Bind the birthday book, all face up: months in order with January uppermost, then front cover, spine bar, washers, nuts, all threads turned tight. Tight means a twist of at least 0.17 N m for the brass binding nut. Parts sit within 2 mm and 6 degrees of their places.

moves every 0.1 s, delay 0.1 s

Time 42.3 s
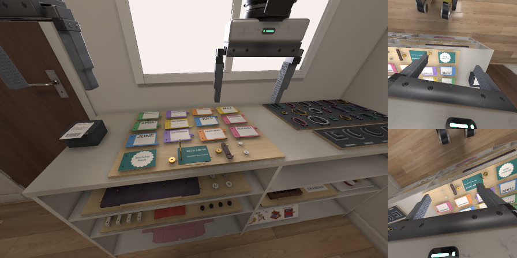C535 R526527315500600500400500504110e585485275 L443516303500600500400500504110e397478251 E502535

hold
R500498500 L500497500
R500491500e500491500 L500491500e500491500
R500482500e500482500 L500483500e500482500
R500476500e500477500 L500477500e500477500
R500474500e499477500 L500473500e501477500
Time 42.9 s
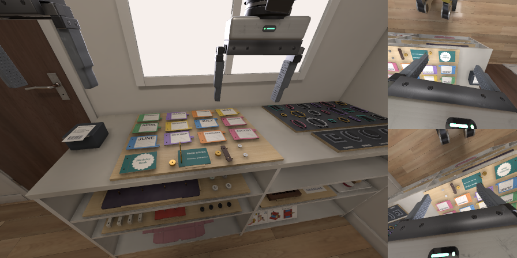C535 R526526315500600500400500504110e585486275 L443516303500600500400500504110e398480251 E502535

R500475500e499478500 L500475500e501478500
R500478500e500479500 L500478500e500479500
R500480500e500479500 L500480500e500479500
R500483500e501480500 L500483500e499480500
R500489500e502484500 L500489500e498484500
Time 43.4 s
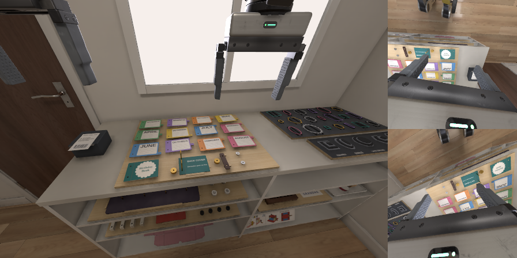C535 R526525315500600500400500504110e585486275 L443515303500600500400500504110e398479251 E502535

hold
hold
hold
hold
hold
B502500497
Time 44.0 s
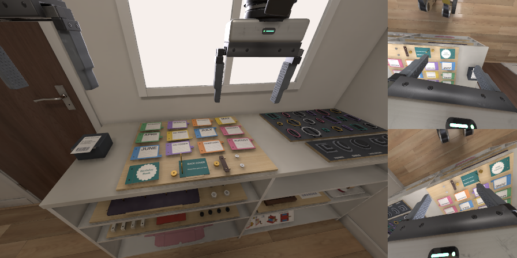C535 R526527315500600500400500504110e585485275 L443516303500600500400500504110e397478251 E502535

L500500500 B509500485
B520499468
B530499451
R502501502 L502501503 B537498440
B540498435
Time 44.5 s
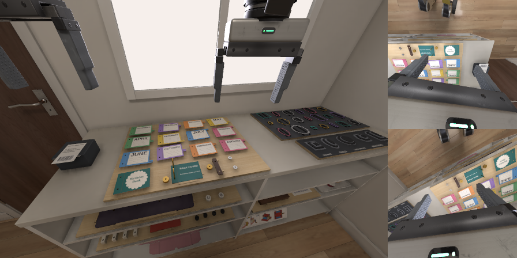C535 R526527315500600500400500504110e585485276 L443516303500600500400500504110e397479251 E502534

B540498435
R501500500 B536498441
B529498452
L500499499 B520499468
R499499498 B509500486
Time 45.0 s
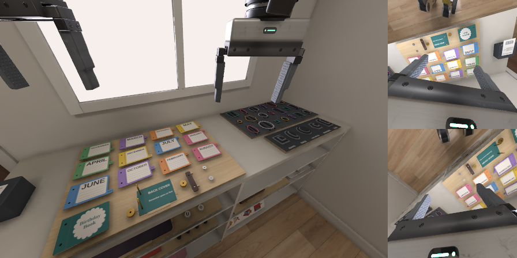C535 R527527315500600500400500504110e585485275 L444516303500600500400500504110e397478250 E502535

L498499498 B501500502
R498499498 B498500513
B499500521
B500500528
R499500501 L499501500 B501500536
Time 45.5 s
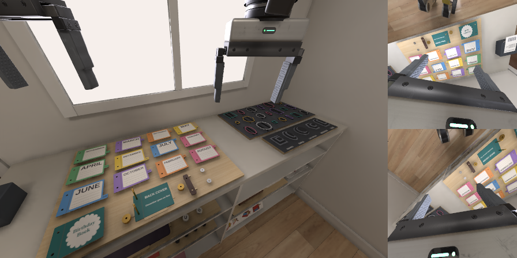C535 R527527315500600500400500504110e585485276 L443516303500600500400500504110e397478251 E502535

B501500545
R499500500 B500500552
B500500559
B500500565
R499500500 B500500570
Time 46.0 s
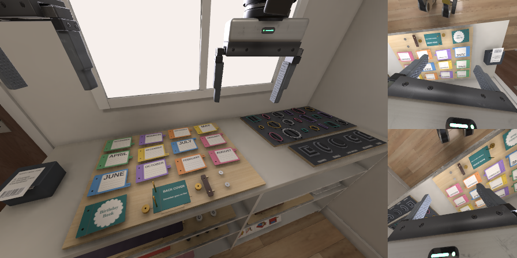C535 R526527315500600500400500504110e585485275 L443516303500600500400500504110e397479250 E502535

B500500574
B500500578
B500500581
B500500582
B500500583
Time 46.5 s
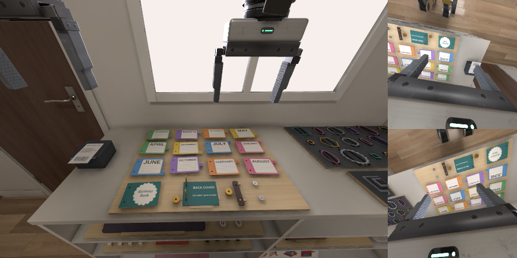C535 R526527315500600500400500504110e585485276 L443516303500600500400500504110e397479250 E502535

B500500583
B500500583
B500500581
B500500577
B500500573
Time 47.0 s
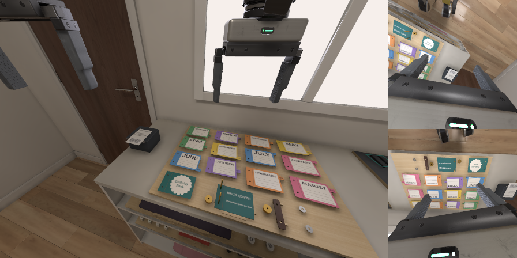C535 R526527315500600500400500504110e585485276 L443516303500600500400500504110e397479250 E502535

B500500569
B500500564
B500500558
B500500551
R501500500 B500500543
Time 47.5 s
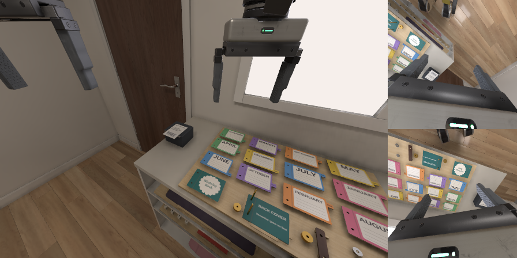C535 R526527315500600500400500504110e585485276 L443516303500600500400500504110e397479250 E502535

B500500535
B500500527
B500500519
B500500510
R501500500 L501500501
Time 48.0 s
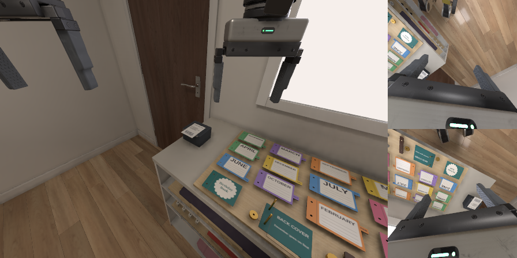C535 R526527315500600500400500504110e585485276 L443516303500600500400500504110e397479250 E502535

hold
hold
hold
hold
E492502
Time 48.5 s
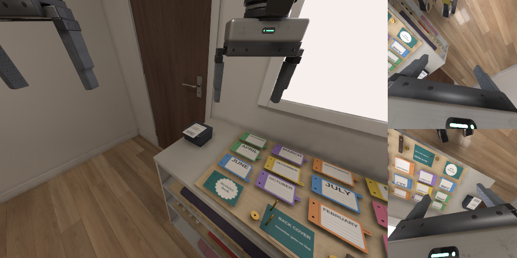C535 R526527315500600500400500504110e585485275 L443516303500600500400500504110e397478251 E502535

E468508
E434517
E402526
E383531
E382531
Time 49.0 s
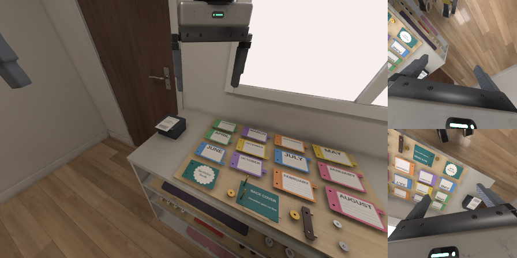C539 R501525320500600500403500476110e568484298 L425515286500600500403500476110e395477222 E486539

E401526
E434517
hold
hold
hold
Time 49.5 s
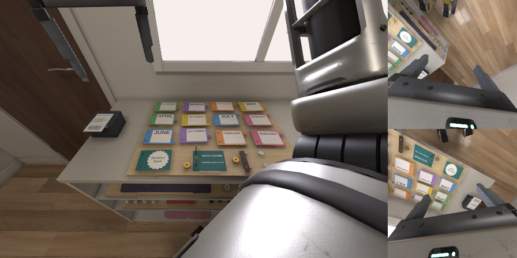C545 R464523314500600500421500438110e534482322 L408512252500600500421500438110e407475182 E462545

hold
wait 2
R502507505500506500489
R505515512500513500500
R510527522500522500500
R513536530500530500500
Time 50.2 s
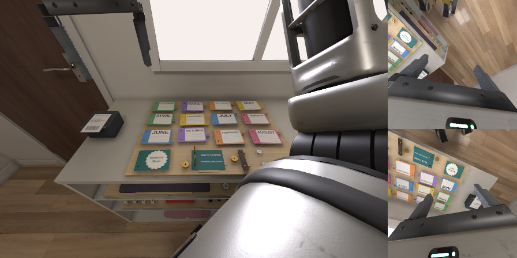C545 R464526316500600500417500445099e535483323 L408512251500600500422500438110e408475181 E461545

R515542534500535500500e518512510
R515543535500536500500e517512509
R515543534500536500500e515514509
R515544534500536500500e512515509
R515543535500536500500e511520512
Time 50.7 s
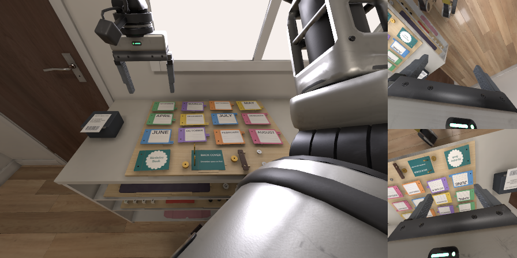C545 R471548334500600500400500504099e543490329 L408512251500600500422500438110e408475181 E461545

R515543535501536500500e511526514
R515543535501536500500e510531515
R515543535500536500500e508529512
R514543535500537500500e507528510
R515544534501537500500e505528509
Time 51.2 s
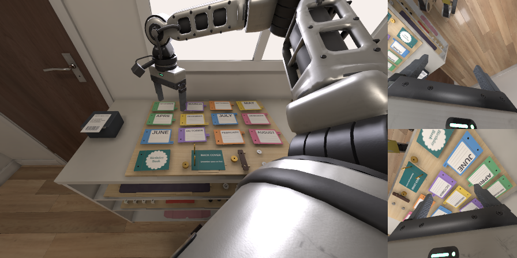C545 R480571352500600499424500565099e548503336 L408512251500600500422500438110e408475181 E461545

R515543534501536500500e503528508
R515542534500535500500e500527507
R513538531500534500500
R511533525501530500500
R506527516501518500500
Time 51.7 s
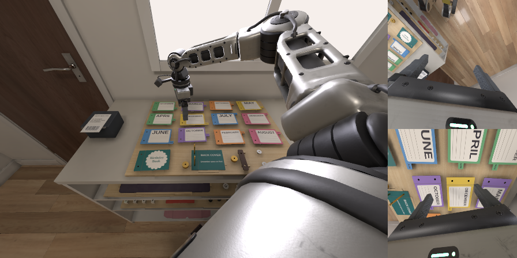C545 R488594370500600499481501598099e549518340 L408512251500600500422500438110e408475181 E461545

R503521508
R501513503
R500506501
hold
hold
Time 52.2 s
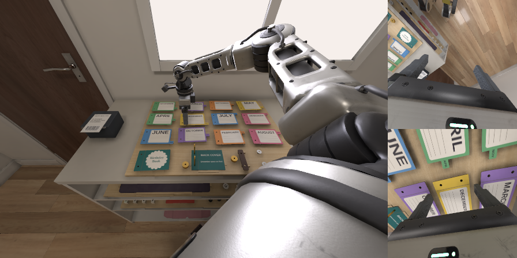C545 R490604375500600500497500600099e547522341 L408512251500600500422500438110e408475181 E461545

hold
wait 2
R500505500
R500509500
R500511500
R500511500
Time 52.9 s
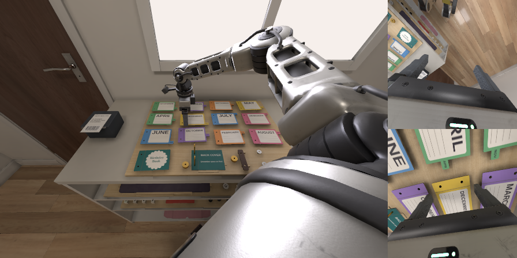C545 R489606375500600500497500600099e547523341 L408512251500600500422500438110e408475181 E461545

R501508500
R500504500
R500502500
hold
hold
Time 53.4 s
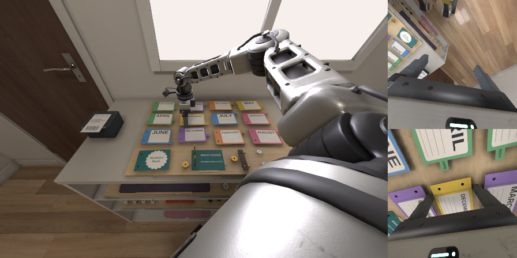C545 R490609375500600500497500600099e546525341 L408512251500600500422500438110e408475181 E461545

R500500500500500500481
hold
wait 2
R500499500
R500492500500500500492
R501484499
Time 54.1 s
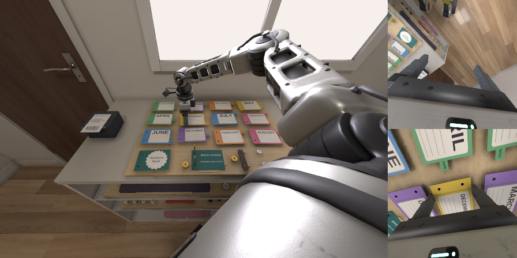C545 R490609375500600500497500600087e546525341 L408512251500600500422500438110e408475181 E461545

R503474492
R506468482
R510473468500501500500e529490494
R514483457
R516489452
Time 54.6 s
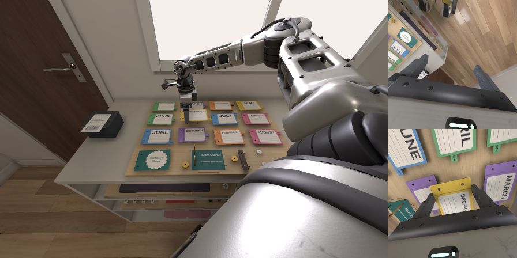C545 R492596367500600500497500600087e555519339 L408512251500600500422500438110e408475181 E461545

R516490451
R515490451499501500500
R516490452
R516491452
R516491452e518499491
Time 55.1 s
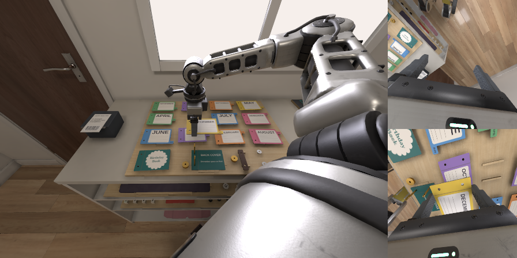C545 R500590342499600500498500600087e570519334 L408512251500600500422500438110e408475181 E461545

R515491453500501499500
R514493456
R509501470
R505508485499500500500
R501509495
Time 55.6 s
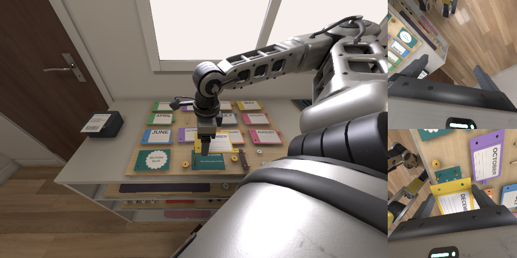C545 R507587319500600501499499600087e577519331 L408512251500600500422500438110e408475181 E461545

R500506499
hold
R500501500
R500501500
hold
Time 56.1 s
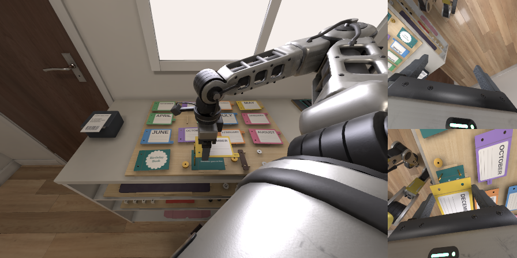C545 R508590318500600500499500600087e577520331 L408512251500600500422500438110e408475181 E461545

hold
hold
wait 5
R493504500
R487507499
R490508500
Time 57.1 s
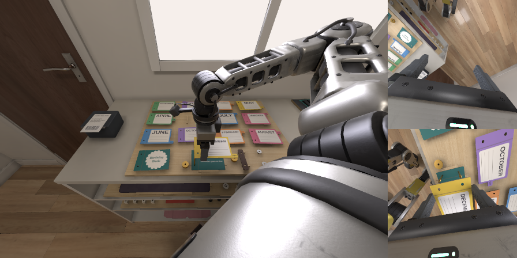C545 R506591318500600500499500600087e575520332 L408512251500600500422500438110e407475181 E461545

R496507500
R500506500
R500507500
R500513500e498509502
R500519500
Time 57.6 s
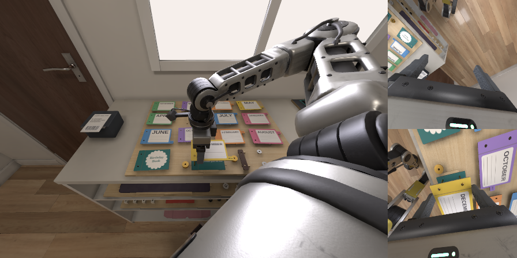C545 R504595318500600500499500600087e571520334 L408512251500600500422500438110e408475181 E461545

R500523500
R500524500
R500522500
R500518500e499513502
R500511500
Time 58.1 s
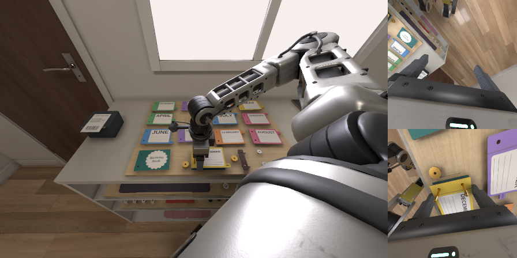C545 R504607318500600500499500600087e569525336 L408512251500600500422500438110e408475181 E461545

R501505501500501500512
R500502500
R500501500
hold
hold
hold
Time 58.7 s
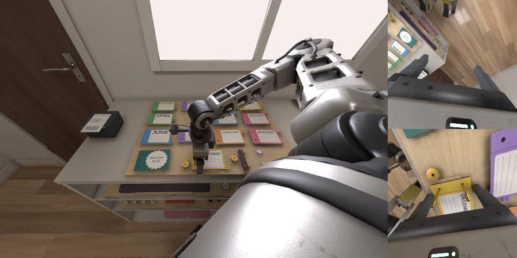C545 R504610318500600500500500600099e569528336 L408512251500600500422500438110e408475181 E461545

R500491500
R500480500
R500465500
R500455500
R500461499
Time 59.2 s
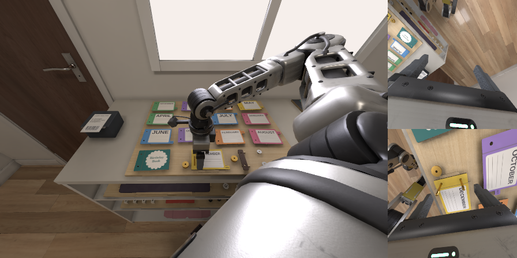C545 R504599318500600500500500600099e571526335 L408512251500600500422500438110e408475181 E461545

R500473499
R500487500
hold
R500500500
R500500500
hold
B500500507
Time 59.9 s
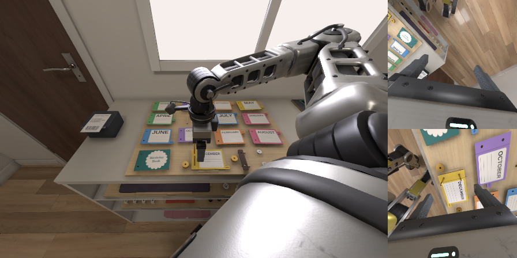C545 R504589318500600500500500600099e573522333 L408512251500600500422500438110e408475181 E461545

B500500520
B500500535
R499500500 L499500499 B500500547
R499500500500499500500 B500500558
L500500499 B500500566
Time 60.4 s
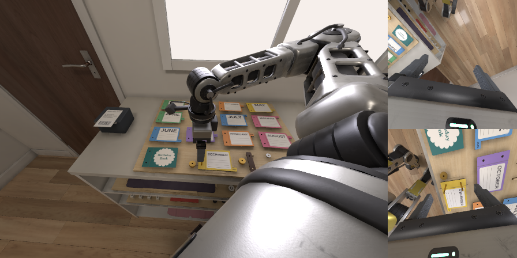C545 R504589318500600500500500600099e573522333 L408512251500600500422500438110e408475181 E461545

B500500572
B500500574
B500500574
R500500500 B500500571
B500500565
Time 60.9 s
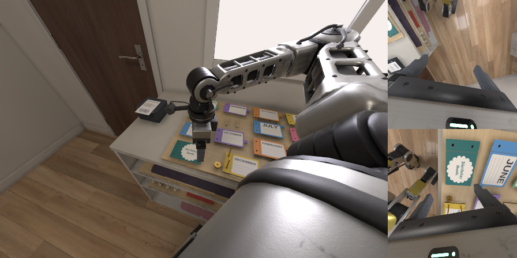C545 R504589318500600500499500600099e573522333 L408512251500600500422500438110e408475180 E461545

B500500556
B500500545
B500500532
R501500500 B500500518
L500500501
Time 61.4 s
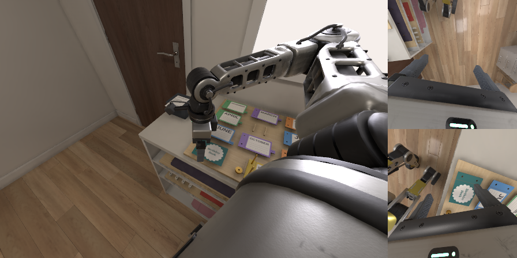C545 R504589318500600500499500600099e573522333 L408512251500600500422500438110e408475181 E461545

hold
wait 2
L500500500
hold
hold
R504501507500501500500
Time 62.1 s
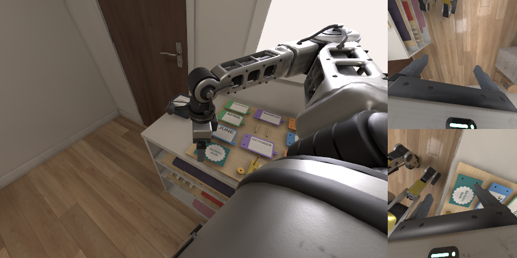C545 R504589318500600500499500600099e573522333 L408512251500600500422500438110e408475181 E461545

R510502517500503500500
R517504530500506500500
R523505541500508500500
R527506547500509500500
R528506549500509500500
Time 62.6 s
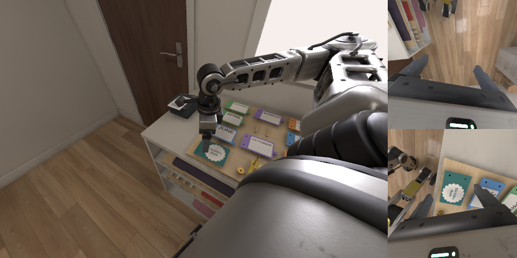C545 R511590329500600500507500600099e582526328 L408512251500600500422500438110e408475181 E461545

R528506550500509500500
R527505550501509500500
R527505549501509499500
R527506549501509499500
R527506550501509500500
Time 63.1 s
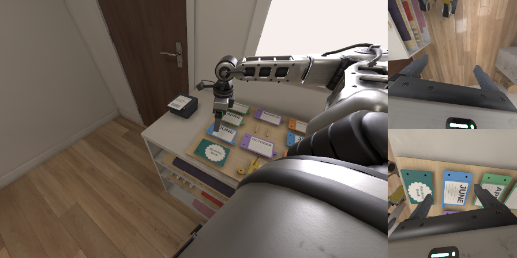C545 R526593356500600499524501597099e589529323 L408512251500600500422500438110e408475181 E461545

R527506550500509500500e492496505
R527505549500509500500e488495509
R527505550501509500500e485495511
R527506550501509500500
R526506549501509499500
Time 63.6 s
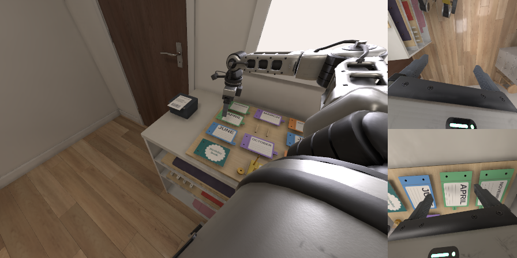C545 R541596382500600499540501592099e585528327 L408512251500600500422500438110e408475181 E461545

R524505546501509500500
R521505541501508500500
R515509529501505500500
R507513516
R502511507
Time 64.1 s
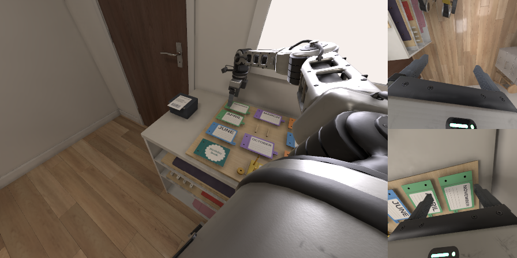C545 R554600404500600500553501585099e570530335 L408512251500600500422500438110e408475181 E461545

R499507503
hold
hold
hold
hold
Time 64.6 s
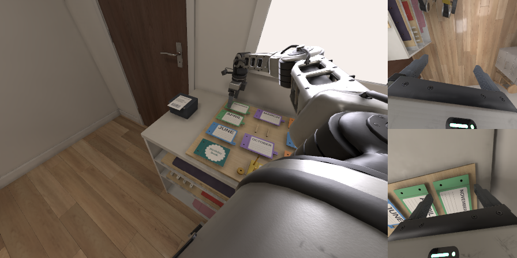C545 R554603406500600500553500585099e567532337 L408512251500600500422500438110e408475181 E461545

R500505500
R500510500
R500512500
R500511500
R499508500
R499505500
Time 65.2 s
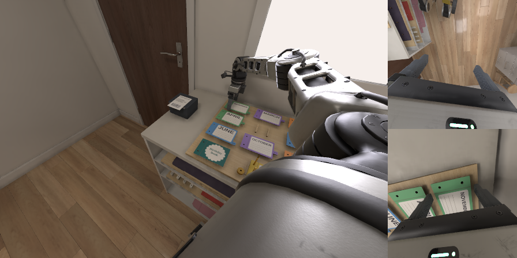C545 R554608406500600500553500585099e566534337 L408512251500600500422500438110e408475181 E461545

R500502500
hold
R500499500500500500481
hold
R500500500
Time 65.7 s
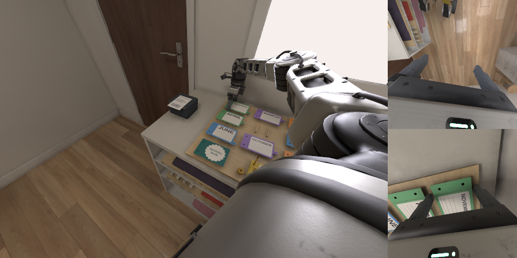C545 R554609406500600500553500585087e565534337 L408512251500600500422500438110e408475181 E461545

hold
R500499500500500500492
R500492500
R500483498
R496473488500499500500
R490468477500497500500
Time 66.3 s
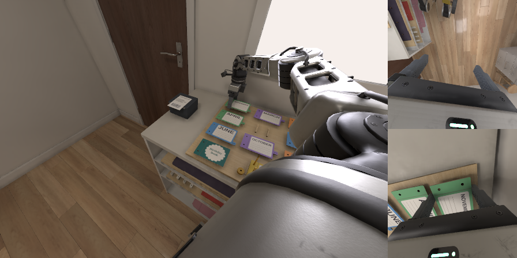C545 R554604405500600500552500585087e567533337 L408512251500600500422500438110e408475181 E461545

R485475464499495500500
R482486455499495500500
R480493450499494500500
R479493448499493500500
R478493448499493500500
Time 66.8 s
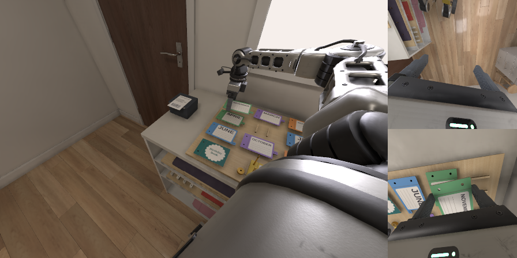C545 R545594384500600501544500590087e585528327 L408512251500600500422500438110e408475181 E461545

R478492448499494500500
R478493448499494500500
R478493448499494500500
R479493448499493500500
R479493447499493500500
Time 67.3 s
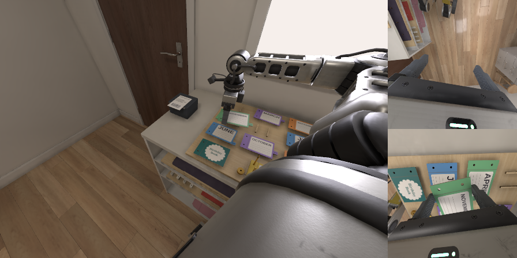C545 R533590356500600501534499594087e594531319 L408512251500600500422500438110e408475181 E461545

R479493447499493500500
R478493448499494500500
R478493449498493500500
R480494452498493500500
R486501466
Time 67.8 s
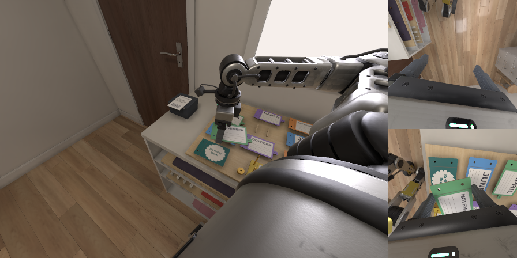C545 R522586329500600501521499598087e594530319 L408512251500600500422500438110e408475181 E461545

R493509481499498500500e493495506 Le500500501
R497510492
R499506499
hold
R500502500
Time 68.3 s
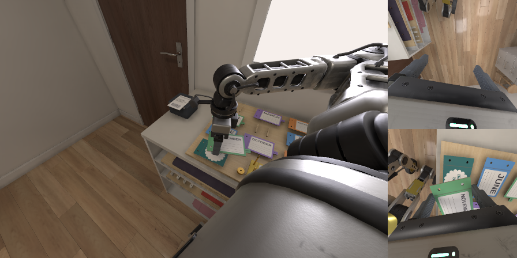C545 R519589322500600500519500598087e591528322 L408512251500600500422500438110e408475181 E461545

hold
hold
hold
B499500496
B497500485
B494500469
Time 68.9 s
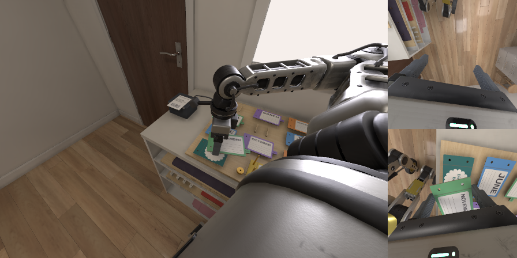C545 R519589322500600500519500598087e590528322 L408512251500600500422500438110e408475180 E461545

R501500500 B491500453
L501500501 B489501440
R501500500 B487501433
B487501432
B488501437
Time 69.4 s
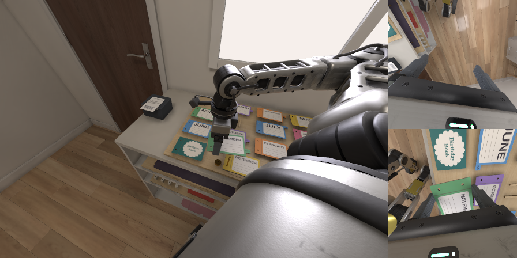C545 R519589322500600500519500598087e588529324 L408512251500600500422500438110e408475179 E461545

B490501446
B492500459
B495500475
hold
R499500500 L499500499
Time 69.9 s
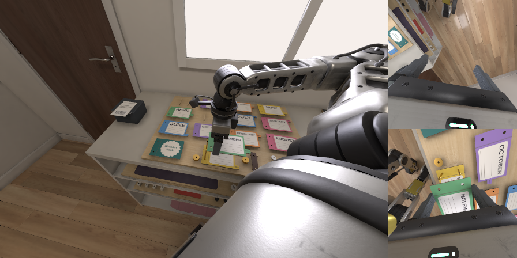C545 R519589322500600500519500598087e590529322 L408512251500600500422500438110e407475181 E461545

hold
hold
R500500500
hold
hold
hold
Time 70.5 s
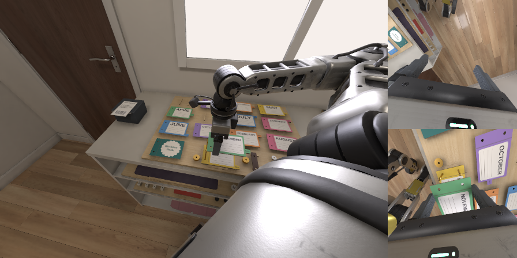C545 R519589322500600500519500598087e591529322 L408512251500600500422500438110e408475181 E461545

hold
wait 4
R493506501
R488511502
R491511502500501500500
R497508501
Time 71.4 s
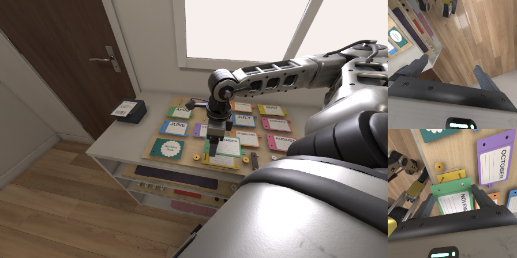C545 R516592322500600500519500598087e588528325 L408512251500600500422500438110e408475181 E461545

R500506500
R500507500
R500512500
R500518500
R500521501
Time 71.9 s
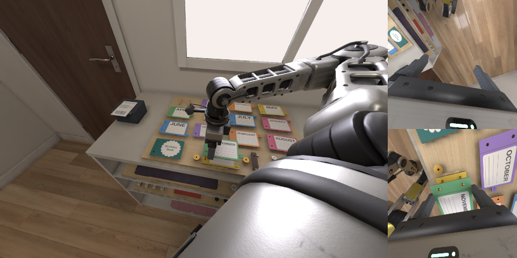C545 R515597322500600500519500598087e586528326 L408512251500600500422500438110e408475181 E461545

R500522500
R500521500
R500518500
R500511500
R500504500500500500512
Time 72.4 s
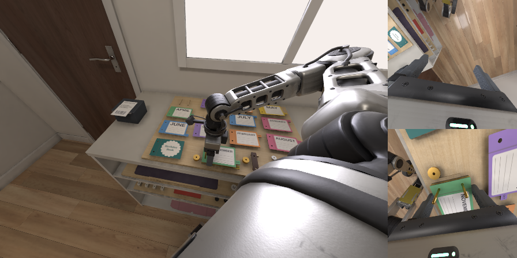C545 R515608322500600500519500598087e584530328 L408512251500600500422500438110e408475181 E461545

R500501500
hold
hold
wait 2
R500492500
R500482500
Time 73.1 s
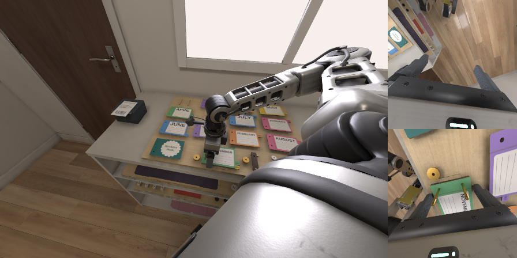C545 R515608322500600500519500598099e583530328 L408512251500600500422500438110e408475181 E461545

R499467501
R499457504
R496459517500499500500
R492469532e495488503
R488484545500498500500
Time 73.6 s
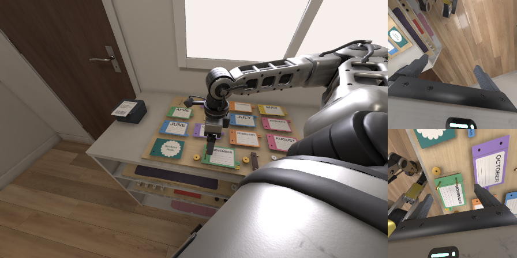C545 R514590328500600500519500598099e586528326 L408512251500600500422500438110e407475181 E461545

R486498551
R487508550500498500500
R488514545500498500500
R491523533
R495530520
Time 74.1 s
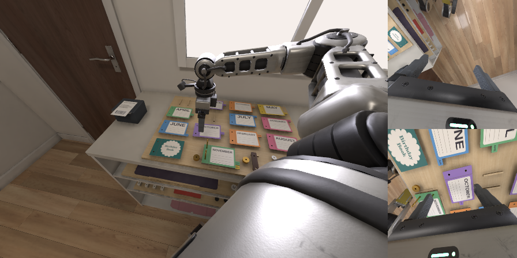C545 R508591352500600499515501599099e577524332 L408512251500600500422500438110e408475181 E461545

R498529509
R500522503
R500513501
R500506500
R500502500
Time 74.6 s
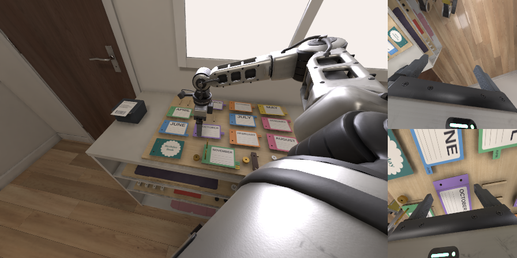C545 R507603356500600500515500599099e572527334 L408512251500600500422500438110e408475181 E461545

hold
hold
R500505500
R500510499
R500513500e495499502
R500511500e496500502
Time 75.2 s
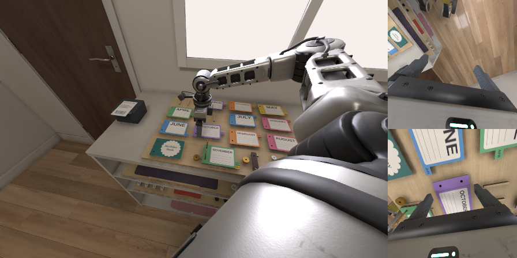C545 R507605356500600500515500599099e572527334 L408512251500600500422500438110e408475181 E461545

R499507500e498501501
R500505500
hold
hold
R500500500500500500481
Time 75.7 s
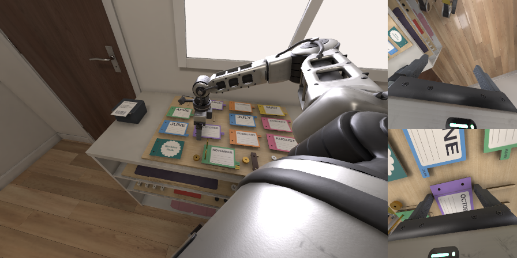C545 R507609356500600500515500599099e571528335 L408512251500600500422500438110e408475181 E461545

hold
hold
hold
R500499500500500500492
R500492500
R500482499
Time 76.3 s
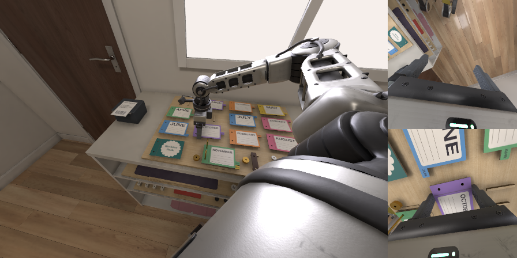C545 R507609356500600500515500599087e571528335 L408512251500600500422500438110e408475181 E461545

R501468497
R503458492
R508461478
R514471463500501499500
R517483454500502499500
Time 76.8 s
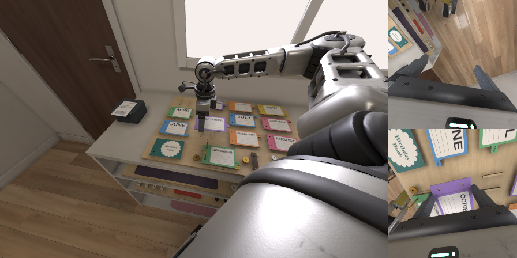C545 R509591349500600500516500599087e577525332 L408512251500600500422500438110e408475181 E461545

R518490451500502500500
R518494450499502500500
R517496453499502500500
R512503467
R506510483
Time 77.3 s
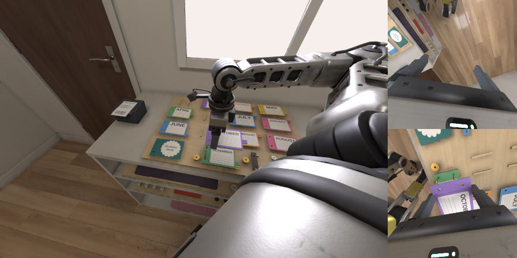C545 R518587324499600501519499598087e590528323 L408512251500600500422500438110e408475181 E461545

R502510494
R501506498
R500503499
R500502500
hold
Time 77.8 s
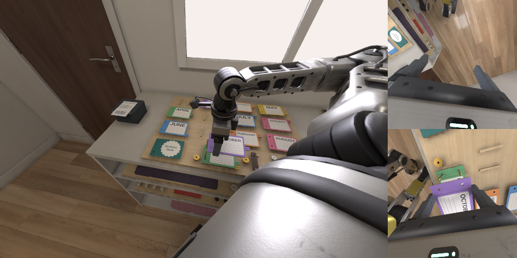C545 R519590322500600500519500598087e591529322 L408512251500600500422500438110e408475181 E461545

hold
hold
R492504501
R486508502
R490508502e487494510
R497507501
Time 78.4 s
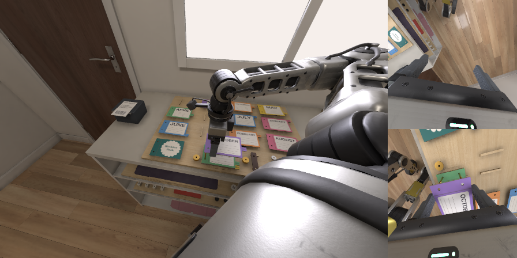C545 R516592322500600500519500598087e588528324 L408512251500600500422500438110e408475181 E461545

R500506500
R500507500
R500511500
R500516500
R500520500
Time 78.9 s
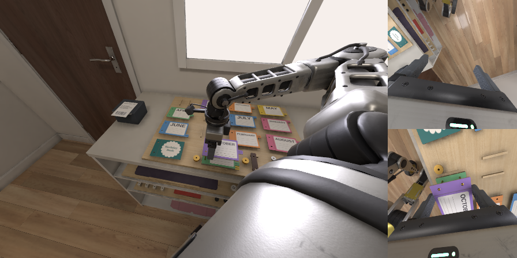C545 R515597322500600500519500598087e586529326 L408513251500600500422500438110e407475181 E461545

R500521500
R500519500
R500516500
R500510500
R500504500500500500512
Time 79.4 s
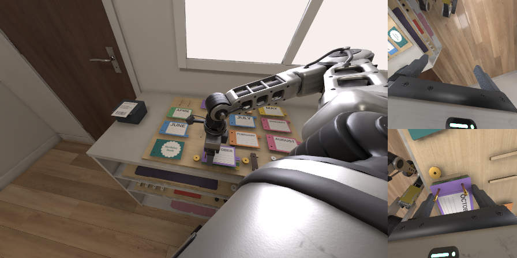C545 R515608322500600500519500598087e584531327 L408513251500600500422500438110e407475181 E461545

R500501500
R500501500
hold
hold
hold
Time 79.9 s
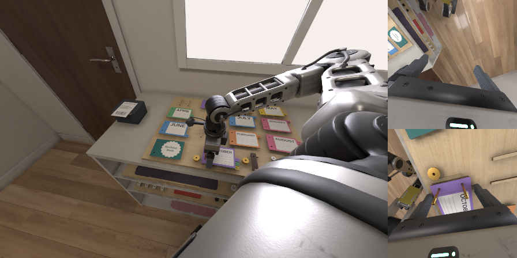C545 R515609323500600500519500598099e584531328 L408513251500600500422500438110e407475181 E461545

R500492500
R501482501
R503470506
R507464514
R514473528
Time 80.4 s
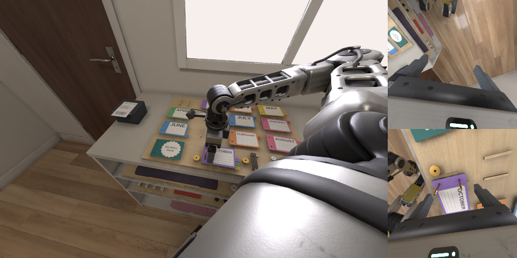C545 R516600324500600500519500598099e586530326 L408513251500600500422500438110e407475181 E461545

R521487540
R525497547
R525500549500501499500
R525501548
R525501548
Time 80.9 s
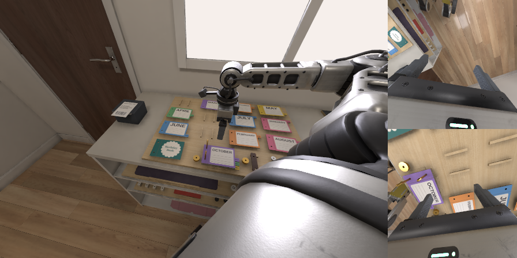C545 R528594347500600499520501598099e594531319 L408513251500600500422500438110e407475181 E461545

R525501548501500500500
R524501548
R524501548
R524501549
R524501548e484495513
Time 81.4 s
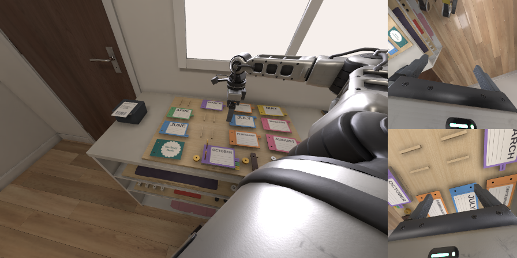C545 R541595372500600499520501598099e592531321 L408513251500600500422500438110e407475181 E461545

R525501548e480494515
R524501548e476494517
R523503547
R520508540
R515516530
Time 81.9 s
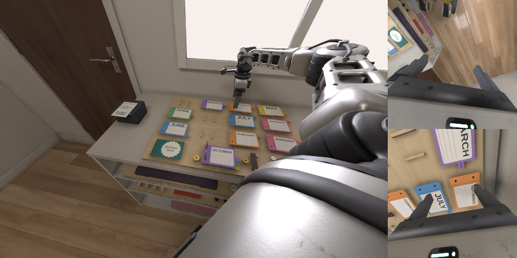C545 R554596397500600499520501598099e581529330 L408513251500600500422500438110e407475181 E461545

R508519518
R503518507
R500513502
R500507500
R499502500500501500500
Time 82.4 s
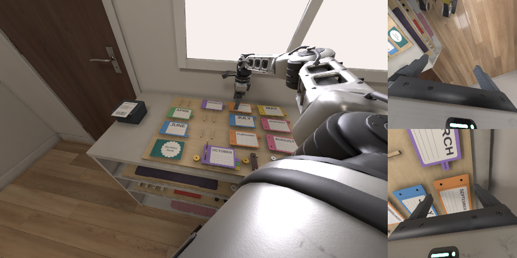C545 R558604404500600500520500598099e571532335 L408513251500600500422500438110e407475181 E461545

hold
R500500500500500500500
hold
R500501500
R500505500
R500510500500501500500
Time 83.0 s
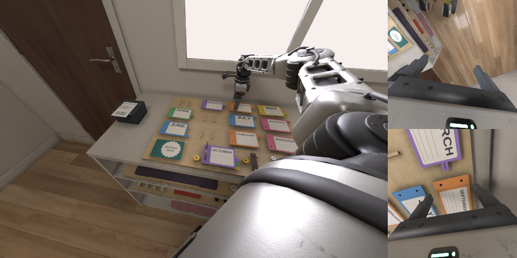C545 R558605404500600500521500598099e571532335 L408513251500600500422500438110e407475181 E461545

R500512500
R500511501500501500500
R500508500500501500500
R500505500
hold
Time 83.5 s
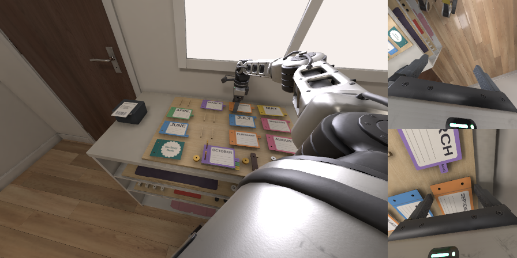C545 R558610404500600500522500598099e570535335 L408513251500600500422500438110e407475181 E461545

hold
R500500500500500500481
hold
hold
hold
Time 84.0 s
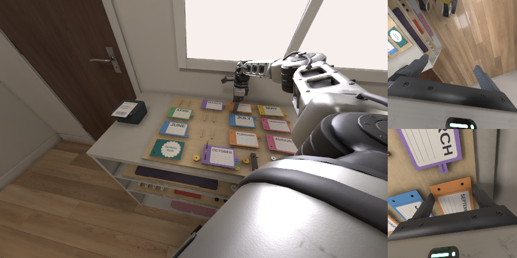C545 R558610404500600500522500598087e569535335 L408513251500600500422500438110e407475181 E461545

R500498500
R500492500500500500492
R499483499
R495473489
R489468477
R483476464
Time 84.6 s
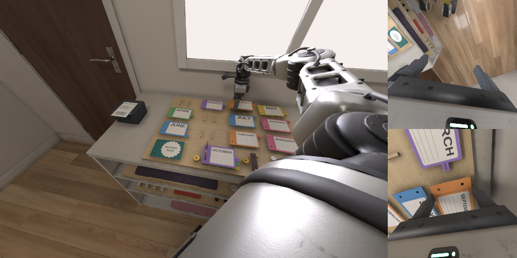C545 R557604402500600500522500598087e574532334 L408513251500600500422500438110e407475180 E461545

R479487455
R477493450499499500500
R476493449
R476493449
R476493449
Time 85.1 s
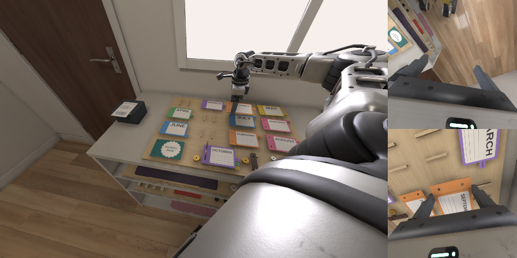C545 R546595379500600501521499598087e590530323 L408513251500600500422500438110e407475181 E461545

R476493449499499500500
R476494450
R476494449
R476494449
R477493449499499500500
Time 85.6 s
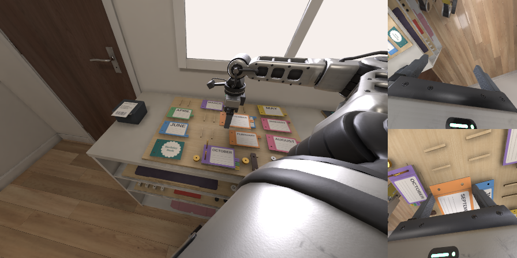C545 R533591352500600501521499598087e596531317 L408513251500600500422500438110e407475181 E461545

R477494449
R477494451
R478495455499499500500
R485502468
R492509482
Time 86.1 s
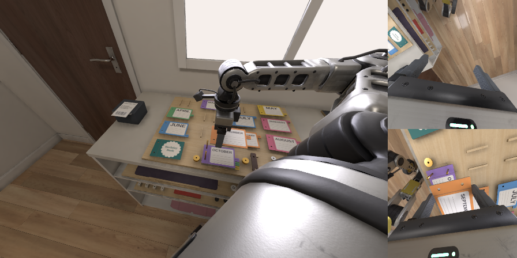C545 R521588326500600501520499598087e593530320 L408513251500600500422500438110e407475181 E461545

R497510493
R499506499
R500503500
hold
hold
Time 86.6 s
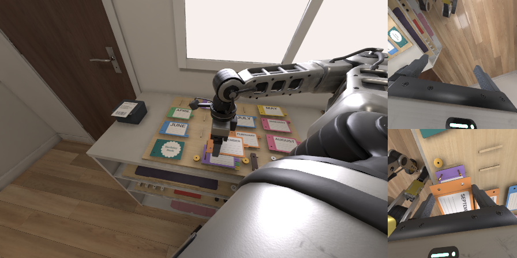C545 R519591322500600500519500598087e591531322 L408513251500600500422500438110e407475181 E461545

hold
R493505501
R488509502500501501500
R490509502
R497507501
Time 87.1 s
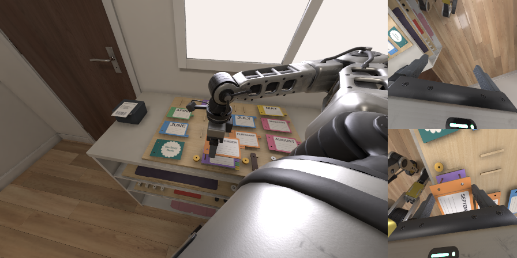C545 R516594322500600500520500598087e588531324 L408513251500600500422500438110e407475181 E461545

R500506500
R500507500
R500515500
R500523500
R500526500
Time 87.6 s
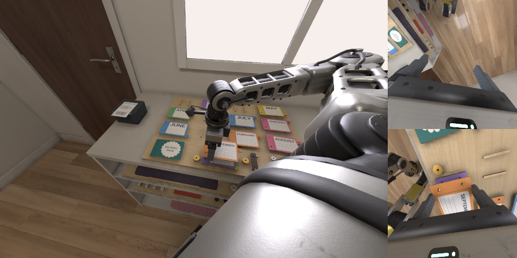C545 R516600322500600500520500598087e587531325 L408513251500600500422500438110e407475181 E461545

R500524500
R500515500
R500506500500500500512
R500502500
hold
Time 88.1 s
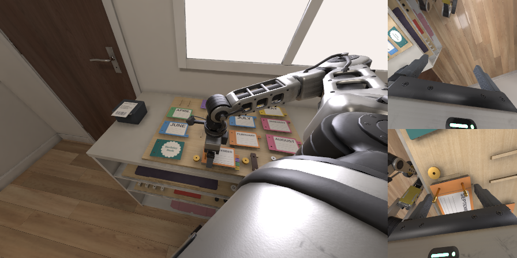C545 R515608323500600500520500598099e585534327 L408513251500600500422500438110e407475181 E461545

hold
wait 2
R500492500
R504483501
R519481504
R536485508
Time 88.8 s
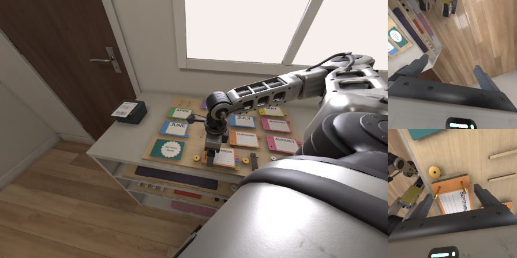C545 R516605323500600500520500598099e586533326 L408513251500600500422500438110e407475181 E461545

R549492510500501500500
R554497512
R555499512e534503444
R555500512
R555500512500501499500
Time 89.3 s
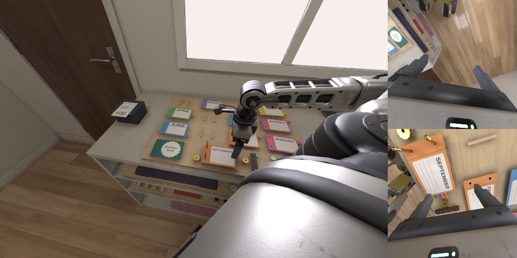C545 R541601328499600500521500598099e607532301 L408513251500600500422500438110e407475181 E461545

R556500512
R555500512e511500460
R555500512e507501467
R553500512500501500500e504501474
R549501511e502501482
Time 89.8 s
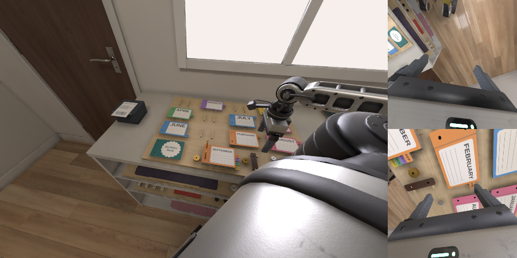C545 R570600334500600500522500598099e614532278 L408513251500600500422500438110e407475181 E461545

R535506507
R518511504
R506510502
R501506501
R500502500
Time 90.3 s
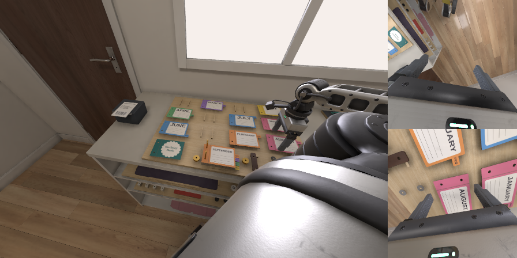C545 R586604337499600500523500597099e615533273 L408513251500600500422500438110e407475181 E461545

hold
hold
hold
R500505500
R500510500
R500512500
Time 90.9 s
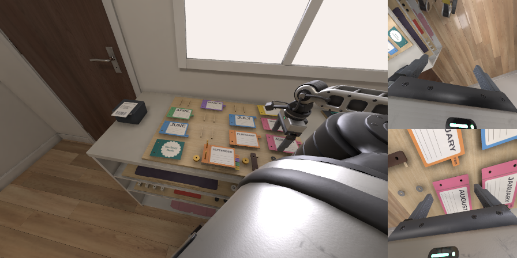C545 R586605337500600500523500597099e615533274 L408513251500600500422500438110e407475181 E461545

R500511500
R500508501
R500505500
hold
hold
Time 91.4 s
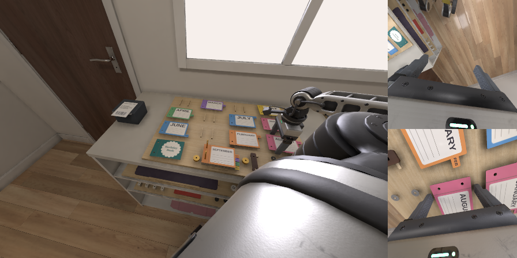C545 R586610338500600500523500597099e614533275 L408513251500600500422500438110e407475181 E461545

R500500500500500500481
hold
hold
hold
R500498500500500500492
R500491500
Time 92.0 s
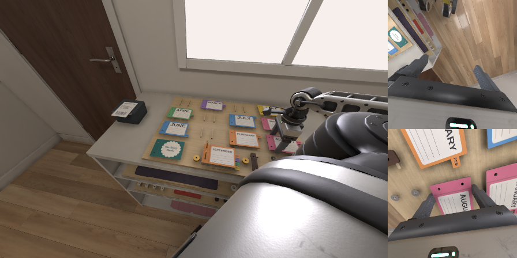C545 R586610337500600500523500597087e614533275 L408513251500600500422500438110e407475181 E461545

R498482500e501501494
R487473497e501500495
R473468494e500499501
R460475490500499500500e499497509
R450485488e497500519
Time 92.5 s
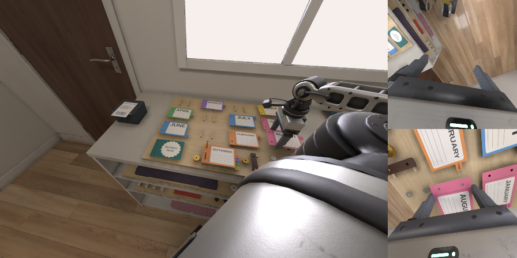C545 R580600336500600500523500597087e615532274 L408513251500600500422500438110e407475181 E461545

R446490487500499500500e496501526
R445491487e493500534
R445491487499499500500e489502541
R446491487
R446490487500499501500
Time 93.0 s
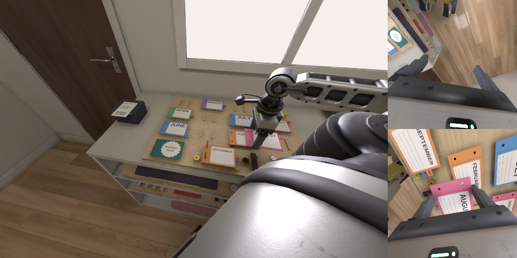C545 R552593330501600500521500598087e612533289 L408513251500600500422500438110e407475181 E461545

R445491487500499501500
R446491487
R451492488
R465500492
R481508496
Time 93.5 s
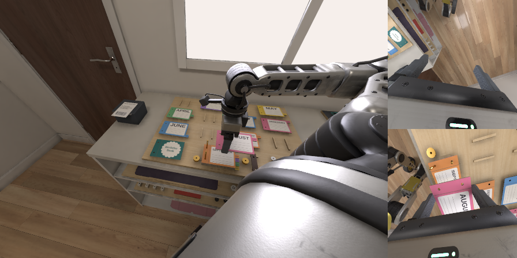C545 R524588323500600500520500598087e596531317 L408514251500600500422500438110e407475180 E461545

R493509498
R498505499500499500500
R500503500
hold
hold
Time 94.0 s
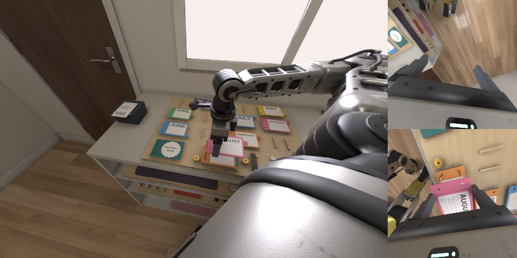C545 R519592322500600500519500598087e591531322 L408514251500600500422500438110e407475181 E461545

hold
R493504502
R488508503
R491509502
R497507500500500501500
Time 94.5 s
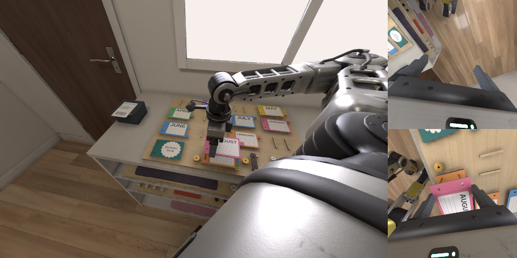C545 R516594323501600500519500598087e588532324 L408514251500600500422500438110e407475180 E461545

R500506500
R500507500
R500515500
R500522500
R500524500
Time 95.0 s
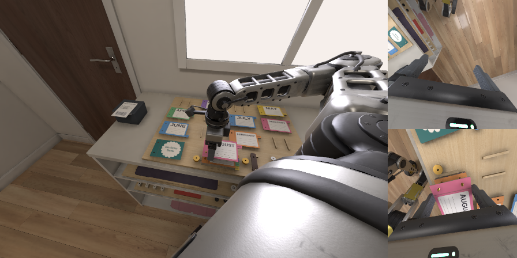C545 R516600323500600500519500598087e587533325 L408514251500600500422500438110e407475181 E461545

R500522500
R500514500
R500506500500500500512
hold
hold
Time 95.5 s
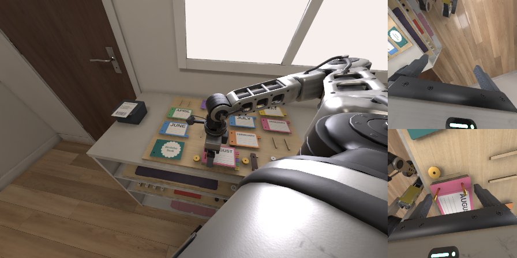C545 R516608323500600500519500598099e585535326 L408514251500600500422500438110e407475181 E461545

R500500500
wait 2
R500493500
R502486502
R509483512
R517484525
R524490535
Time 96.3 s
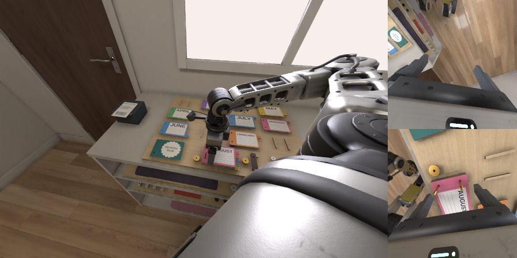C545 R517603325500600500519500598099e588533324 L408514251500600500422500438110e407475181 E461545

R528497540
R529500542500499500500
R529501542
R529501542
R530501543
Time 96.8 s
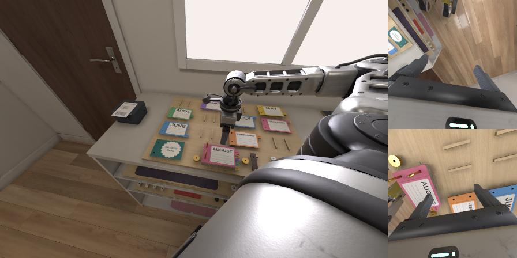C545 R531601345499600499518501598099e596532316 L408514251500600500422500438110e407475181 E461545

R530500542500499499500
R529500542
R528501540
R526503537501499500500
R517507525
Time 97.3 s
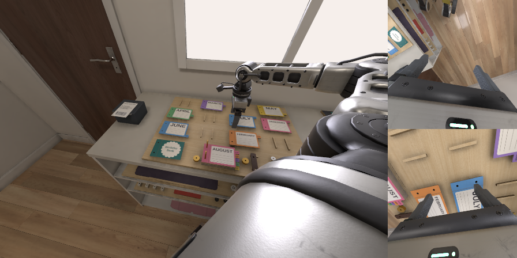C545 R547601368500600499517501598099e596532317 L408514251500600500422500438110e407475180 E461545

R508511512
R502509504
R501505501
hold
R500501499
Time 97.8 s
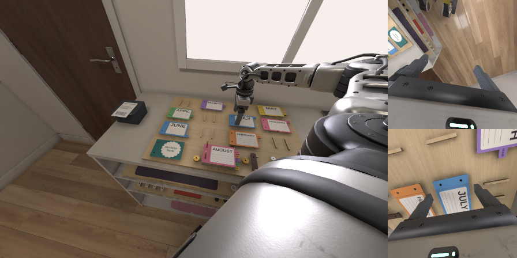C545 R552605375500600500517500599099e594532319 L408514251500600500422500438110e407475181 E461545

hold
hold
R499505500
R499510500
R500512500
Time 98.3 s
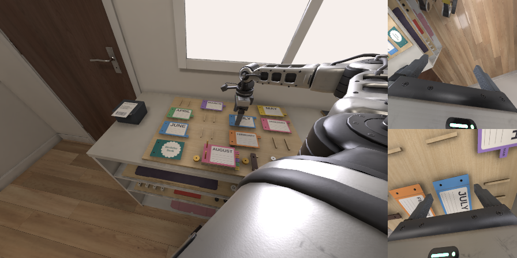C545 R552606375500600500517500599099e594533319 L408514251500600500422500438110e407475181 E461545

R500511500
R499508500
R500504500
hold
hold
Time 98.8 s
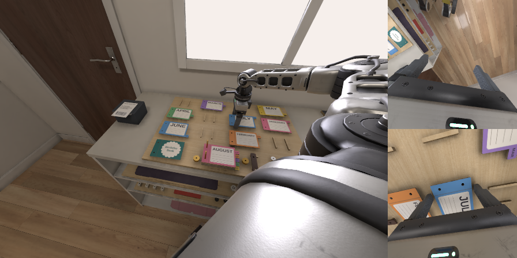C545 R552610375500600500517500599099e593533320 L408514251500600500422500438110e407475181 E461545

R500500500500500500481
hold
hold
hold
R500499500
R500493500500500500492
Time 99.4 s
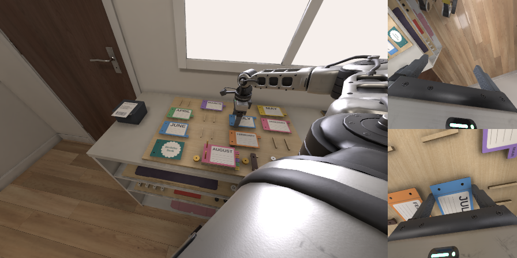C545 R552610375500600500517500599087e593533320 L408514251500600500422500438110e407475181 E461545

R499484499
R494473492
R489467482
R482473470500501500500
R475484460
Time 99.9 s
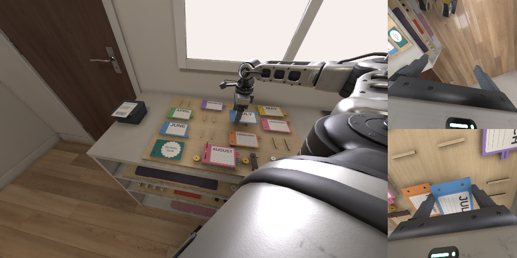C545 R549599369500600500517500599087e596532317 L408514251500600500422500438110e407475181 E461545

R472490456
R472491456
R473491456499501500500
R473490455
R472490455
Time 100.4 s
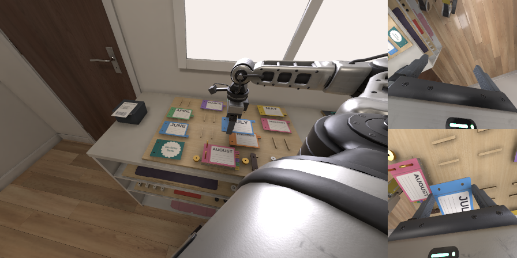C545 R534593346500600501518499598087e598531314 L408514251500600500422500438110e407475181 E461545

R472491456
R473491457499501500500
R475493461
R483500473
R491508486
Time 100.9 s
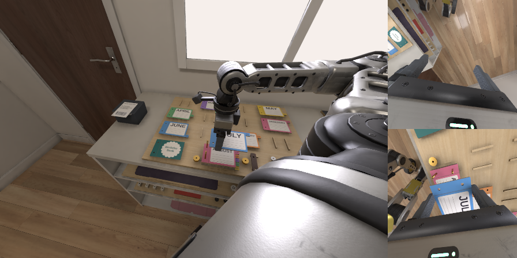C545 R520588324500600500519500598087e593532320 L408514251500600500422500438110e407475181 E461545

R497509495
R499506499
R500503500
hold
R500501500
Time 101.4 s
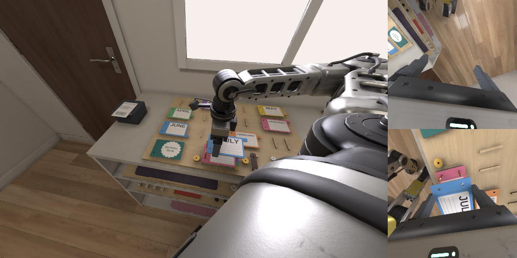C545 R519592322500600500519500598087e591533322 L408514251500600500422500438110e407475181 E461545

hold
hold
hold
R493503502
R488507503501500500500e487501512
R490508502
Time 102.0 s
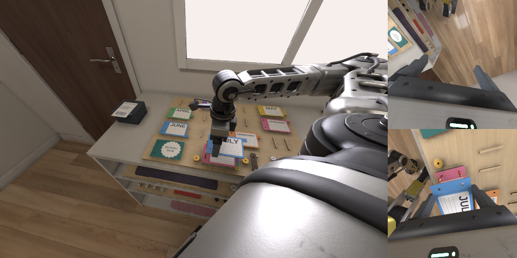C545 R518592322500600500519500598087e590533323 L408514251500600500422500438110e407475181 E461545

R496506501
R500506500
R501508500
R500514500
R500520500
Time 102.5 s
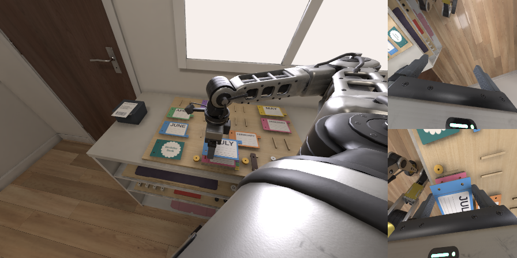C545 R515596323500600500519500598087e587534325 L408514251500600500422500438110e407475181 E461545

R500522500
R500521500
R500513500
R500505500500500500512
R500501500
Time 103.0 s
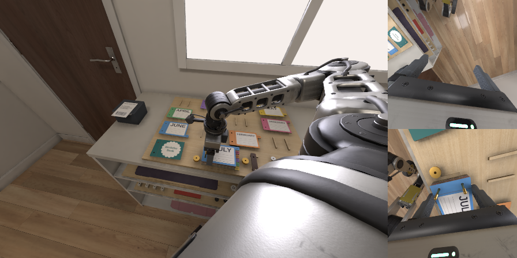C545 R515606323500600500519500598087e586536326 L408514251500600500422500438110e407475180 E461545

R500501500
hold
hold
hold
R500492499
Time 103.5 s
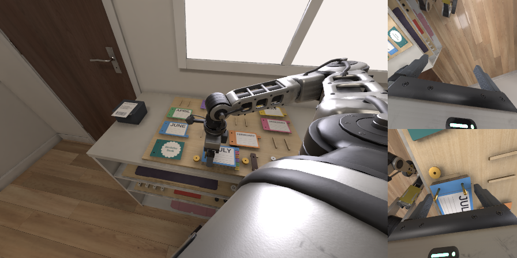C545 R515607323500600500519500598099e586536326 L408514251500600500422500438110e407475181 E461545

R500481500
R497467503
R491460507
R478470518
R466487528e467498522
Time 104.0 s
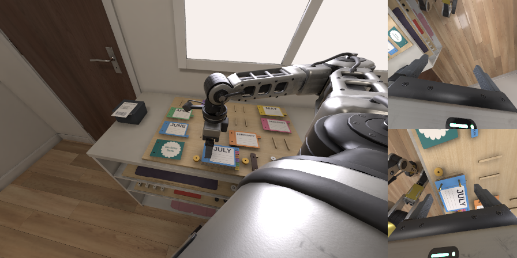C545 R513593325500600501519499598099e585534326 L408514251500600500422500438110e407475181 E461545

R459502533e459500524
R457509534
R458511534
R458512535
R458513535
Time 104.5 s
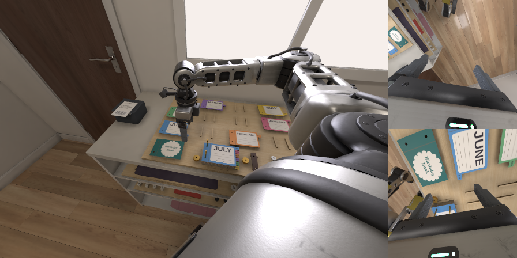C545 R491594343501600500519500598099e565534337 L408513251500600500422500438110e407475181 E461545

R458512534
R459512533
R462513531
R474515522
R487515511
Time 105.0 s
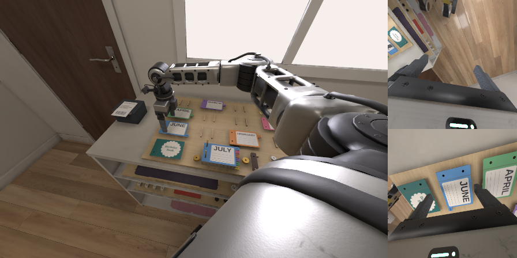C545 R470600360501600500519500598099e541538341 L408513251500600500422500438110e408475181 E461545

R496512505
R499507502
R500503500
hold
hold
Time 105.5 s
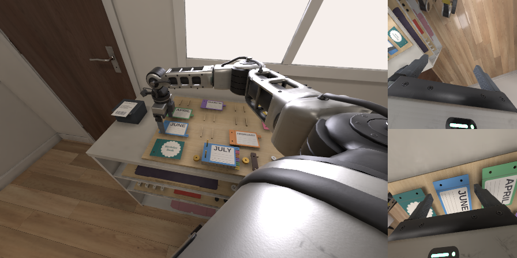C545 R468604362500600500519500598099e536540341 L408513251500600500422500438110e407475181 E461545

hold
R500505500
R500510500
R500512500
R500511501
R500508501
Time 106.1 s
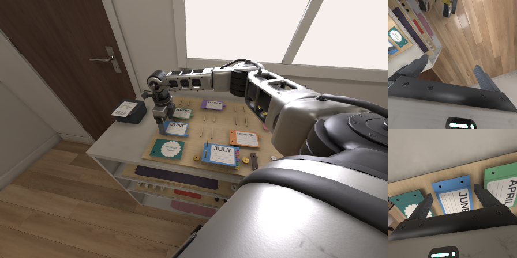C545 R468607361500600500519500598099e536541341 L408513251500600500422500438110e407475181 E461545

R500505500
hold
hold
R500500500499500500481
hold
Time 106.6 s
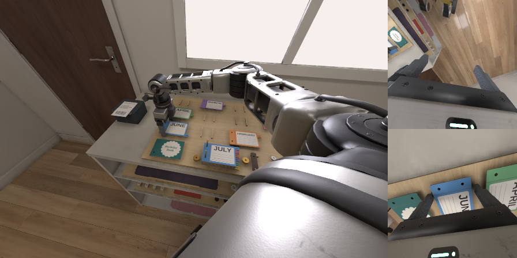C545 R468610362500600500519500598099e536542340 L408513251500600500422500438110e407475181 E461545

hold
hold
R500498500
R500491500500500500492
R501482499
R506469496
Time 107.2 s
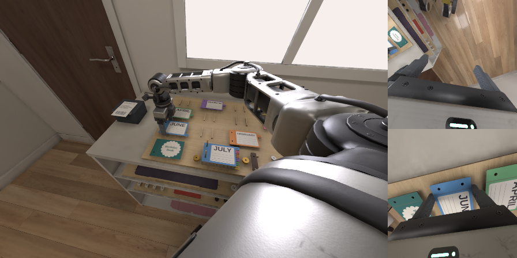C545 R468608362500600500519500598087e536542340 L408513251500600500422500438110e407475181 E461545

R513461490
R526468480
R537481472e542489498
R543489467e548492494
R544493465e548494491
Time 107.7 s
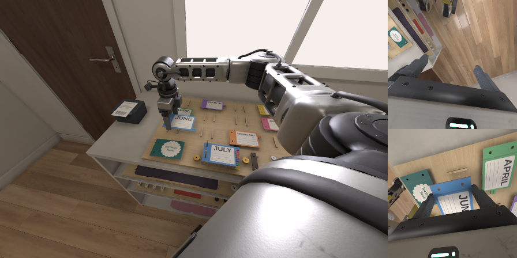C545 R478594354500600500519500598087e549536341 L408513251500600500422500438110e407475181 E461545

R545495465e546496488
R545494466e544495485
R545493466
R544493466
R543494466
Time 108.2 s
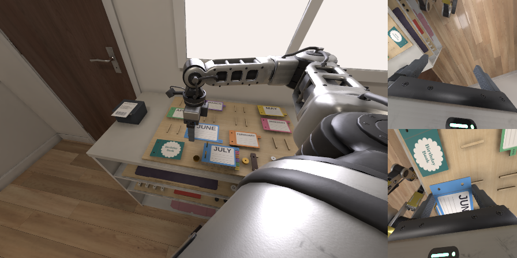C545 R502590335500600500519500598087e574533333 L408514251500600500422500438110e407475181 E461545

R540496469
R528503478
R515509488
R506509496
R501506499500500500500
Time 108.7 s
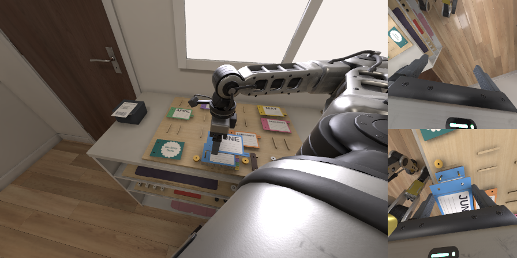C545 R519590322500600500519500598087e591532322 L408514251500600500422500438110e407475181 E461545

R500503500
R500502500
hold
hold
hold
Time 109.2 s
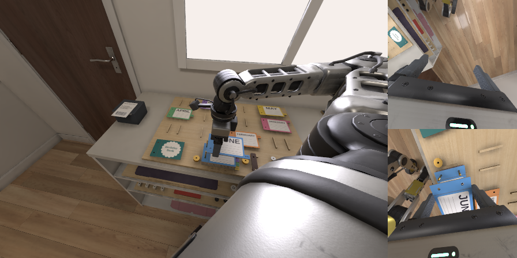C545 R519592322500600500519500598087e591532322 L408514251500600500422500438110e407475181 E461545

R493504501
R487508502
R490509502
R496507501
R500506500
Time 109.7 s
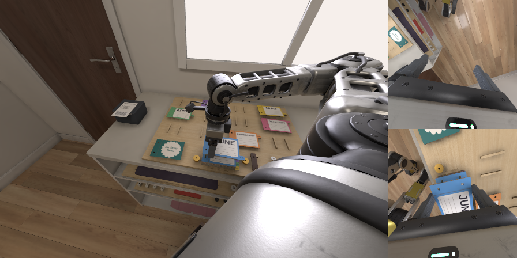C545 R516595323500600500519500598087e588533325 L408514251500600500422500438110e407475180 E461545

R500507500
R500512500
R500518500
R500520500
R500518500
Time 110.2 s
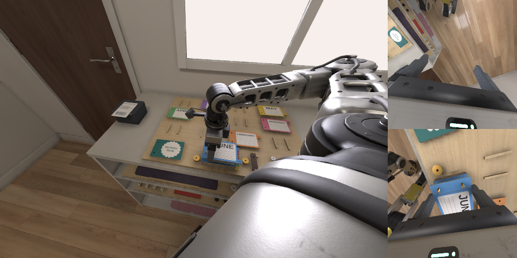C545 R515601323500600500519500598087e587535325 L408514251500600500422500438110e407475181 E461545

R500512500
R500505500500500500512
R500502500
hold
hold
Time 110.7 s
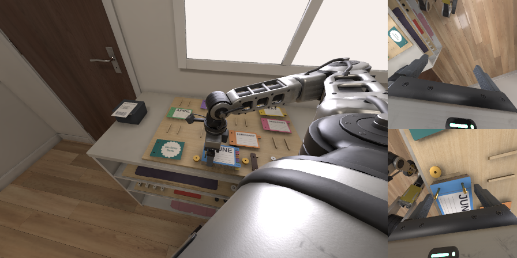C545 R515606323500600500519500598099e586536326 L408514251500600500422500438110e407475181 E461545

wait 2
R501491500
R503483502
R515482513
R528487526
R537493534
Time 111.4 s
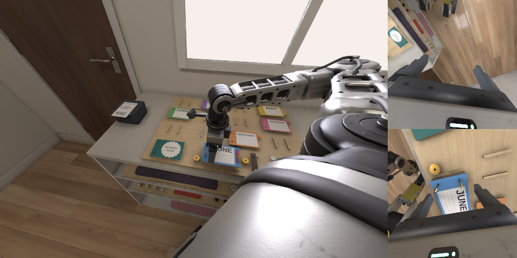C545 R518601325500600500519500598099e589534323 L408514251500600500422500438110e407475181 E461545

R541498537500499500500
R543501538
R542501538
R542501538e512498485
R542502537501499500500e509501489
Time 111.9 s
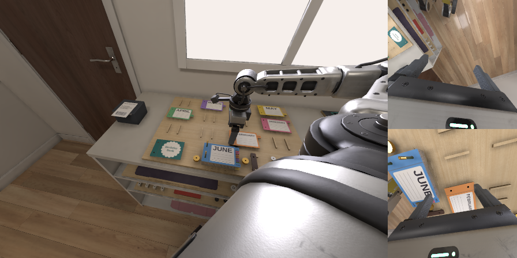C545 R540599344500600500519501598099e601530310 L408514251500600500422500438110e407475181 E461545

R542502537
R542501538
R542501538500499499500
R542501538
R542501538
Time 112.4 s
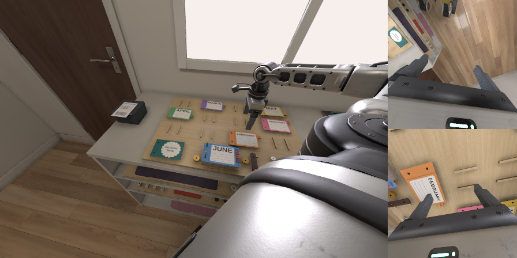C545 R562600364500600500517500598099e603530307 L408514251500600500422500438110e407475181 E461545

R542501538
R541501538501499500500
R541501538
R538502535
R535502531500499499500
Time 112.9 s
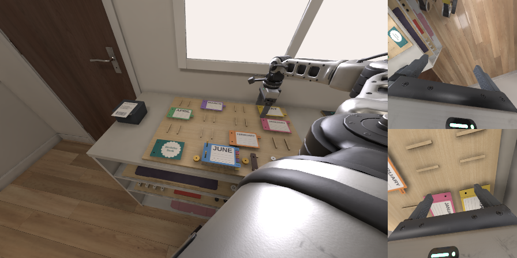C545 R585600384499600500516500599099e598531315 L408514251500600500422500438110e407475181 E461545

R527505524
R515510515
R507511508
R502508503
hold
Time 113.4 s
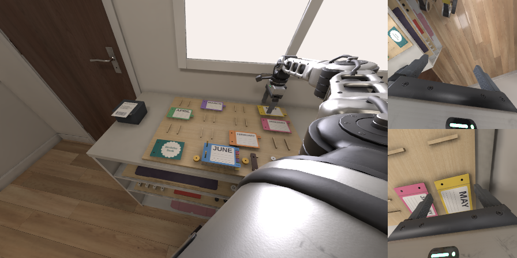C545 R597604395500600500515500599099e587535325 L408514251500600500422500438110e407475180 E461545

hold
hold
R500505501
R500510501
R499512500
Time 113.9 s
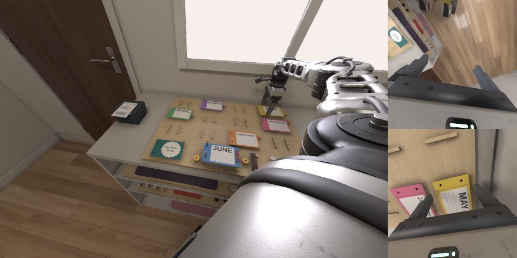C545 R597606395500600500516500599099e587536325 L408514251500600500422500438110e407475181 E461545

R500511500
R500508501
R500505500
hold
hold
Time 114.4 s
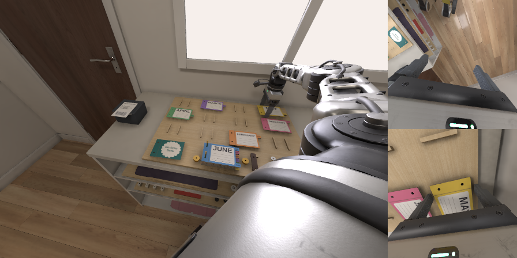C545 R597610395500600500515500599099e585538326 L408514251500600500422500438110e407475180 E461545

R500500500
R500500500500500500481
hold
R500500500
hold
R500495500500500500492
R500487500
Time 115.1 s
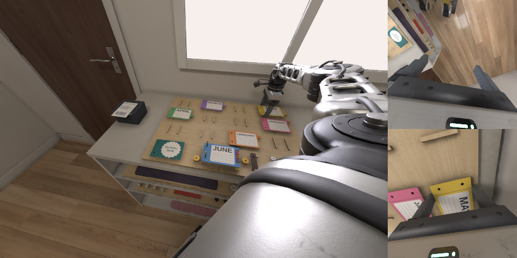C545 R597610395500600500515500599087e585538326 L408514251500600500422500438110e407475181 E461545

R494478495
R485471487
R476472477
R467482468
R460491462
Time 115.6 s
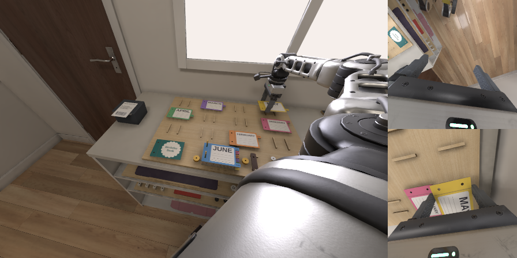C545 R591599390501600500516500599087e594532319 L408514251500600500422500438110e407475181 E461545

R458494460499501501500
R457495460
R458495460
R458495460
R458494460499501500500
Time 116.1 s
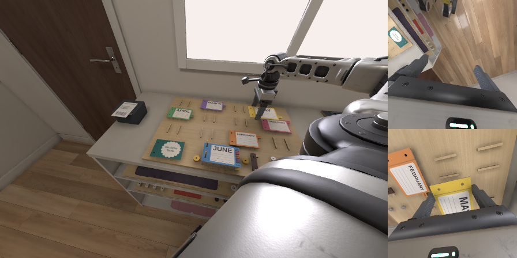C545 R570595370500600501517499599087e603528307 L408514251500600500422500438110e407475181 E461545

R457494460
R457495460
R457495460499500501500
R458495460499501501500
R458494460
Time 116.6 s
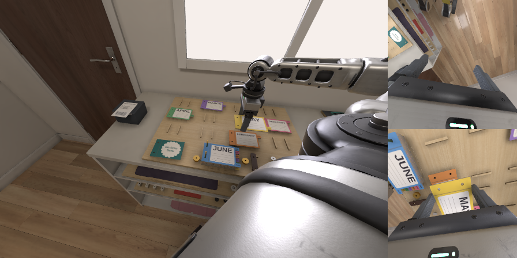C545 R547592349501600500518499598087e604527305 L408514251500600500422500438110e407475181 E461545

R458494461
R458494461
R459494462
R466498468500501500500
R479506480
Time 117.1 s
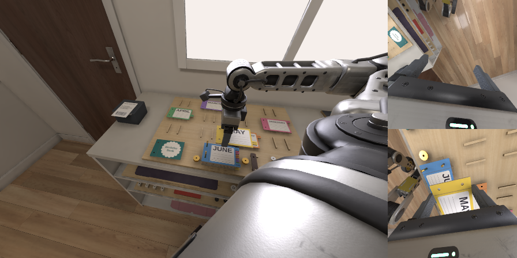C545 R525588328500600500518500598087e596531317 L408514251500600500422500438110e407475181 E461545

R490510490
R496508496
R499504499
R500502500
hold
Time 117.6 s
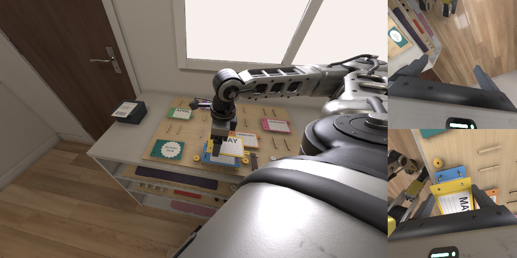C545 R519591322500600500519500598087e591534322 L408514251500600500422500438110e407475181 E461545

R500501500
hold
hold
hold
R494504501
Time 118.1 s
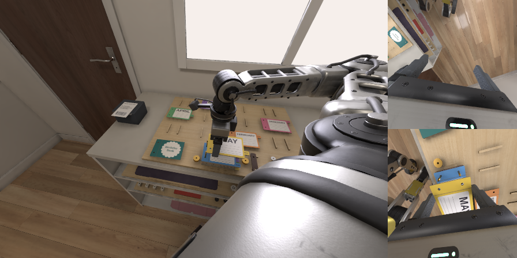C545 R519592322500600500519500598087e591534322 L408514251500600500422500438110e407475181 E461545

R488508502
R490508502
R497507501500500501500
R500506500
R500507500
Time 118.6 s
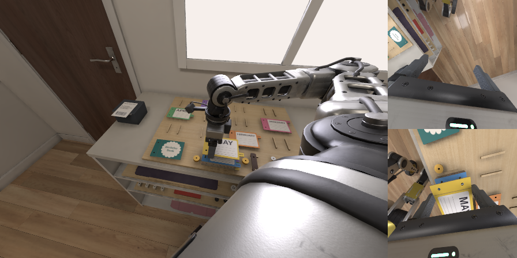C545 R516595323500600500519500598087e588536324 L408514251500600500422500438110e407475181 E461545

R500512500
R500517500
R500519500
R500517500e497501502
R500510500
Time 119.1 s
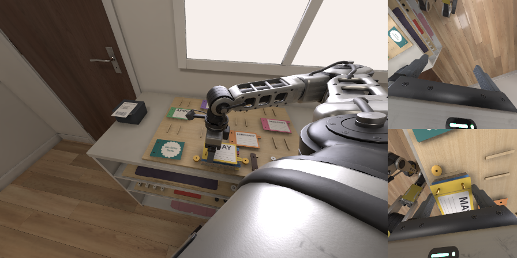C545 R516603323500600500519500598087e587537325 L408514251500600500422500438110e407475181 E461545

R500504501500500500512
hold
R500501500
hold
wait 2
R500492500
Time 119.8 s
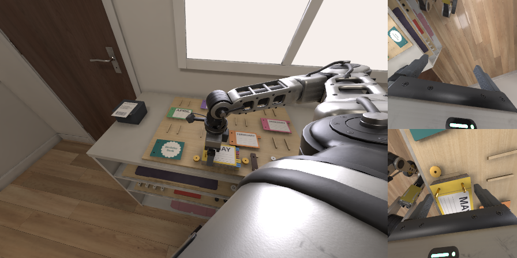C545 R516605323500600500519500598099e587537325 L408514251500600500422500438110e407475181 E461545

R500483500
R498469503
R495461508
R487468521
R478483534
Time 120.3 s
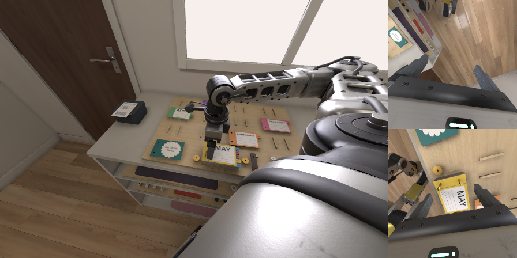C545 R515593324500600500519500598099e587535325 L408514251500600500422500438110e407475181 E461545

R473497542
R472506544500501500500
R472510544e469505516
R472510545
R472510546
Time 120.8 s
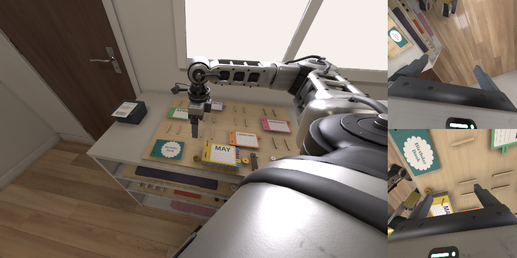C545 R501591345500600499520501598099e573538334 L408514251500600500422500438110e407475181 E461545

R472510545
R471510545
R471510545
R472511545501501500500
R473510545
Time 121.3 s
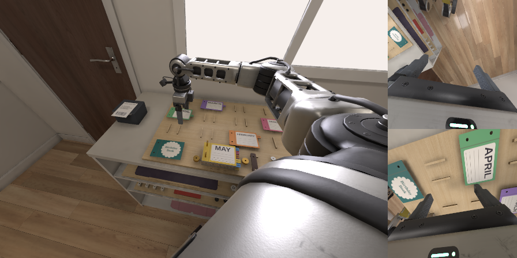C545 R486596369500600499520501598099e552541340 L408514251500600500422500438110e407475180 E461545

R475509540
R478509535
R483510528
R490513518
R496513509
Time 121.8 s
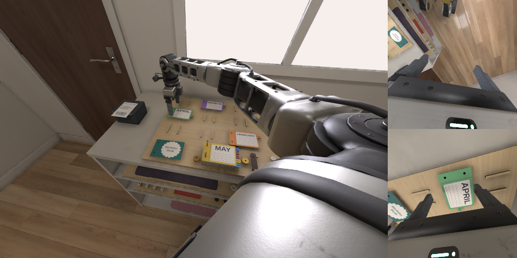C545 R474601389500600499521501598099e526542339 L408514251500600500422500438110e407475180 E461545

R499509504
R500505502
hold
hold
hold
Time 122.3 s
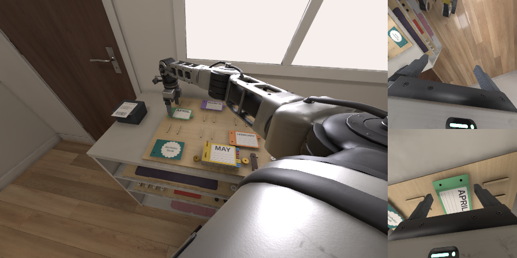C545 R473605391500600500521500598099e521543338 L408514251500600500422500438110e407475181 E461545

hold
R500505500
R500510499
R499512499
R499510500
R500508500
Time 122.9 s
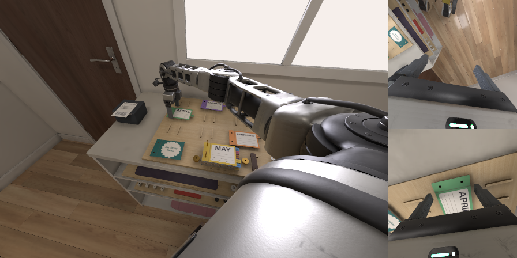C545 R473608391500600500521500598099e520544337 L408514251500600500422500438110e407475180 E461545

R500505500
hold
hold
R500500500500500500481
hold
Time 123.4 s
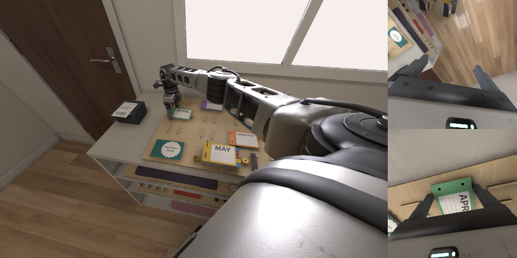C545 R473611391500600500521500598099e519545337 L408514251500600500422500438110e407475181 E461545

hold
hold
R500499500
R500493500500500500492
R501484499
R505473493
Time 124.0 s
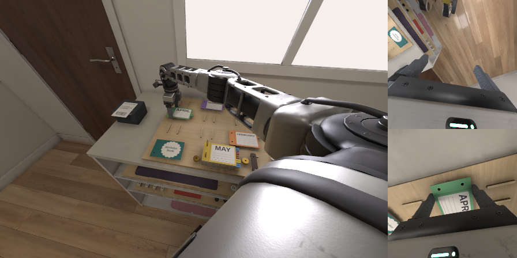C545 R473609391500600500521500598087e520545337 L408514251500600500422500438110e407475180 E461545

R511468484
R519475474
R525487465
R528493459
R528494457
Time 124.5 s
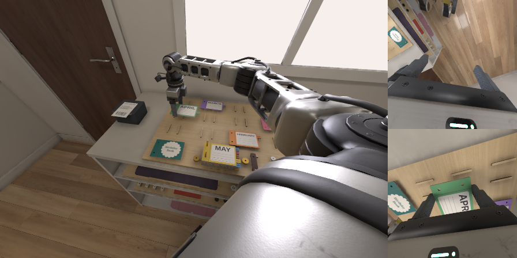C545 R481597378500600501521499598087e540541341 L408514251500600500422500438110e407475180 E461545

R529493456
R529493456499499500500
R529493457
R529493457
R529493456
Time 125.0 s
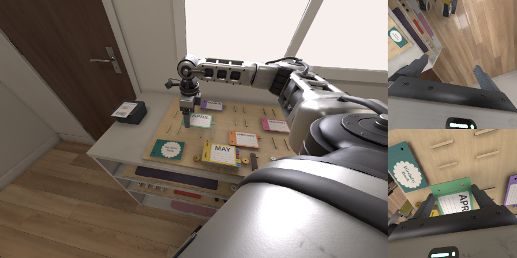C545 R496593355499600501520499598087e564540337 L408514251500600500422500438110e407475181 E461545

R529493456
R529493457
R529494457
R529494458499499499500
R527494460
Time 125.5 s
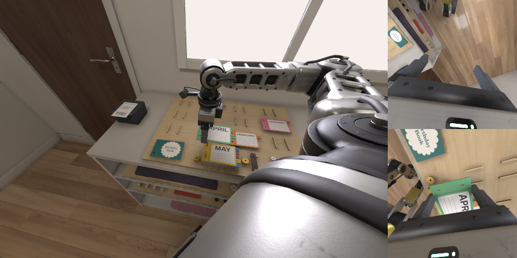C545 R512589332500600501520499598087e583536328 L408514251500600500422500438110e407475181 E461545

R519501471
R510509484
R504510494
R501506498
R500503500
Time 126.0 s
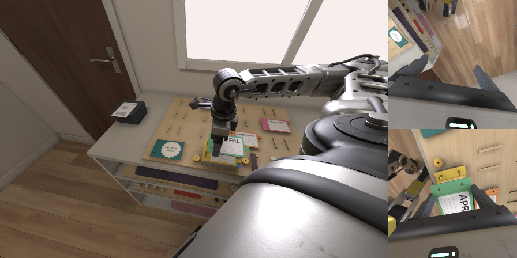C545 R519591322500600500519500598087e591533322 L408514251500600500422500438110e407475180 E461545

hold
R500501500
hold
hold
R492504502
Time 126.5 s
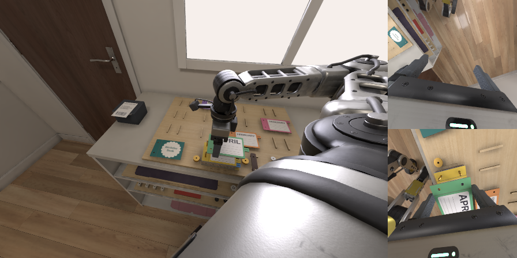C545 R519592322500600500519500598087e591534322 L408514251500600500422500438110e407475181 E461545

R486508503
R490509503
R497507501500500501500
R500506500
R500507500
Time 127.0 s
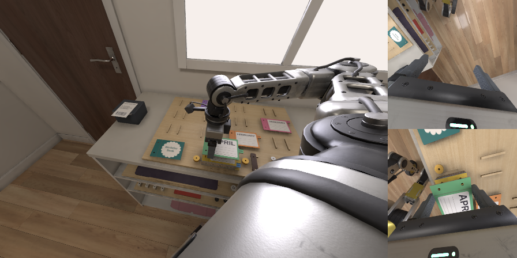C545 R515595323500600500519500598087e587536325 L408514251500600500422500438110e407475181 E461545

R500511500
R500515500
R500516500
R500515500
R500510500e497498502
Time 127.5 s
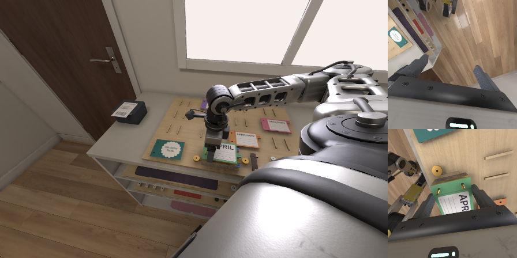C545 R515602323500600500519500598087e587537325 L408514251500600500422500438110e407475181 E461545

R500504500500500500512e498498501
hold
R501501500
R500501500
hold
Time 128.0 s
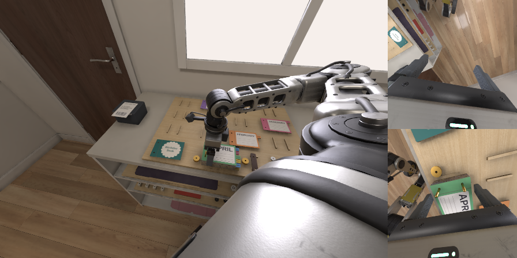C545 R515604323499600500519500598099e587537325 L408514251500600500422500438110e407475180 E461545

R500500500
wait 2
R500492500
R500482501
R500470508
R501465517
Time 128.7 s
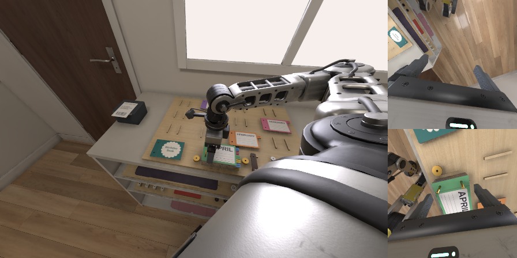C545 R515599323499600500519500598099e587537325 L408514251500600500422500438110e407475181 E461545

R503477533
R504493547500501499500
R505504554
R505507554
R505508554
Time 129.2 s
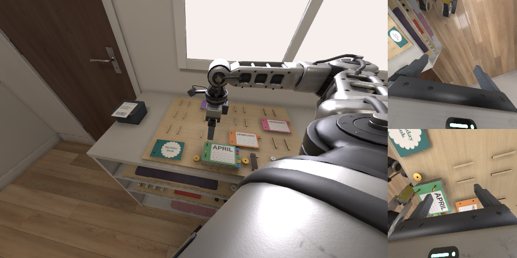C545 R517592345500600499520500598099e587535325 L408514251500600500422500438110e407475180 E461545

R505508554501501500500
R504508554
R504508554e480502513
R505508555
R505507555
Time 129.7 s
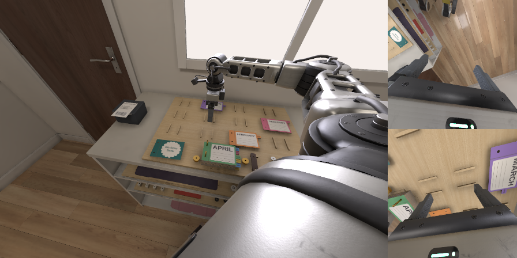C545 R520596373500600499521501598099e579537330 L408514251500600500422500438110e407475180 E461545

R504508554501501500500
R504508554
R503507548
R503506541
R502507533
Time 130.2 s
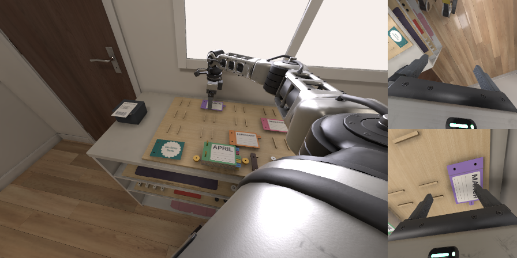C545 R522600400500600499522501598099e561539338 L408514251500600500422500438110e407475180 E461545

R501511522
R500513512
R501510506
R500505502
hold
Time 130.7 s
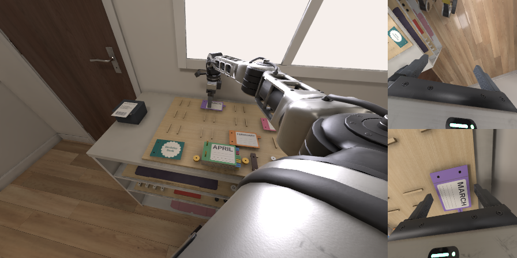C545 R523604409500600500522500598099e546541340 L408514251500600500422500438110e407475181 E461545

R500501500
hold
hold
R500505500
R500510500500501500500
R500513500
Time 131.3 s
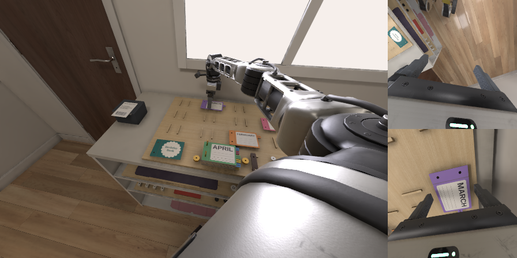C545 R523606409500600500522500598099e546542341 L408514251500600500422500438110e407475181 E461545

R500512500
R500508500
R500504501
hold
hold
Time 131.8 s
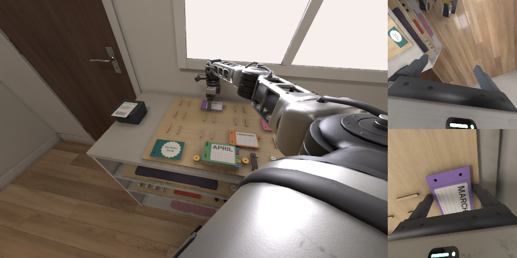C545 R523611409500600500523500597099e543544340 L408514251500600500422500438110e407475181 E461545

R500500500
R500500500500500500481
hold
hold
hold
R500496499500500500492
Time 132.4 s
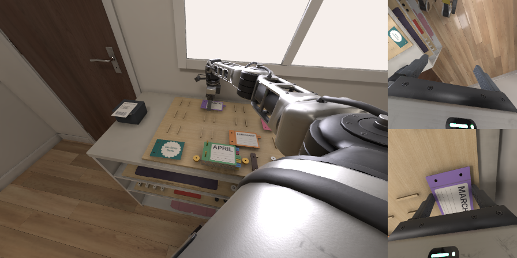C545 R523611409500600500523500597087e543544340 L408514251500600500422500438110e407475181 E461545

R500488499
R501480496
R500474488
R500472479
R501480467
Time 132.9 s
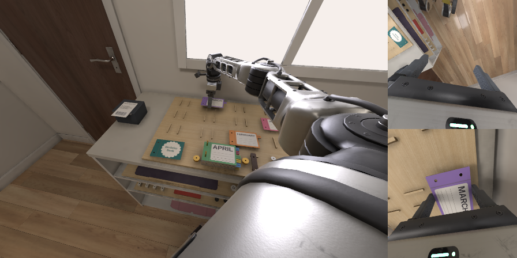C545 R523603406500600501523499597087e551541340 L408514251500600500422500438110e407475181 E461545

R501489458499499500500
R501493451
R500493447
R500493445
R500493445499499501500
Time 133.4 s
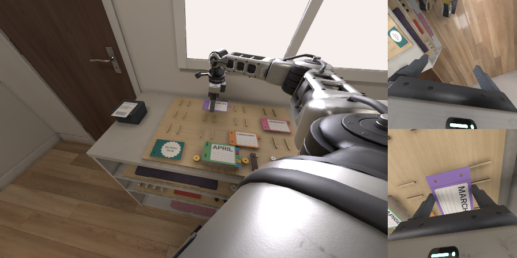C545 R524596384500600501522499598087e574537333 L408514251500600500422500438110e407475181 E461545

R500493446
R500493446499499500500
R500494446
R500494446
R500493446
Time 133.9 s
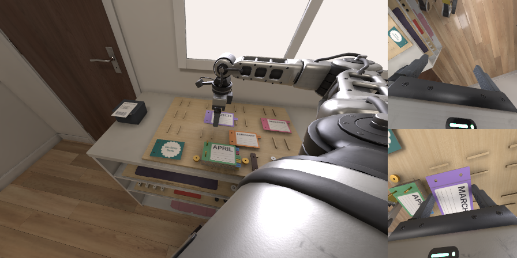C545 R524592355500600501521499598087e589534324 L408514251500600500422500438110e407475181 E461545

R500493445499499500500
R500493446
R500494449499499500500
R500500462
R499507478
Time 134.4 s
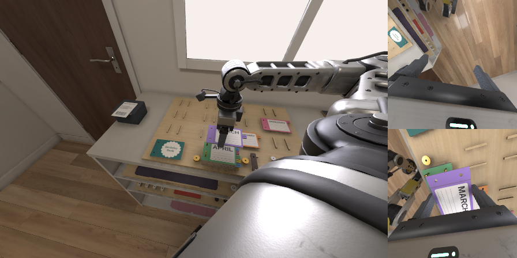C545 R524588327500600501520499598087e595531317 L408514251500600500422500438110e407475181 E461545

R499509491
R499507498
R500504500
R500502500
hold
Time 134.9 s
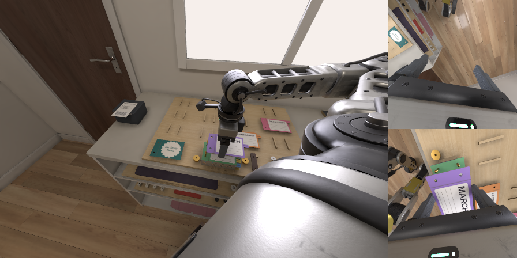C545 R524592321500600500519500598087e596531317 L408514251500600500422500438110e407475181 E461545

hold
R493504501
R488508502
R490509502
R496507501
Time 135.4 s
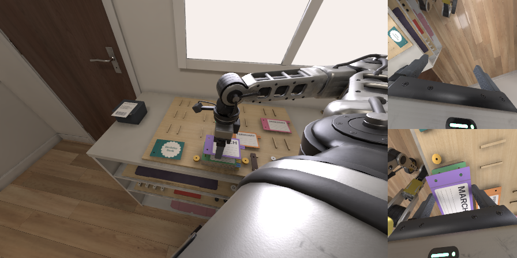C545 R521594321500600500519500598087e593533320 L408514251500600500422500438110e407475180 E461545

R500506500
R500507500
R500510500
R500513500
R500514500
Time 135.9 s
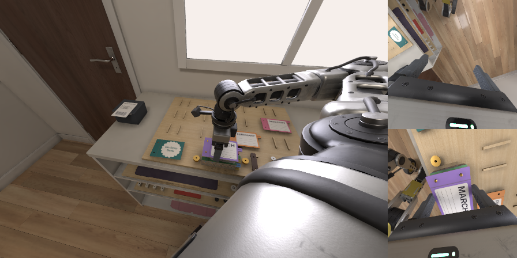C545 R520598321500600500519500598087e592534321 L408514251500600500422500438110e407475181 E461545

R500513500
R500509500
R500504500500500500512
R500501500
R500501500
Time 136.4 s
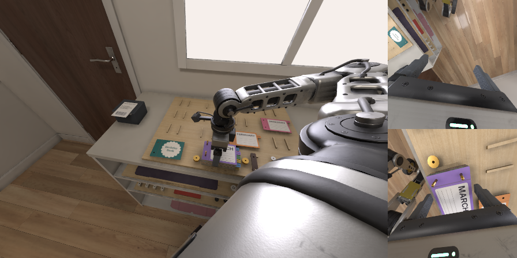C545 R520603322500600500519500598099e591535321 L408514251500600500422500438110e407475181 E461545

hold
hold
hold
R500493500
R502486502
R511482510
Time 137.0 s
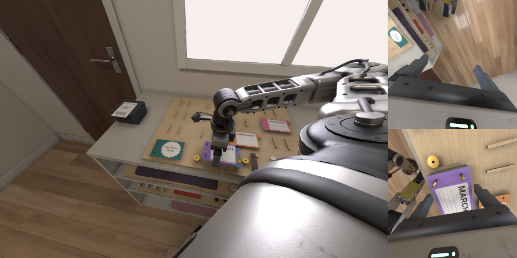C545 R520603321500600500519500598099e591535321 L408514251500600500422500438110e407475181 E461545

R521483519500499500500
R530489528
R535497532500499500500
R537500534500499500500e519492477
R536502533
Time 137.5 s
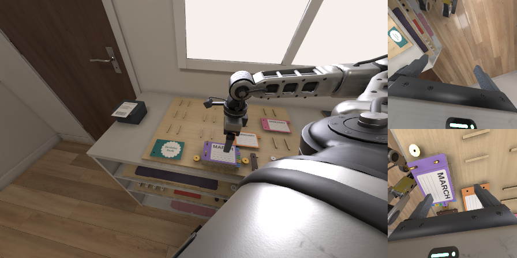C545 R532596332500600500518500598099e600529311 L408514251500600500422500438110e407475181 E461545

R530509527
R523517520500499500500
R512518511
R504516504
R500511501
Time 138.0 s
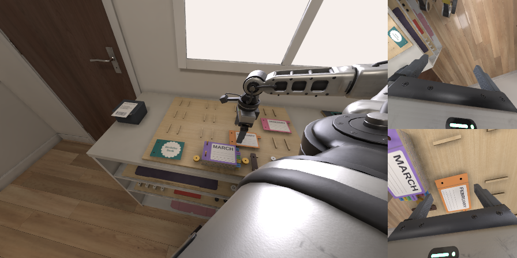C545 R546602345499600499517501599099e604527306 L408514251500600500422500438110e407475180 E461545

R500506500
hold
hold
hold
R500505500
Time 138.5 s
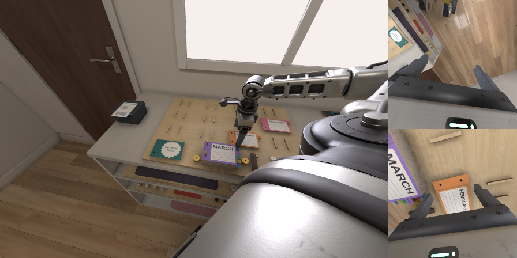C545 R546605345500600500517500599099e603527307 L408514251500600500422500438110e407475181 E461545

R499510500
R499512500
R499511500
R500508499
R500504500
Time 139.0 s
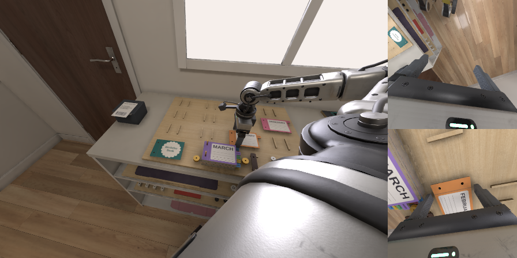C545 R546610345500600500517500599099e602528308 L408514251500600500422500438110e407475181 E461545

hold
hold
R500500500500500500481
hold
hold
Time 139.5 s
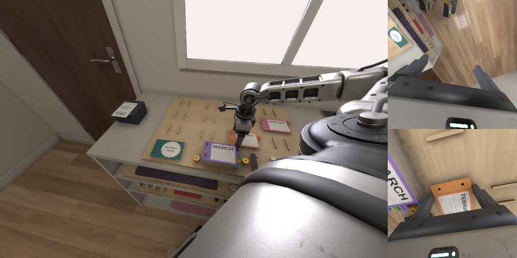C545 R546610345500600500517500599087e602528309 L408514251500600500422500438110e407475181 E461545

hold
R500499500
R500493500500500500492
R500483500
R498468498
R493458494
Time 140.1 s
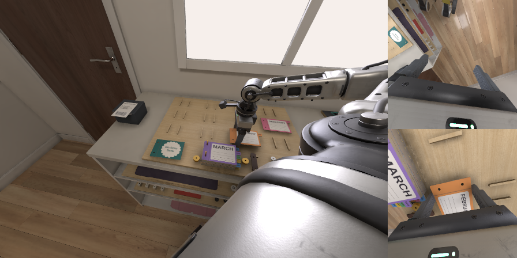C545 R546605345500600500517500599087e603527307 L408514251500600500422500438110e407475180 E461545

R482461485
R471471475500501499500
R463482469
R460491466500501500500
R460494466
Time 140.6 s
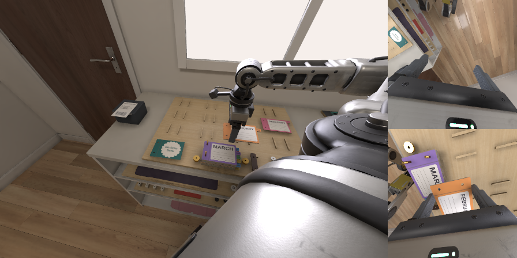C545 R533589334500600501518499598087e602528309 L408514251500600500422500438110e407475181 E461545

R464496468499501500500
R475503478
R486509489
R495509496
R499506499
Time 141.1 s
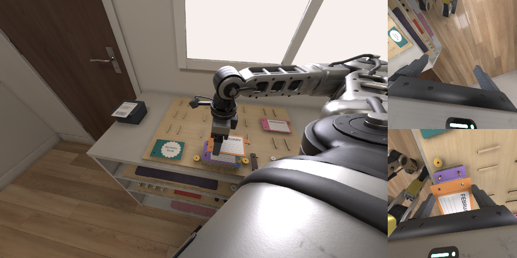C545 R519590322501600500519500598087e591533322 L408514251500600500422500438110e407475181 E461545

R500503500
R500502500
hold
hold
hold
R493503501
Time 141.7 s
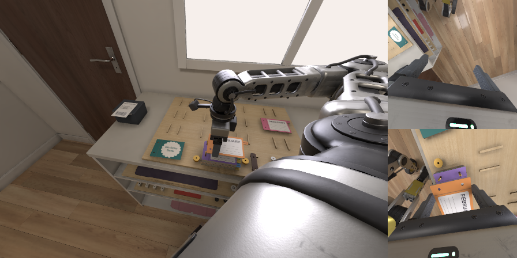C545 R519592322500600500519500598087e591534322 L408514251500600500422500438110e407475181 E461545

R488507502500500501500
R491508502
R497507501
R500506500
R500506500
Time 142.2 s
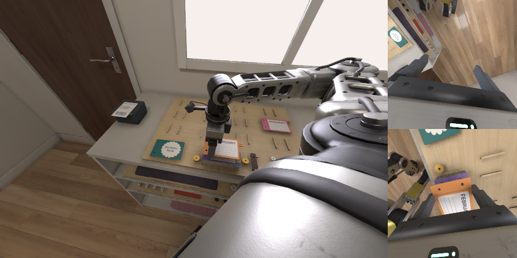C545 R515595322500600500519500598087e588536324 L408514251500600500422500438110e407475181 E461545

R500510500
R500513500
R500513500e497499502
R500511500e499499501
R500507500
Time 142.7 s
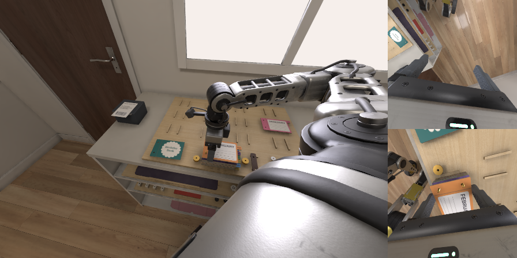C545 R515600322500600500519500598087e587536325 L408514251500600500422500438110e407475180 E461545

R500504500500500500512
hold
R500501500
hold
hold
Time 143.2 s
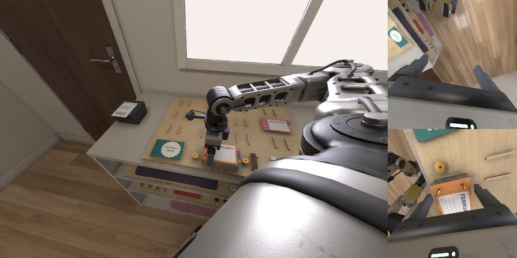C545 R515602323499600500519500598099e587537325 L408514251500600500422500438110e407475181 E461545

hold
R500492500
R502485502
R514483508
R528486516
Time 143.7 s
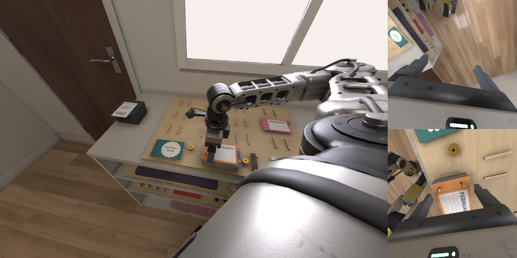C545 R516599323499600500519500598099e588536324 L408514251500600500422500438110e407475181 E461545

R539493523
R543500526
R545504526
R545504527
R545504527
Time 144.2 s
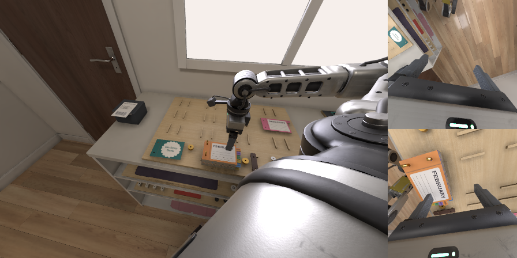C545 R535597334499600500519500598099e602528309 L408514251500600500422500438110e407475181 E461545

R545503527e511494479
R546503526500500499500
R546503526
R545504526
R544504527
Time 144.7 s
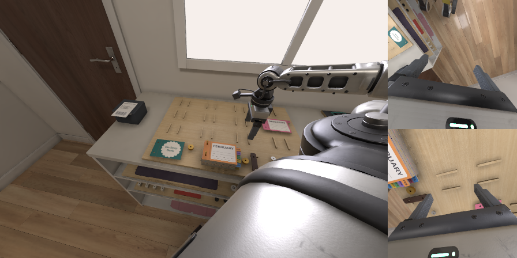C545 R560598348500600500519501598099e608523298 L408513251500600500422500438110e407475181 E461545

R545503527
R545503527e500503501
R543504525e499506504
R539505523
R527509516
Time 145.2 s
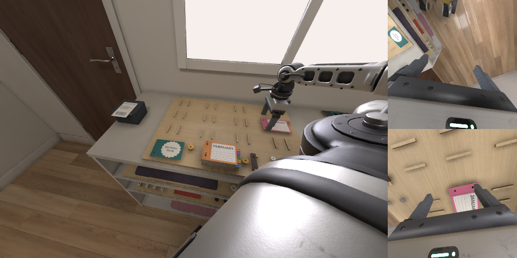C545 R584600362500600500519501598099e608524298 L408514251500600500422500438110e407475181 E461545

R513512508
R504509503
R501505501
hold
hold
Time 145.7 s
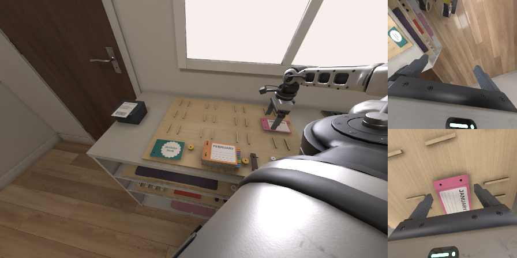C545 R591605367500600500519500598099e607525301 L408514251500600500422500438110e407475181 E461545

R499500500
hold
hold
hold
R500505500
R500510500
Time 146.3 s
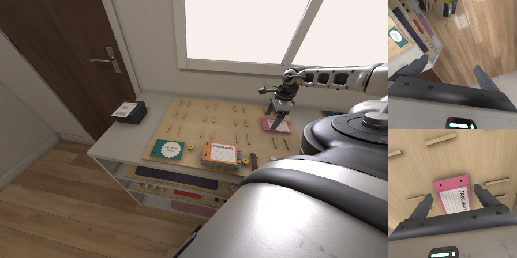C545 R591605367500600500519500598099e607525301 L408514251500600500422500438110e407475181 E461545

R500512500
R500511500
R500508500
R500505500
hold
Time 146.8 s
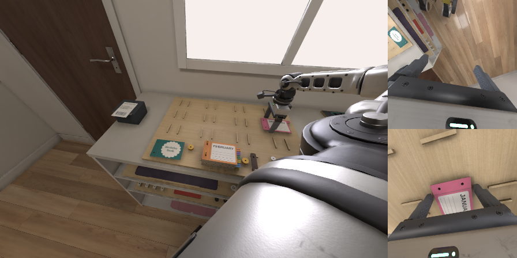C545 R591610367500600500519500598099e606526303 L408514251500600500422500438110e407475181 E461545

hold
R500500500500500500481
hold
hold
hold
R500498500500500500492
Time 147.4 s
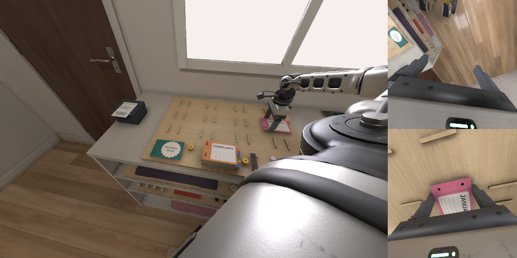C545 R591611367500600500519500598087e606526303 L408514251500600500422500438110e407475181 E461545

R500492500
R498484499
R491474494
R482468489
R470475481e506497487
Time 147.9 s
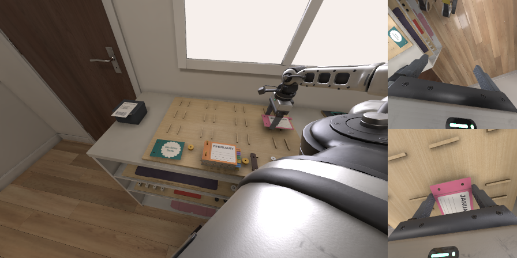C545 R589602365500600500519500598087e607525300 L408514251500600500422500438110e407475180 E461545

R461486475e505499489
R456493472
R455493472
R456493472
R456493472
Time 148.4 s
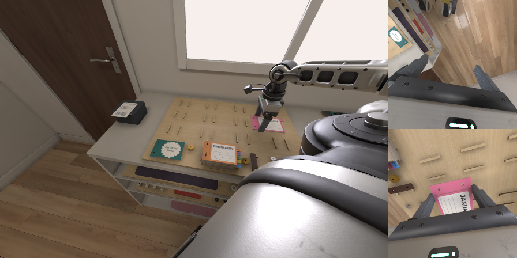C545 R567595352500600500519500598087e609523296 L408514251500600500422500438110e407475181 E461545

R455493472
R455493472e495507513
R455493472e492510518
R456493473
R456493472
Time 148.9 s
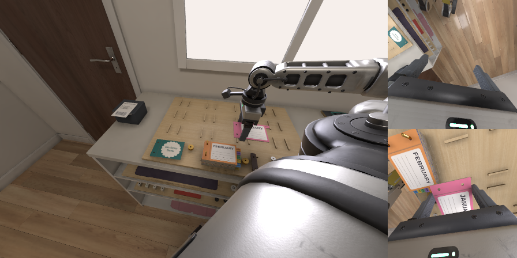C545 R543591337500600500519500598087e606525301 L408514251500600500422500438110e407475181 E461545

R456493472
R457493473
R460495475
R472502483
R486509492
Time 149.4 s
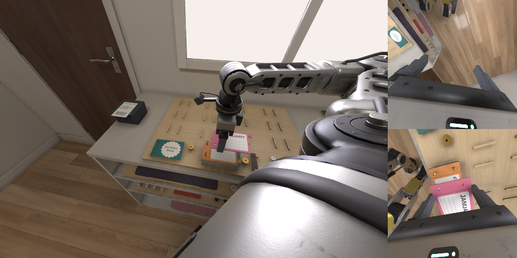C545 R521588323500600500519500598087e594532318 L408514251500600500422500438110e407475181 E461545

R496510497
R499506499
hold
R500501500
hold
hold
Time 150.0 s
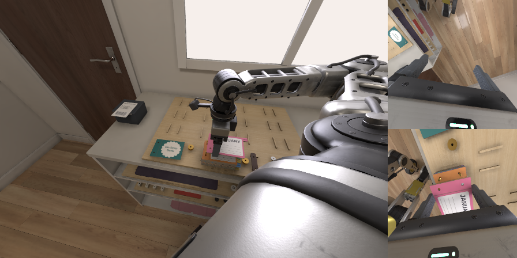C545 R519592322500600500519500598087e591534322 L408514251500600500422500438110e407475181 E461545

hold
R494505502
R488509503
R490509502
R496507500
R500506500
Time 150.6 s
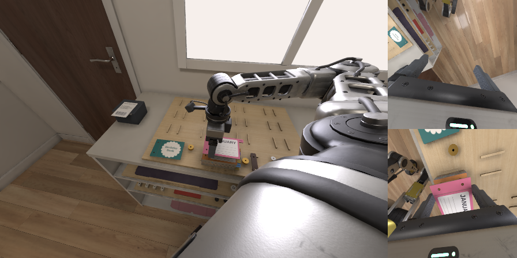C545 R516594323500600500519500598087e588536324 L408514251500600500422500438110e407475180 E461545

R500507500
R500512500
R500517500
R500513500
R500506500501500500512
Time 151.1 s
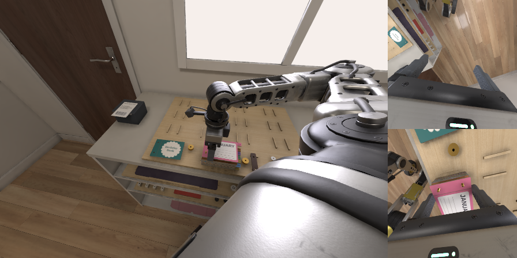C545 R515600323500600500519500598087e587537325 L408514251500600500422500438110e407475181 E461545

hold
R500501500500500500500
hold
hold
hold
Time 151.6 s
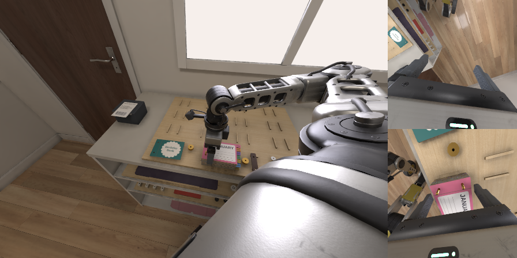C545 R515602323500600500519500598099e587538325 L408514251500600500422500438110e407475181 E461545

R500493500
R498486500
R485484502e486498511
R470487505500499500500e471506520
R458495508e458511525
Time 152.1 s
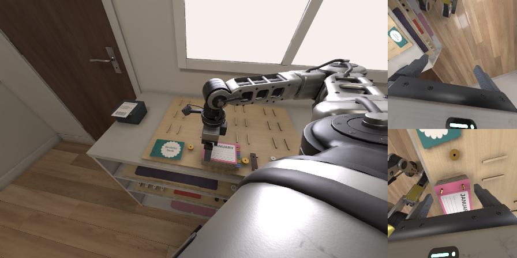C545 R511597323500600500519500598099e585537327 L408513251500600500422500438110e407475181 E461545

R453503507499499500500
R450506508500499500500
R450506508500499500500
R450506508
R451506508501499501500
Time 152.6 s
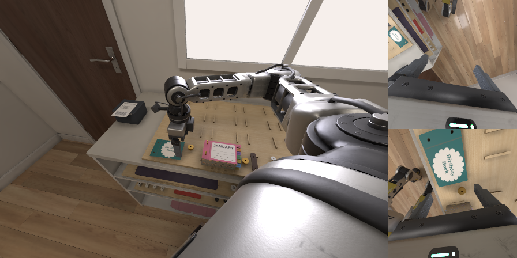C545 R486598328501600499517500599099e559544338 L408514251500600500422500438110e407475181 E461545

R452507508501498501500
R457508507
R471510505
R486512503
R496510501
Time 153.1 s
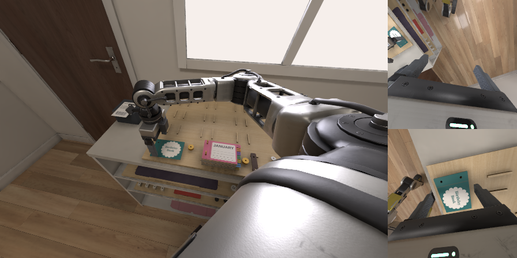C545 R465603331500600500515500599099e537548339 L408514251500600500422500438110e407475181 E461545

R500505500
R500502500
hold
hold
hold
R501505500
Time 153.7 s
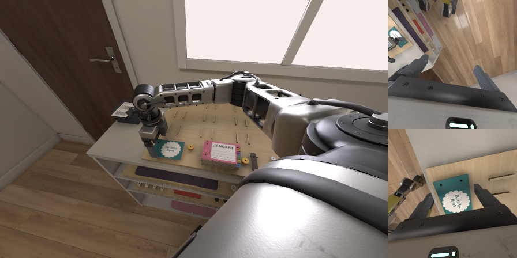C545 R464605331500600500515500599099e536549339 L408514251500600500422500438110e407475181 E461545

R501510500
R500512501
R500511501
R500508501
R500504500
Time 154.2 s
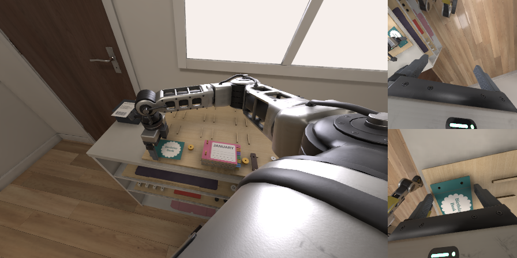C545 R465610331500600500515500599099e536551339 L408514251500600500422500438110e407475181 E461545

hold
hold
R500500500500500500481
hold
hold
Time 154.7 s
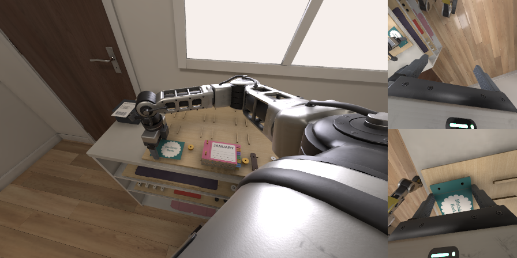C545 R465610332500600500515500599087e536551339 L408514251500600500422500438110e407475181 E461545

hold
R500499500500500500492
R500492500
R501481500
R508467498
R518459497
R535468494
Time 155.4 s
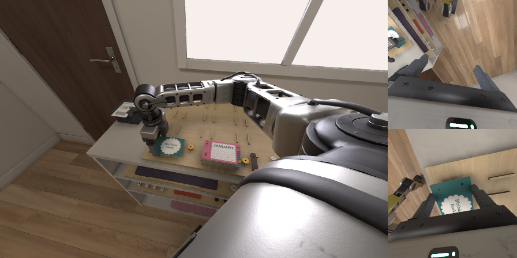C545 R466603331500600500515500599087e538548339 L408514251500600500422500438110e407475181 E461545

R549481492499501499500
R556489491
R557492490499501500500
R557493490500502500500
R557493490
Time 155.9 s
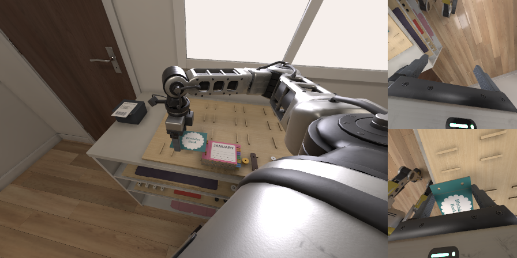C545 R490591327499600500517500599087e562542337 L408514251500600500422500438110e407475181 E461545

R556492490
R552494490499501499500
R536501493
R520508497
R508509499
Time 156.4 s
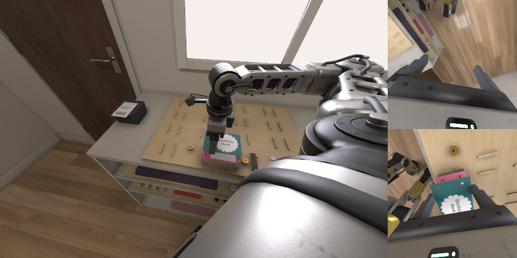C545 R517588322499600500519500598087e589534323 L408514251500600500422500438110e407475181 E461545

R502506500
R500503500
R500502500
hold
hold
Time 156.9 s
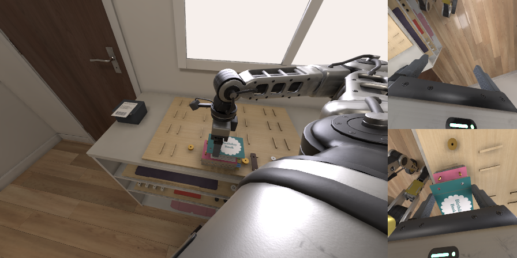C545 R519591322500600500519500598087e591534321 L408514251500600500422500438110e407475181 E461545

hold
R493504502
R488508503500501500500
R490509502
R496507501
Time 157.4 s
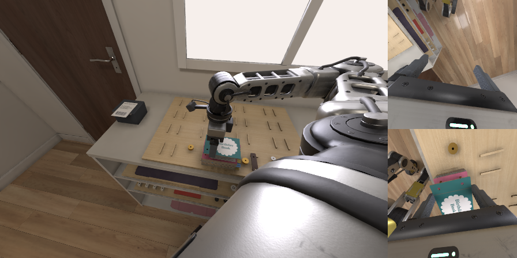C545 R516594322500600500520500598087e589535324 L408514251500600500422500438110e407475180 E461545

R500506500
R500507500
R500511500
R500514500
R500511500
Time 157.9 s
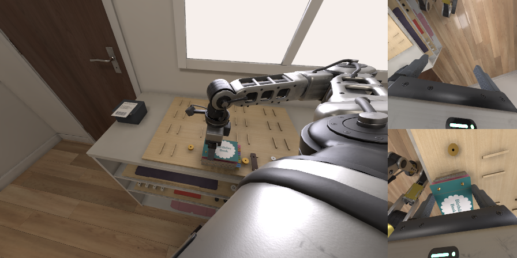C545 R516599323500600500520500598087e588537324 L408514251500600500422500438110e407475181 E461545

R500505500500500500512
R500501500
R500501500
hold
hold
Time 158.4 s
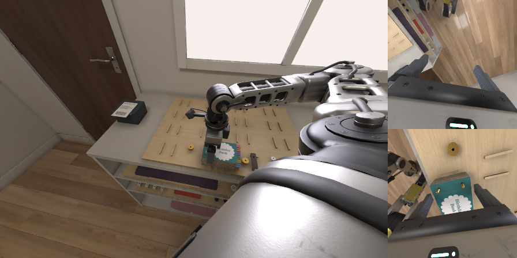C545 R516601323500600500520500598099e587537325 L408514251500600500422500438110e407475181 E461545

hold
R500495500
R500490500
R500482500
R500477500
R500480500
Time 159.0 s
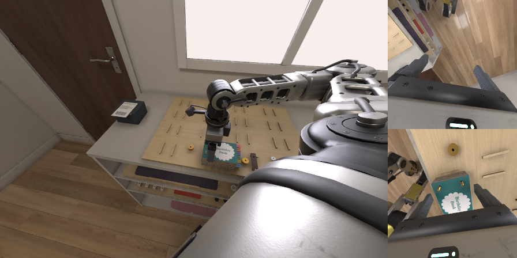C545 R516597323500600500520500598099e588536324 L408514251500600500422500438110e407475181 E461545

R500486500
R500493500
hold
hold
B499500499
B490500489
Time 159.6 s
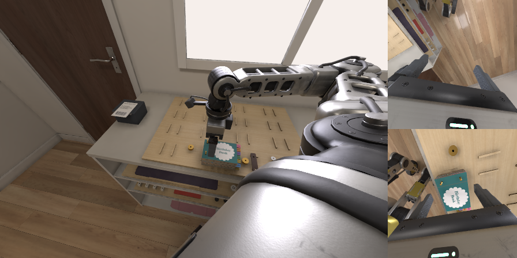C545 R516590322500600500520500598099e588535324 L408514251500600500422500438110e407475181 E461545

B476501473
B465501459
L503498498 B464501458
R501500500 B474501471
hold
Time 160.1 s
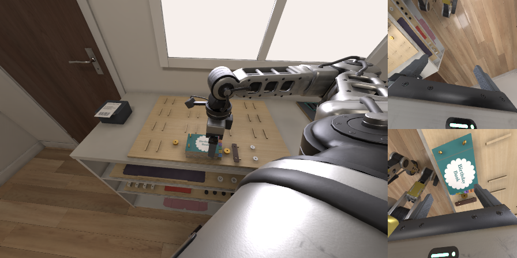C545 R515590323500600500520500598099e587535325 L408513251500600500422500438110e407475181 E461545

R497500501 L497502501
hold
hold
hold
hold
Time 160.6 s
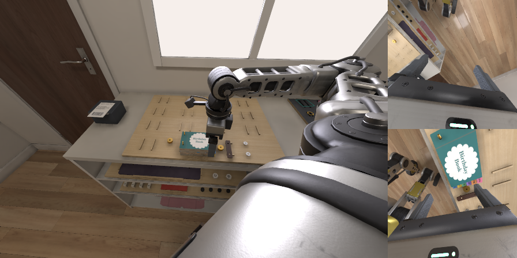C545 R516590322500600500520500598099e588535324 L408514251500600500422500438110e407475180 E461545

hold
R506503502500499500500
R513507505500498500500
R524513509500496500500
R532518513500494500500
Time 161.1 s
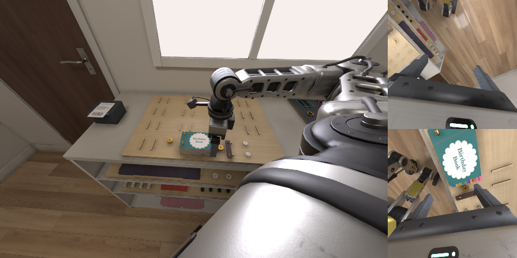C545 R518592323500600500518500598099e590534322 L408514251500600500422500438110e407475181 E461545

R536520515500493500500
R534521514500493500500
R522519509501495500500
R510515504
R503510501500500500500
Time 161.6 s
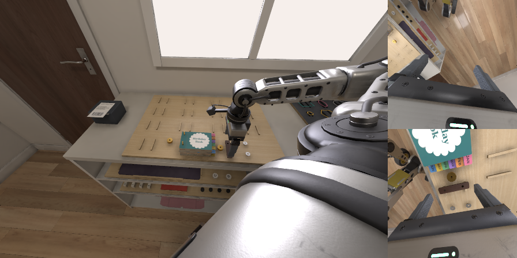C545 R534602330500600500507500600099e601528310 L408514251500600500422500438110e407475181 E461545

R501505500
R500502500
hold
hold
R500505500
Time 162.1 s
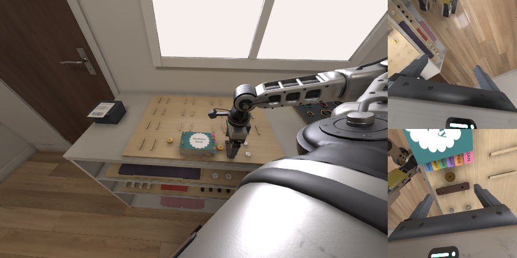C545 R535605330500600500507500600099e601528310 L408514251500600500422500438110e407475181 E461545

R500510500
R500512500
R500511500
R500508500
R500504500
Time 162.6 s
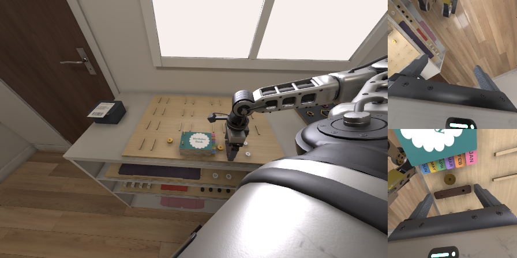C545 R535610330500600500507500600099e600529312 L408514251500600500422500438110e407475181 E461545

hold
hold
R500500500500500500481
hold
hold
hold
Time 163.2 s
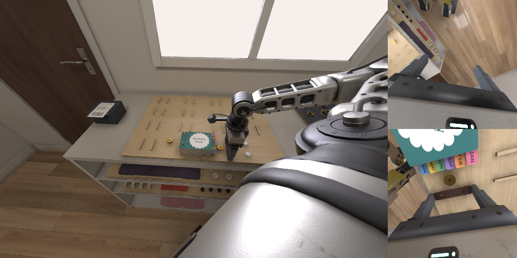C545 R535610330500600500507500600087e600529312 L408514251500600500422500438110e407475181 E461545

R500499500
R500492500500500500492
R498482500
R488471501
R476466502
R461472503
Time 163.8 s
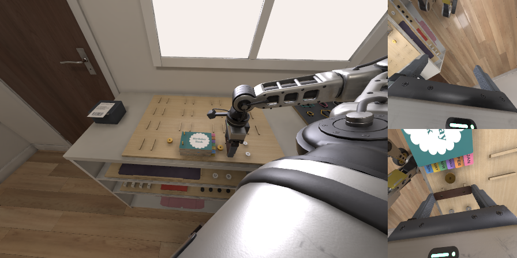C545 R533603330500600500507500600088e600528312 L408514251500600500422500438110e407475181 E461545

R451480505
R446484505
R446485505e448516536
R447486505
R451488505
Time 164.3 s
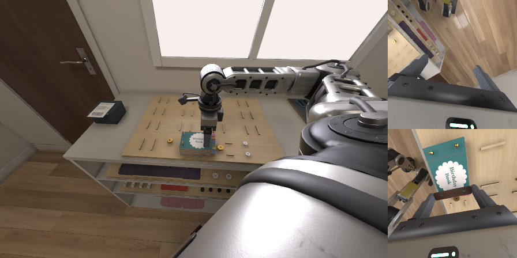C545 R508592333500600500507500600088e580539330 L408514251500600500422500438110e407475181 E461545

R465497503
R481506501
R493509500
R498506500
R500503500
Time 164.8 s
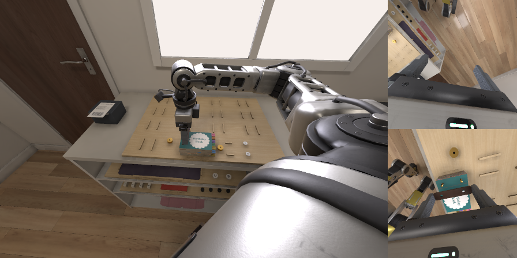C545 R492591334500600500507500600088e564542337 L408514251500600500422500438110e407475181 E461545

R500502500
hold
hold
hold
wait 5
R494503501
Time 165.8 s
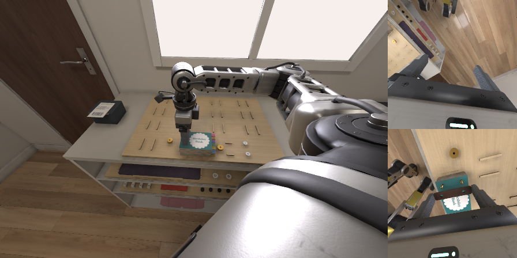C545 R492592334500600500507500600088e564543337 L408514251500600500422500438110e407475181 E461545

R489507502
R491508501
R496507500
R499506500
R500507500
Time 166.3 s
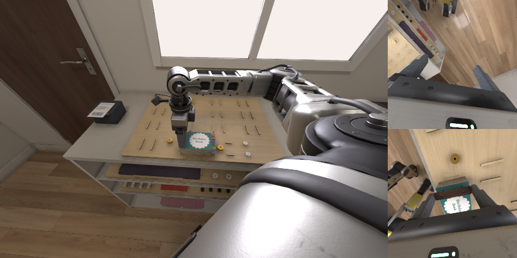C545 R489595335500600500507500600088e561544337 L408514251500600500422500438110e407475181 E461545

R500510500
R501512500
R500509500
R500504500500500500511
hold
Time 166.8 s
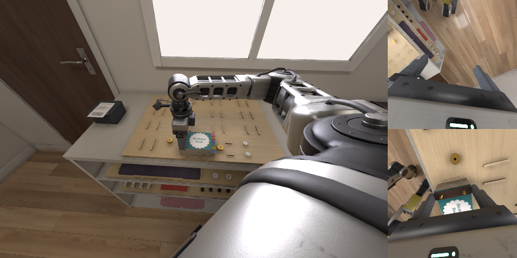C545 R489599335500600500507500600088e561546337 L408514251500600500422500438110e407475181 E461545

R500501500
hold
hold
hold
R500491500
R502481500
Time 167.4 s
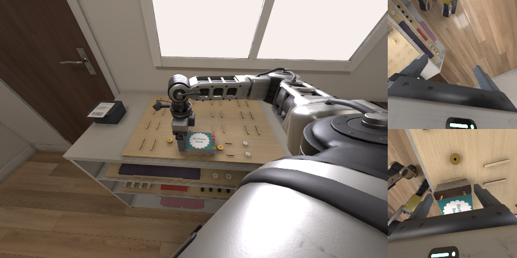C545 R489600335500600500507500600099e561546337 L408514251500600500422500438110e407475181 E461545

R510470498
R521467496
R536481494
R548501492500500500460
R554512491500500499460
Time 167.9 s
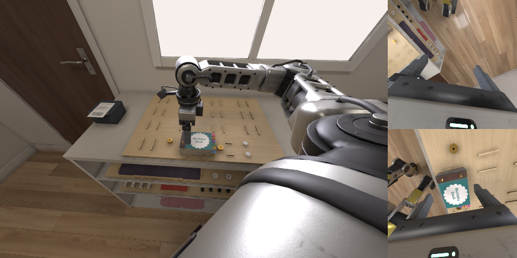C545 R498587333500600500507500600099e569540335 L408514251500600500422500438110e407475181 E461545

R555514491500500499460
R554514491499500500465
R554513491
R554513491500500500500
R554513491
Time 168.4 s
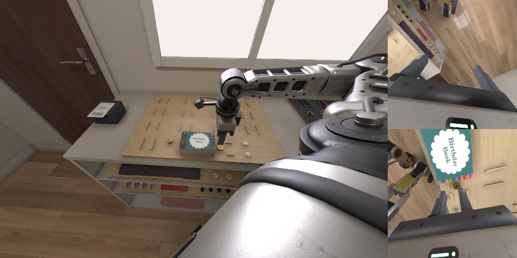C545 R526594328500600500507500600029e597530315 L408514251500600500422500438110e407475181 E461545

R553513492e525473450
R549513492
R533515495
R517515497
R506511499
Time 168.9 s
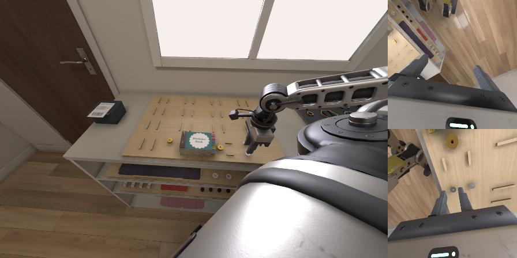C545 R551602324499600500507500600029e609517292 L408514251500600500422500438110e407475181 E461545

R502506500
hold
hold
hold
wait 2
R500505500
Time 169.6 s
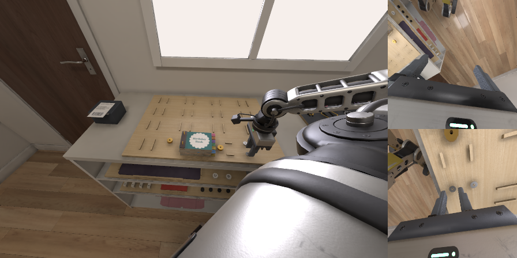C545 R553605323500600500507500600029e609517292 L408514251500600500422500438110e407475181 E461545

R500509500
R500511501
R500511501
R500508500
R500504500
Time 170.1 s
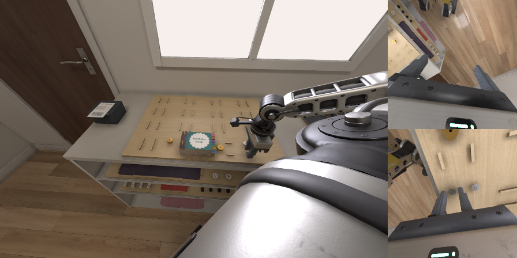C545 R553609324500600500507500600029e608518295 L408514251500600500422500438110e407475181 E461545

hold
hold
R500500500500500500482
hold
hold
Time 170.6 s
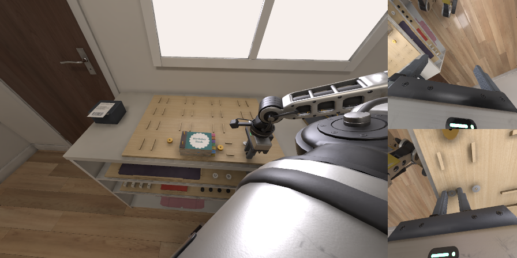C545 R553610324500600500507500600017e608518295 L408514251500600500422500438110e407475181 E461545

hold
R500499500500500500493
R500493500
R498484500
R490474500
R480468501
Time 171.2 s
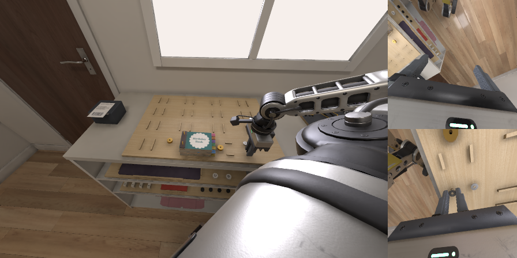C545 R552606324500600500507500600017e608517294 L408514251500600500422500438110e407475181 E461545

R466474502
R454484503
R448490503
R448490504
R448490504
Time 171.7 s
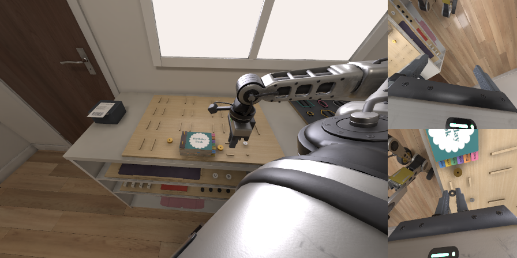C545 R531595325500600500507500600017e602526308 L408514251500600500422500438110e407475180 E461545

R448490503
R448491503e452523539
R449491503e448516534
R450491503
R454492502
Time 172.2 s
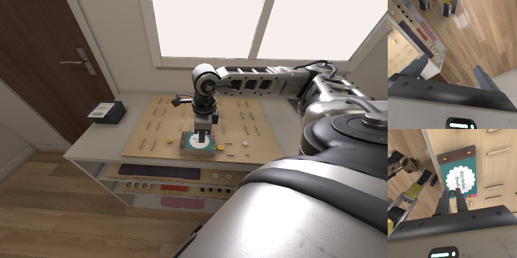C545 R504589327500600500507500600017e578539331 L408514251500600500422500438110e407475181 E461545

R468500502
R484508501
R495509500
R498506500
R500503500
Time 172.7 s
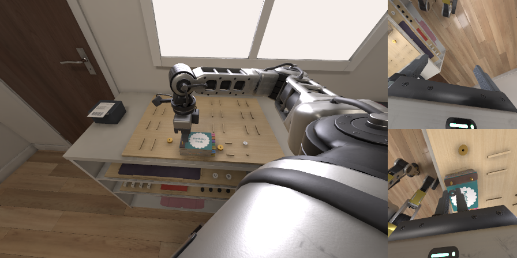C545 R492591328500600500507500600017e563543337 L408513251500600500422500438110e407475181 E461545

R500502500
hold
hold
hold
R494504500
R488508501
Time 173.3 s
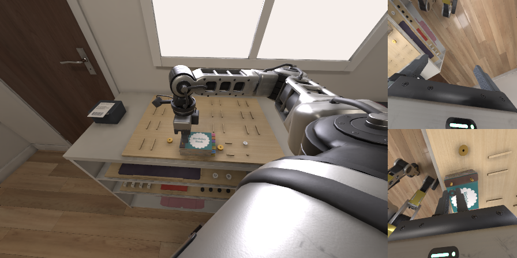C545 R492591328500600500507500600017e563543337 L408513251500600500422500438110e407475181 E461545

R491509501
R497507500
R500506500
R500506500
R500507500
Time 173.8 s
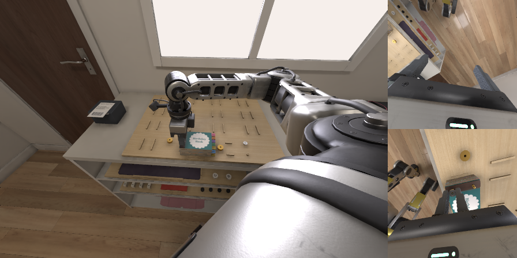C545 R488595328500600500507500600017e560546337 L408513251500600500422500438110e407475181 E461545

R500508500
R500507500
R500504500500500500511
hold
hold
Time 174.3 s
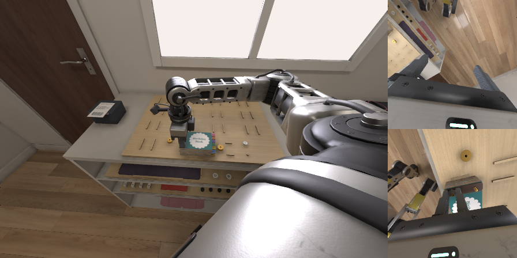C545 R488599328500600500507500600027e560547337 L408513251500600500422500438110e407475181 E461545

R500500500
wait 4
R500491500
R502481500
R510471502
R522468503
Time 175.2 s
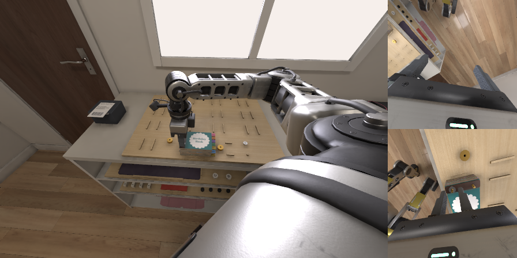C545 R489593328500600500507500600028e560545337 L408513251500600500422500438110e407475181 E461545

R538482505
R549502507
R555513508
R555514508
R555514508
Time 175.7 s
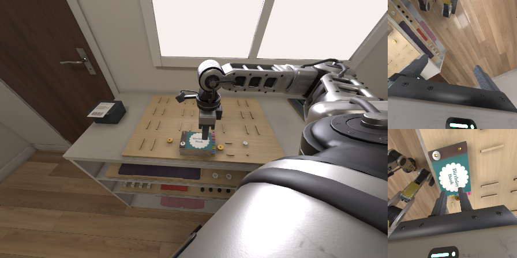C545 R512590331500600500507500600028e581538329 L408513251500600500422500438110e407475181 E461545

R555514508
R556514508
R555514508
R554514508e523478461
R549514507
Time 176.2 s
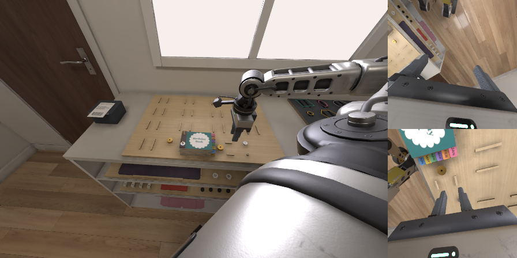C545 R542598336500600500507500600028e603525307 L408513251500600500422500438110e407475181 E461545

R534515505
R518516502
R506512501
R501506501
hold
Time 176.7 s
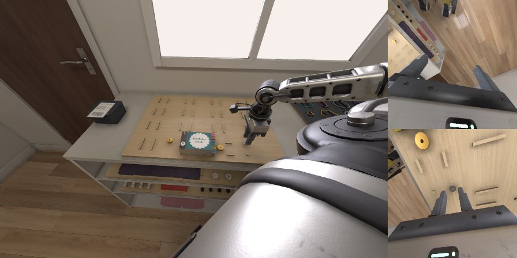C545 R554605337500600500507500600028e607520298 L408514251500600500422500438110e407475181 E461545

hold
R500500500
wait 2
R500505500
R500509500
R500511500
R500510500
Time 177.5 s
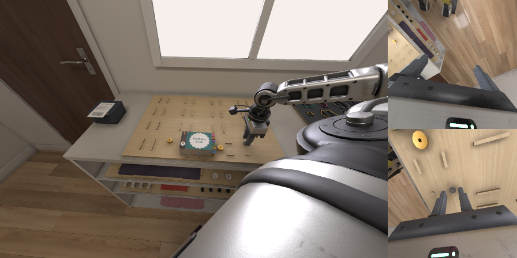C545 R554607337500600500507500600028e607520299 L408514251500600500422500438110e407475181 E461545

R500507500
R500504500
R500502500
hold
hold
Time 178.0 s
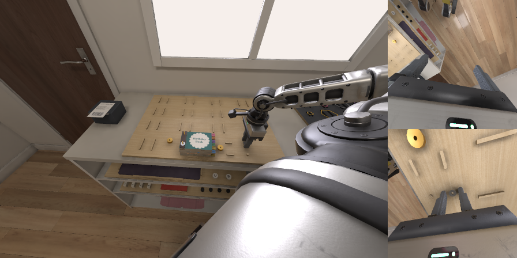C545 R554610337500600500507500600028e606521301 L408514251500600500422500438110e407475181 E461545

R500500500500500500482
hold
hold
hold
R500499500500500500493
R500492500
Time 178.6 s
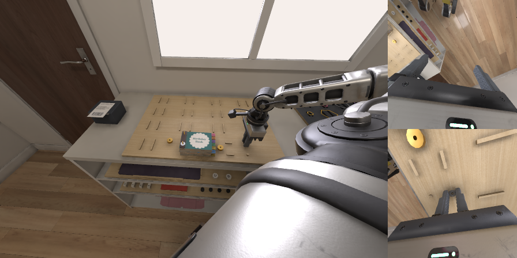C545 R554610337500600500507500600017e606521301 L408514251500600500422500438110e407475181 E461545

R498484500
R490474500
R480468501
R466474502
R454484502
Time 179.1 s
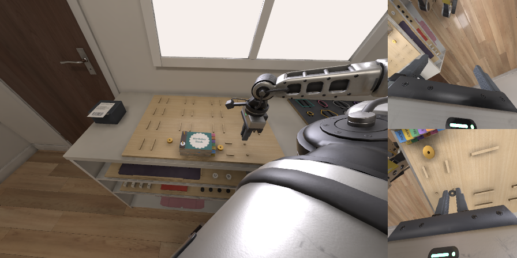C545 R548599338500600500508500600017e606521300 L408514251500600500422500438110e407475181 E461545

R448490503
R448490503
R448490503
R448490503
R448491503e457520534
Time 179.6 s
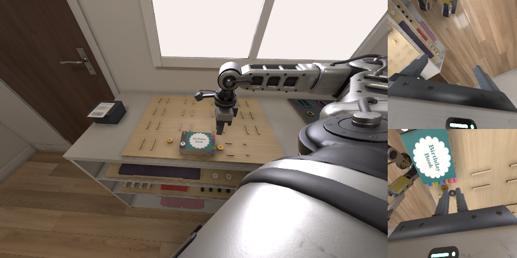C545 R521593339500600500507500600017e593533320 L408514251500600500422500438110e407475181 E461545

R449491502e454515530
R450491502e453512526
R454493502e455508521
R468500502e470508512
R484508501e484505505
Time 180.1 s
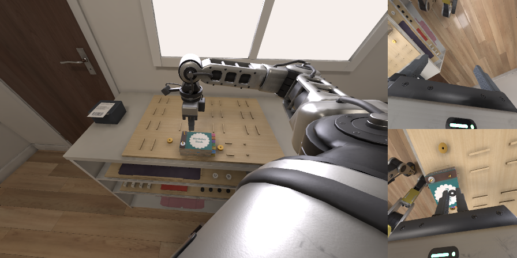C545 R495588341500600500507500600017e569541335 L408514251500600500422500438110e407475180 E461545

R495509500e495503501
R499505500e499501500
R500503500e502503499
Re502503499
R500501500
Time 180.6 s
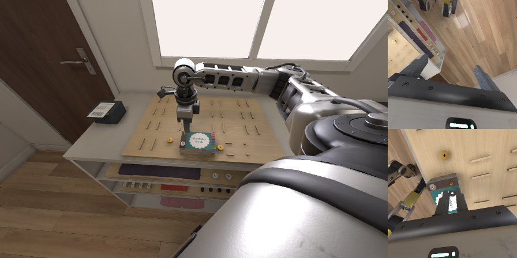C545 R493592341500600500507500600017e564543336 L408514251500600500422500438110e407475181 E461545

hold
hold
hold
R493503501
R488507501
R490508500
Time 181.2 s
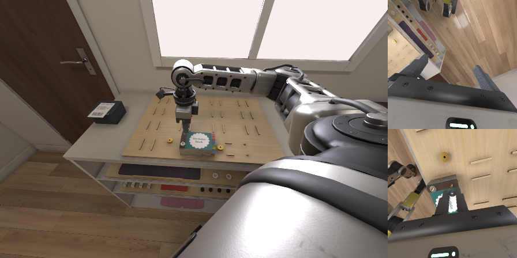C545 R491593341500600500507500600017e563544337 L408514251500600500422500438110e407475181 E461545

R497507500
R500507500
R501507500
R500508500
R500508500
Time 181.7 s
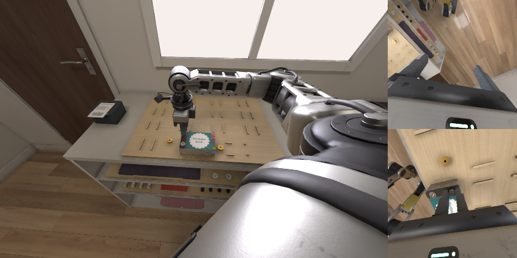C545 R489597341500600500507500600017e561546337 L408514251500600500422500438110e407475180 E461545

R500506500
R500503500500500500511
hold
R500501500
hold
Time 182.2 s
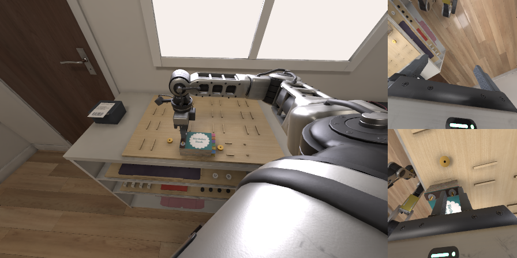C545 R489599341500600500507500600028e561547337 L408514251500600500422500438110e407475181 E461545

hold
hold
R500492500500500500506
R499484500500498500500
R494478501500489500500
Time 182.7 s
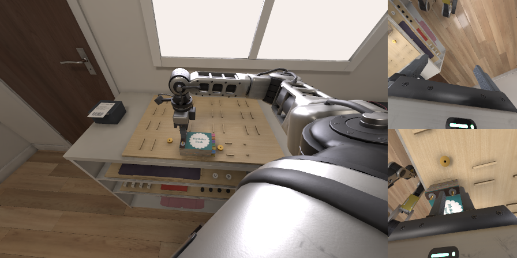C545 R489597341500600500507500600034e561547337 L408514251500600500422500438110e407475180 E461545

R488479500500477500500
R485488500500463500500
R485499500500452500500
R483506500500447500500
R481509500500446500500
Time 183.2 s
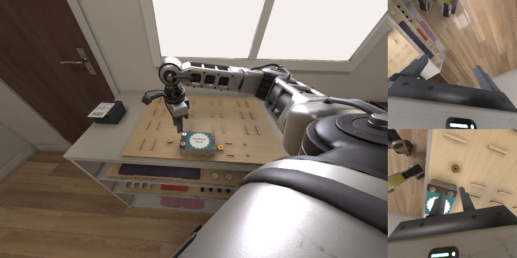C545 R483591341500600500449500586034e555544339 L408514251500600500422500438110e407475181 E461545

R482509500500446500500
R485510500500449500500e487499502
R487514501500460500500
R489519501500473500500
R493521500500486501500
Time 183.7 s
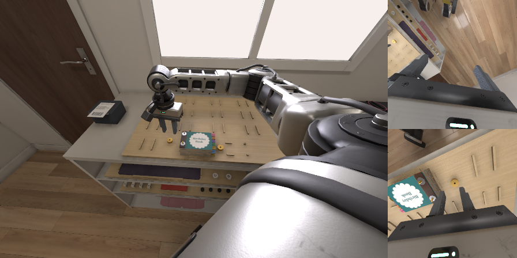C545 R474597342501600500401501517034e547545340 L408513251500600500422500438110e407475181 E461545

R497518500
R499512500
R500507499
hold
R500500500
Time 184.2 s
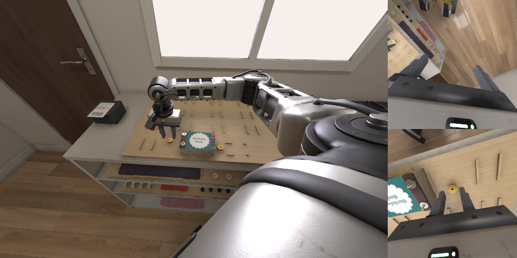C545 R473604341500600500400500510034e545548339 L408513251500600500422500438110e407475181 E461545

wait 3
R500505500
R500510500
R500513500
R500512500
R500509500
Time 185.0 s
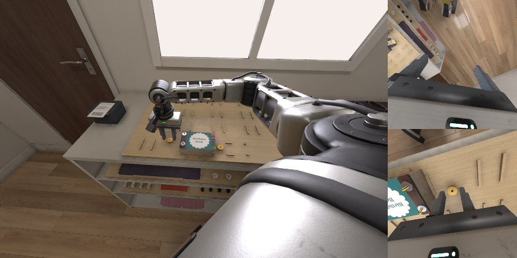C545 R473607341500600500400500510034e545550339 L408513251500600500422500438110e407475181 E461545

R500505501
hold
R500500500500500499478
hold
R500500500
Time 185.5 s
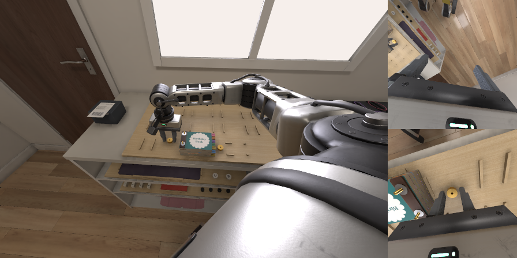C545 R473610342500600500400500510027e545551339 L408513251500600500422500438110e407475181 E461545

hold
R500499500
R500493500
R501485500
R503474497500498501500
R505467494500493501500
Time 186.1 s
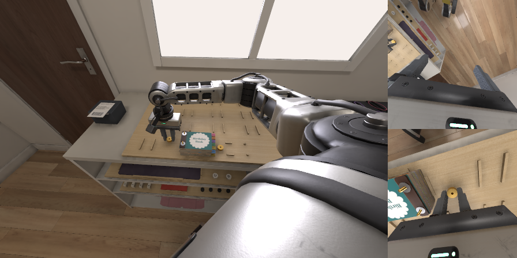C545 R473607342500600500400500510024e545549339 L408513251500600500422500438110e407475181 E461545

R507472492500476500500
R509481491500460499500
R511486489500452499500
R513486486500451500500
R514486485500450500500
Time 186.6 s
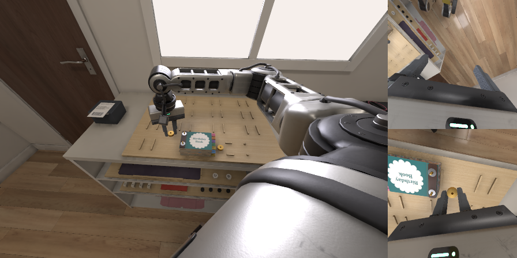C545 R477594337500600500409500460024e549544340 L408513251500600500422500438110e407475181 E461545

R513486486500451500500
R511488488500453499500
R510492490500457499500
R507499492500472500500
R505506495499488500500
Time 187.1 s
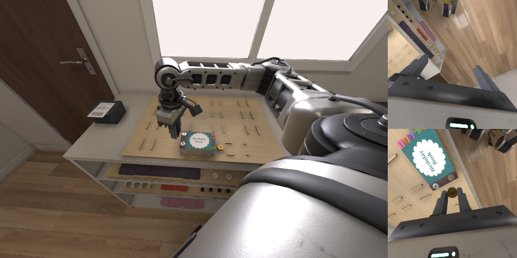C545 R484588330500600500472500404024e555540339 L408513251500600500422500438110e407475181 E461545

R503507497
R501505499500499500500
R500503500
hold
hold
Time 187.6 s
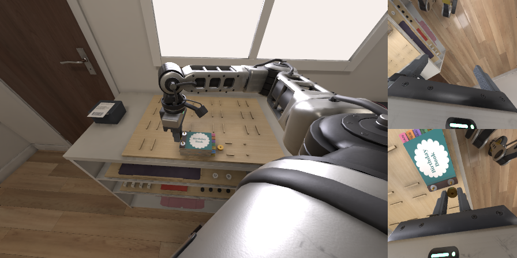C545 R485590329500600500483500401024e556541339 L408513251500600500422500438110e407475181 E461545

hold
hold
R506502499
R511504498
R510505499
R504506500
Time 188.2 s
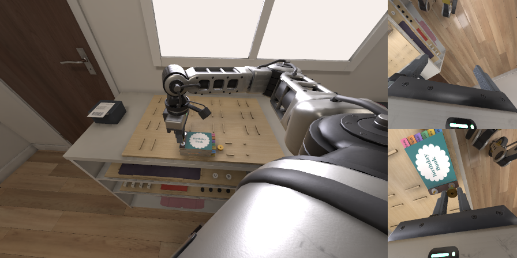C545 R488591328500600500483500401024e559541338 L408513251500600500422500438110e407475181 E461545

R500506500
R499506500
R500506500
R500505500
R500504500
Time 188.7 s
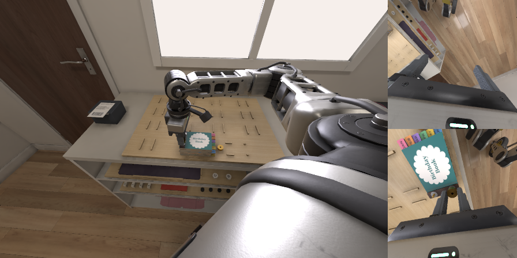C545 R488595328500600500483500401024e560542338 L408513251500600500422500438110e407475181 E461545

R500504500500504500500
R500503500500523500500
R500501500500543500500e500499500
R500501500500552500500
R500501500500554500500
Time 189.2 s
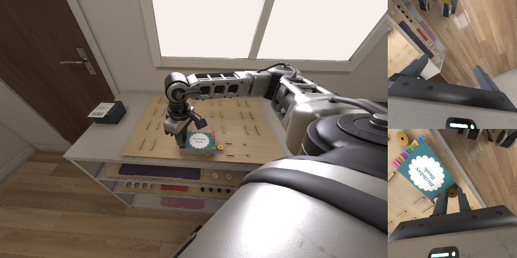C545 R488596328500600500445500417024e560543338 L408514251500600500422500438110e407475181 E461545

R500501500500555500500
R500501500500555500500
R500501500500555500500
R500501500500555500500
R500501499500555500500
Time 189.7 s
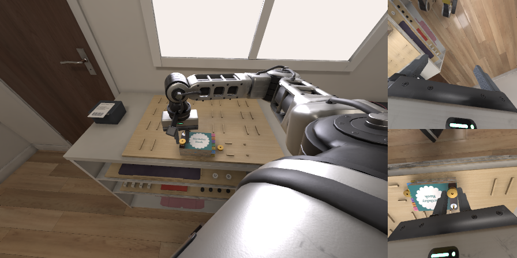C545 R488596328500600500400500502024e560545338 L408514251500600500422500438110e407475181 E461545

R500501499500555501500e502500500
R500501499500555501500
R500501499500555500500
R499501500500554500500
R499501500500554500500
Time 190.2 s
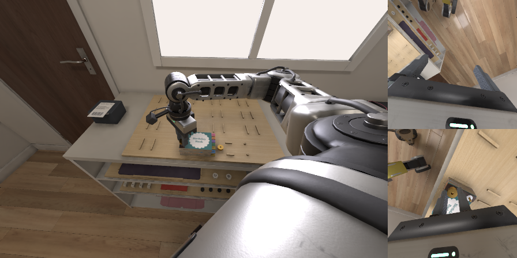C545 R489595328500600500449500586024e560545337 L408513251500600500422500438110e407475181 E461545

R499501500500555501500
R499501500500555501500
R499501500500555500500
R499501500500555500500
R499501500500555500500
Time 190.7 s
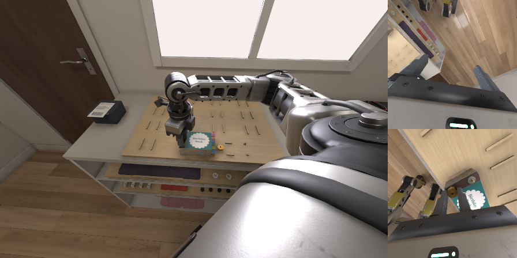C545 R488596328501600500545500589024e559548337 L408513251500600500422500438110e407475181 E461545

R499501500500555501500e500501499
R499501500500555501500
R499501500500554500500
R499502500500554500500
R499502500500555500500
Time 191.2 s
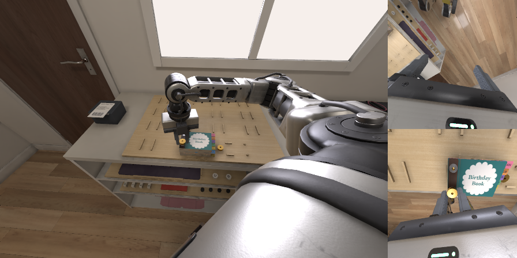C545 R488596328500600500600500510024e559549337 L408514251500600500422500438110e407475181 E461545

R500501501500555500500
R500502501500555500500
R500502501500555500500
R500502500500551500500e500501500
R500502500500532500500
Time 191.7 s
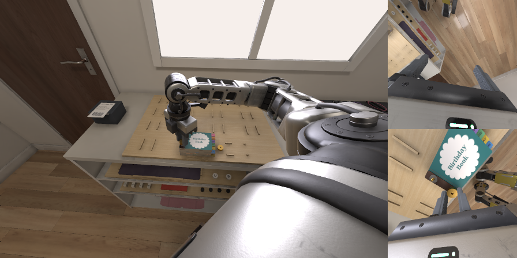C545 R488596328500600500562500421024e559552336 L408514251500600500422500438110e407475181 E461545

R500502500500512500500
hold
hold
R500502500500500500510
R500502500500500500507
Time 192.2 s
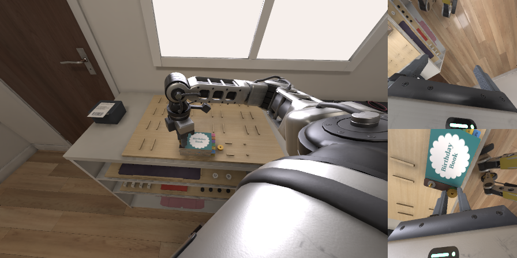C545 R488596328500600500545500411024e559552336 L408513251500600500422500438110e407475181 E461545

hold
hold
R500499500500496500500
R500499500500477500500
R500500500500456500500
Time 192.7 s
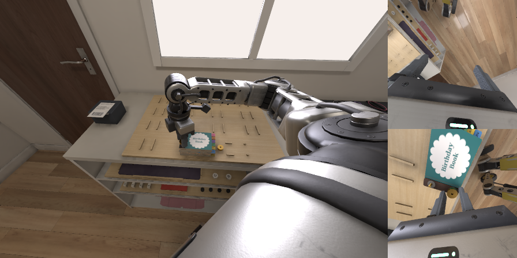C545 R488596328500600500550500414031e559552336 L408513251500600500422500438110e407475181 E461545

R500500500500446500500
R500500500500444500500
R500500501500444500500
R500500500500444500500
R500500500500444500500
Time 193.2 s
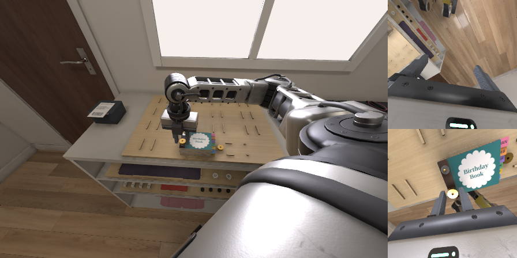C545 R488596328500600500600500494031e559550336 L408513251500600500422500438110e407475181 E461545

R500500500500444500500
R500500500500445500500
R500500500500445500500
R500500500500444500500
R500500500500444500500e500494501
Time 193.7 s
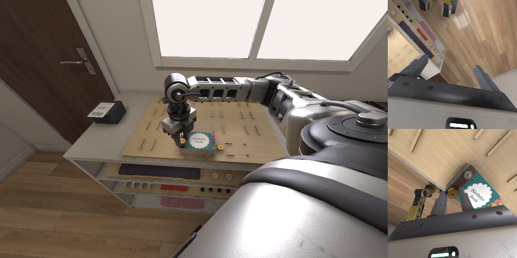C545 R488596328500600500557500582031e559549337 L408513251500600500422500438110e407475181 E461545

R500500500500444500500
R500500500500444500500
R500500500500444500500
R500500500500444500500
R500500500500444500500
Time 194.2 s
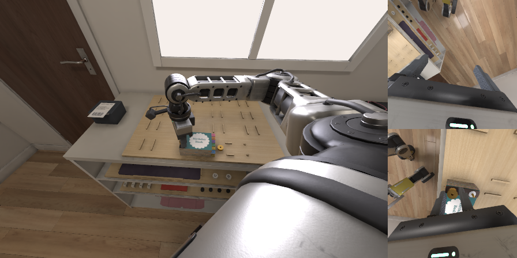C545 R488596328500600500458500591031e560547337 L408514251500600500422500438110e407475181 E461545

R500500500500444500500
R500500500500444500500
R500500500500445500500
R500500500500445500500e500494501
R500500500500444500500
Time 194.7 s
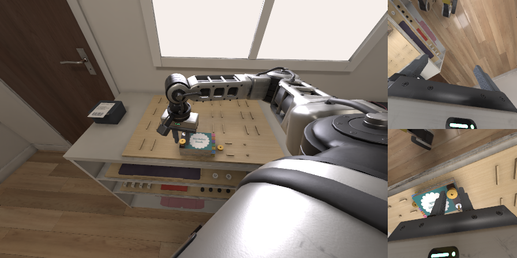C545 R488597328500600500401500512031e560546337 L408514251500600500422500438110e407475181 E461545

R500500500500444500500
R500500500500444500500
R500500500500444500500
R500500500500447500500
R500500500500459500500
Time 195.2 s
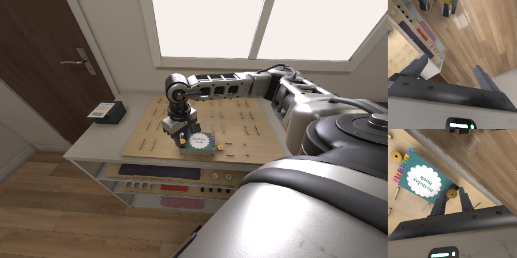C545 R488597328500600500439499421031e560544338 L408514251500600500422500438110e407475181 E461545

R500500500500473500500
R500500500501487500500
hold
R500500500500499499500
R500500500500500500481
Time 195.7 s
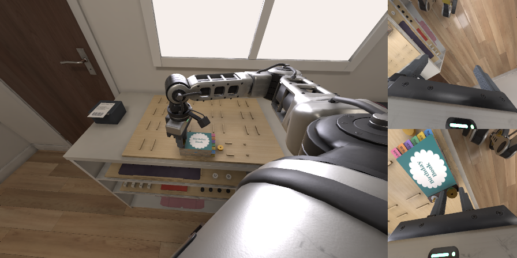C545 R488597328500600500469500405031e560543338 L408514251500600500422500438110e407475181 E461545

hold
R500500500
hold
R500500500500504499500
R500500500500522500500
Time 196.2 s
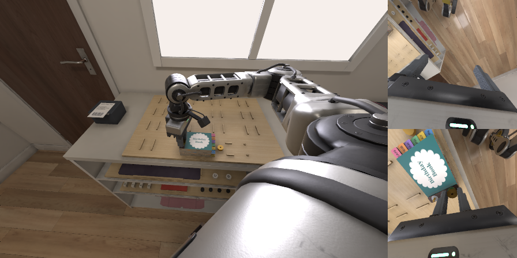C545 R488597328500600500469500405024e560543338 L408514251500600500422500438110e407475180 E461545

R500500500500541500500
R500500500500551500500
R500500500500553500500e499500500
R500500499500554500500
R500500499500554500500
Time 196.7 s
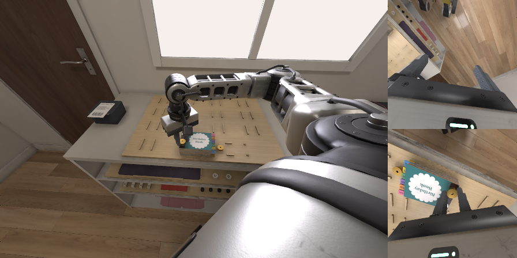C545 R488597328500600500410500456024e560544338 L408514251500600500422500438110e407475180 E461545

R500500499500554500500
R500500499500553500500
R499500499500553500500
R499500499500554500500
R499500500499554501500e500500500
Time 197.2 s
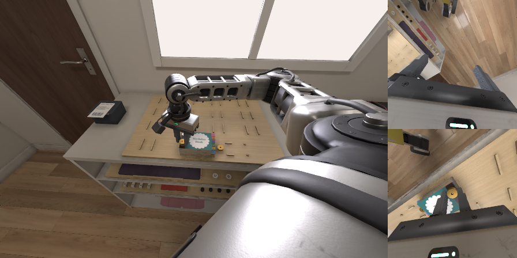C545 R488597328500600501414500551024e560546337 L408514251500600500422500438110e407475180 E461545

R499500500500553501500
R499500500500553500500
R499500500500554500500
R499500500500554501500
R499500500500554501500
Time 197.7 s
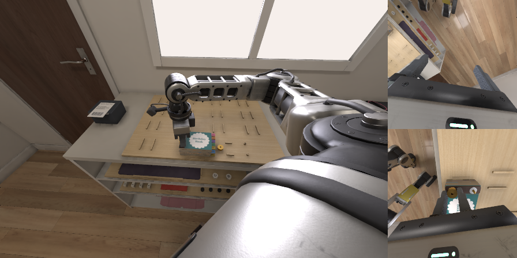C545 R489596328500600500495500600024e560547337 L408513251500600500422500438110e407475181 E461545

R498500500500554500500
R498500500500553500500
R499501501500553500500
R499501501500554501500e501501499
R499501501500554501500
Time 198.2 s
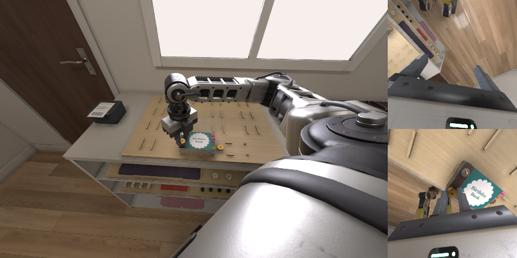C545 R488596328501600500580500560024e559549337 L408513251500600500422500438110e407475181 E461545

R499501501500554500500
R499501501500554500500
R499501501500554500500
R499501501500553500500
R500501501500553500500
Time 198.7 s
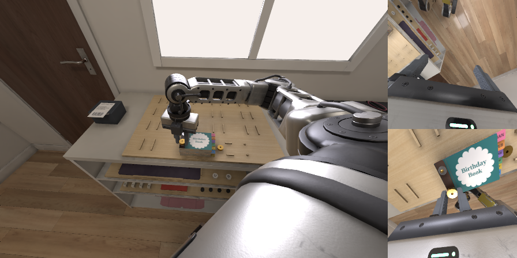C545 R488597328500600500594500466024e559551336 L408514251500600500422500438110e407475181 E461545

R500501501500554500500e500500500
R500501501500551500500
R500501501500532500500
R500501501500512500500
hold
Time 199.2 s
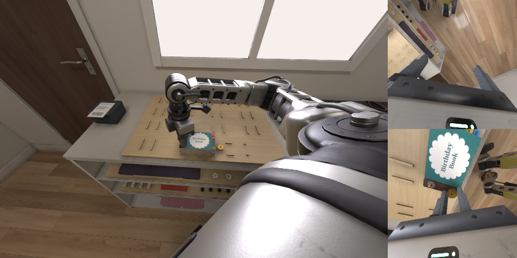C545 R488596328500600500543500410024e559552336 L408513251500600500422500438110e407475181 E461545

hold
R500501500500500500510
R500501500500500500507
R500500500500496500500
R500500500500477500500
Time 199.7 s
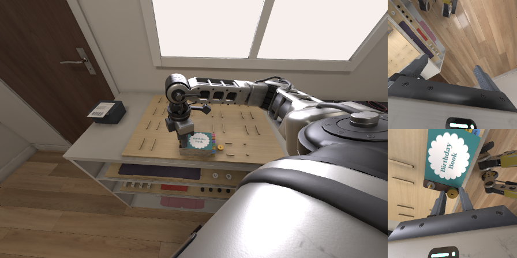C545 R488597328500600500543500410031e559552336 L408513251500600500422500438110e407475181 E461545

R500500500500456500500
R500500500500446500500
R500500500501444500500
R500499500501444500500
R500499500500444500500
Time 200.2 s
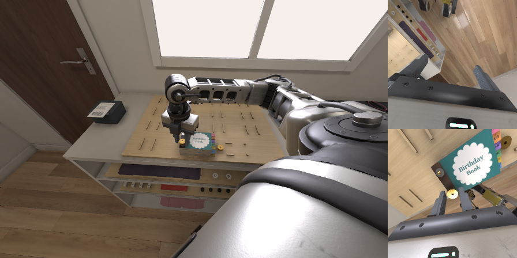C545 R488597328500600500596500472031e559551336 L408513251500600500422500438110e407475181 E461545

R500500500500444500500
R500501500500445500500
R500500500500445500500
R500500500500444500500
R500500500500444500500
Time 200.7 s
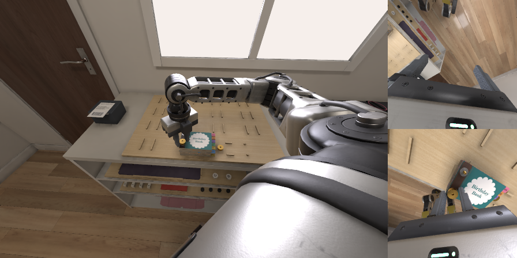C545 R488596328500600500574500567031e559549337 L408513251500600500422500438110e407475181 E461545

R500500500500444500500e500494501
R500500500500444500500
R500500500500444500500
R500500500500444500500
R500500500500444500500
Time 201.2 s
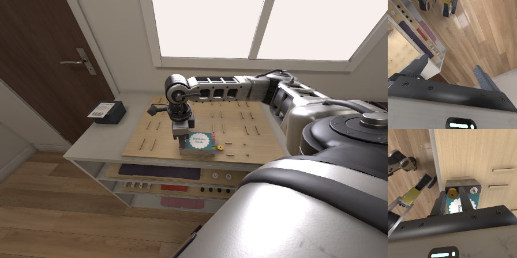C545 R488597328500600500480500598031e560547337 L408514251500600500422500438110e407475181 E461545

R500500500500444500500
R500500500500444500500
R500500500500445500500
R500500500500445500500
R500500500500444500500e499495501
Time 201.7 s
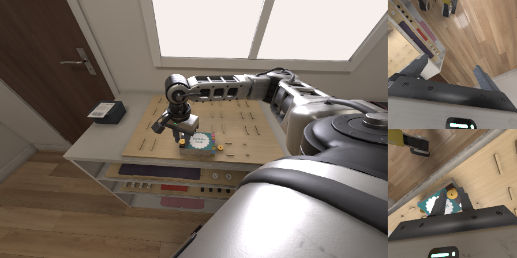C545 R488597328500600500406500534031e560546337 L408514251500600500422500438110e407475181 E461545

R500500500500444500500
R500500500500444500500
R500500500500444500500
R500500500500444500500
R500500500500447500500
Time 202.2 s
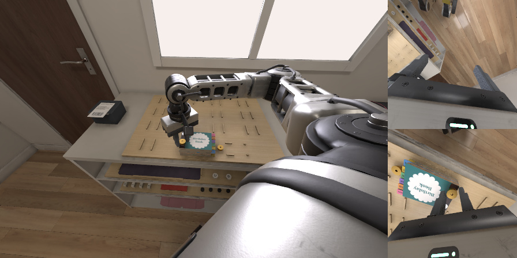C545 R488597328500600500422500437031e560544338 L408514251500600500422500438110e407475181 E461545

R500500500500459500500
R500500501500473500500
R500500501500487500500
hold
hold
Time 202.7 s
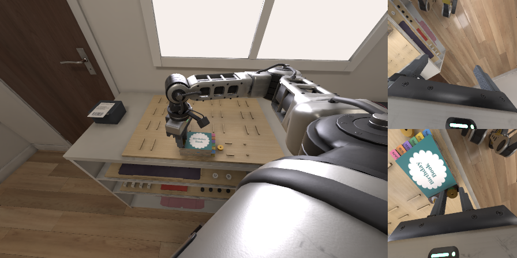C545 R488597328500600500466500406031e560543338 L408514251500600500422500438110e407475181 E461545

R500500500500500500481
hold
hold
hold
R500500500500504500500
R500500500500522500500
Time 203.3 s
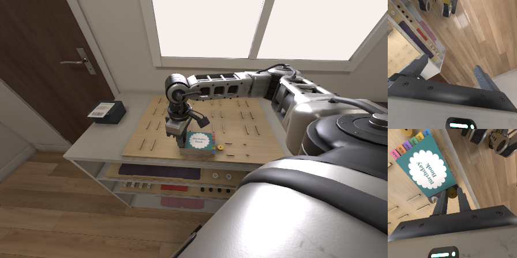C545 R488597328500600500467500406024e560543338 L408514251500600500422500438110e407475181 E461545

R500500500500541500500e499499500
R500500500500551500500
R500500499500553500500
R500500499500553500500
R500500499500553500500
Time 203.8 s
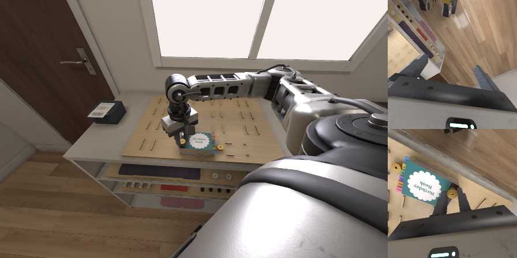C545 R488597328500600500414500450024e560544338 L408514251500600500422500438110e407475180 E461545

R500500499500553500500
R500500499500554500500
R499500499499554500500e498501500
R499500499499553500500
R499500499500553500500
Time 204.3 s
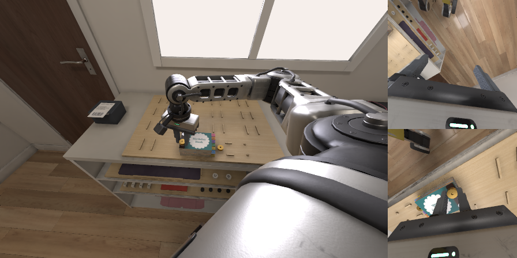C545 R488597328500600500410500544024e560546337 L408514251500600500422500438110e407475180 E461545

R499500499500553500500
R499500500500553500500
R499500500500553501500
R499500500500554501500
R498500500500554501500e499501500
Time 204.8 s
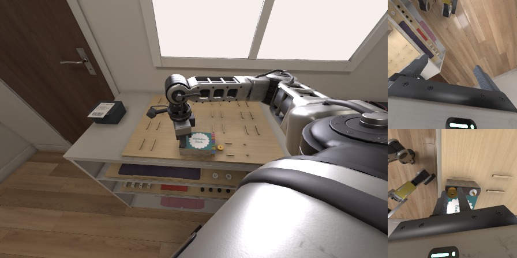C545 R489597328500600500486500599024e560547337 L408514251500600500422500438110e407475181 E461545

R498500500500553500500
R498500500500553500500
R499500501500554501500
R499500501500554501500
R499500501500553501500
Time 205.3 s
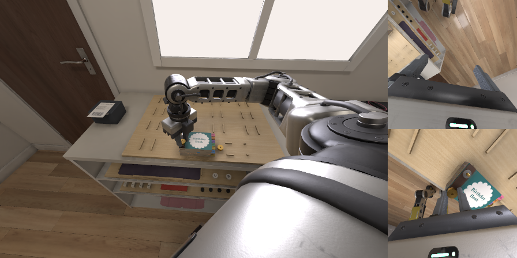C545 R488597328501600500575500566024e559549337 L408513251500600500422500438110e407475181 E461545

R499500501500553500500
R499500501500554500500
R499500501500554500500e500501500
R499501501500553500500
R500501501500553500500
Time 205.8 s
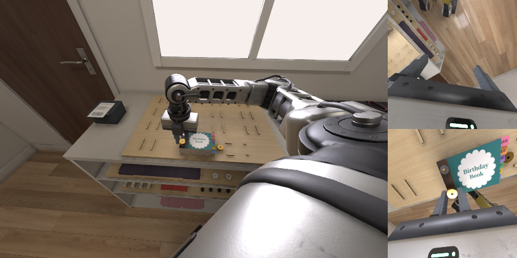C545 R488597328500600500597500474024e559551336 L408513251500600500422500438110e407475181 E461545

R500501501500554500500
R500501501500550500500
R500501501500532500500
hold
hold
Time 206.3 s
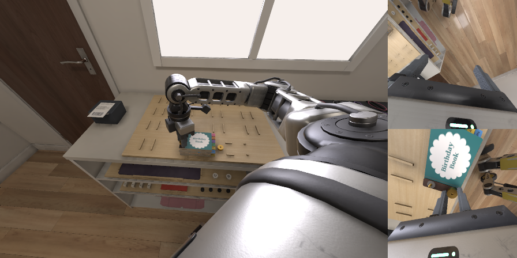C545 R488597328500600500544500410024e559553336 L408513251500600500422500438110e407475181 E461545

hold
R500500500500500500510
R500500500500500500507
hold
R500500500
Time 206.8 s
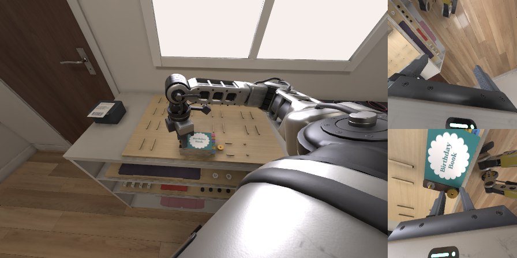C545 R488597328500600500542500409034e559553336 L408513251500600500422500438110e407475181 E461545

hold
R500500500500486500500
R500500500500464500500
R500500500500449500500
R500500500500444500500
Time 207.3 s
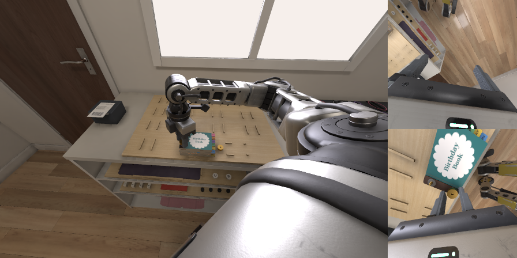C545 R488597328500600500563500422031e559552336 L408513251500600500422500438110e407475181 E461545

R500500500500444500500
R500500500500444500500e501493502
R500500500501444500500
R500500500500444500500
R500500500500445500500
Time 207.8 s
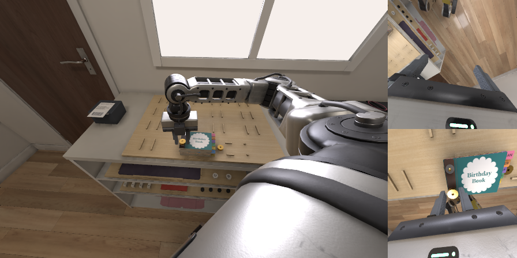C545 R488597328500600500599500514031e559549337 L408513251500600500422500438110e407475181 E461545

R500500501500445500500
R500500500500444500500
R500500500500444500500
R500499500500444500500
R500499500500444500500
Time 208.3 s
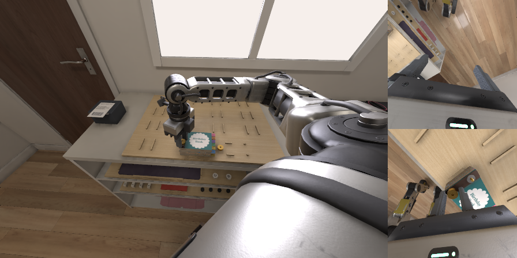C545 R488597328500600500540500592031e559548337 L408513251500600500422500438110e407475181 E461545

R500500500500444500500
R500500500500444500500e501494501
R500500500500444500500
R500500500500444500500
R500500500500444500500
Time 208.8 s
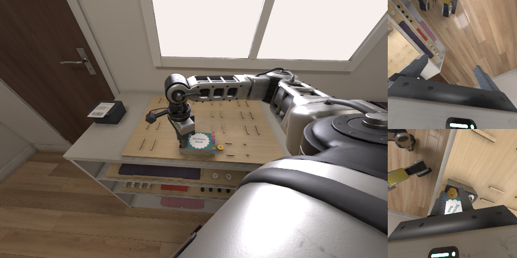C545 R488597328500600501442500581031e560546337 L408514251500600500422500438110e407475181 E461545

R500500500500444500500
R500500500500445500500
R500500500500445500500
R500500500500444499500
R500500500500444499500
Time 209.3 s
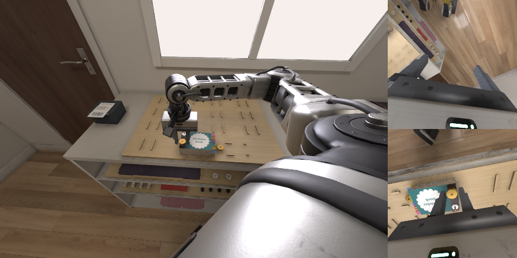C545 R488597328499600500400499492031e560545337 L408514251500600500422500438110e407475181 E461545

R500500500500444500500
R500499500500444500500e501494501
R500499500500453500500
R500500500500468500500
R501501500500482500500
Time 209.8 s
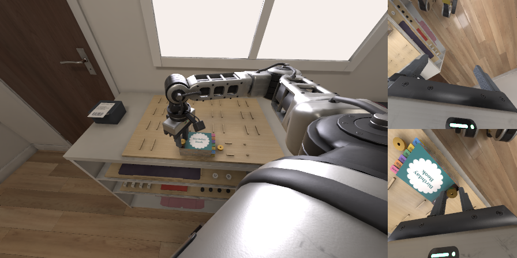C545 R488597328500600500451500413031e560543338 L408514251500600500422500438110e407475181 E461545

R500500500
hold
R500500500500500500481
hold
hold
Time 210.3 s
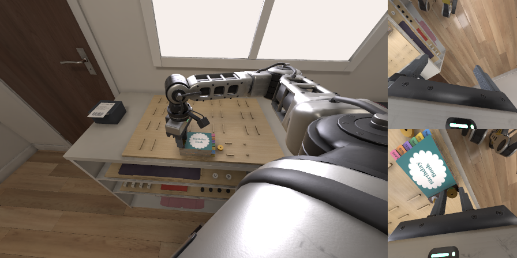C545 R488597328500600500466500406024e560543338 L408514251500600500422500438110e407475181 E461545

hold
hold
R500500500500514500500
R500500500500535500500
R500500500500549500500
R500500500500553500500
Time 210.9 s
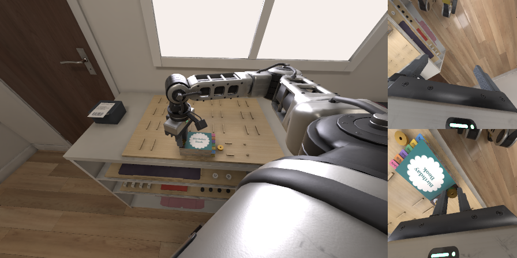C545 R488597328500600500445500416024e560543338 L408514251500600500422500438110e407475181 E461545

R500500499500553500500
R500500499500553500500
R500500499500553500500e498501500
R500500499499553500500
R499500499499553500500
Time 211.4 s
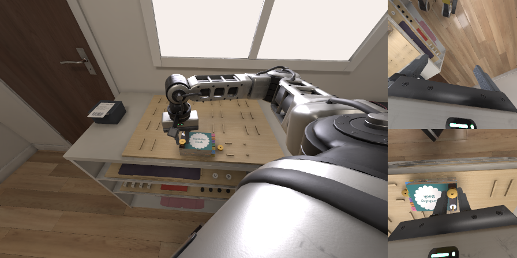C545 R488597328500600501400500499024e560545337 L408514251500600500422500438110e407475180 E461545

R499500499500554500500
R499500499500554500500
R499500500500553500500
R499500500500553501500e500500500
R499500500500554501500
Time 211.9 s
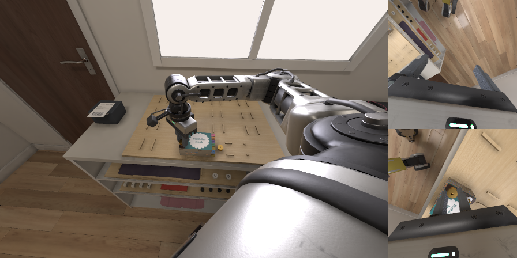C545 R488597328501600500443500582024e559547337 L408514251500600500422500438110e407475181 E461545

R499500500500554501500
R498500500500553500500
R498501500500553500500
R499501500500553501500
R499501501500554501500
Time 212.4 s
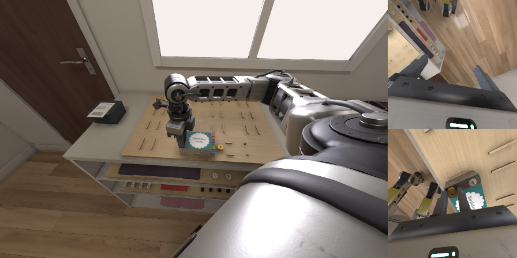C545 R488596328501600500537500593024e559548337 L408513251500600500422500438110e407475181 E461545

R499501501500554501500
R499501501500553500500
R499501501500553500500e499500500
R499501501500554500500
R499501501500554500500
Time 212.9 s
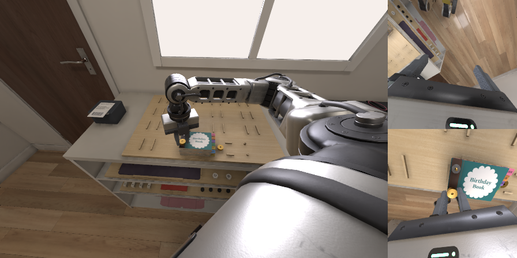C545 R488597328500600500598500521024e559549337 L408513251500600500422500438110e407475181 E461545

R499501501500554500500
R500501501500553500500
R500501501500553500500
R500501501500553500500
R500501501500540500500
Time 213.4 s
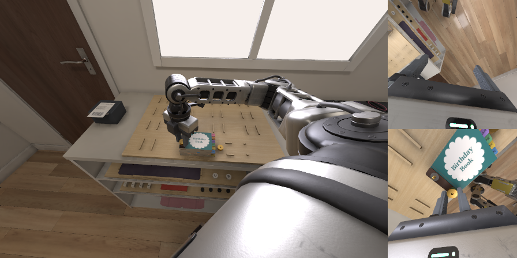C545 R488597328500600500572500430024e559551336 L408514251500600500422500438110e407475181 E461545

R500501501500519500500
hold
hold
hold
R500501501500500500510
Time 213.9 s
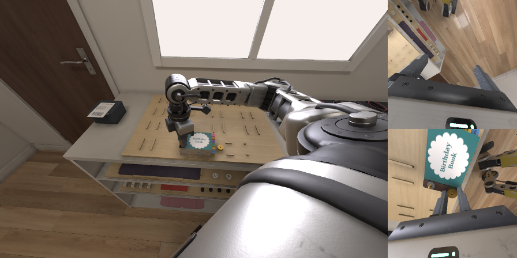C545 R488597328500600500542500409024e559553336 L408513251500600500422500438110e407475181 E461545

R500501501500500500507
hold
hold
R500500499500495500500
R500500499500475500500
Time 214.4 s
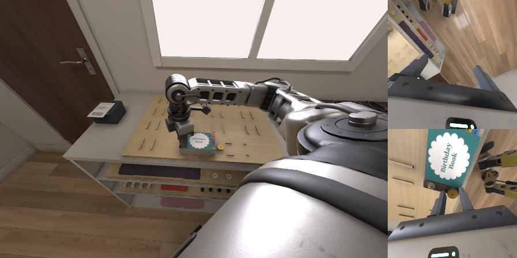C545 R488597328500600500543500410031e559553336 L408513251500600500422500438110e407475181 E461545

R500499500500455500500
R500499500500446500500
R500500500501444500500
R500501500500444500500
R500500501500444500500e501492502
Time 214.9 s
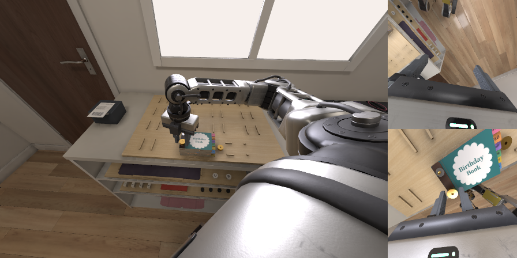C545 R488597328500600500596500473031e559551336 L408513251500600500422500438110e407475181 E461545

R500500501500444500500
R500500500500445500500
R500500499500445500500
R500500500500444500500
R500500500500444500500
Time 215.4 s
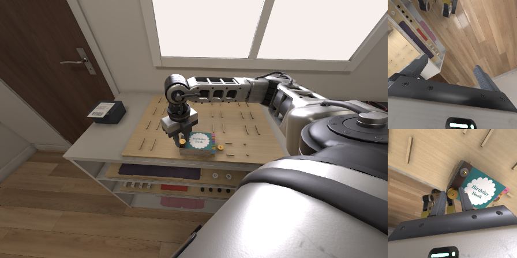C545 R488597328500600500574500568031e559549337 L408513251500600500422500438110e407475181 E461545

R500500500500444500500
R500500500500444500500
R500500500500444500500
R500500500500444500500
R500500500500444500500
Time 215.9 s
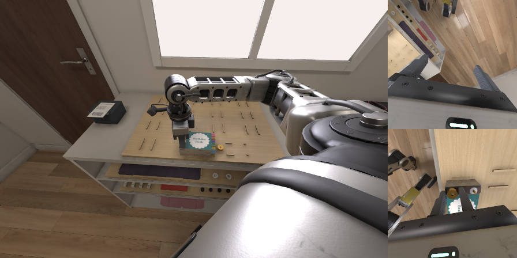C545 R488597328500600500480500598031e559547337 L408513251500600500422500438110e407475181 E461545

R500500500500444500500
R500500500500444500500e500494501
R500500500500445500500
R500499500500445500500
R500500500500444500500
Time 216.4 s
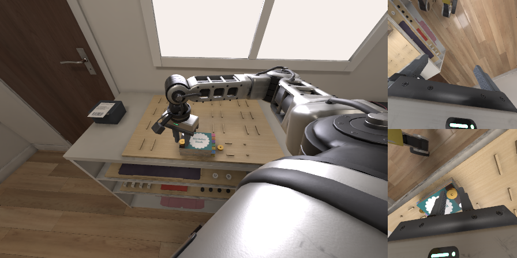C545 R488597328500600500406500533031e560545338 L408514251500600500422500438110e407475181 E461545

R500500500500444500500
R500500500500444500500
R500500500500444500500
R500500500500444499500
R500500500500448499500
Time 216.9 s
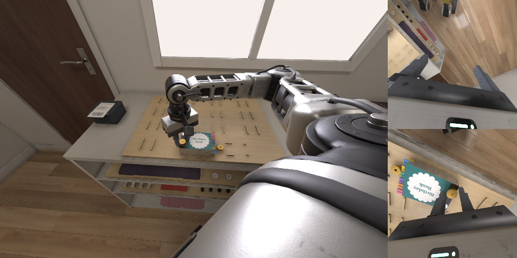C545 R488597328500600500423500436031e560544338 L408514251500600500422500438110e407475181 E461545

R500500500500460500500
R500500500500475500500
R500500500500488500500
R500500500
hold
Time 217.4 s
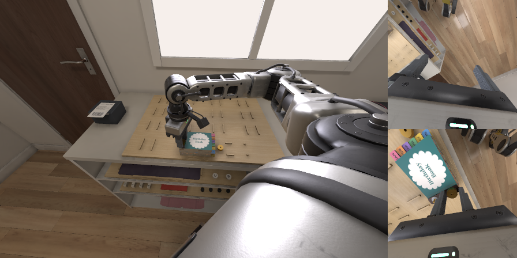C545 R488597328500600500466500406031e560544338 L408514251500600500422500438110e407475181 E461545

R500500500500500500481
Re501495501
hold
hold
R500500500500506500500
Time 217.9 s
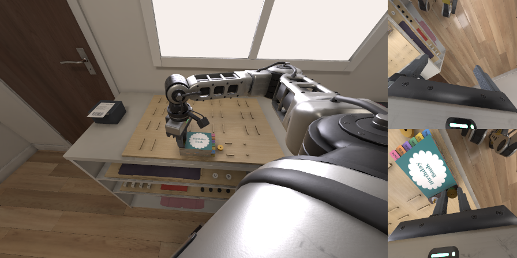C545 R488597328500600500466500406024e560542338 L408514251500600500422500438110e407475181 E461545

R500500500500525500500
R500500500500545500500
R500500500500554500500
R500500500500556500500
R500500500500556500500
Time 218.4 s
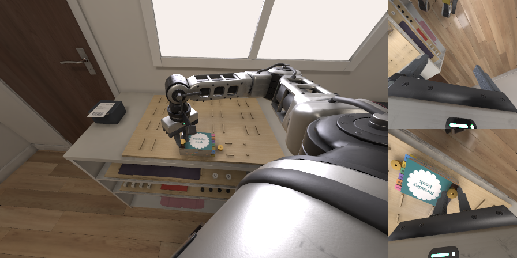C545 R488597328500600500416500446024e560543338 L408514251500600500422500438110e407475181 E461545

R500500499500556500500
R500500499500556500500
R499500499500556500500
R499500500500556500500
R499500500500556500500
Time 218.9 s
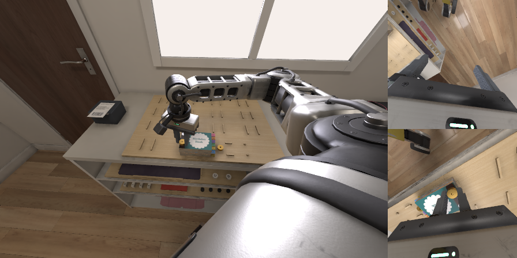C545 R488597328500600500411500545024e560545337 L408514251500600500422500438110e407475180 E461545

R499500500500556500500e500501500
R499501500500556500500
R499501500500556501500
R499501500500556501500
R499501500500556500500
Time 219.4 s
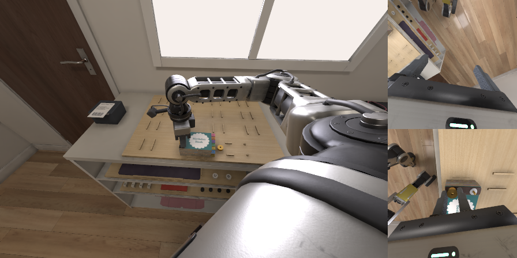C545 R488597328500600500493500600024e560547337 L408514251500600500422500438110e407475181 E461545

R499501500500556500500
R500501500500556500500e500501500
R500500500500556500500
R500500500500557500500
R500501500500552500500
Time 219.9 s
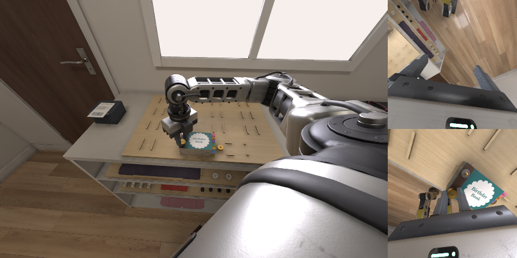C545 R488597328500600500581500559023e559548337 L408514251500600500422500438110e407475181 E461545

R500501500500532500500
R500500500500513500500
hold
hold
R499500500500501500511
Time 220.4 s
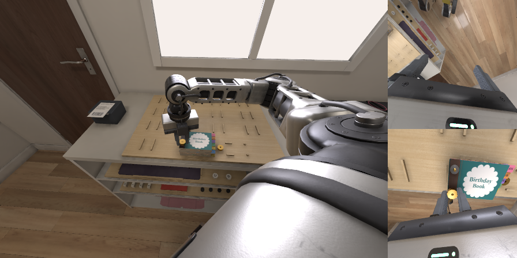C545 R488597328500600500597500524023e559550336 L408514251500600500422500438110e407475181 E461545

hold
hold
hold
R501499500
R501492500
R502482500
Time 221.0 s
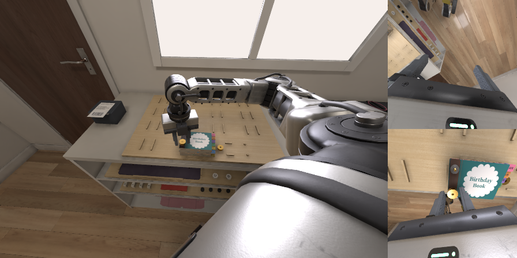C545 R488597328500600500597500523034e559550337 L408514251500600500422500438110e407475181 E461545

R507470501500499500500
R515464501500494500500
R527475502500475500500
R538491503500457500500
R546501504500449500500
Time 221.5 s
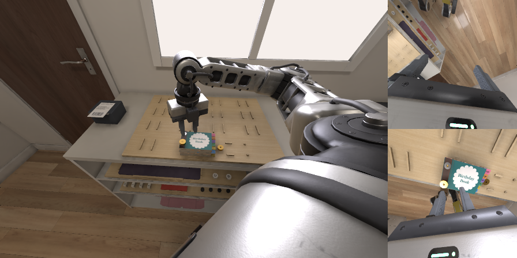C545 R497583329500600500589500546034e565543336 L408514251500600500422500438110e407475181 E461545

R550504505500448500500
R547507505500447499500
R540511503500451499500
R531517502500465500500
R524523502500480500500
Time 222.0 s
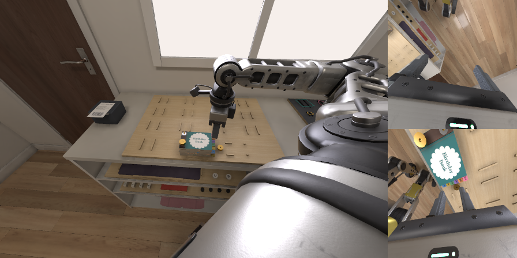C545 R520587331500600501519499598034e590534322 L408514251500600500422500438110e407475181 E461545

R516529502500491500500
R509532501
R503528501
R500520500500500500500
R500512500
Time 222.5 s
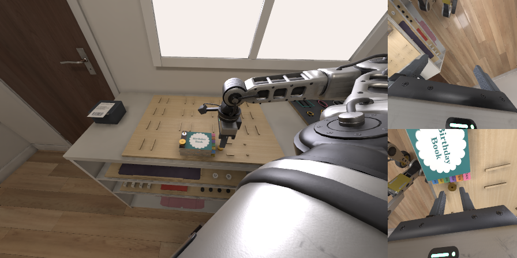C545 R527602331500600500506500600034e596532317 L408514251500600500422500438110e407475181 E461545

R500506500
hold
hold
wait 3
R500505500
R501510500
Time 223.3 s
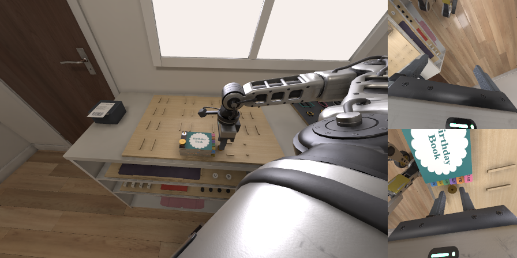C545 R526604331500600500506500600034e595532317 L408514251500600500422500438110e407475181 E461545

R501512499
R500511500
R500508500
R500505500
hold
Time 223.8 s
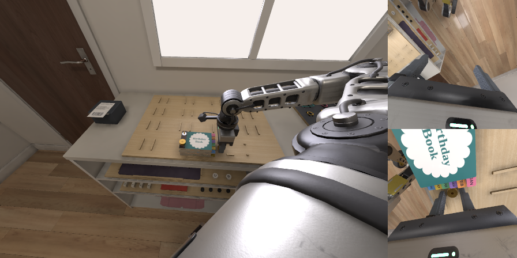C545 R527610331500600500506500600034e595534318 L408514251500600500422500438110e407475181 E461545

R500500500500500500478
hold
hold
hold
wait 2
R500499500
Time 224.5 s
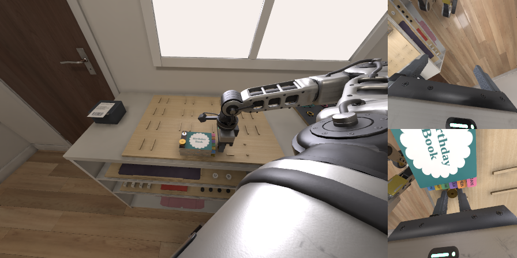C545 R527610331500600500506500600024e595534318 L408514251500600500422500438110e407475181 E461545

R500492500
R500482500
R500468500
R500456500
R497450502500497499500
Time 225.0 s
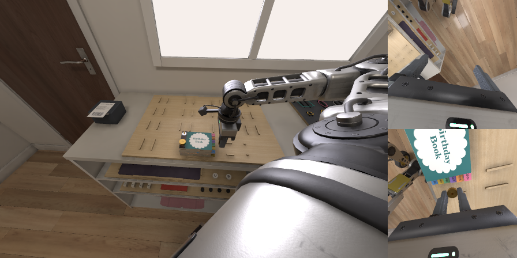C545 R527600331500600500506500600024e596532317 L408514251500600500422500438110e407475181 E461545

R492454504500490499500
R484470508499473500500
R477486511499456500500
R470497513500447500500e470515526
R467501513501445500500
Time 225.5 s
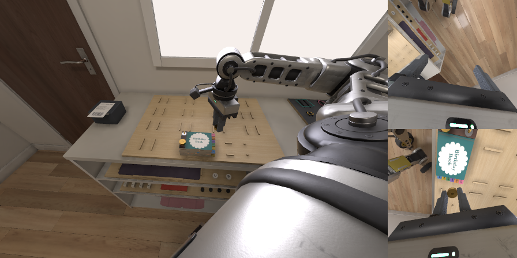C545 R519583335500600500460500592024e591534321 L408514251500600500422500438110e407475181 E461545

R470502510501445500500
R476503507500445500500
R477503505500445500500
R476502504500445500500
R475502503500446500500
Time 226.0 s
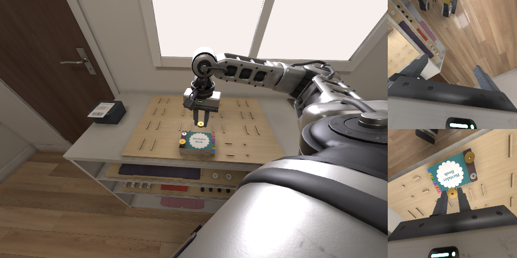C545 R504584340500600500401500514024e576540331 L408514251500600500422500438110e407475181 E461545

R474503504500446500500
R474503504500445500500e475501510
R475502504500446500500e478501508
R479502503500448501500
R483503502500452501500
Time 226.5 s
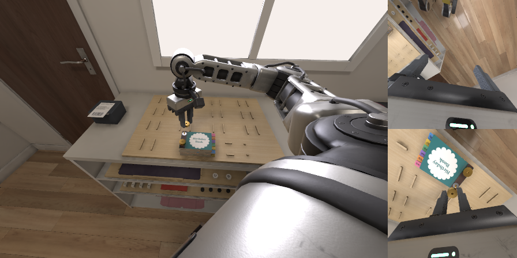C545 R491586342500600500434500425024e563543337 L408514251500600500422500438110e407475181 E461545

R488508502501470500500
R492511501501489500500
R496510500
R498506500
hold
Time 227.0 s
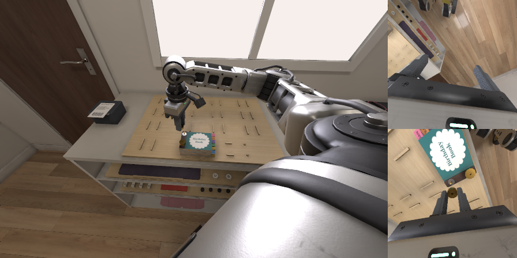C545 R486590342500600500466500406024e557545338 L408514251500600500422500438110e407475180 E461545

R500501500
hold
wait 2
R507502498
R513504496
R510505497
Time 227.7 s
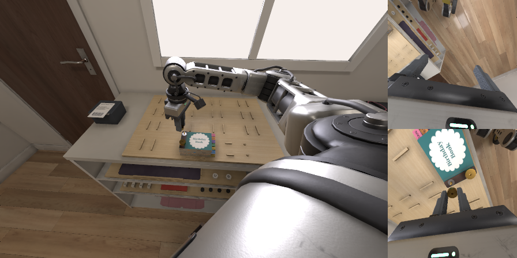C545 R487591342500600500465500406024e559546338 L408514251500600500422500438110e407475180 E461545

R503506499
R500506500
R500506500
R500506500
R500506500
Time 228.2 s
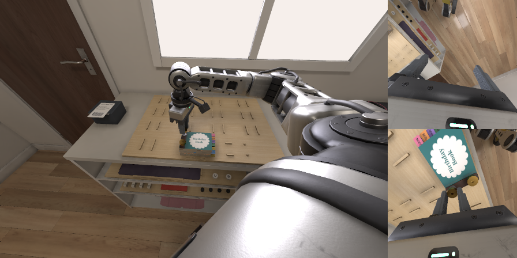C545 R490594341500600500465500406024e561546337 L408514251500600500422500438110e407475181 E461545

R500505500
R500504500500504500500
R500502500500522500500
R500502500500542500500
R500502500500553500500
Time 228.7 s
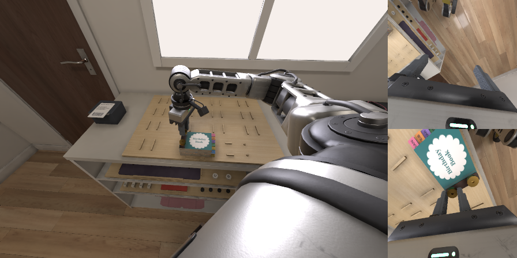C545 R489596341500600500453500412024e561547337 L408514251500600500422500438110e407475181 E461545

R500502500500555500500
R500502500500556500500
R500502500500556500500
R500502500500556500500
R500502500500555500500
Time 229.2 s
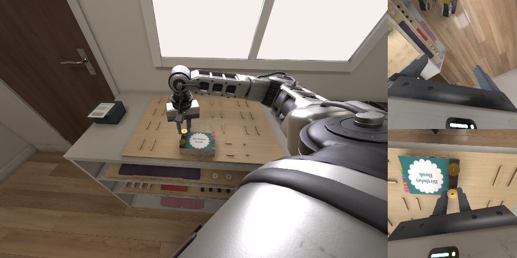C545 R489596341500600500400500490024e561549336 L408514251500600500422500438110e407475181 E461545

R500502500500555500500
R500502500500556501500
R500502500500556501500e501500500
R500502500500555500500
R501502500500555500500
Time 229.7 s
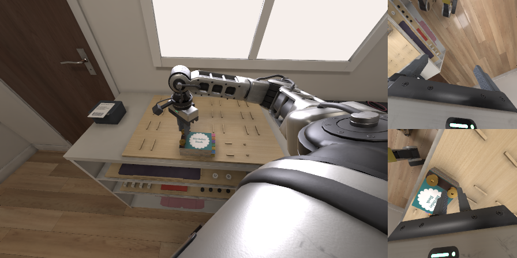C545 R489596341500600500439500579024e561550336 L408514251500600500422500438110e407475181 E461545

R501502500500556500500
R501502500500556500500
R501502500500555500500
R500502500500555500500
R500502500500556500500
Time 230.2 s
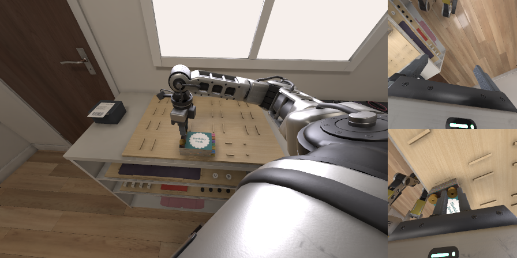C545 R489596341500600500534500594024e561552336 L408514251500600500422500438110e407475181 E461545

R501502500499556500500
R501502500499556500500
R500502500500555500500
R500502500500555500500
R500502500500556500500
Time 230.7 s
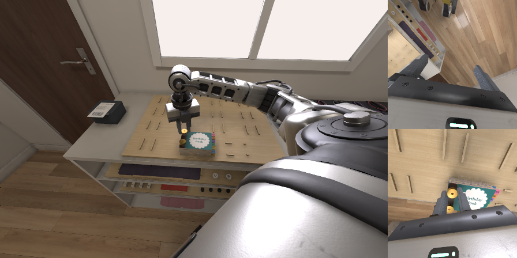C545 R489596341500600500598500521024e560555335 L408514251500600500422500438110e407475181 E461545

R500502500500556500500
R500502500500555500500e501500500
R500502500500555500500e502496501
R500502500500556501500
R500502500500552501500
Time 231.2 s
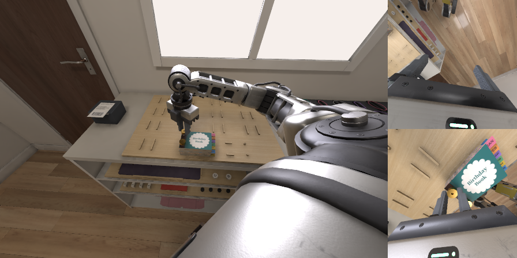C545 R489596341500600500570500429024e559556335 L408514251500600500422500438110e407475181 E461545

R500502500500533500500
R500502500500513500500
hold
hold
R500502500500500500510
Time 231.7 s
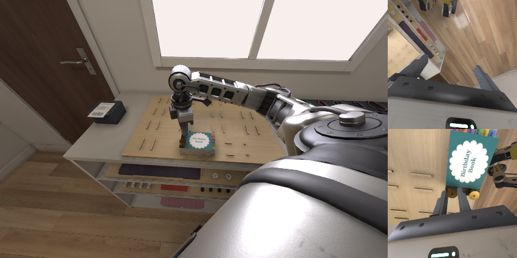C545 R489596341500600500527500404024e560557334 L408514251500600500422500438110e407475181 E461545

R500502500500500500507
R500501500500496500500
R500500500500477500500
R500500500500457500500
R500500500500447500500
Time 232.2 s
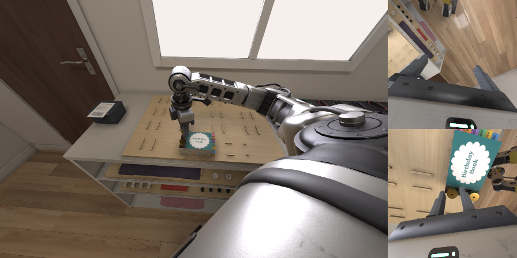C545 R489596341500600500540500408034e560557334 L408514251500600500422500438110e407475181 E461545

R500500500500445500500
R500500500500444500500
R500500500500444500500
R500500500500444500500
R500499500500444500500
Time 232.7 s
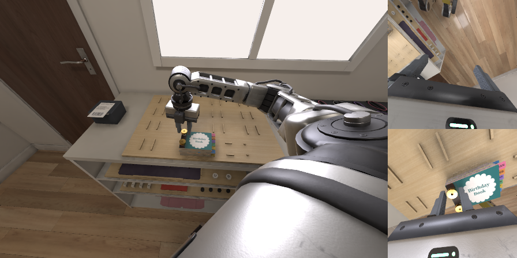C545 R490596341500600500599500485031e560554335 L408514251500600500422500438110e407475181 E461545

R500500500500444500500
R500500500500444500500
R500500500500445500500
R500500500500445500500
R500500500500444500500
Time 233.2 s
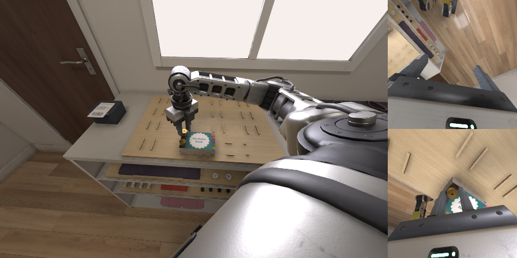C545 R490596341500600500564500577031e560552336 L408514251500600500422500438110e407475181 E461545

R500500500500444500500
R500500500500444500500
R500500500500444500500
R500500500500444500500
R500500500500444500500
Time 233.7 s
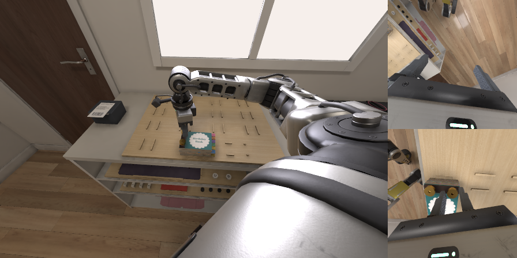C545 R490596341500600500467500594031e561550336 L408514251500600500422500438110e407475181 E461545

R500500500500444500500
R500500500500444500500
R500500500500444500500
R500500500500445500500
R500500500500445500500
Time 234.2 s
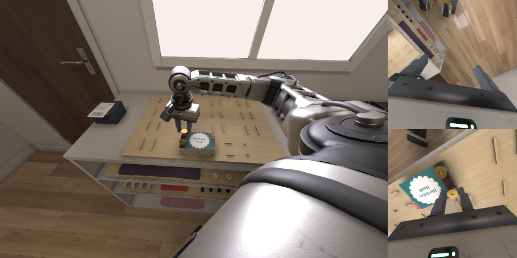C545 R489596341500600500402500520031e561548336 L408514251500600500422500438110e407475181 E461545

R500500500500444500500e500495501
R500500500500444500500
R500500500500447500500
R500500500500459499500
R500500500500473499500
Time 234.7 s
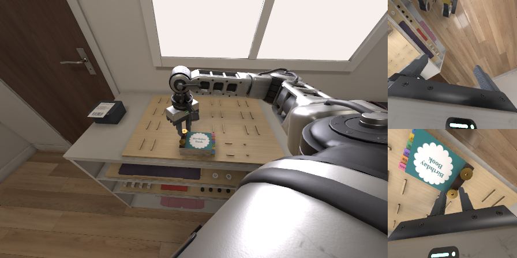C545 R490596341500600500431500428031e562546337 L408514251500600500422500438110e407475181 E461545

R500500500500486500500
hold
hold
R500500500500500500481
hold
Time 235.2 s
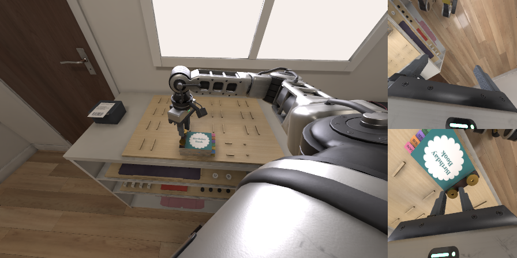C545 R490596341500600500451500413031e561546337 L408514251500600500422500438110e407475181 E461545

hold
hold
R500500500500504500500
R500500500500523500500
R500500500500542500500
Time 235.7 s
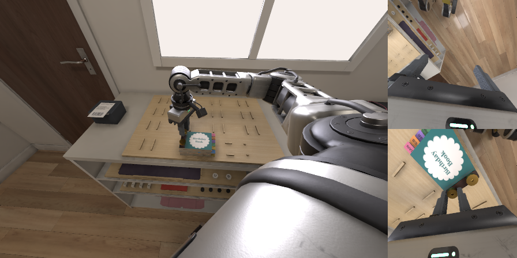C545 R490596341500600500450500414024e561546337 L408514251500600500422500438110e407475181 E461545

R500500500500551500500
R500500500500553500500
R500500500500554500500
R500500500500554500500e500500500
R500500500500554500500
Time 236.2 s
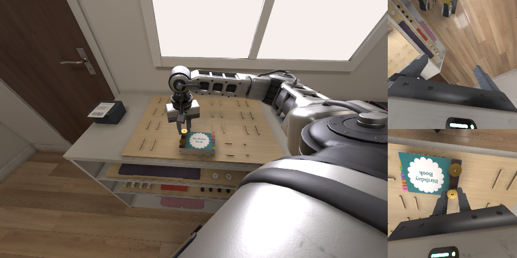C545 R489596341500600500401500484024e561548336 L408514251500600500422500438110e407475181 E461545

R500500500500554500500
R500500500500554500500
R500501500500554500500
R500501500500554500500
R500501500500554500500
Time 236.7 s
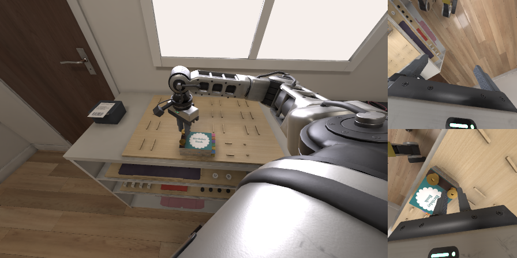C545 R489596341500600500433500574024e561549336 L408514251500600500422500438110e407475181 E461545

R500501500500554500500
R500501500500553500500
R500501500500553500500
R501501500500554500500
R501501500500554500500
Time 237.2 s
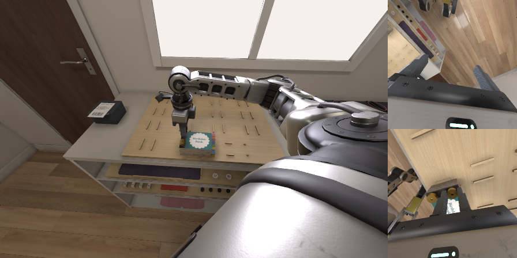C545 R489596341500600500525500597024e561551336 L408514251500600500422500438110e407475181 E461545

R500501500500554500500
R500501500500554500500e500501500
R500501500500554500500
R500501500500554500500
R500501499500554500500
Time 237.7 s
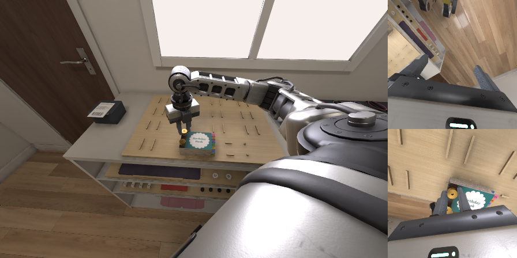C545 R489596341500600500595500532024e560552335 L408514251500600500422500438110e407475181 E461545

R500501499500553500500
R500501500500553500500
R500501500500554500500
R500501500500554500500
R500501500500554500500
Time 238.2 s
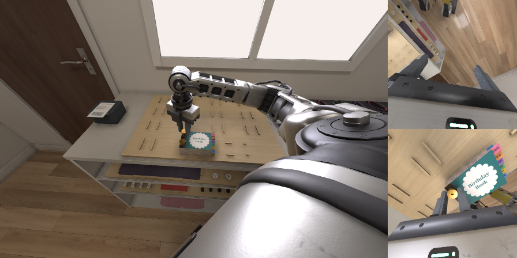C545 R490596341500600500579500438024e560555335 L408513251500600500422500438110e407475181 E461545

R500501500500550500500
R500501500500532500500
hold
hold
R500501500500500500500
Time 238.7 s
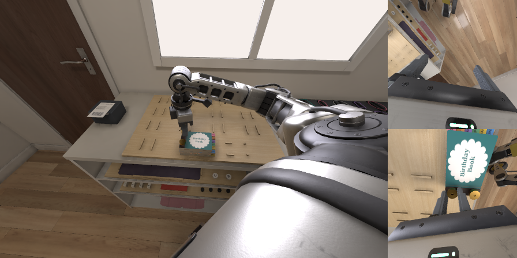C545 R490596341500600500522500403024e560557334 L408513251500600500422500438110e407475181 E461545

hold
R500501500500500500510
R500501500500499500507
hold
hold
R500499500500496500500
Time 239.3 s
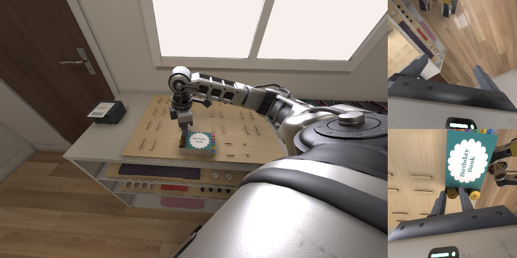C545 R490597341500600500523500403031e560557334 L408513251500600500422500438110e407475181 E461545

R500499500500477500500
R500500500500457500500
R500500500500447500500
R500500500500444500500
R500500500500444500500
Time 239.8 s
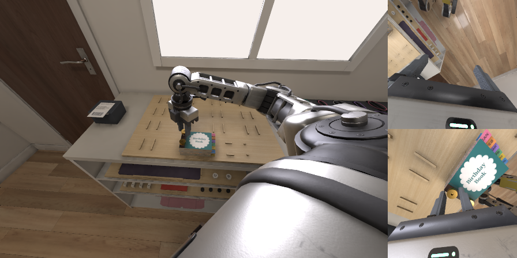C545 R490597341500600500575500434031e560556334 L408513251500600500422500438110e407475181 E461545

R500500500500444500500
R500500500500444500500
R499500500500444501500
R500500500500444500500
R500500500500444500500
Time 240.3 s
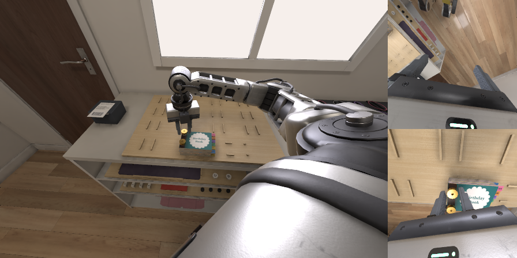C545 R489597341500600500595500531031e560553335 L408513251500600500422500438110e407475181 E461545

R500500500500445500500
R500500500500445500500
R500500500500444500500
R500500500500444500500
R500500500500444500500
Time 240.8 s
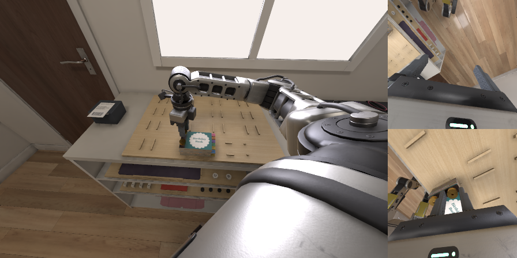C545 R490597341500600500523500597031e561551336 L408513251500600500422500438110e407475181 E461545

R500500500500444500500
R500500500500444500500
R500500500500444500500e502494501
R500500500500444500500
R500500500500444500500
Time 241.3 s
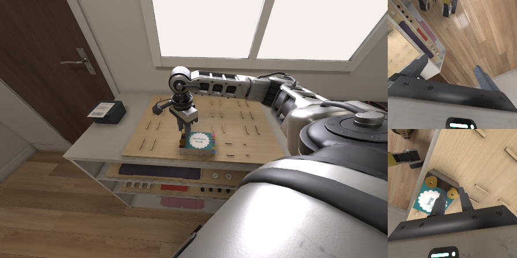C545 R490597341500600500428500569031e561549336 L408514251500600500422500438110e407475181 E461545

R500500500500445500500
R500500500500445500500
R500500500500444500500
R500500500500444500500
R500500500500444500500
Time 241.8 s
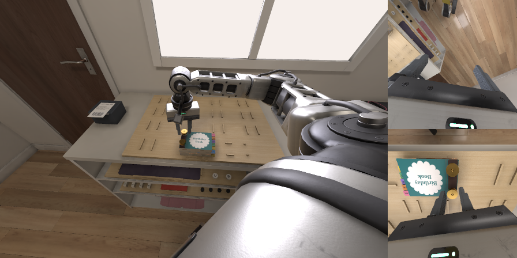C545 R489597341500600500403500474031e561547336 L408514251500600500422500438110e407475181 E461545

R500500500500446500500
R500500500500459500500
R500500500500474500500
R500500500500487500500
hold
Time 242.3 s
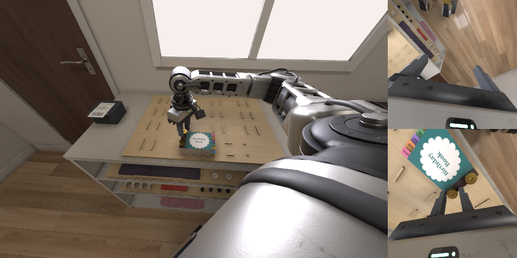C545 R490597341500600500446500416031e562546337 L408514251500600500422500438110e407475181 E461545

hold
R500500500500500500481
hold
hold
hold
R500500500500504500500
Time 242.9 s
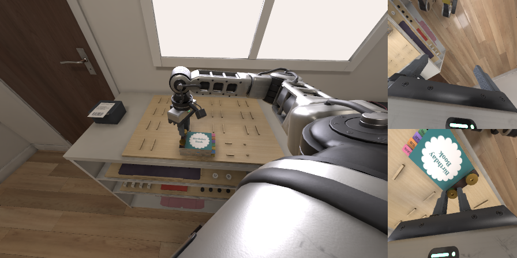C545 R490597341500600500447500415024e562546337 L408514251500600500422500438110e407475181 E461545

R500500500500522500500
R500500500500541500500
R500500500500551500500
R500500500500553500500
R500500500500553500500e500500500
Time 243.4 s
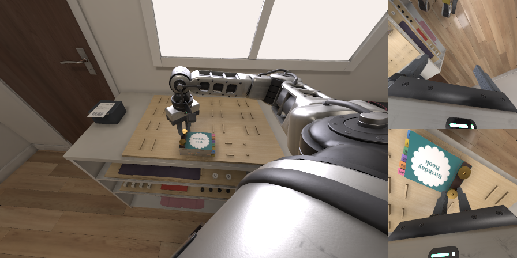C545 R490597341500600500413500451024e562547336 L408514251500600500422500438110e407475181 E461545

R500500500500553500500
R500500500500554500500
R500500500500554500500
R500500500500553500500
R500500500500553500500
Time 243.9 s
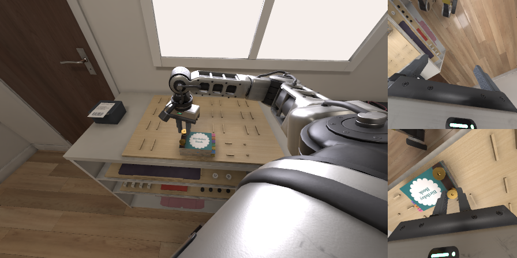C545 R489597341500600500411500546024e561548336 L408514251500600500422500438110e407475181 E461545

R500500500500553500500
R500500500500554500500
R500500500500554500500
R500500500500553500500
R500500500500553500500
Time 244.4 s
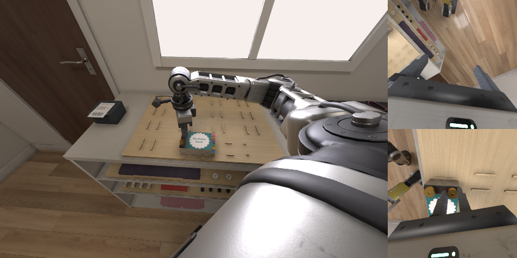C545 R489597341500600500489500599024e561551336 L408514251500600500422500438110e407475180 E461545

R500500500500553501500e501500500
R500500500500553501500
R500500500500553500500
R500501500500554500500
R500501500500554500500
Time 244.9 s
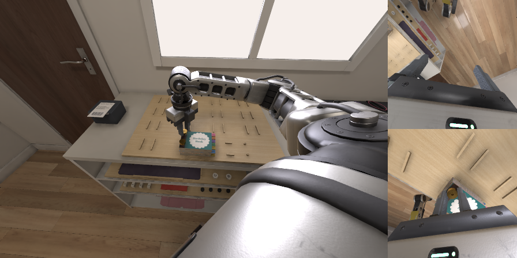C545 R489597341500600500576500565024e561551336 L408513251500600500422500438110e407475181 E461545

R500501500500553500500
R500501500500553500500
R500501500500553500500
R500501500500554501500
R500501500500554501500
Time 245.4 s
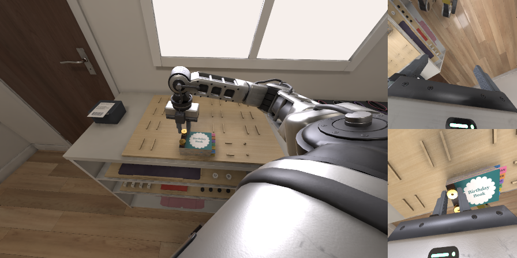C545 R489597341500600500596500473024e560554335 L408513251500600500422500438110e407475181 E461545

R500501500500553500500
R500501500500553500500
R500501500500550500500
R500501500500532500500
hold
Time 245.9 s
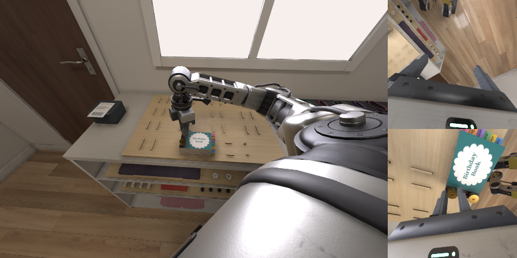C545 R490597341500600500532500405024e560557334 L408513251500600500422500438110e407475181 E461545

hold
hold
R500501500500500500510
R500501500500500500507
hold
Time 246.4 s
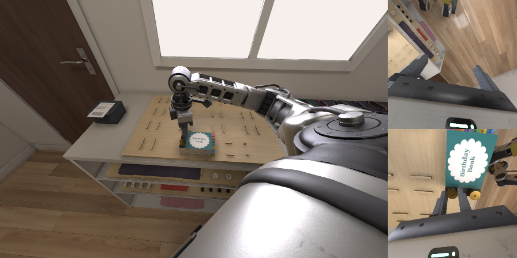C545 R490597341500600500522500402034e559557334 L408513251500600500422500438110e407475181 E461545

hold
R500499500500487500500
R500499500500466500500
R500500500500450500500
R500500500500445500500
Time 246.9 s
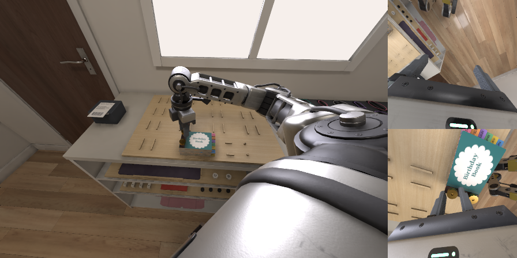C545 R490597341500600500552500415031e560557334 L408513251500600500422500438110e407475181 E461545

R500500500500444500500
R500500500500444500500
R500500500500444500500
R500500500500444500500
R500499500500444500500
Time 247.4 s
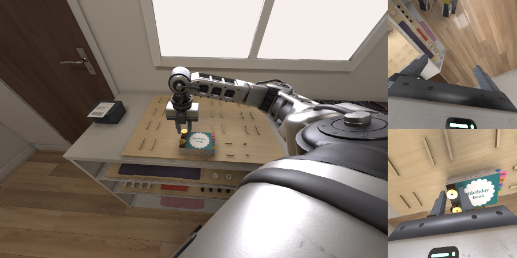C545 R490597341500600500600500501031e560554335 L408513251500600500422500438110e407475181 E461545

R500500500500444500500
R500500500500444500500
R500500500500445500500
R500499500500445500500e501492502
R500500500500444500500
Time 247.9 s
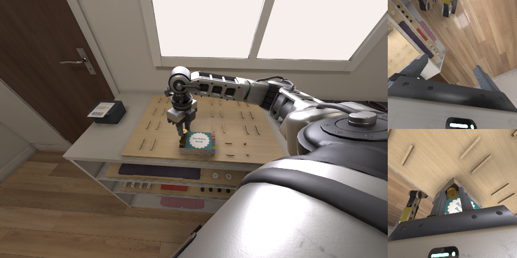C545 R490597341500600500551500586031e561552336 L408513251500600500422500438110e407475181 E461545

R500500500500444500500
R500500500500444500500
R500499500500444500500
R500500500500444500500
R500500500500444500500
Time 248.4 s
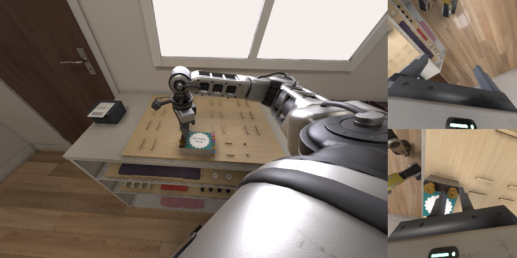C545 R490597341500600500453500588031e561549336 L408513251500600500422500438110e407475181 E461545

R500500500500444500500
R500500500500444500500
R500500500500445500500
R500500500500445500500
R500500500500444499500
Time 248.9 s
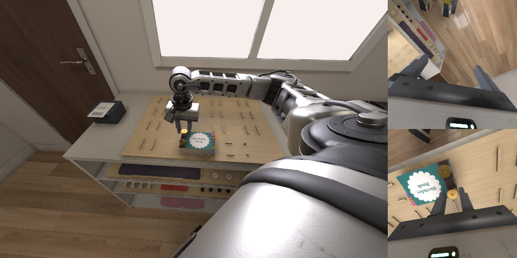C545 R490597341499600500400499505031e562548336 L408513251500600500422500438110e407475181 E461545

R500500500500444499500
R500500500500444500500
R500500500500452500500
R500500500500466500500
R500500500500480500500
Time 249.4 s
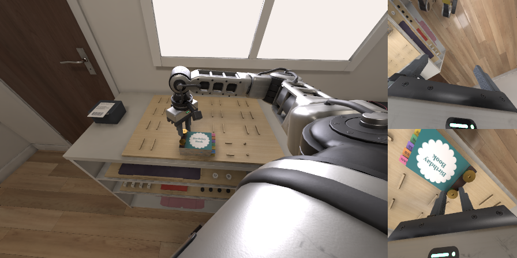C545 R490597341500600500437500422031e561546337 L408513251500600500422500438110e407475181 E461545

hold
hold
R499500500500500500500
R499500500500500500481
hold
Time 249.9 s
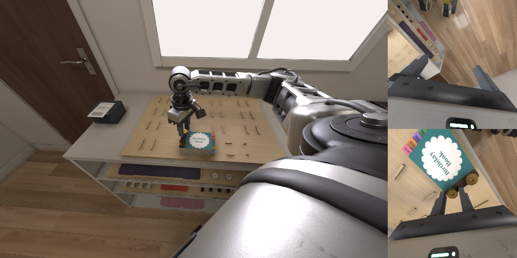C545 R489597341500600500447500415031e561546337 L408513251500600500422500438110e407475181 E461545

hold
hold
hold
hold
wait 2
R500500500500512500500
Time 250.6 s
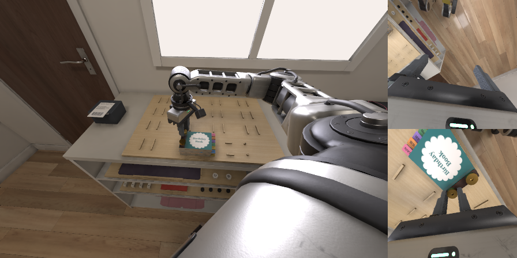C545 R489597341500600500447500415024e561546337 L408513251500600500422500438110e407475181 E461545

R500500500500533500500
R500500500500547500500
R500500500500552500500e501499500
R500500500500553500500
R500500500500554500500
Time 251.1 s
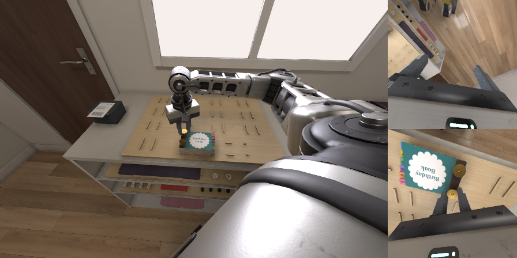C545 R489597341500600500405500469024e561547337 L408513251500600500422500438110e407475181 E461545

R500500500500554500500
R500500500500553500500
R500500500500553500500
R500500500500553500500
R500500500500553500500
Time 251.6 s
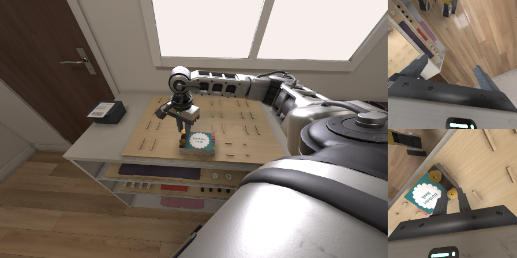C545 R489597341500600500422500562024e561548336 L408514251500600500422500438110e407475181 E461545

R500500500500554500500
R500500500500554500500
R500500500500553500500
R500500500500553500500
R500500500500553500500
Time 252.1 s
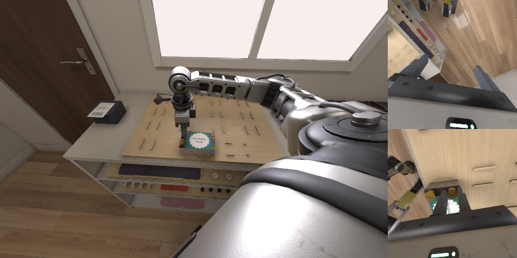C545 R490597341500600500508500600024e561550336 L408514251500600500422500438110e407475181 E461545

R500500500500553500500
R500500500500554500500
R500500500500554500500
R500500500500553500500e499500500
R500500500500553500500
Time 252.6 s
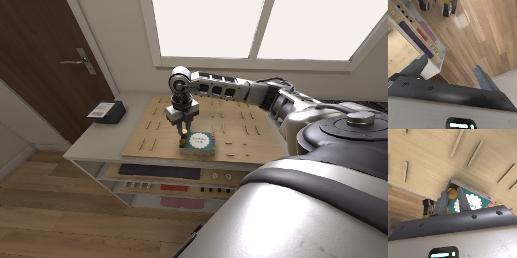C545 R489597341500600500587500549024e561553335 L408514251500600500422500438110e407475181 E461545

R500500500500553500500
R500500500500553500500
R500500500500554500500
R500500500500554500500
R500500500500553500500
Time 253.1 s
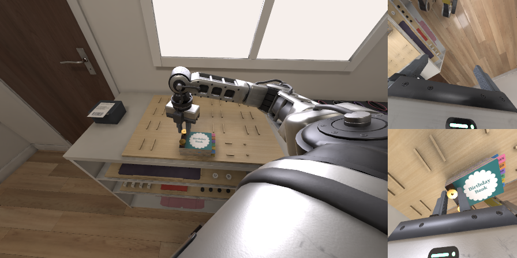C545 R489597341500600500589500454024e560554335 L408514251500600500422500438110e407475181 E461545

R500500500500553500500
R500500500500553500500
R500500500500542500500
R500500500500521500500
hold
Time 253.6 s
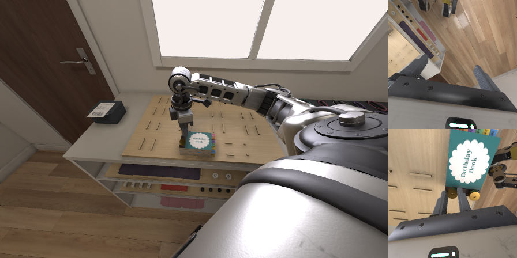C545 R489597341500600500524500403024e560557334 L408514251500600500422500438110e407475181 E461545

hold
R500500500500500500510
R500500500500500500507
hold
hold
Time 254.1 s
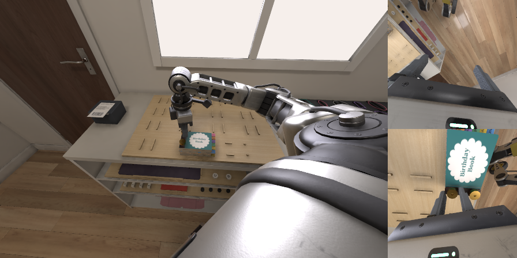C545 R489597341500600500522500403031e560557334 L408514251500600500422500438110e407475181 E461545

R500500500500496500500
R500500500500477500500
R500500500500457500500
R500500500500447500500
R501500500500444500500
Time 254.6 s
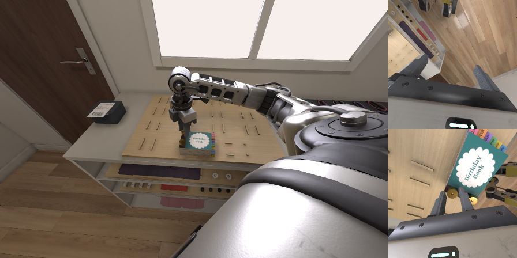C545 R489597341500600500560500420031e560556334 L408514251500600500422500438110e407475181 E461545

R500500500500444500500
R500500500500444500500
R500500500500444500500
R500499500500444500500
R500500500500444500500
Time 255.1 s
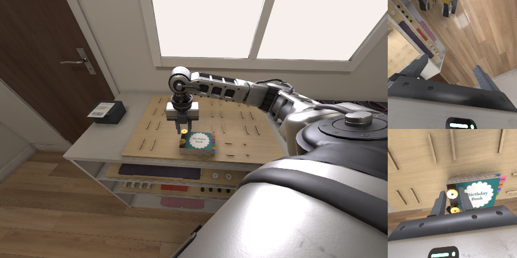C545 R489597341500600500599500511031e560554335 L408514251500600500422500438110e407475181 E461545

R500500500500444500500
R500500500500444500500
R500500500500445500500
R500500500500445500500
R500500500500444500500
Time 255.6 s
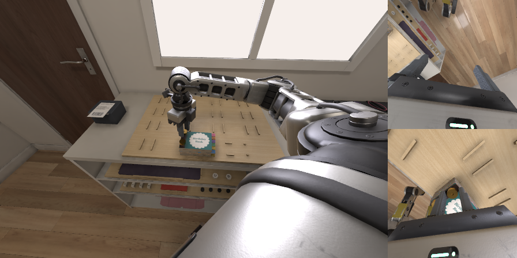C545 R490597341500600500542500591031e561552336 L408514251500600500422500438110e407475181 E461545

R500499500500444500500
R500500500500444500500
R500500500500444500500
R500500500500444500500
R500500500500444500500
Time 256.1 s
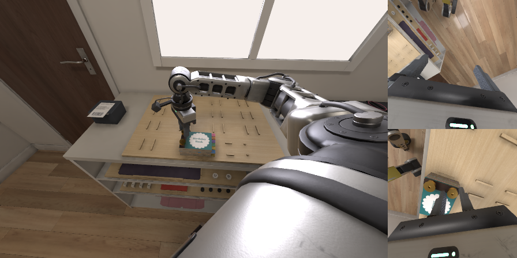C545 R489597341500600500444500583031e561550336 L408514251500600500422500438110e407475181 E461545

R500500500500444500500
R500500500500444500500
R500500500500444500500e502494501
R500500500500445500500
R500499500500445500500
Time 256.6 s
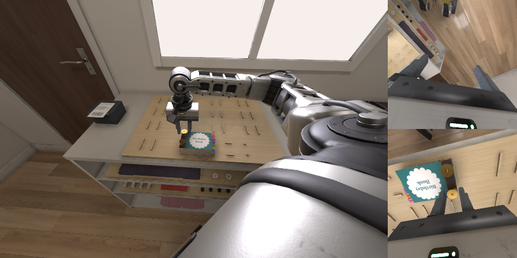C545 R489597341500600500400500495031e561548336 L408514251500600500422500438110e407475181 E461545

R500500500500444500500
R500500500500446499500
R500500500500459499500
R500500500500473500500
R500500500500487500500
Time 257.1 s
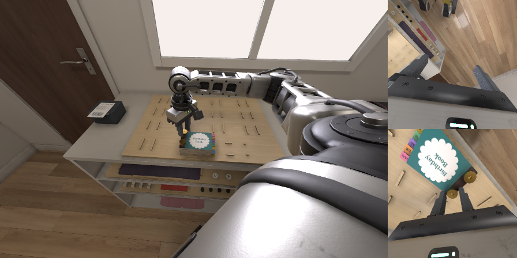C545 R490597341500600500441500419031e561546337 L408514251500600500422500438110e407475181 E461545

R500500500500496500500
hold
R500500500500500500481
hold
hold
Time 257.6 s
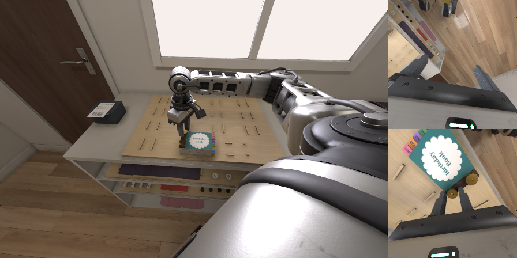C545 R490597341500600500447500415024e561546337 L408514251500600500422500438110e407475181 E461545

hold
R500500500500504500500
R500500500500523500500
R500500500500543500500
R500500500500553500500
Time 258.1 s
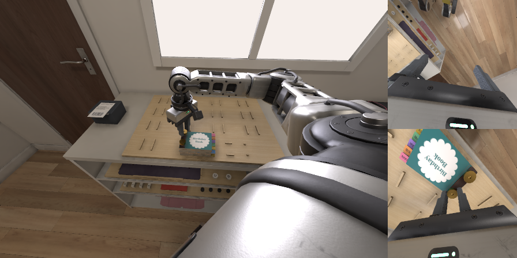C545 R490597341500600500429500429024e561546337 L408514251500600500422500438110e407475181 E461545

R500500500500556500500
R500500500500556500500
R500500500500556500500
R500500500500556500500e501500500
R500500500500556500500
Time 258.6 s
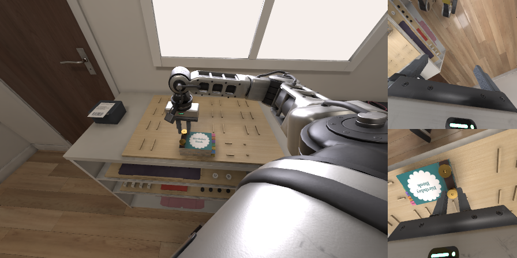C545 R489597341500600500403500523024e561548336 L408514251500600500422500438110e407475181 E461545

R500500500500556500500
R500500500500556500500
R500500500500555500500
R500500500500555500500
R500500500500556500500
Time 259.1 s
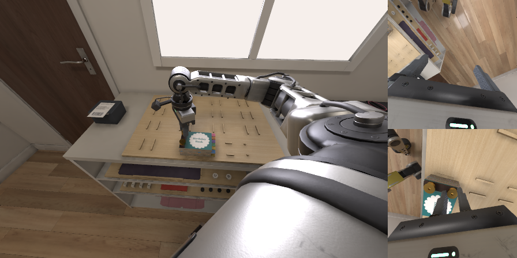C545 R489597341500600500469500595024e561549336 L408514251500600500422500438110e407475181 E461545

R500500500500556500500
R500500500500556500500
R500500500500556500500
R500500500500556500500
R500500500500556500500
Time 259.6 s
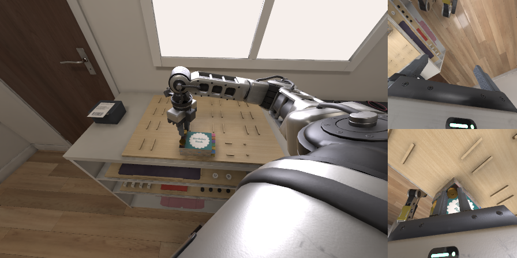C545 R489597341500600500565500576024e561552336 L408514251500600500422500438110e407475181 E461545

R500500500500556500500
R500500500500553500500
R500500500500534500500e500499500
hold
hold
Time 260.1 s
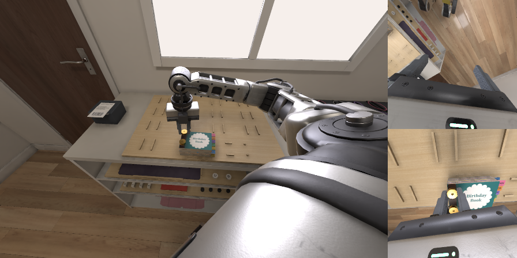C545 R489597341500600500600500507023e560553335 L408514251500600500422500438110e407475181 E461545

R500500500500502500500
hold
hold
R500500500500501500511
hold
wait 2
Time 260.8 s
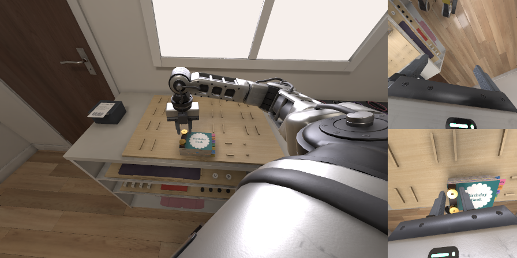C545 R490597341500600500600500505034e561553335 L408514251500600500422500438110e407475181 E461545

R500499500
R500495500
R500488500
R500476500
R500466499e496483506
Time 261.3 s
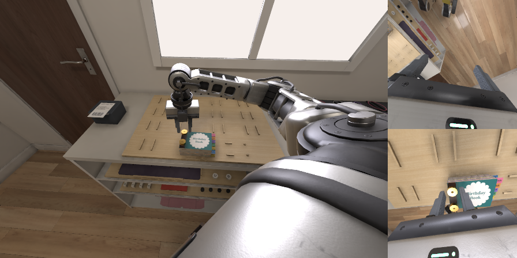C545 R490593341500600500600500505034e560552335 L408514251500600500422500438110e407475180 E461545

R500461499e497476507
R500463500e499474506
R500472500e499479504
R500482500e500487502
R500492500e500494501
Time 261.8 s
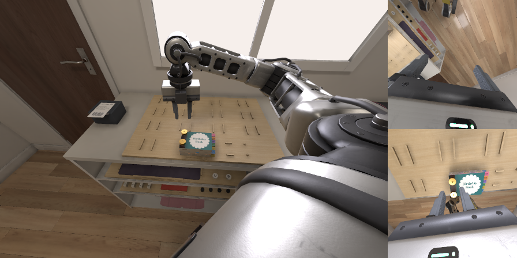C545 R490576341500600500600500505034e559541338 L408514251500600500422500438110e407475181 E461545

hold
hold
hold
hold
R500500500
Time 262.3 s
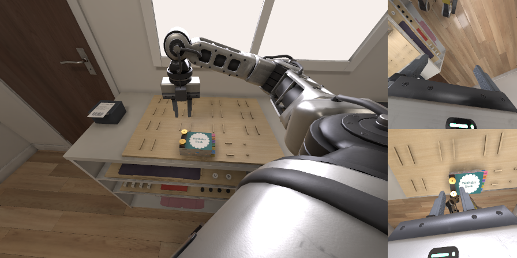C545 R490575341500600500600500505034e559540339 L408514251500600500422500438110e407475181 E461545

hold
hold
hold
hold
hold
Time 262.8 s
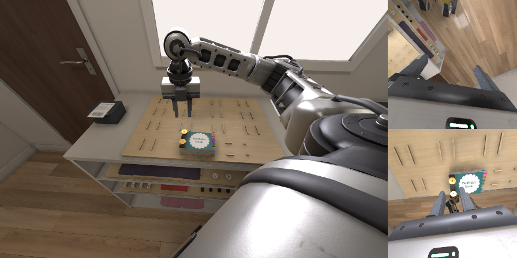C545 R490575341500600500600500505034e559540339 L408514251500600500422500438110e407475181 E461545

done
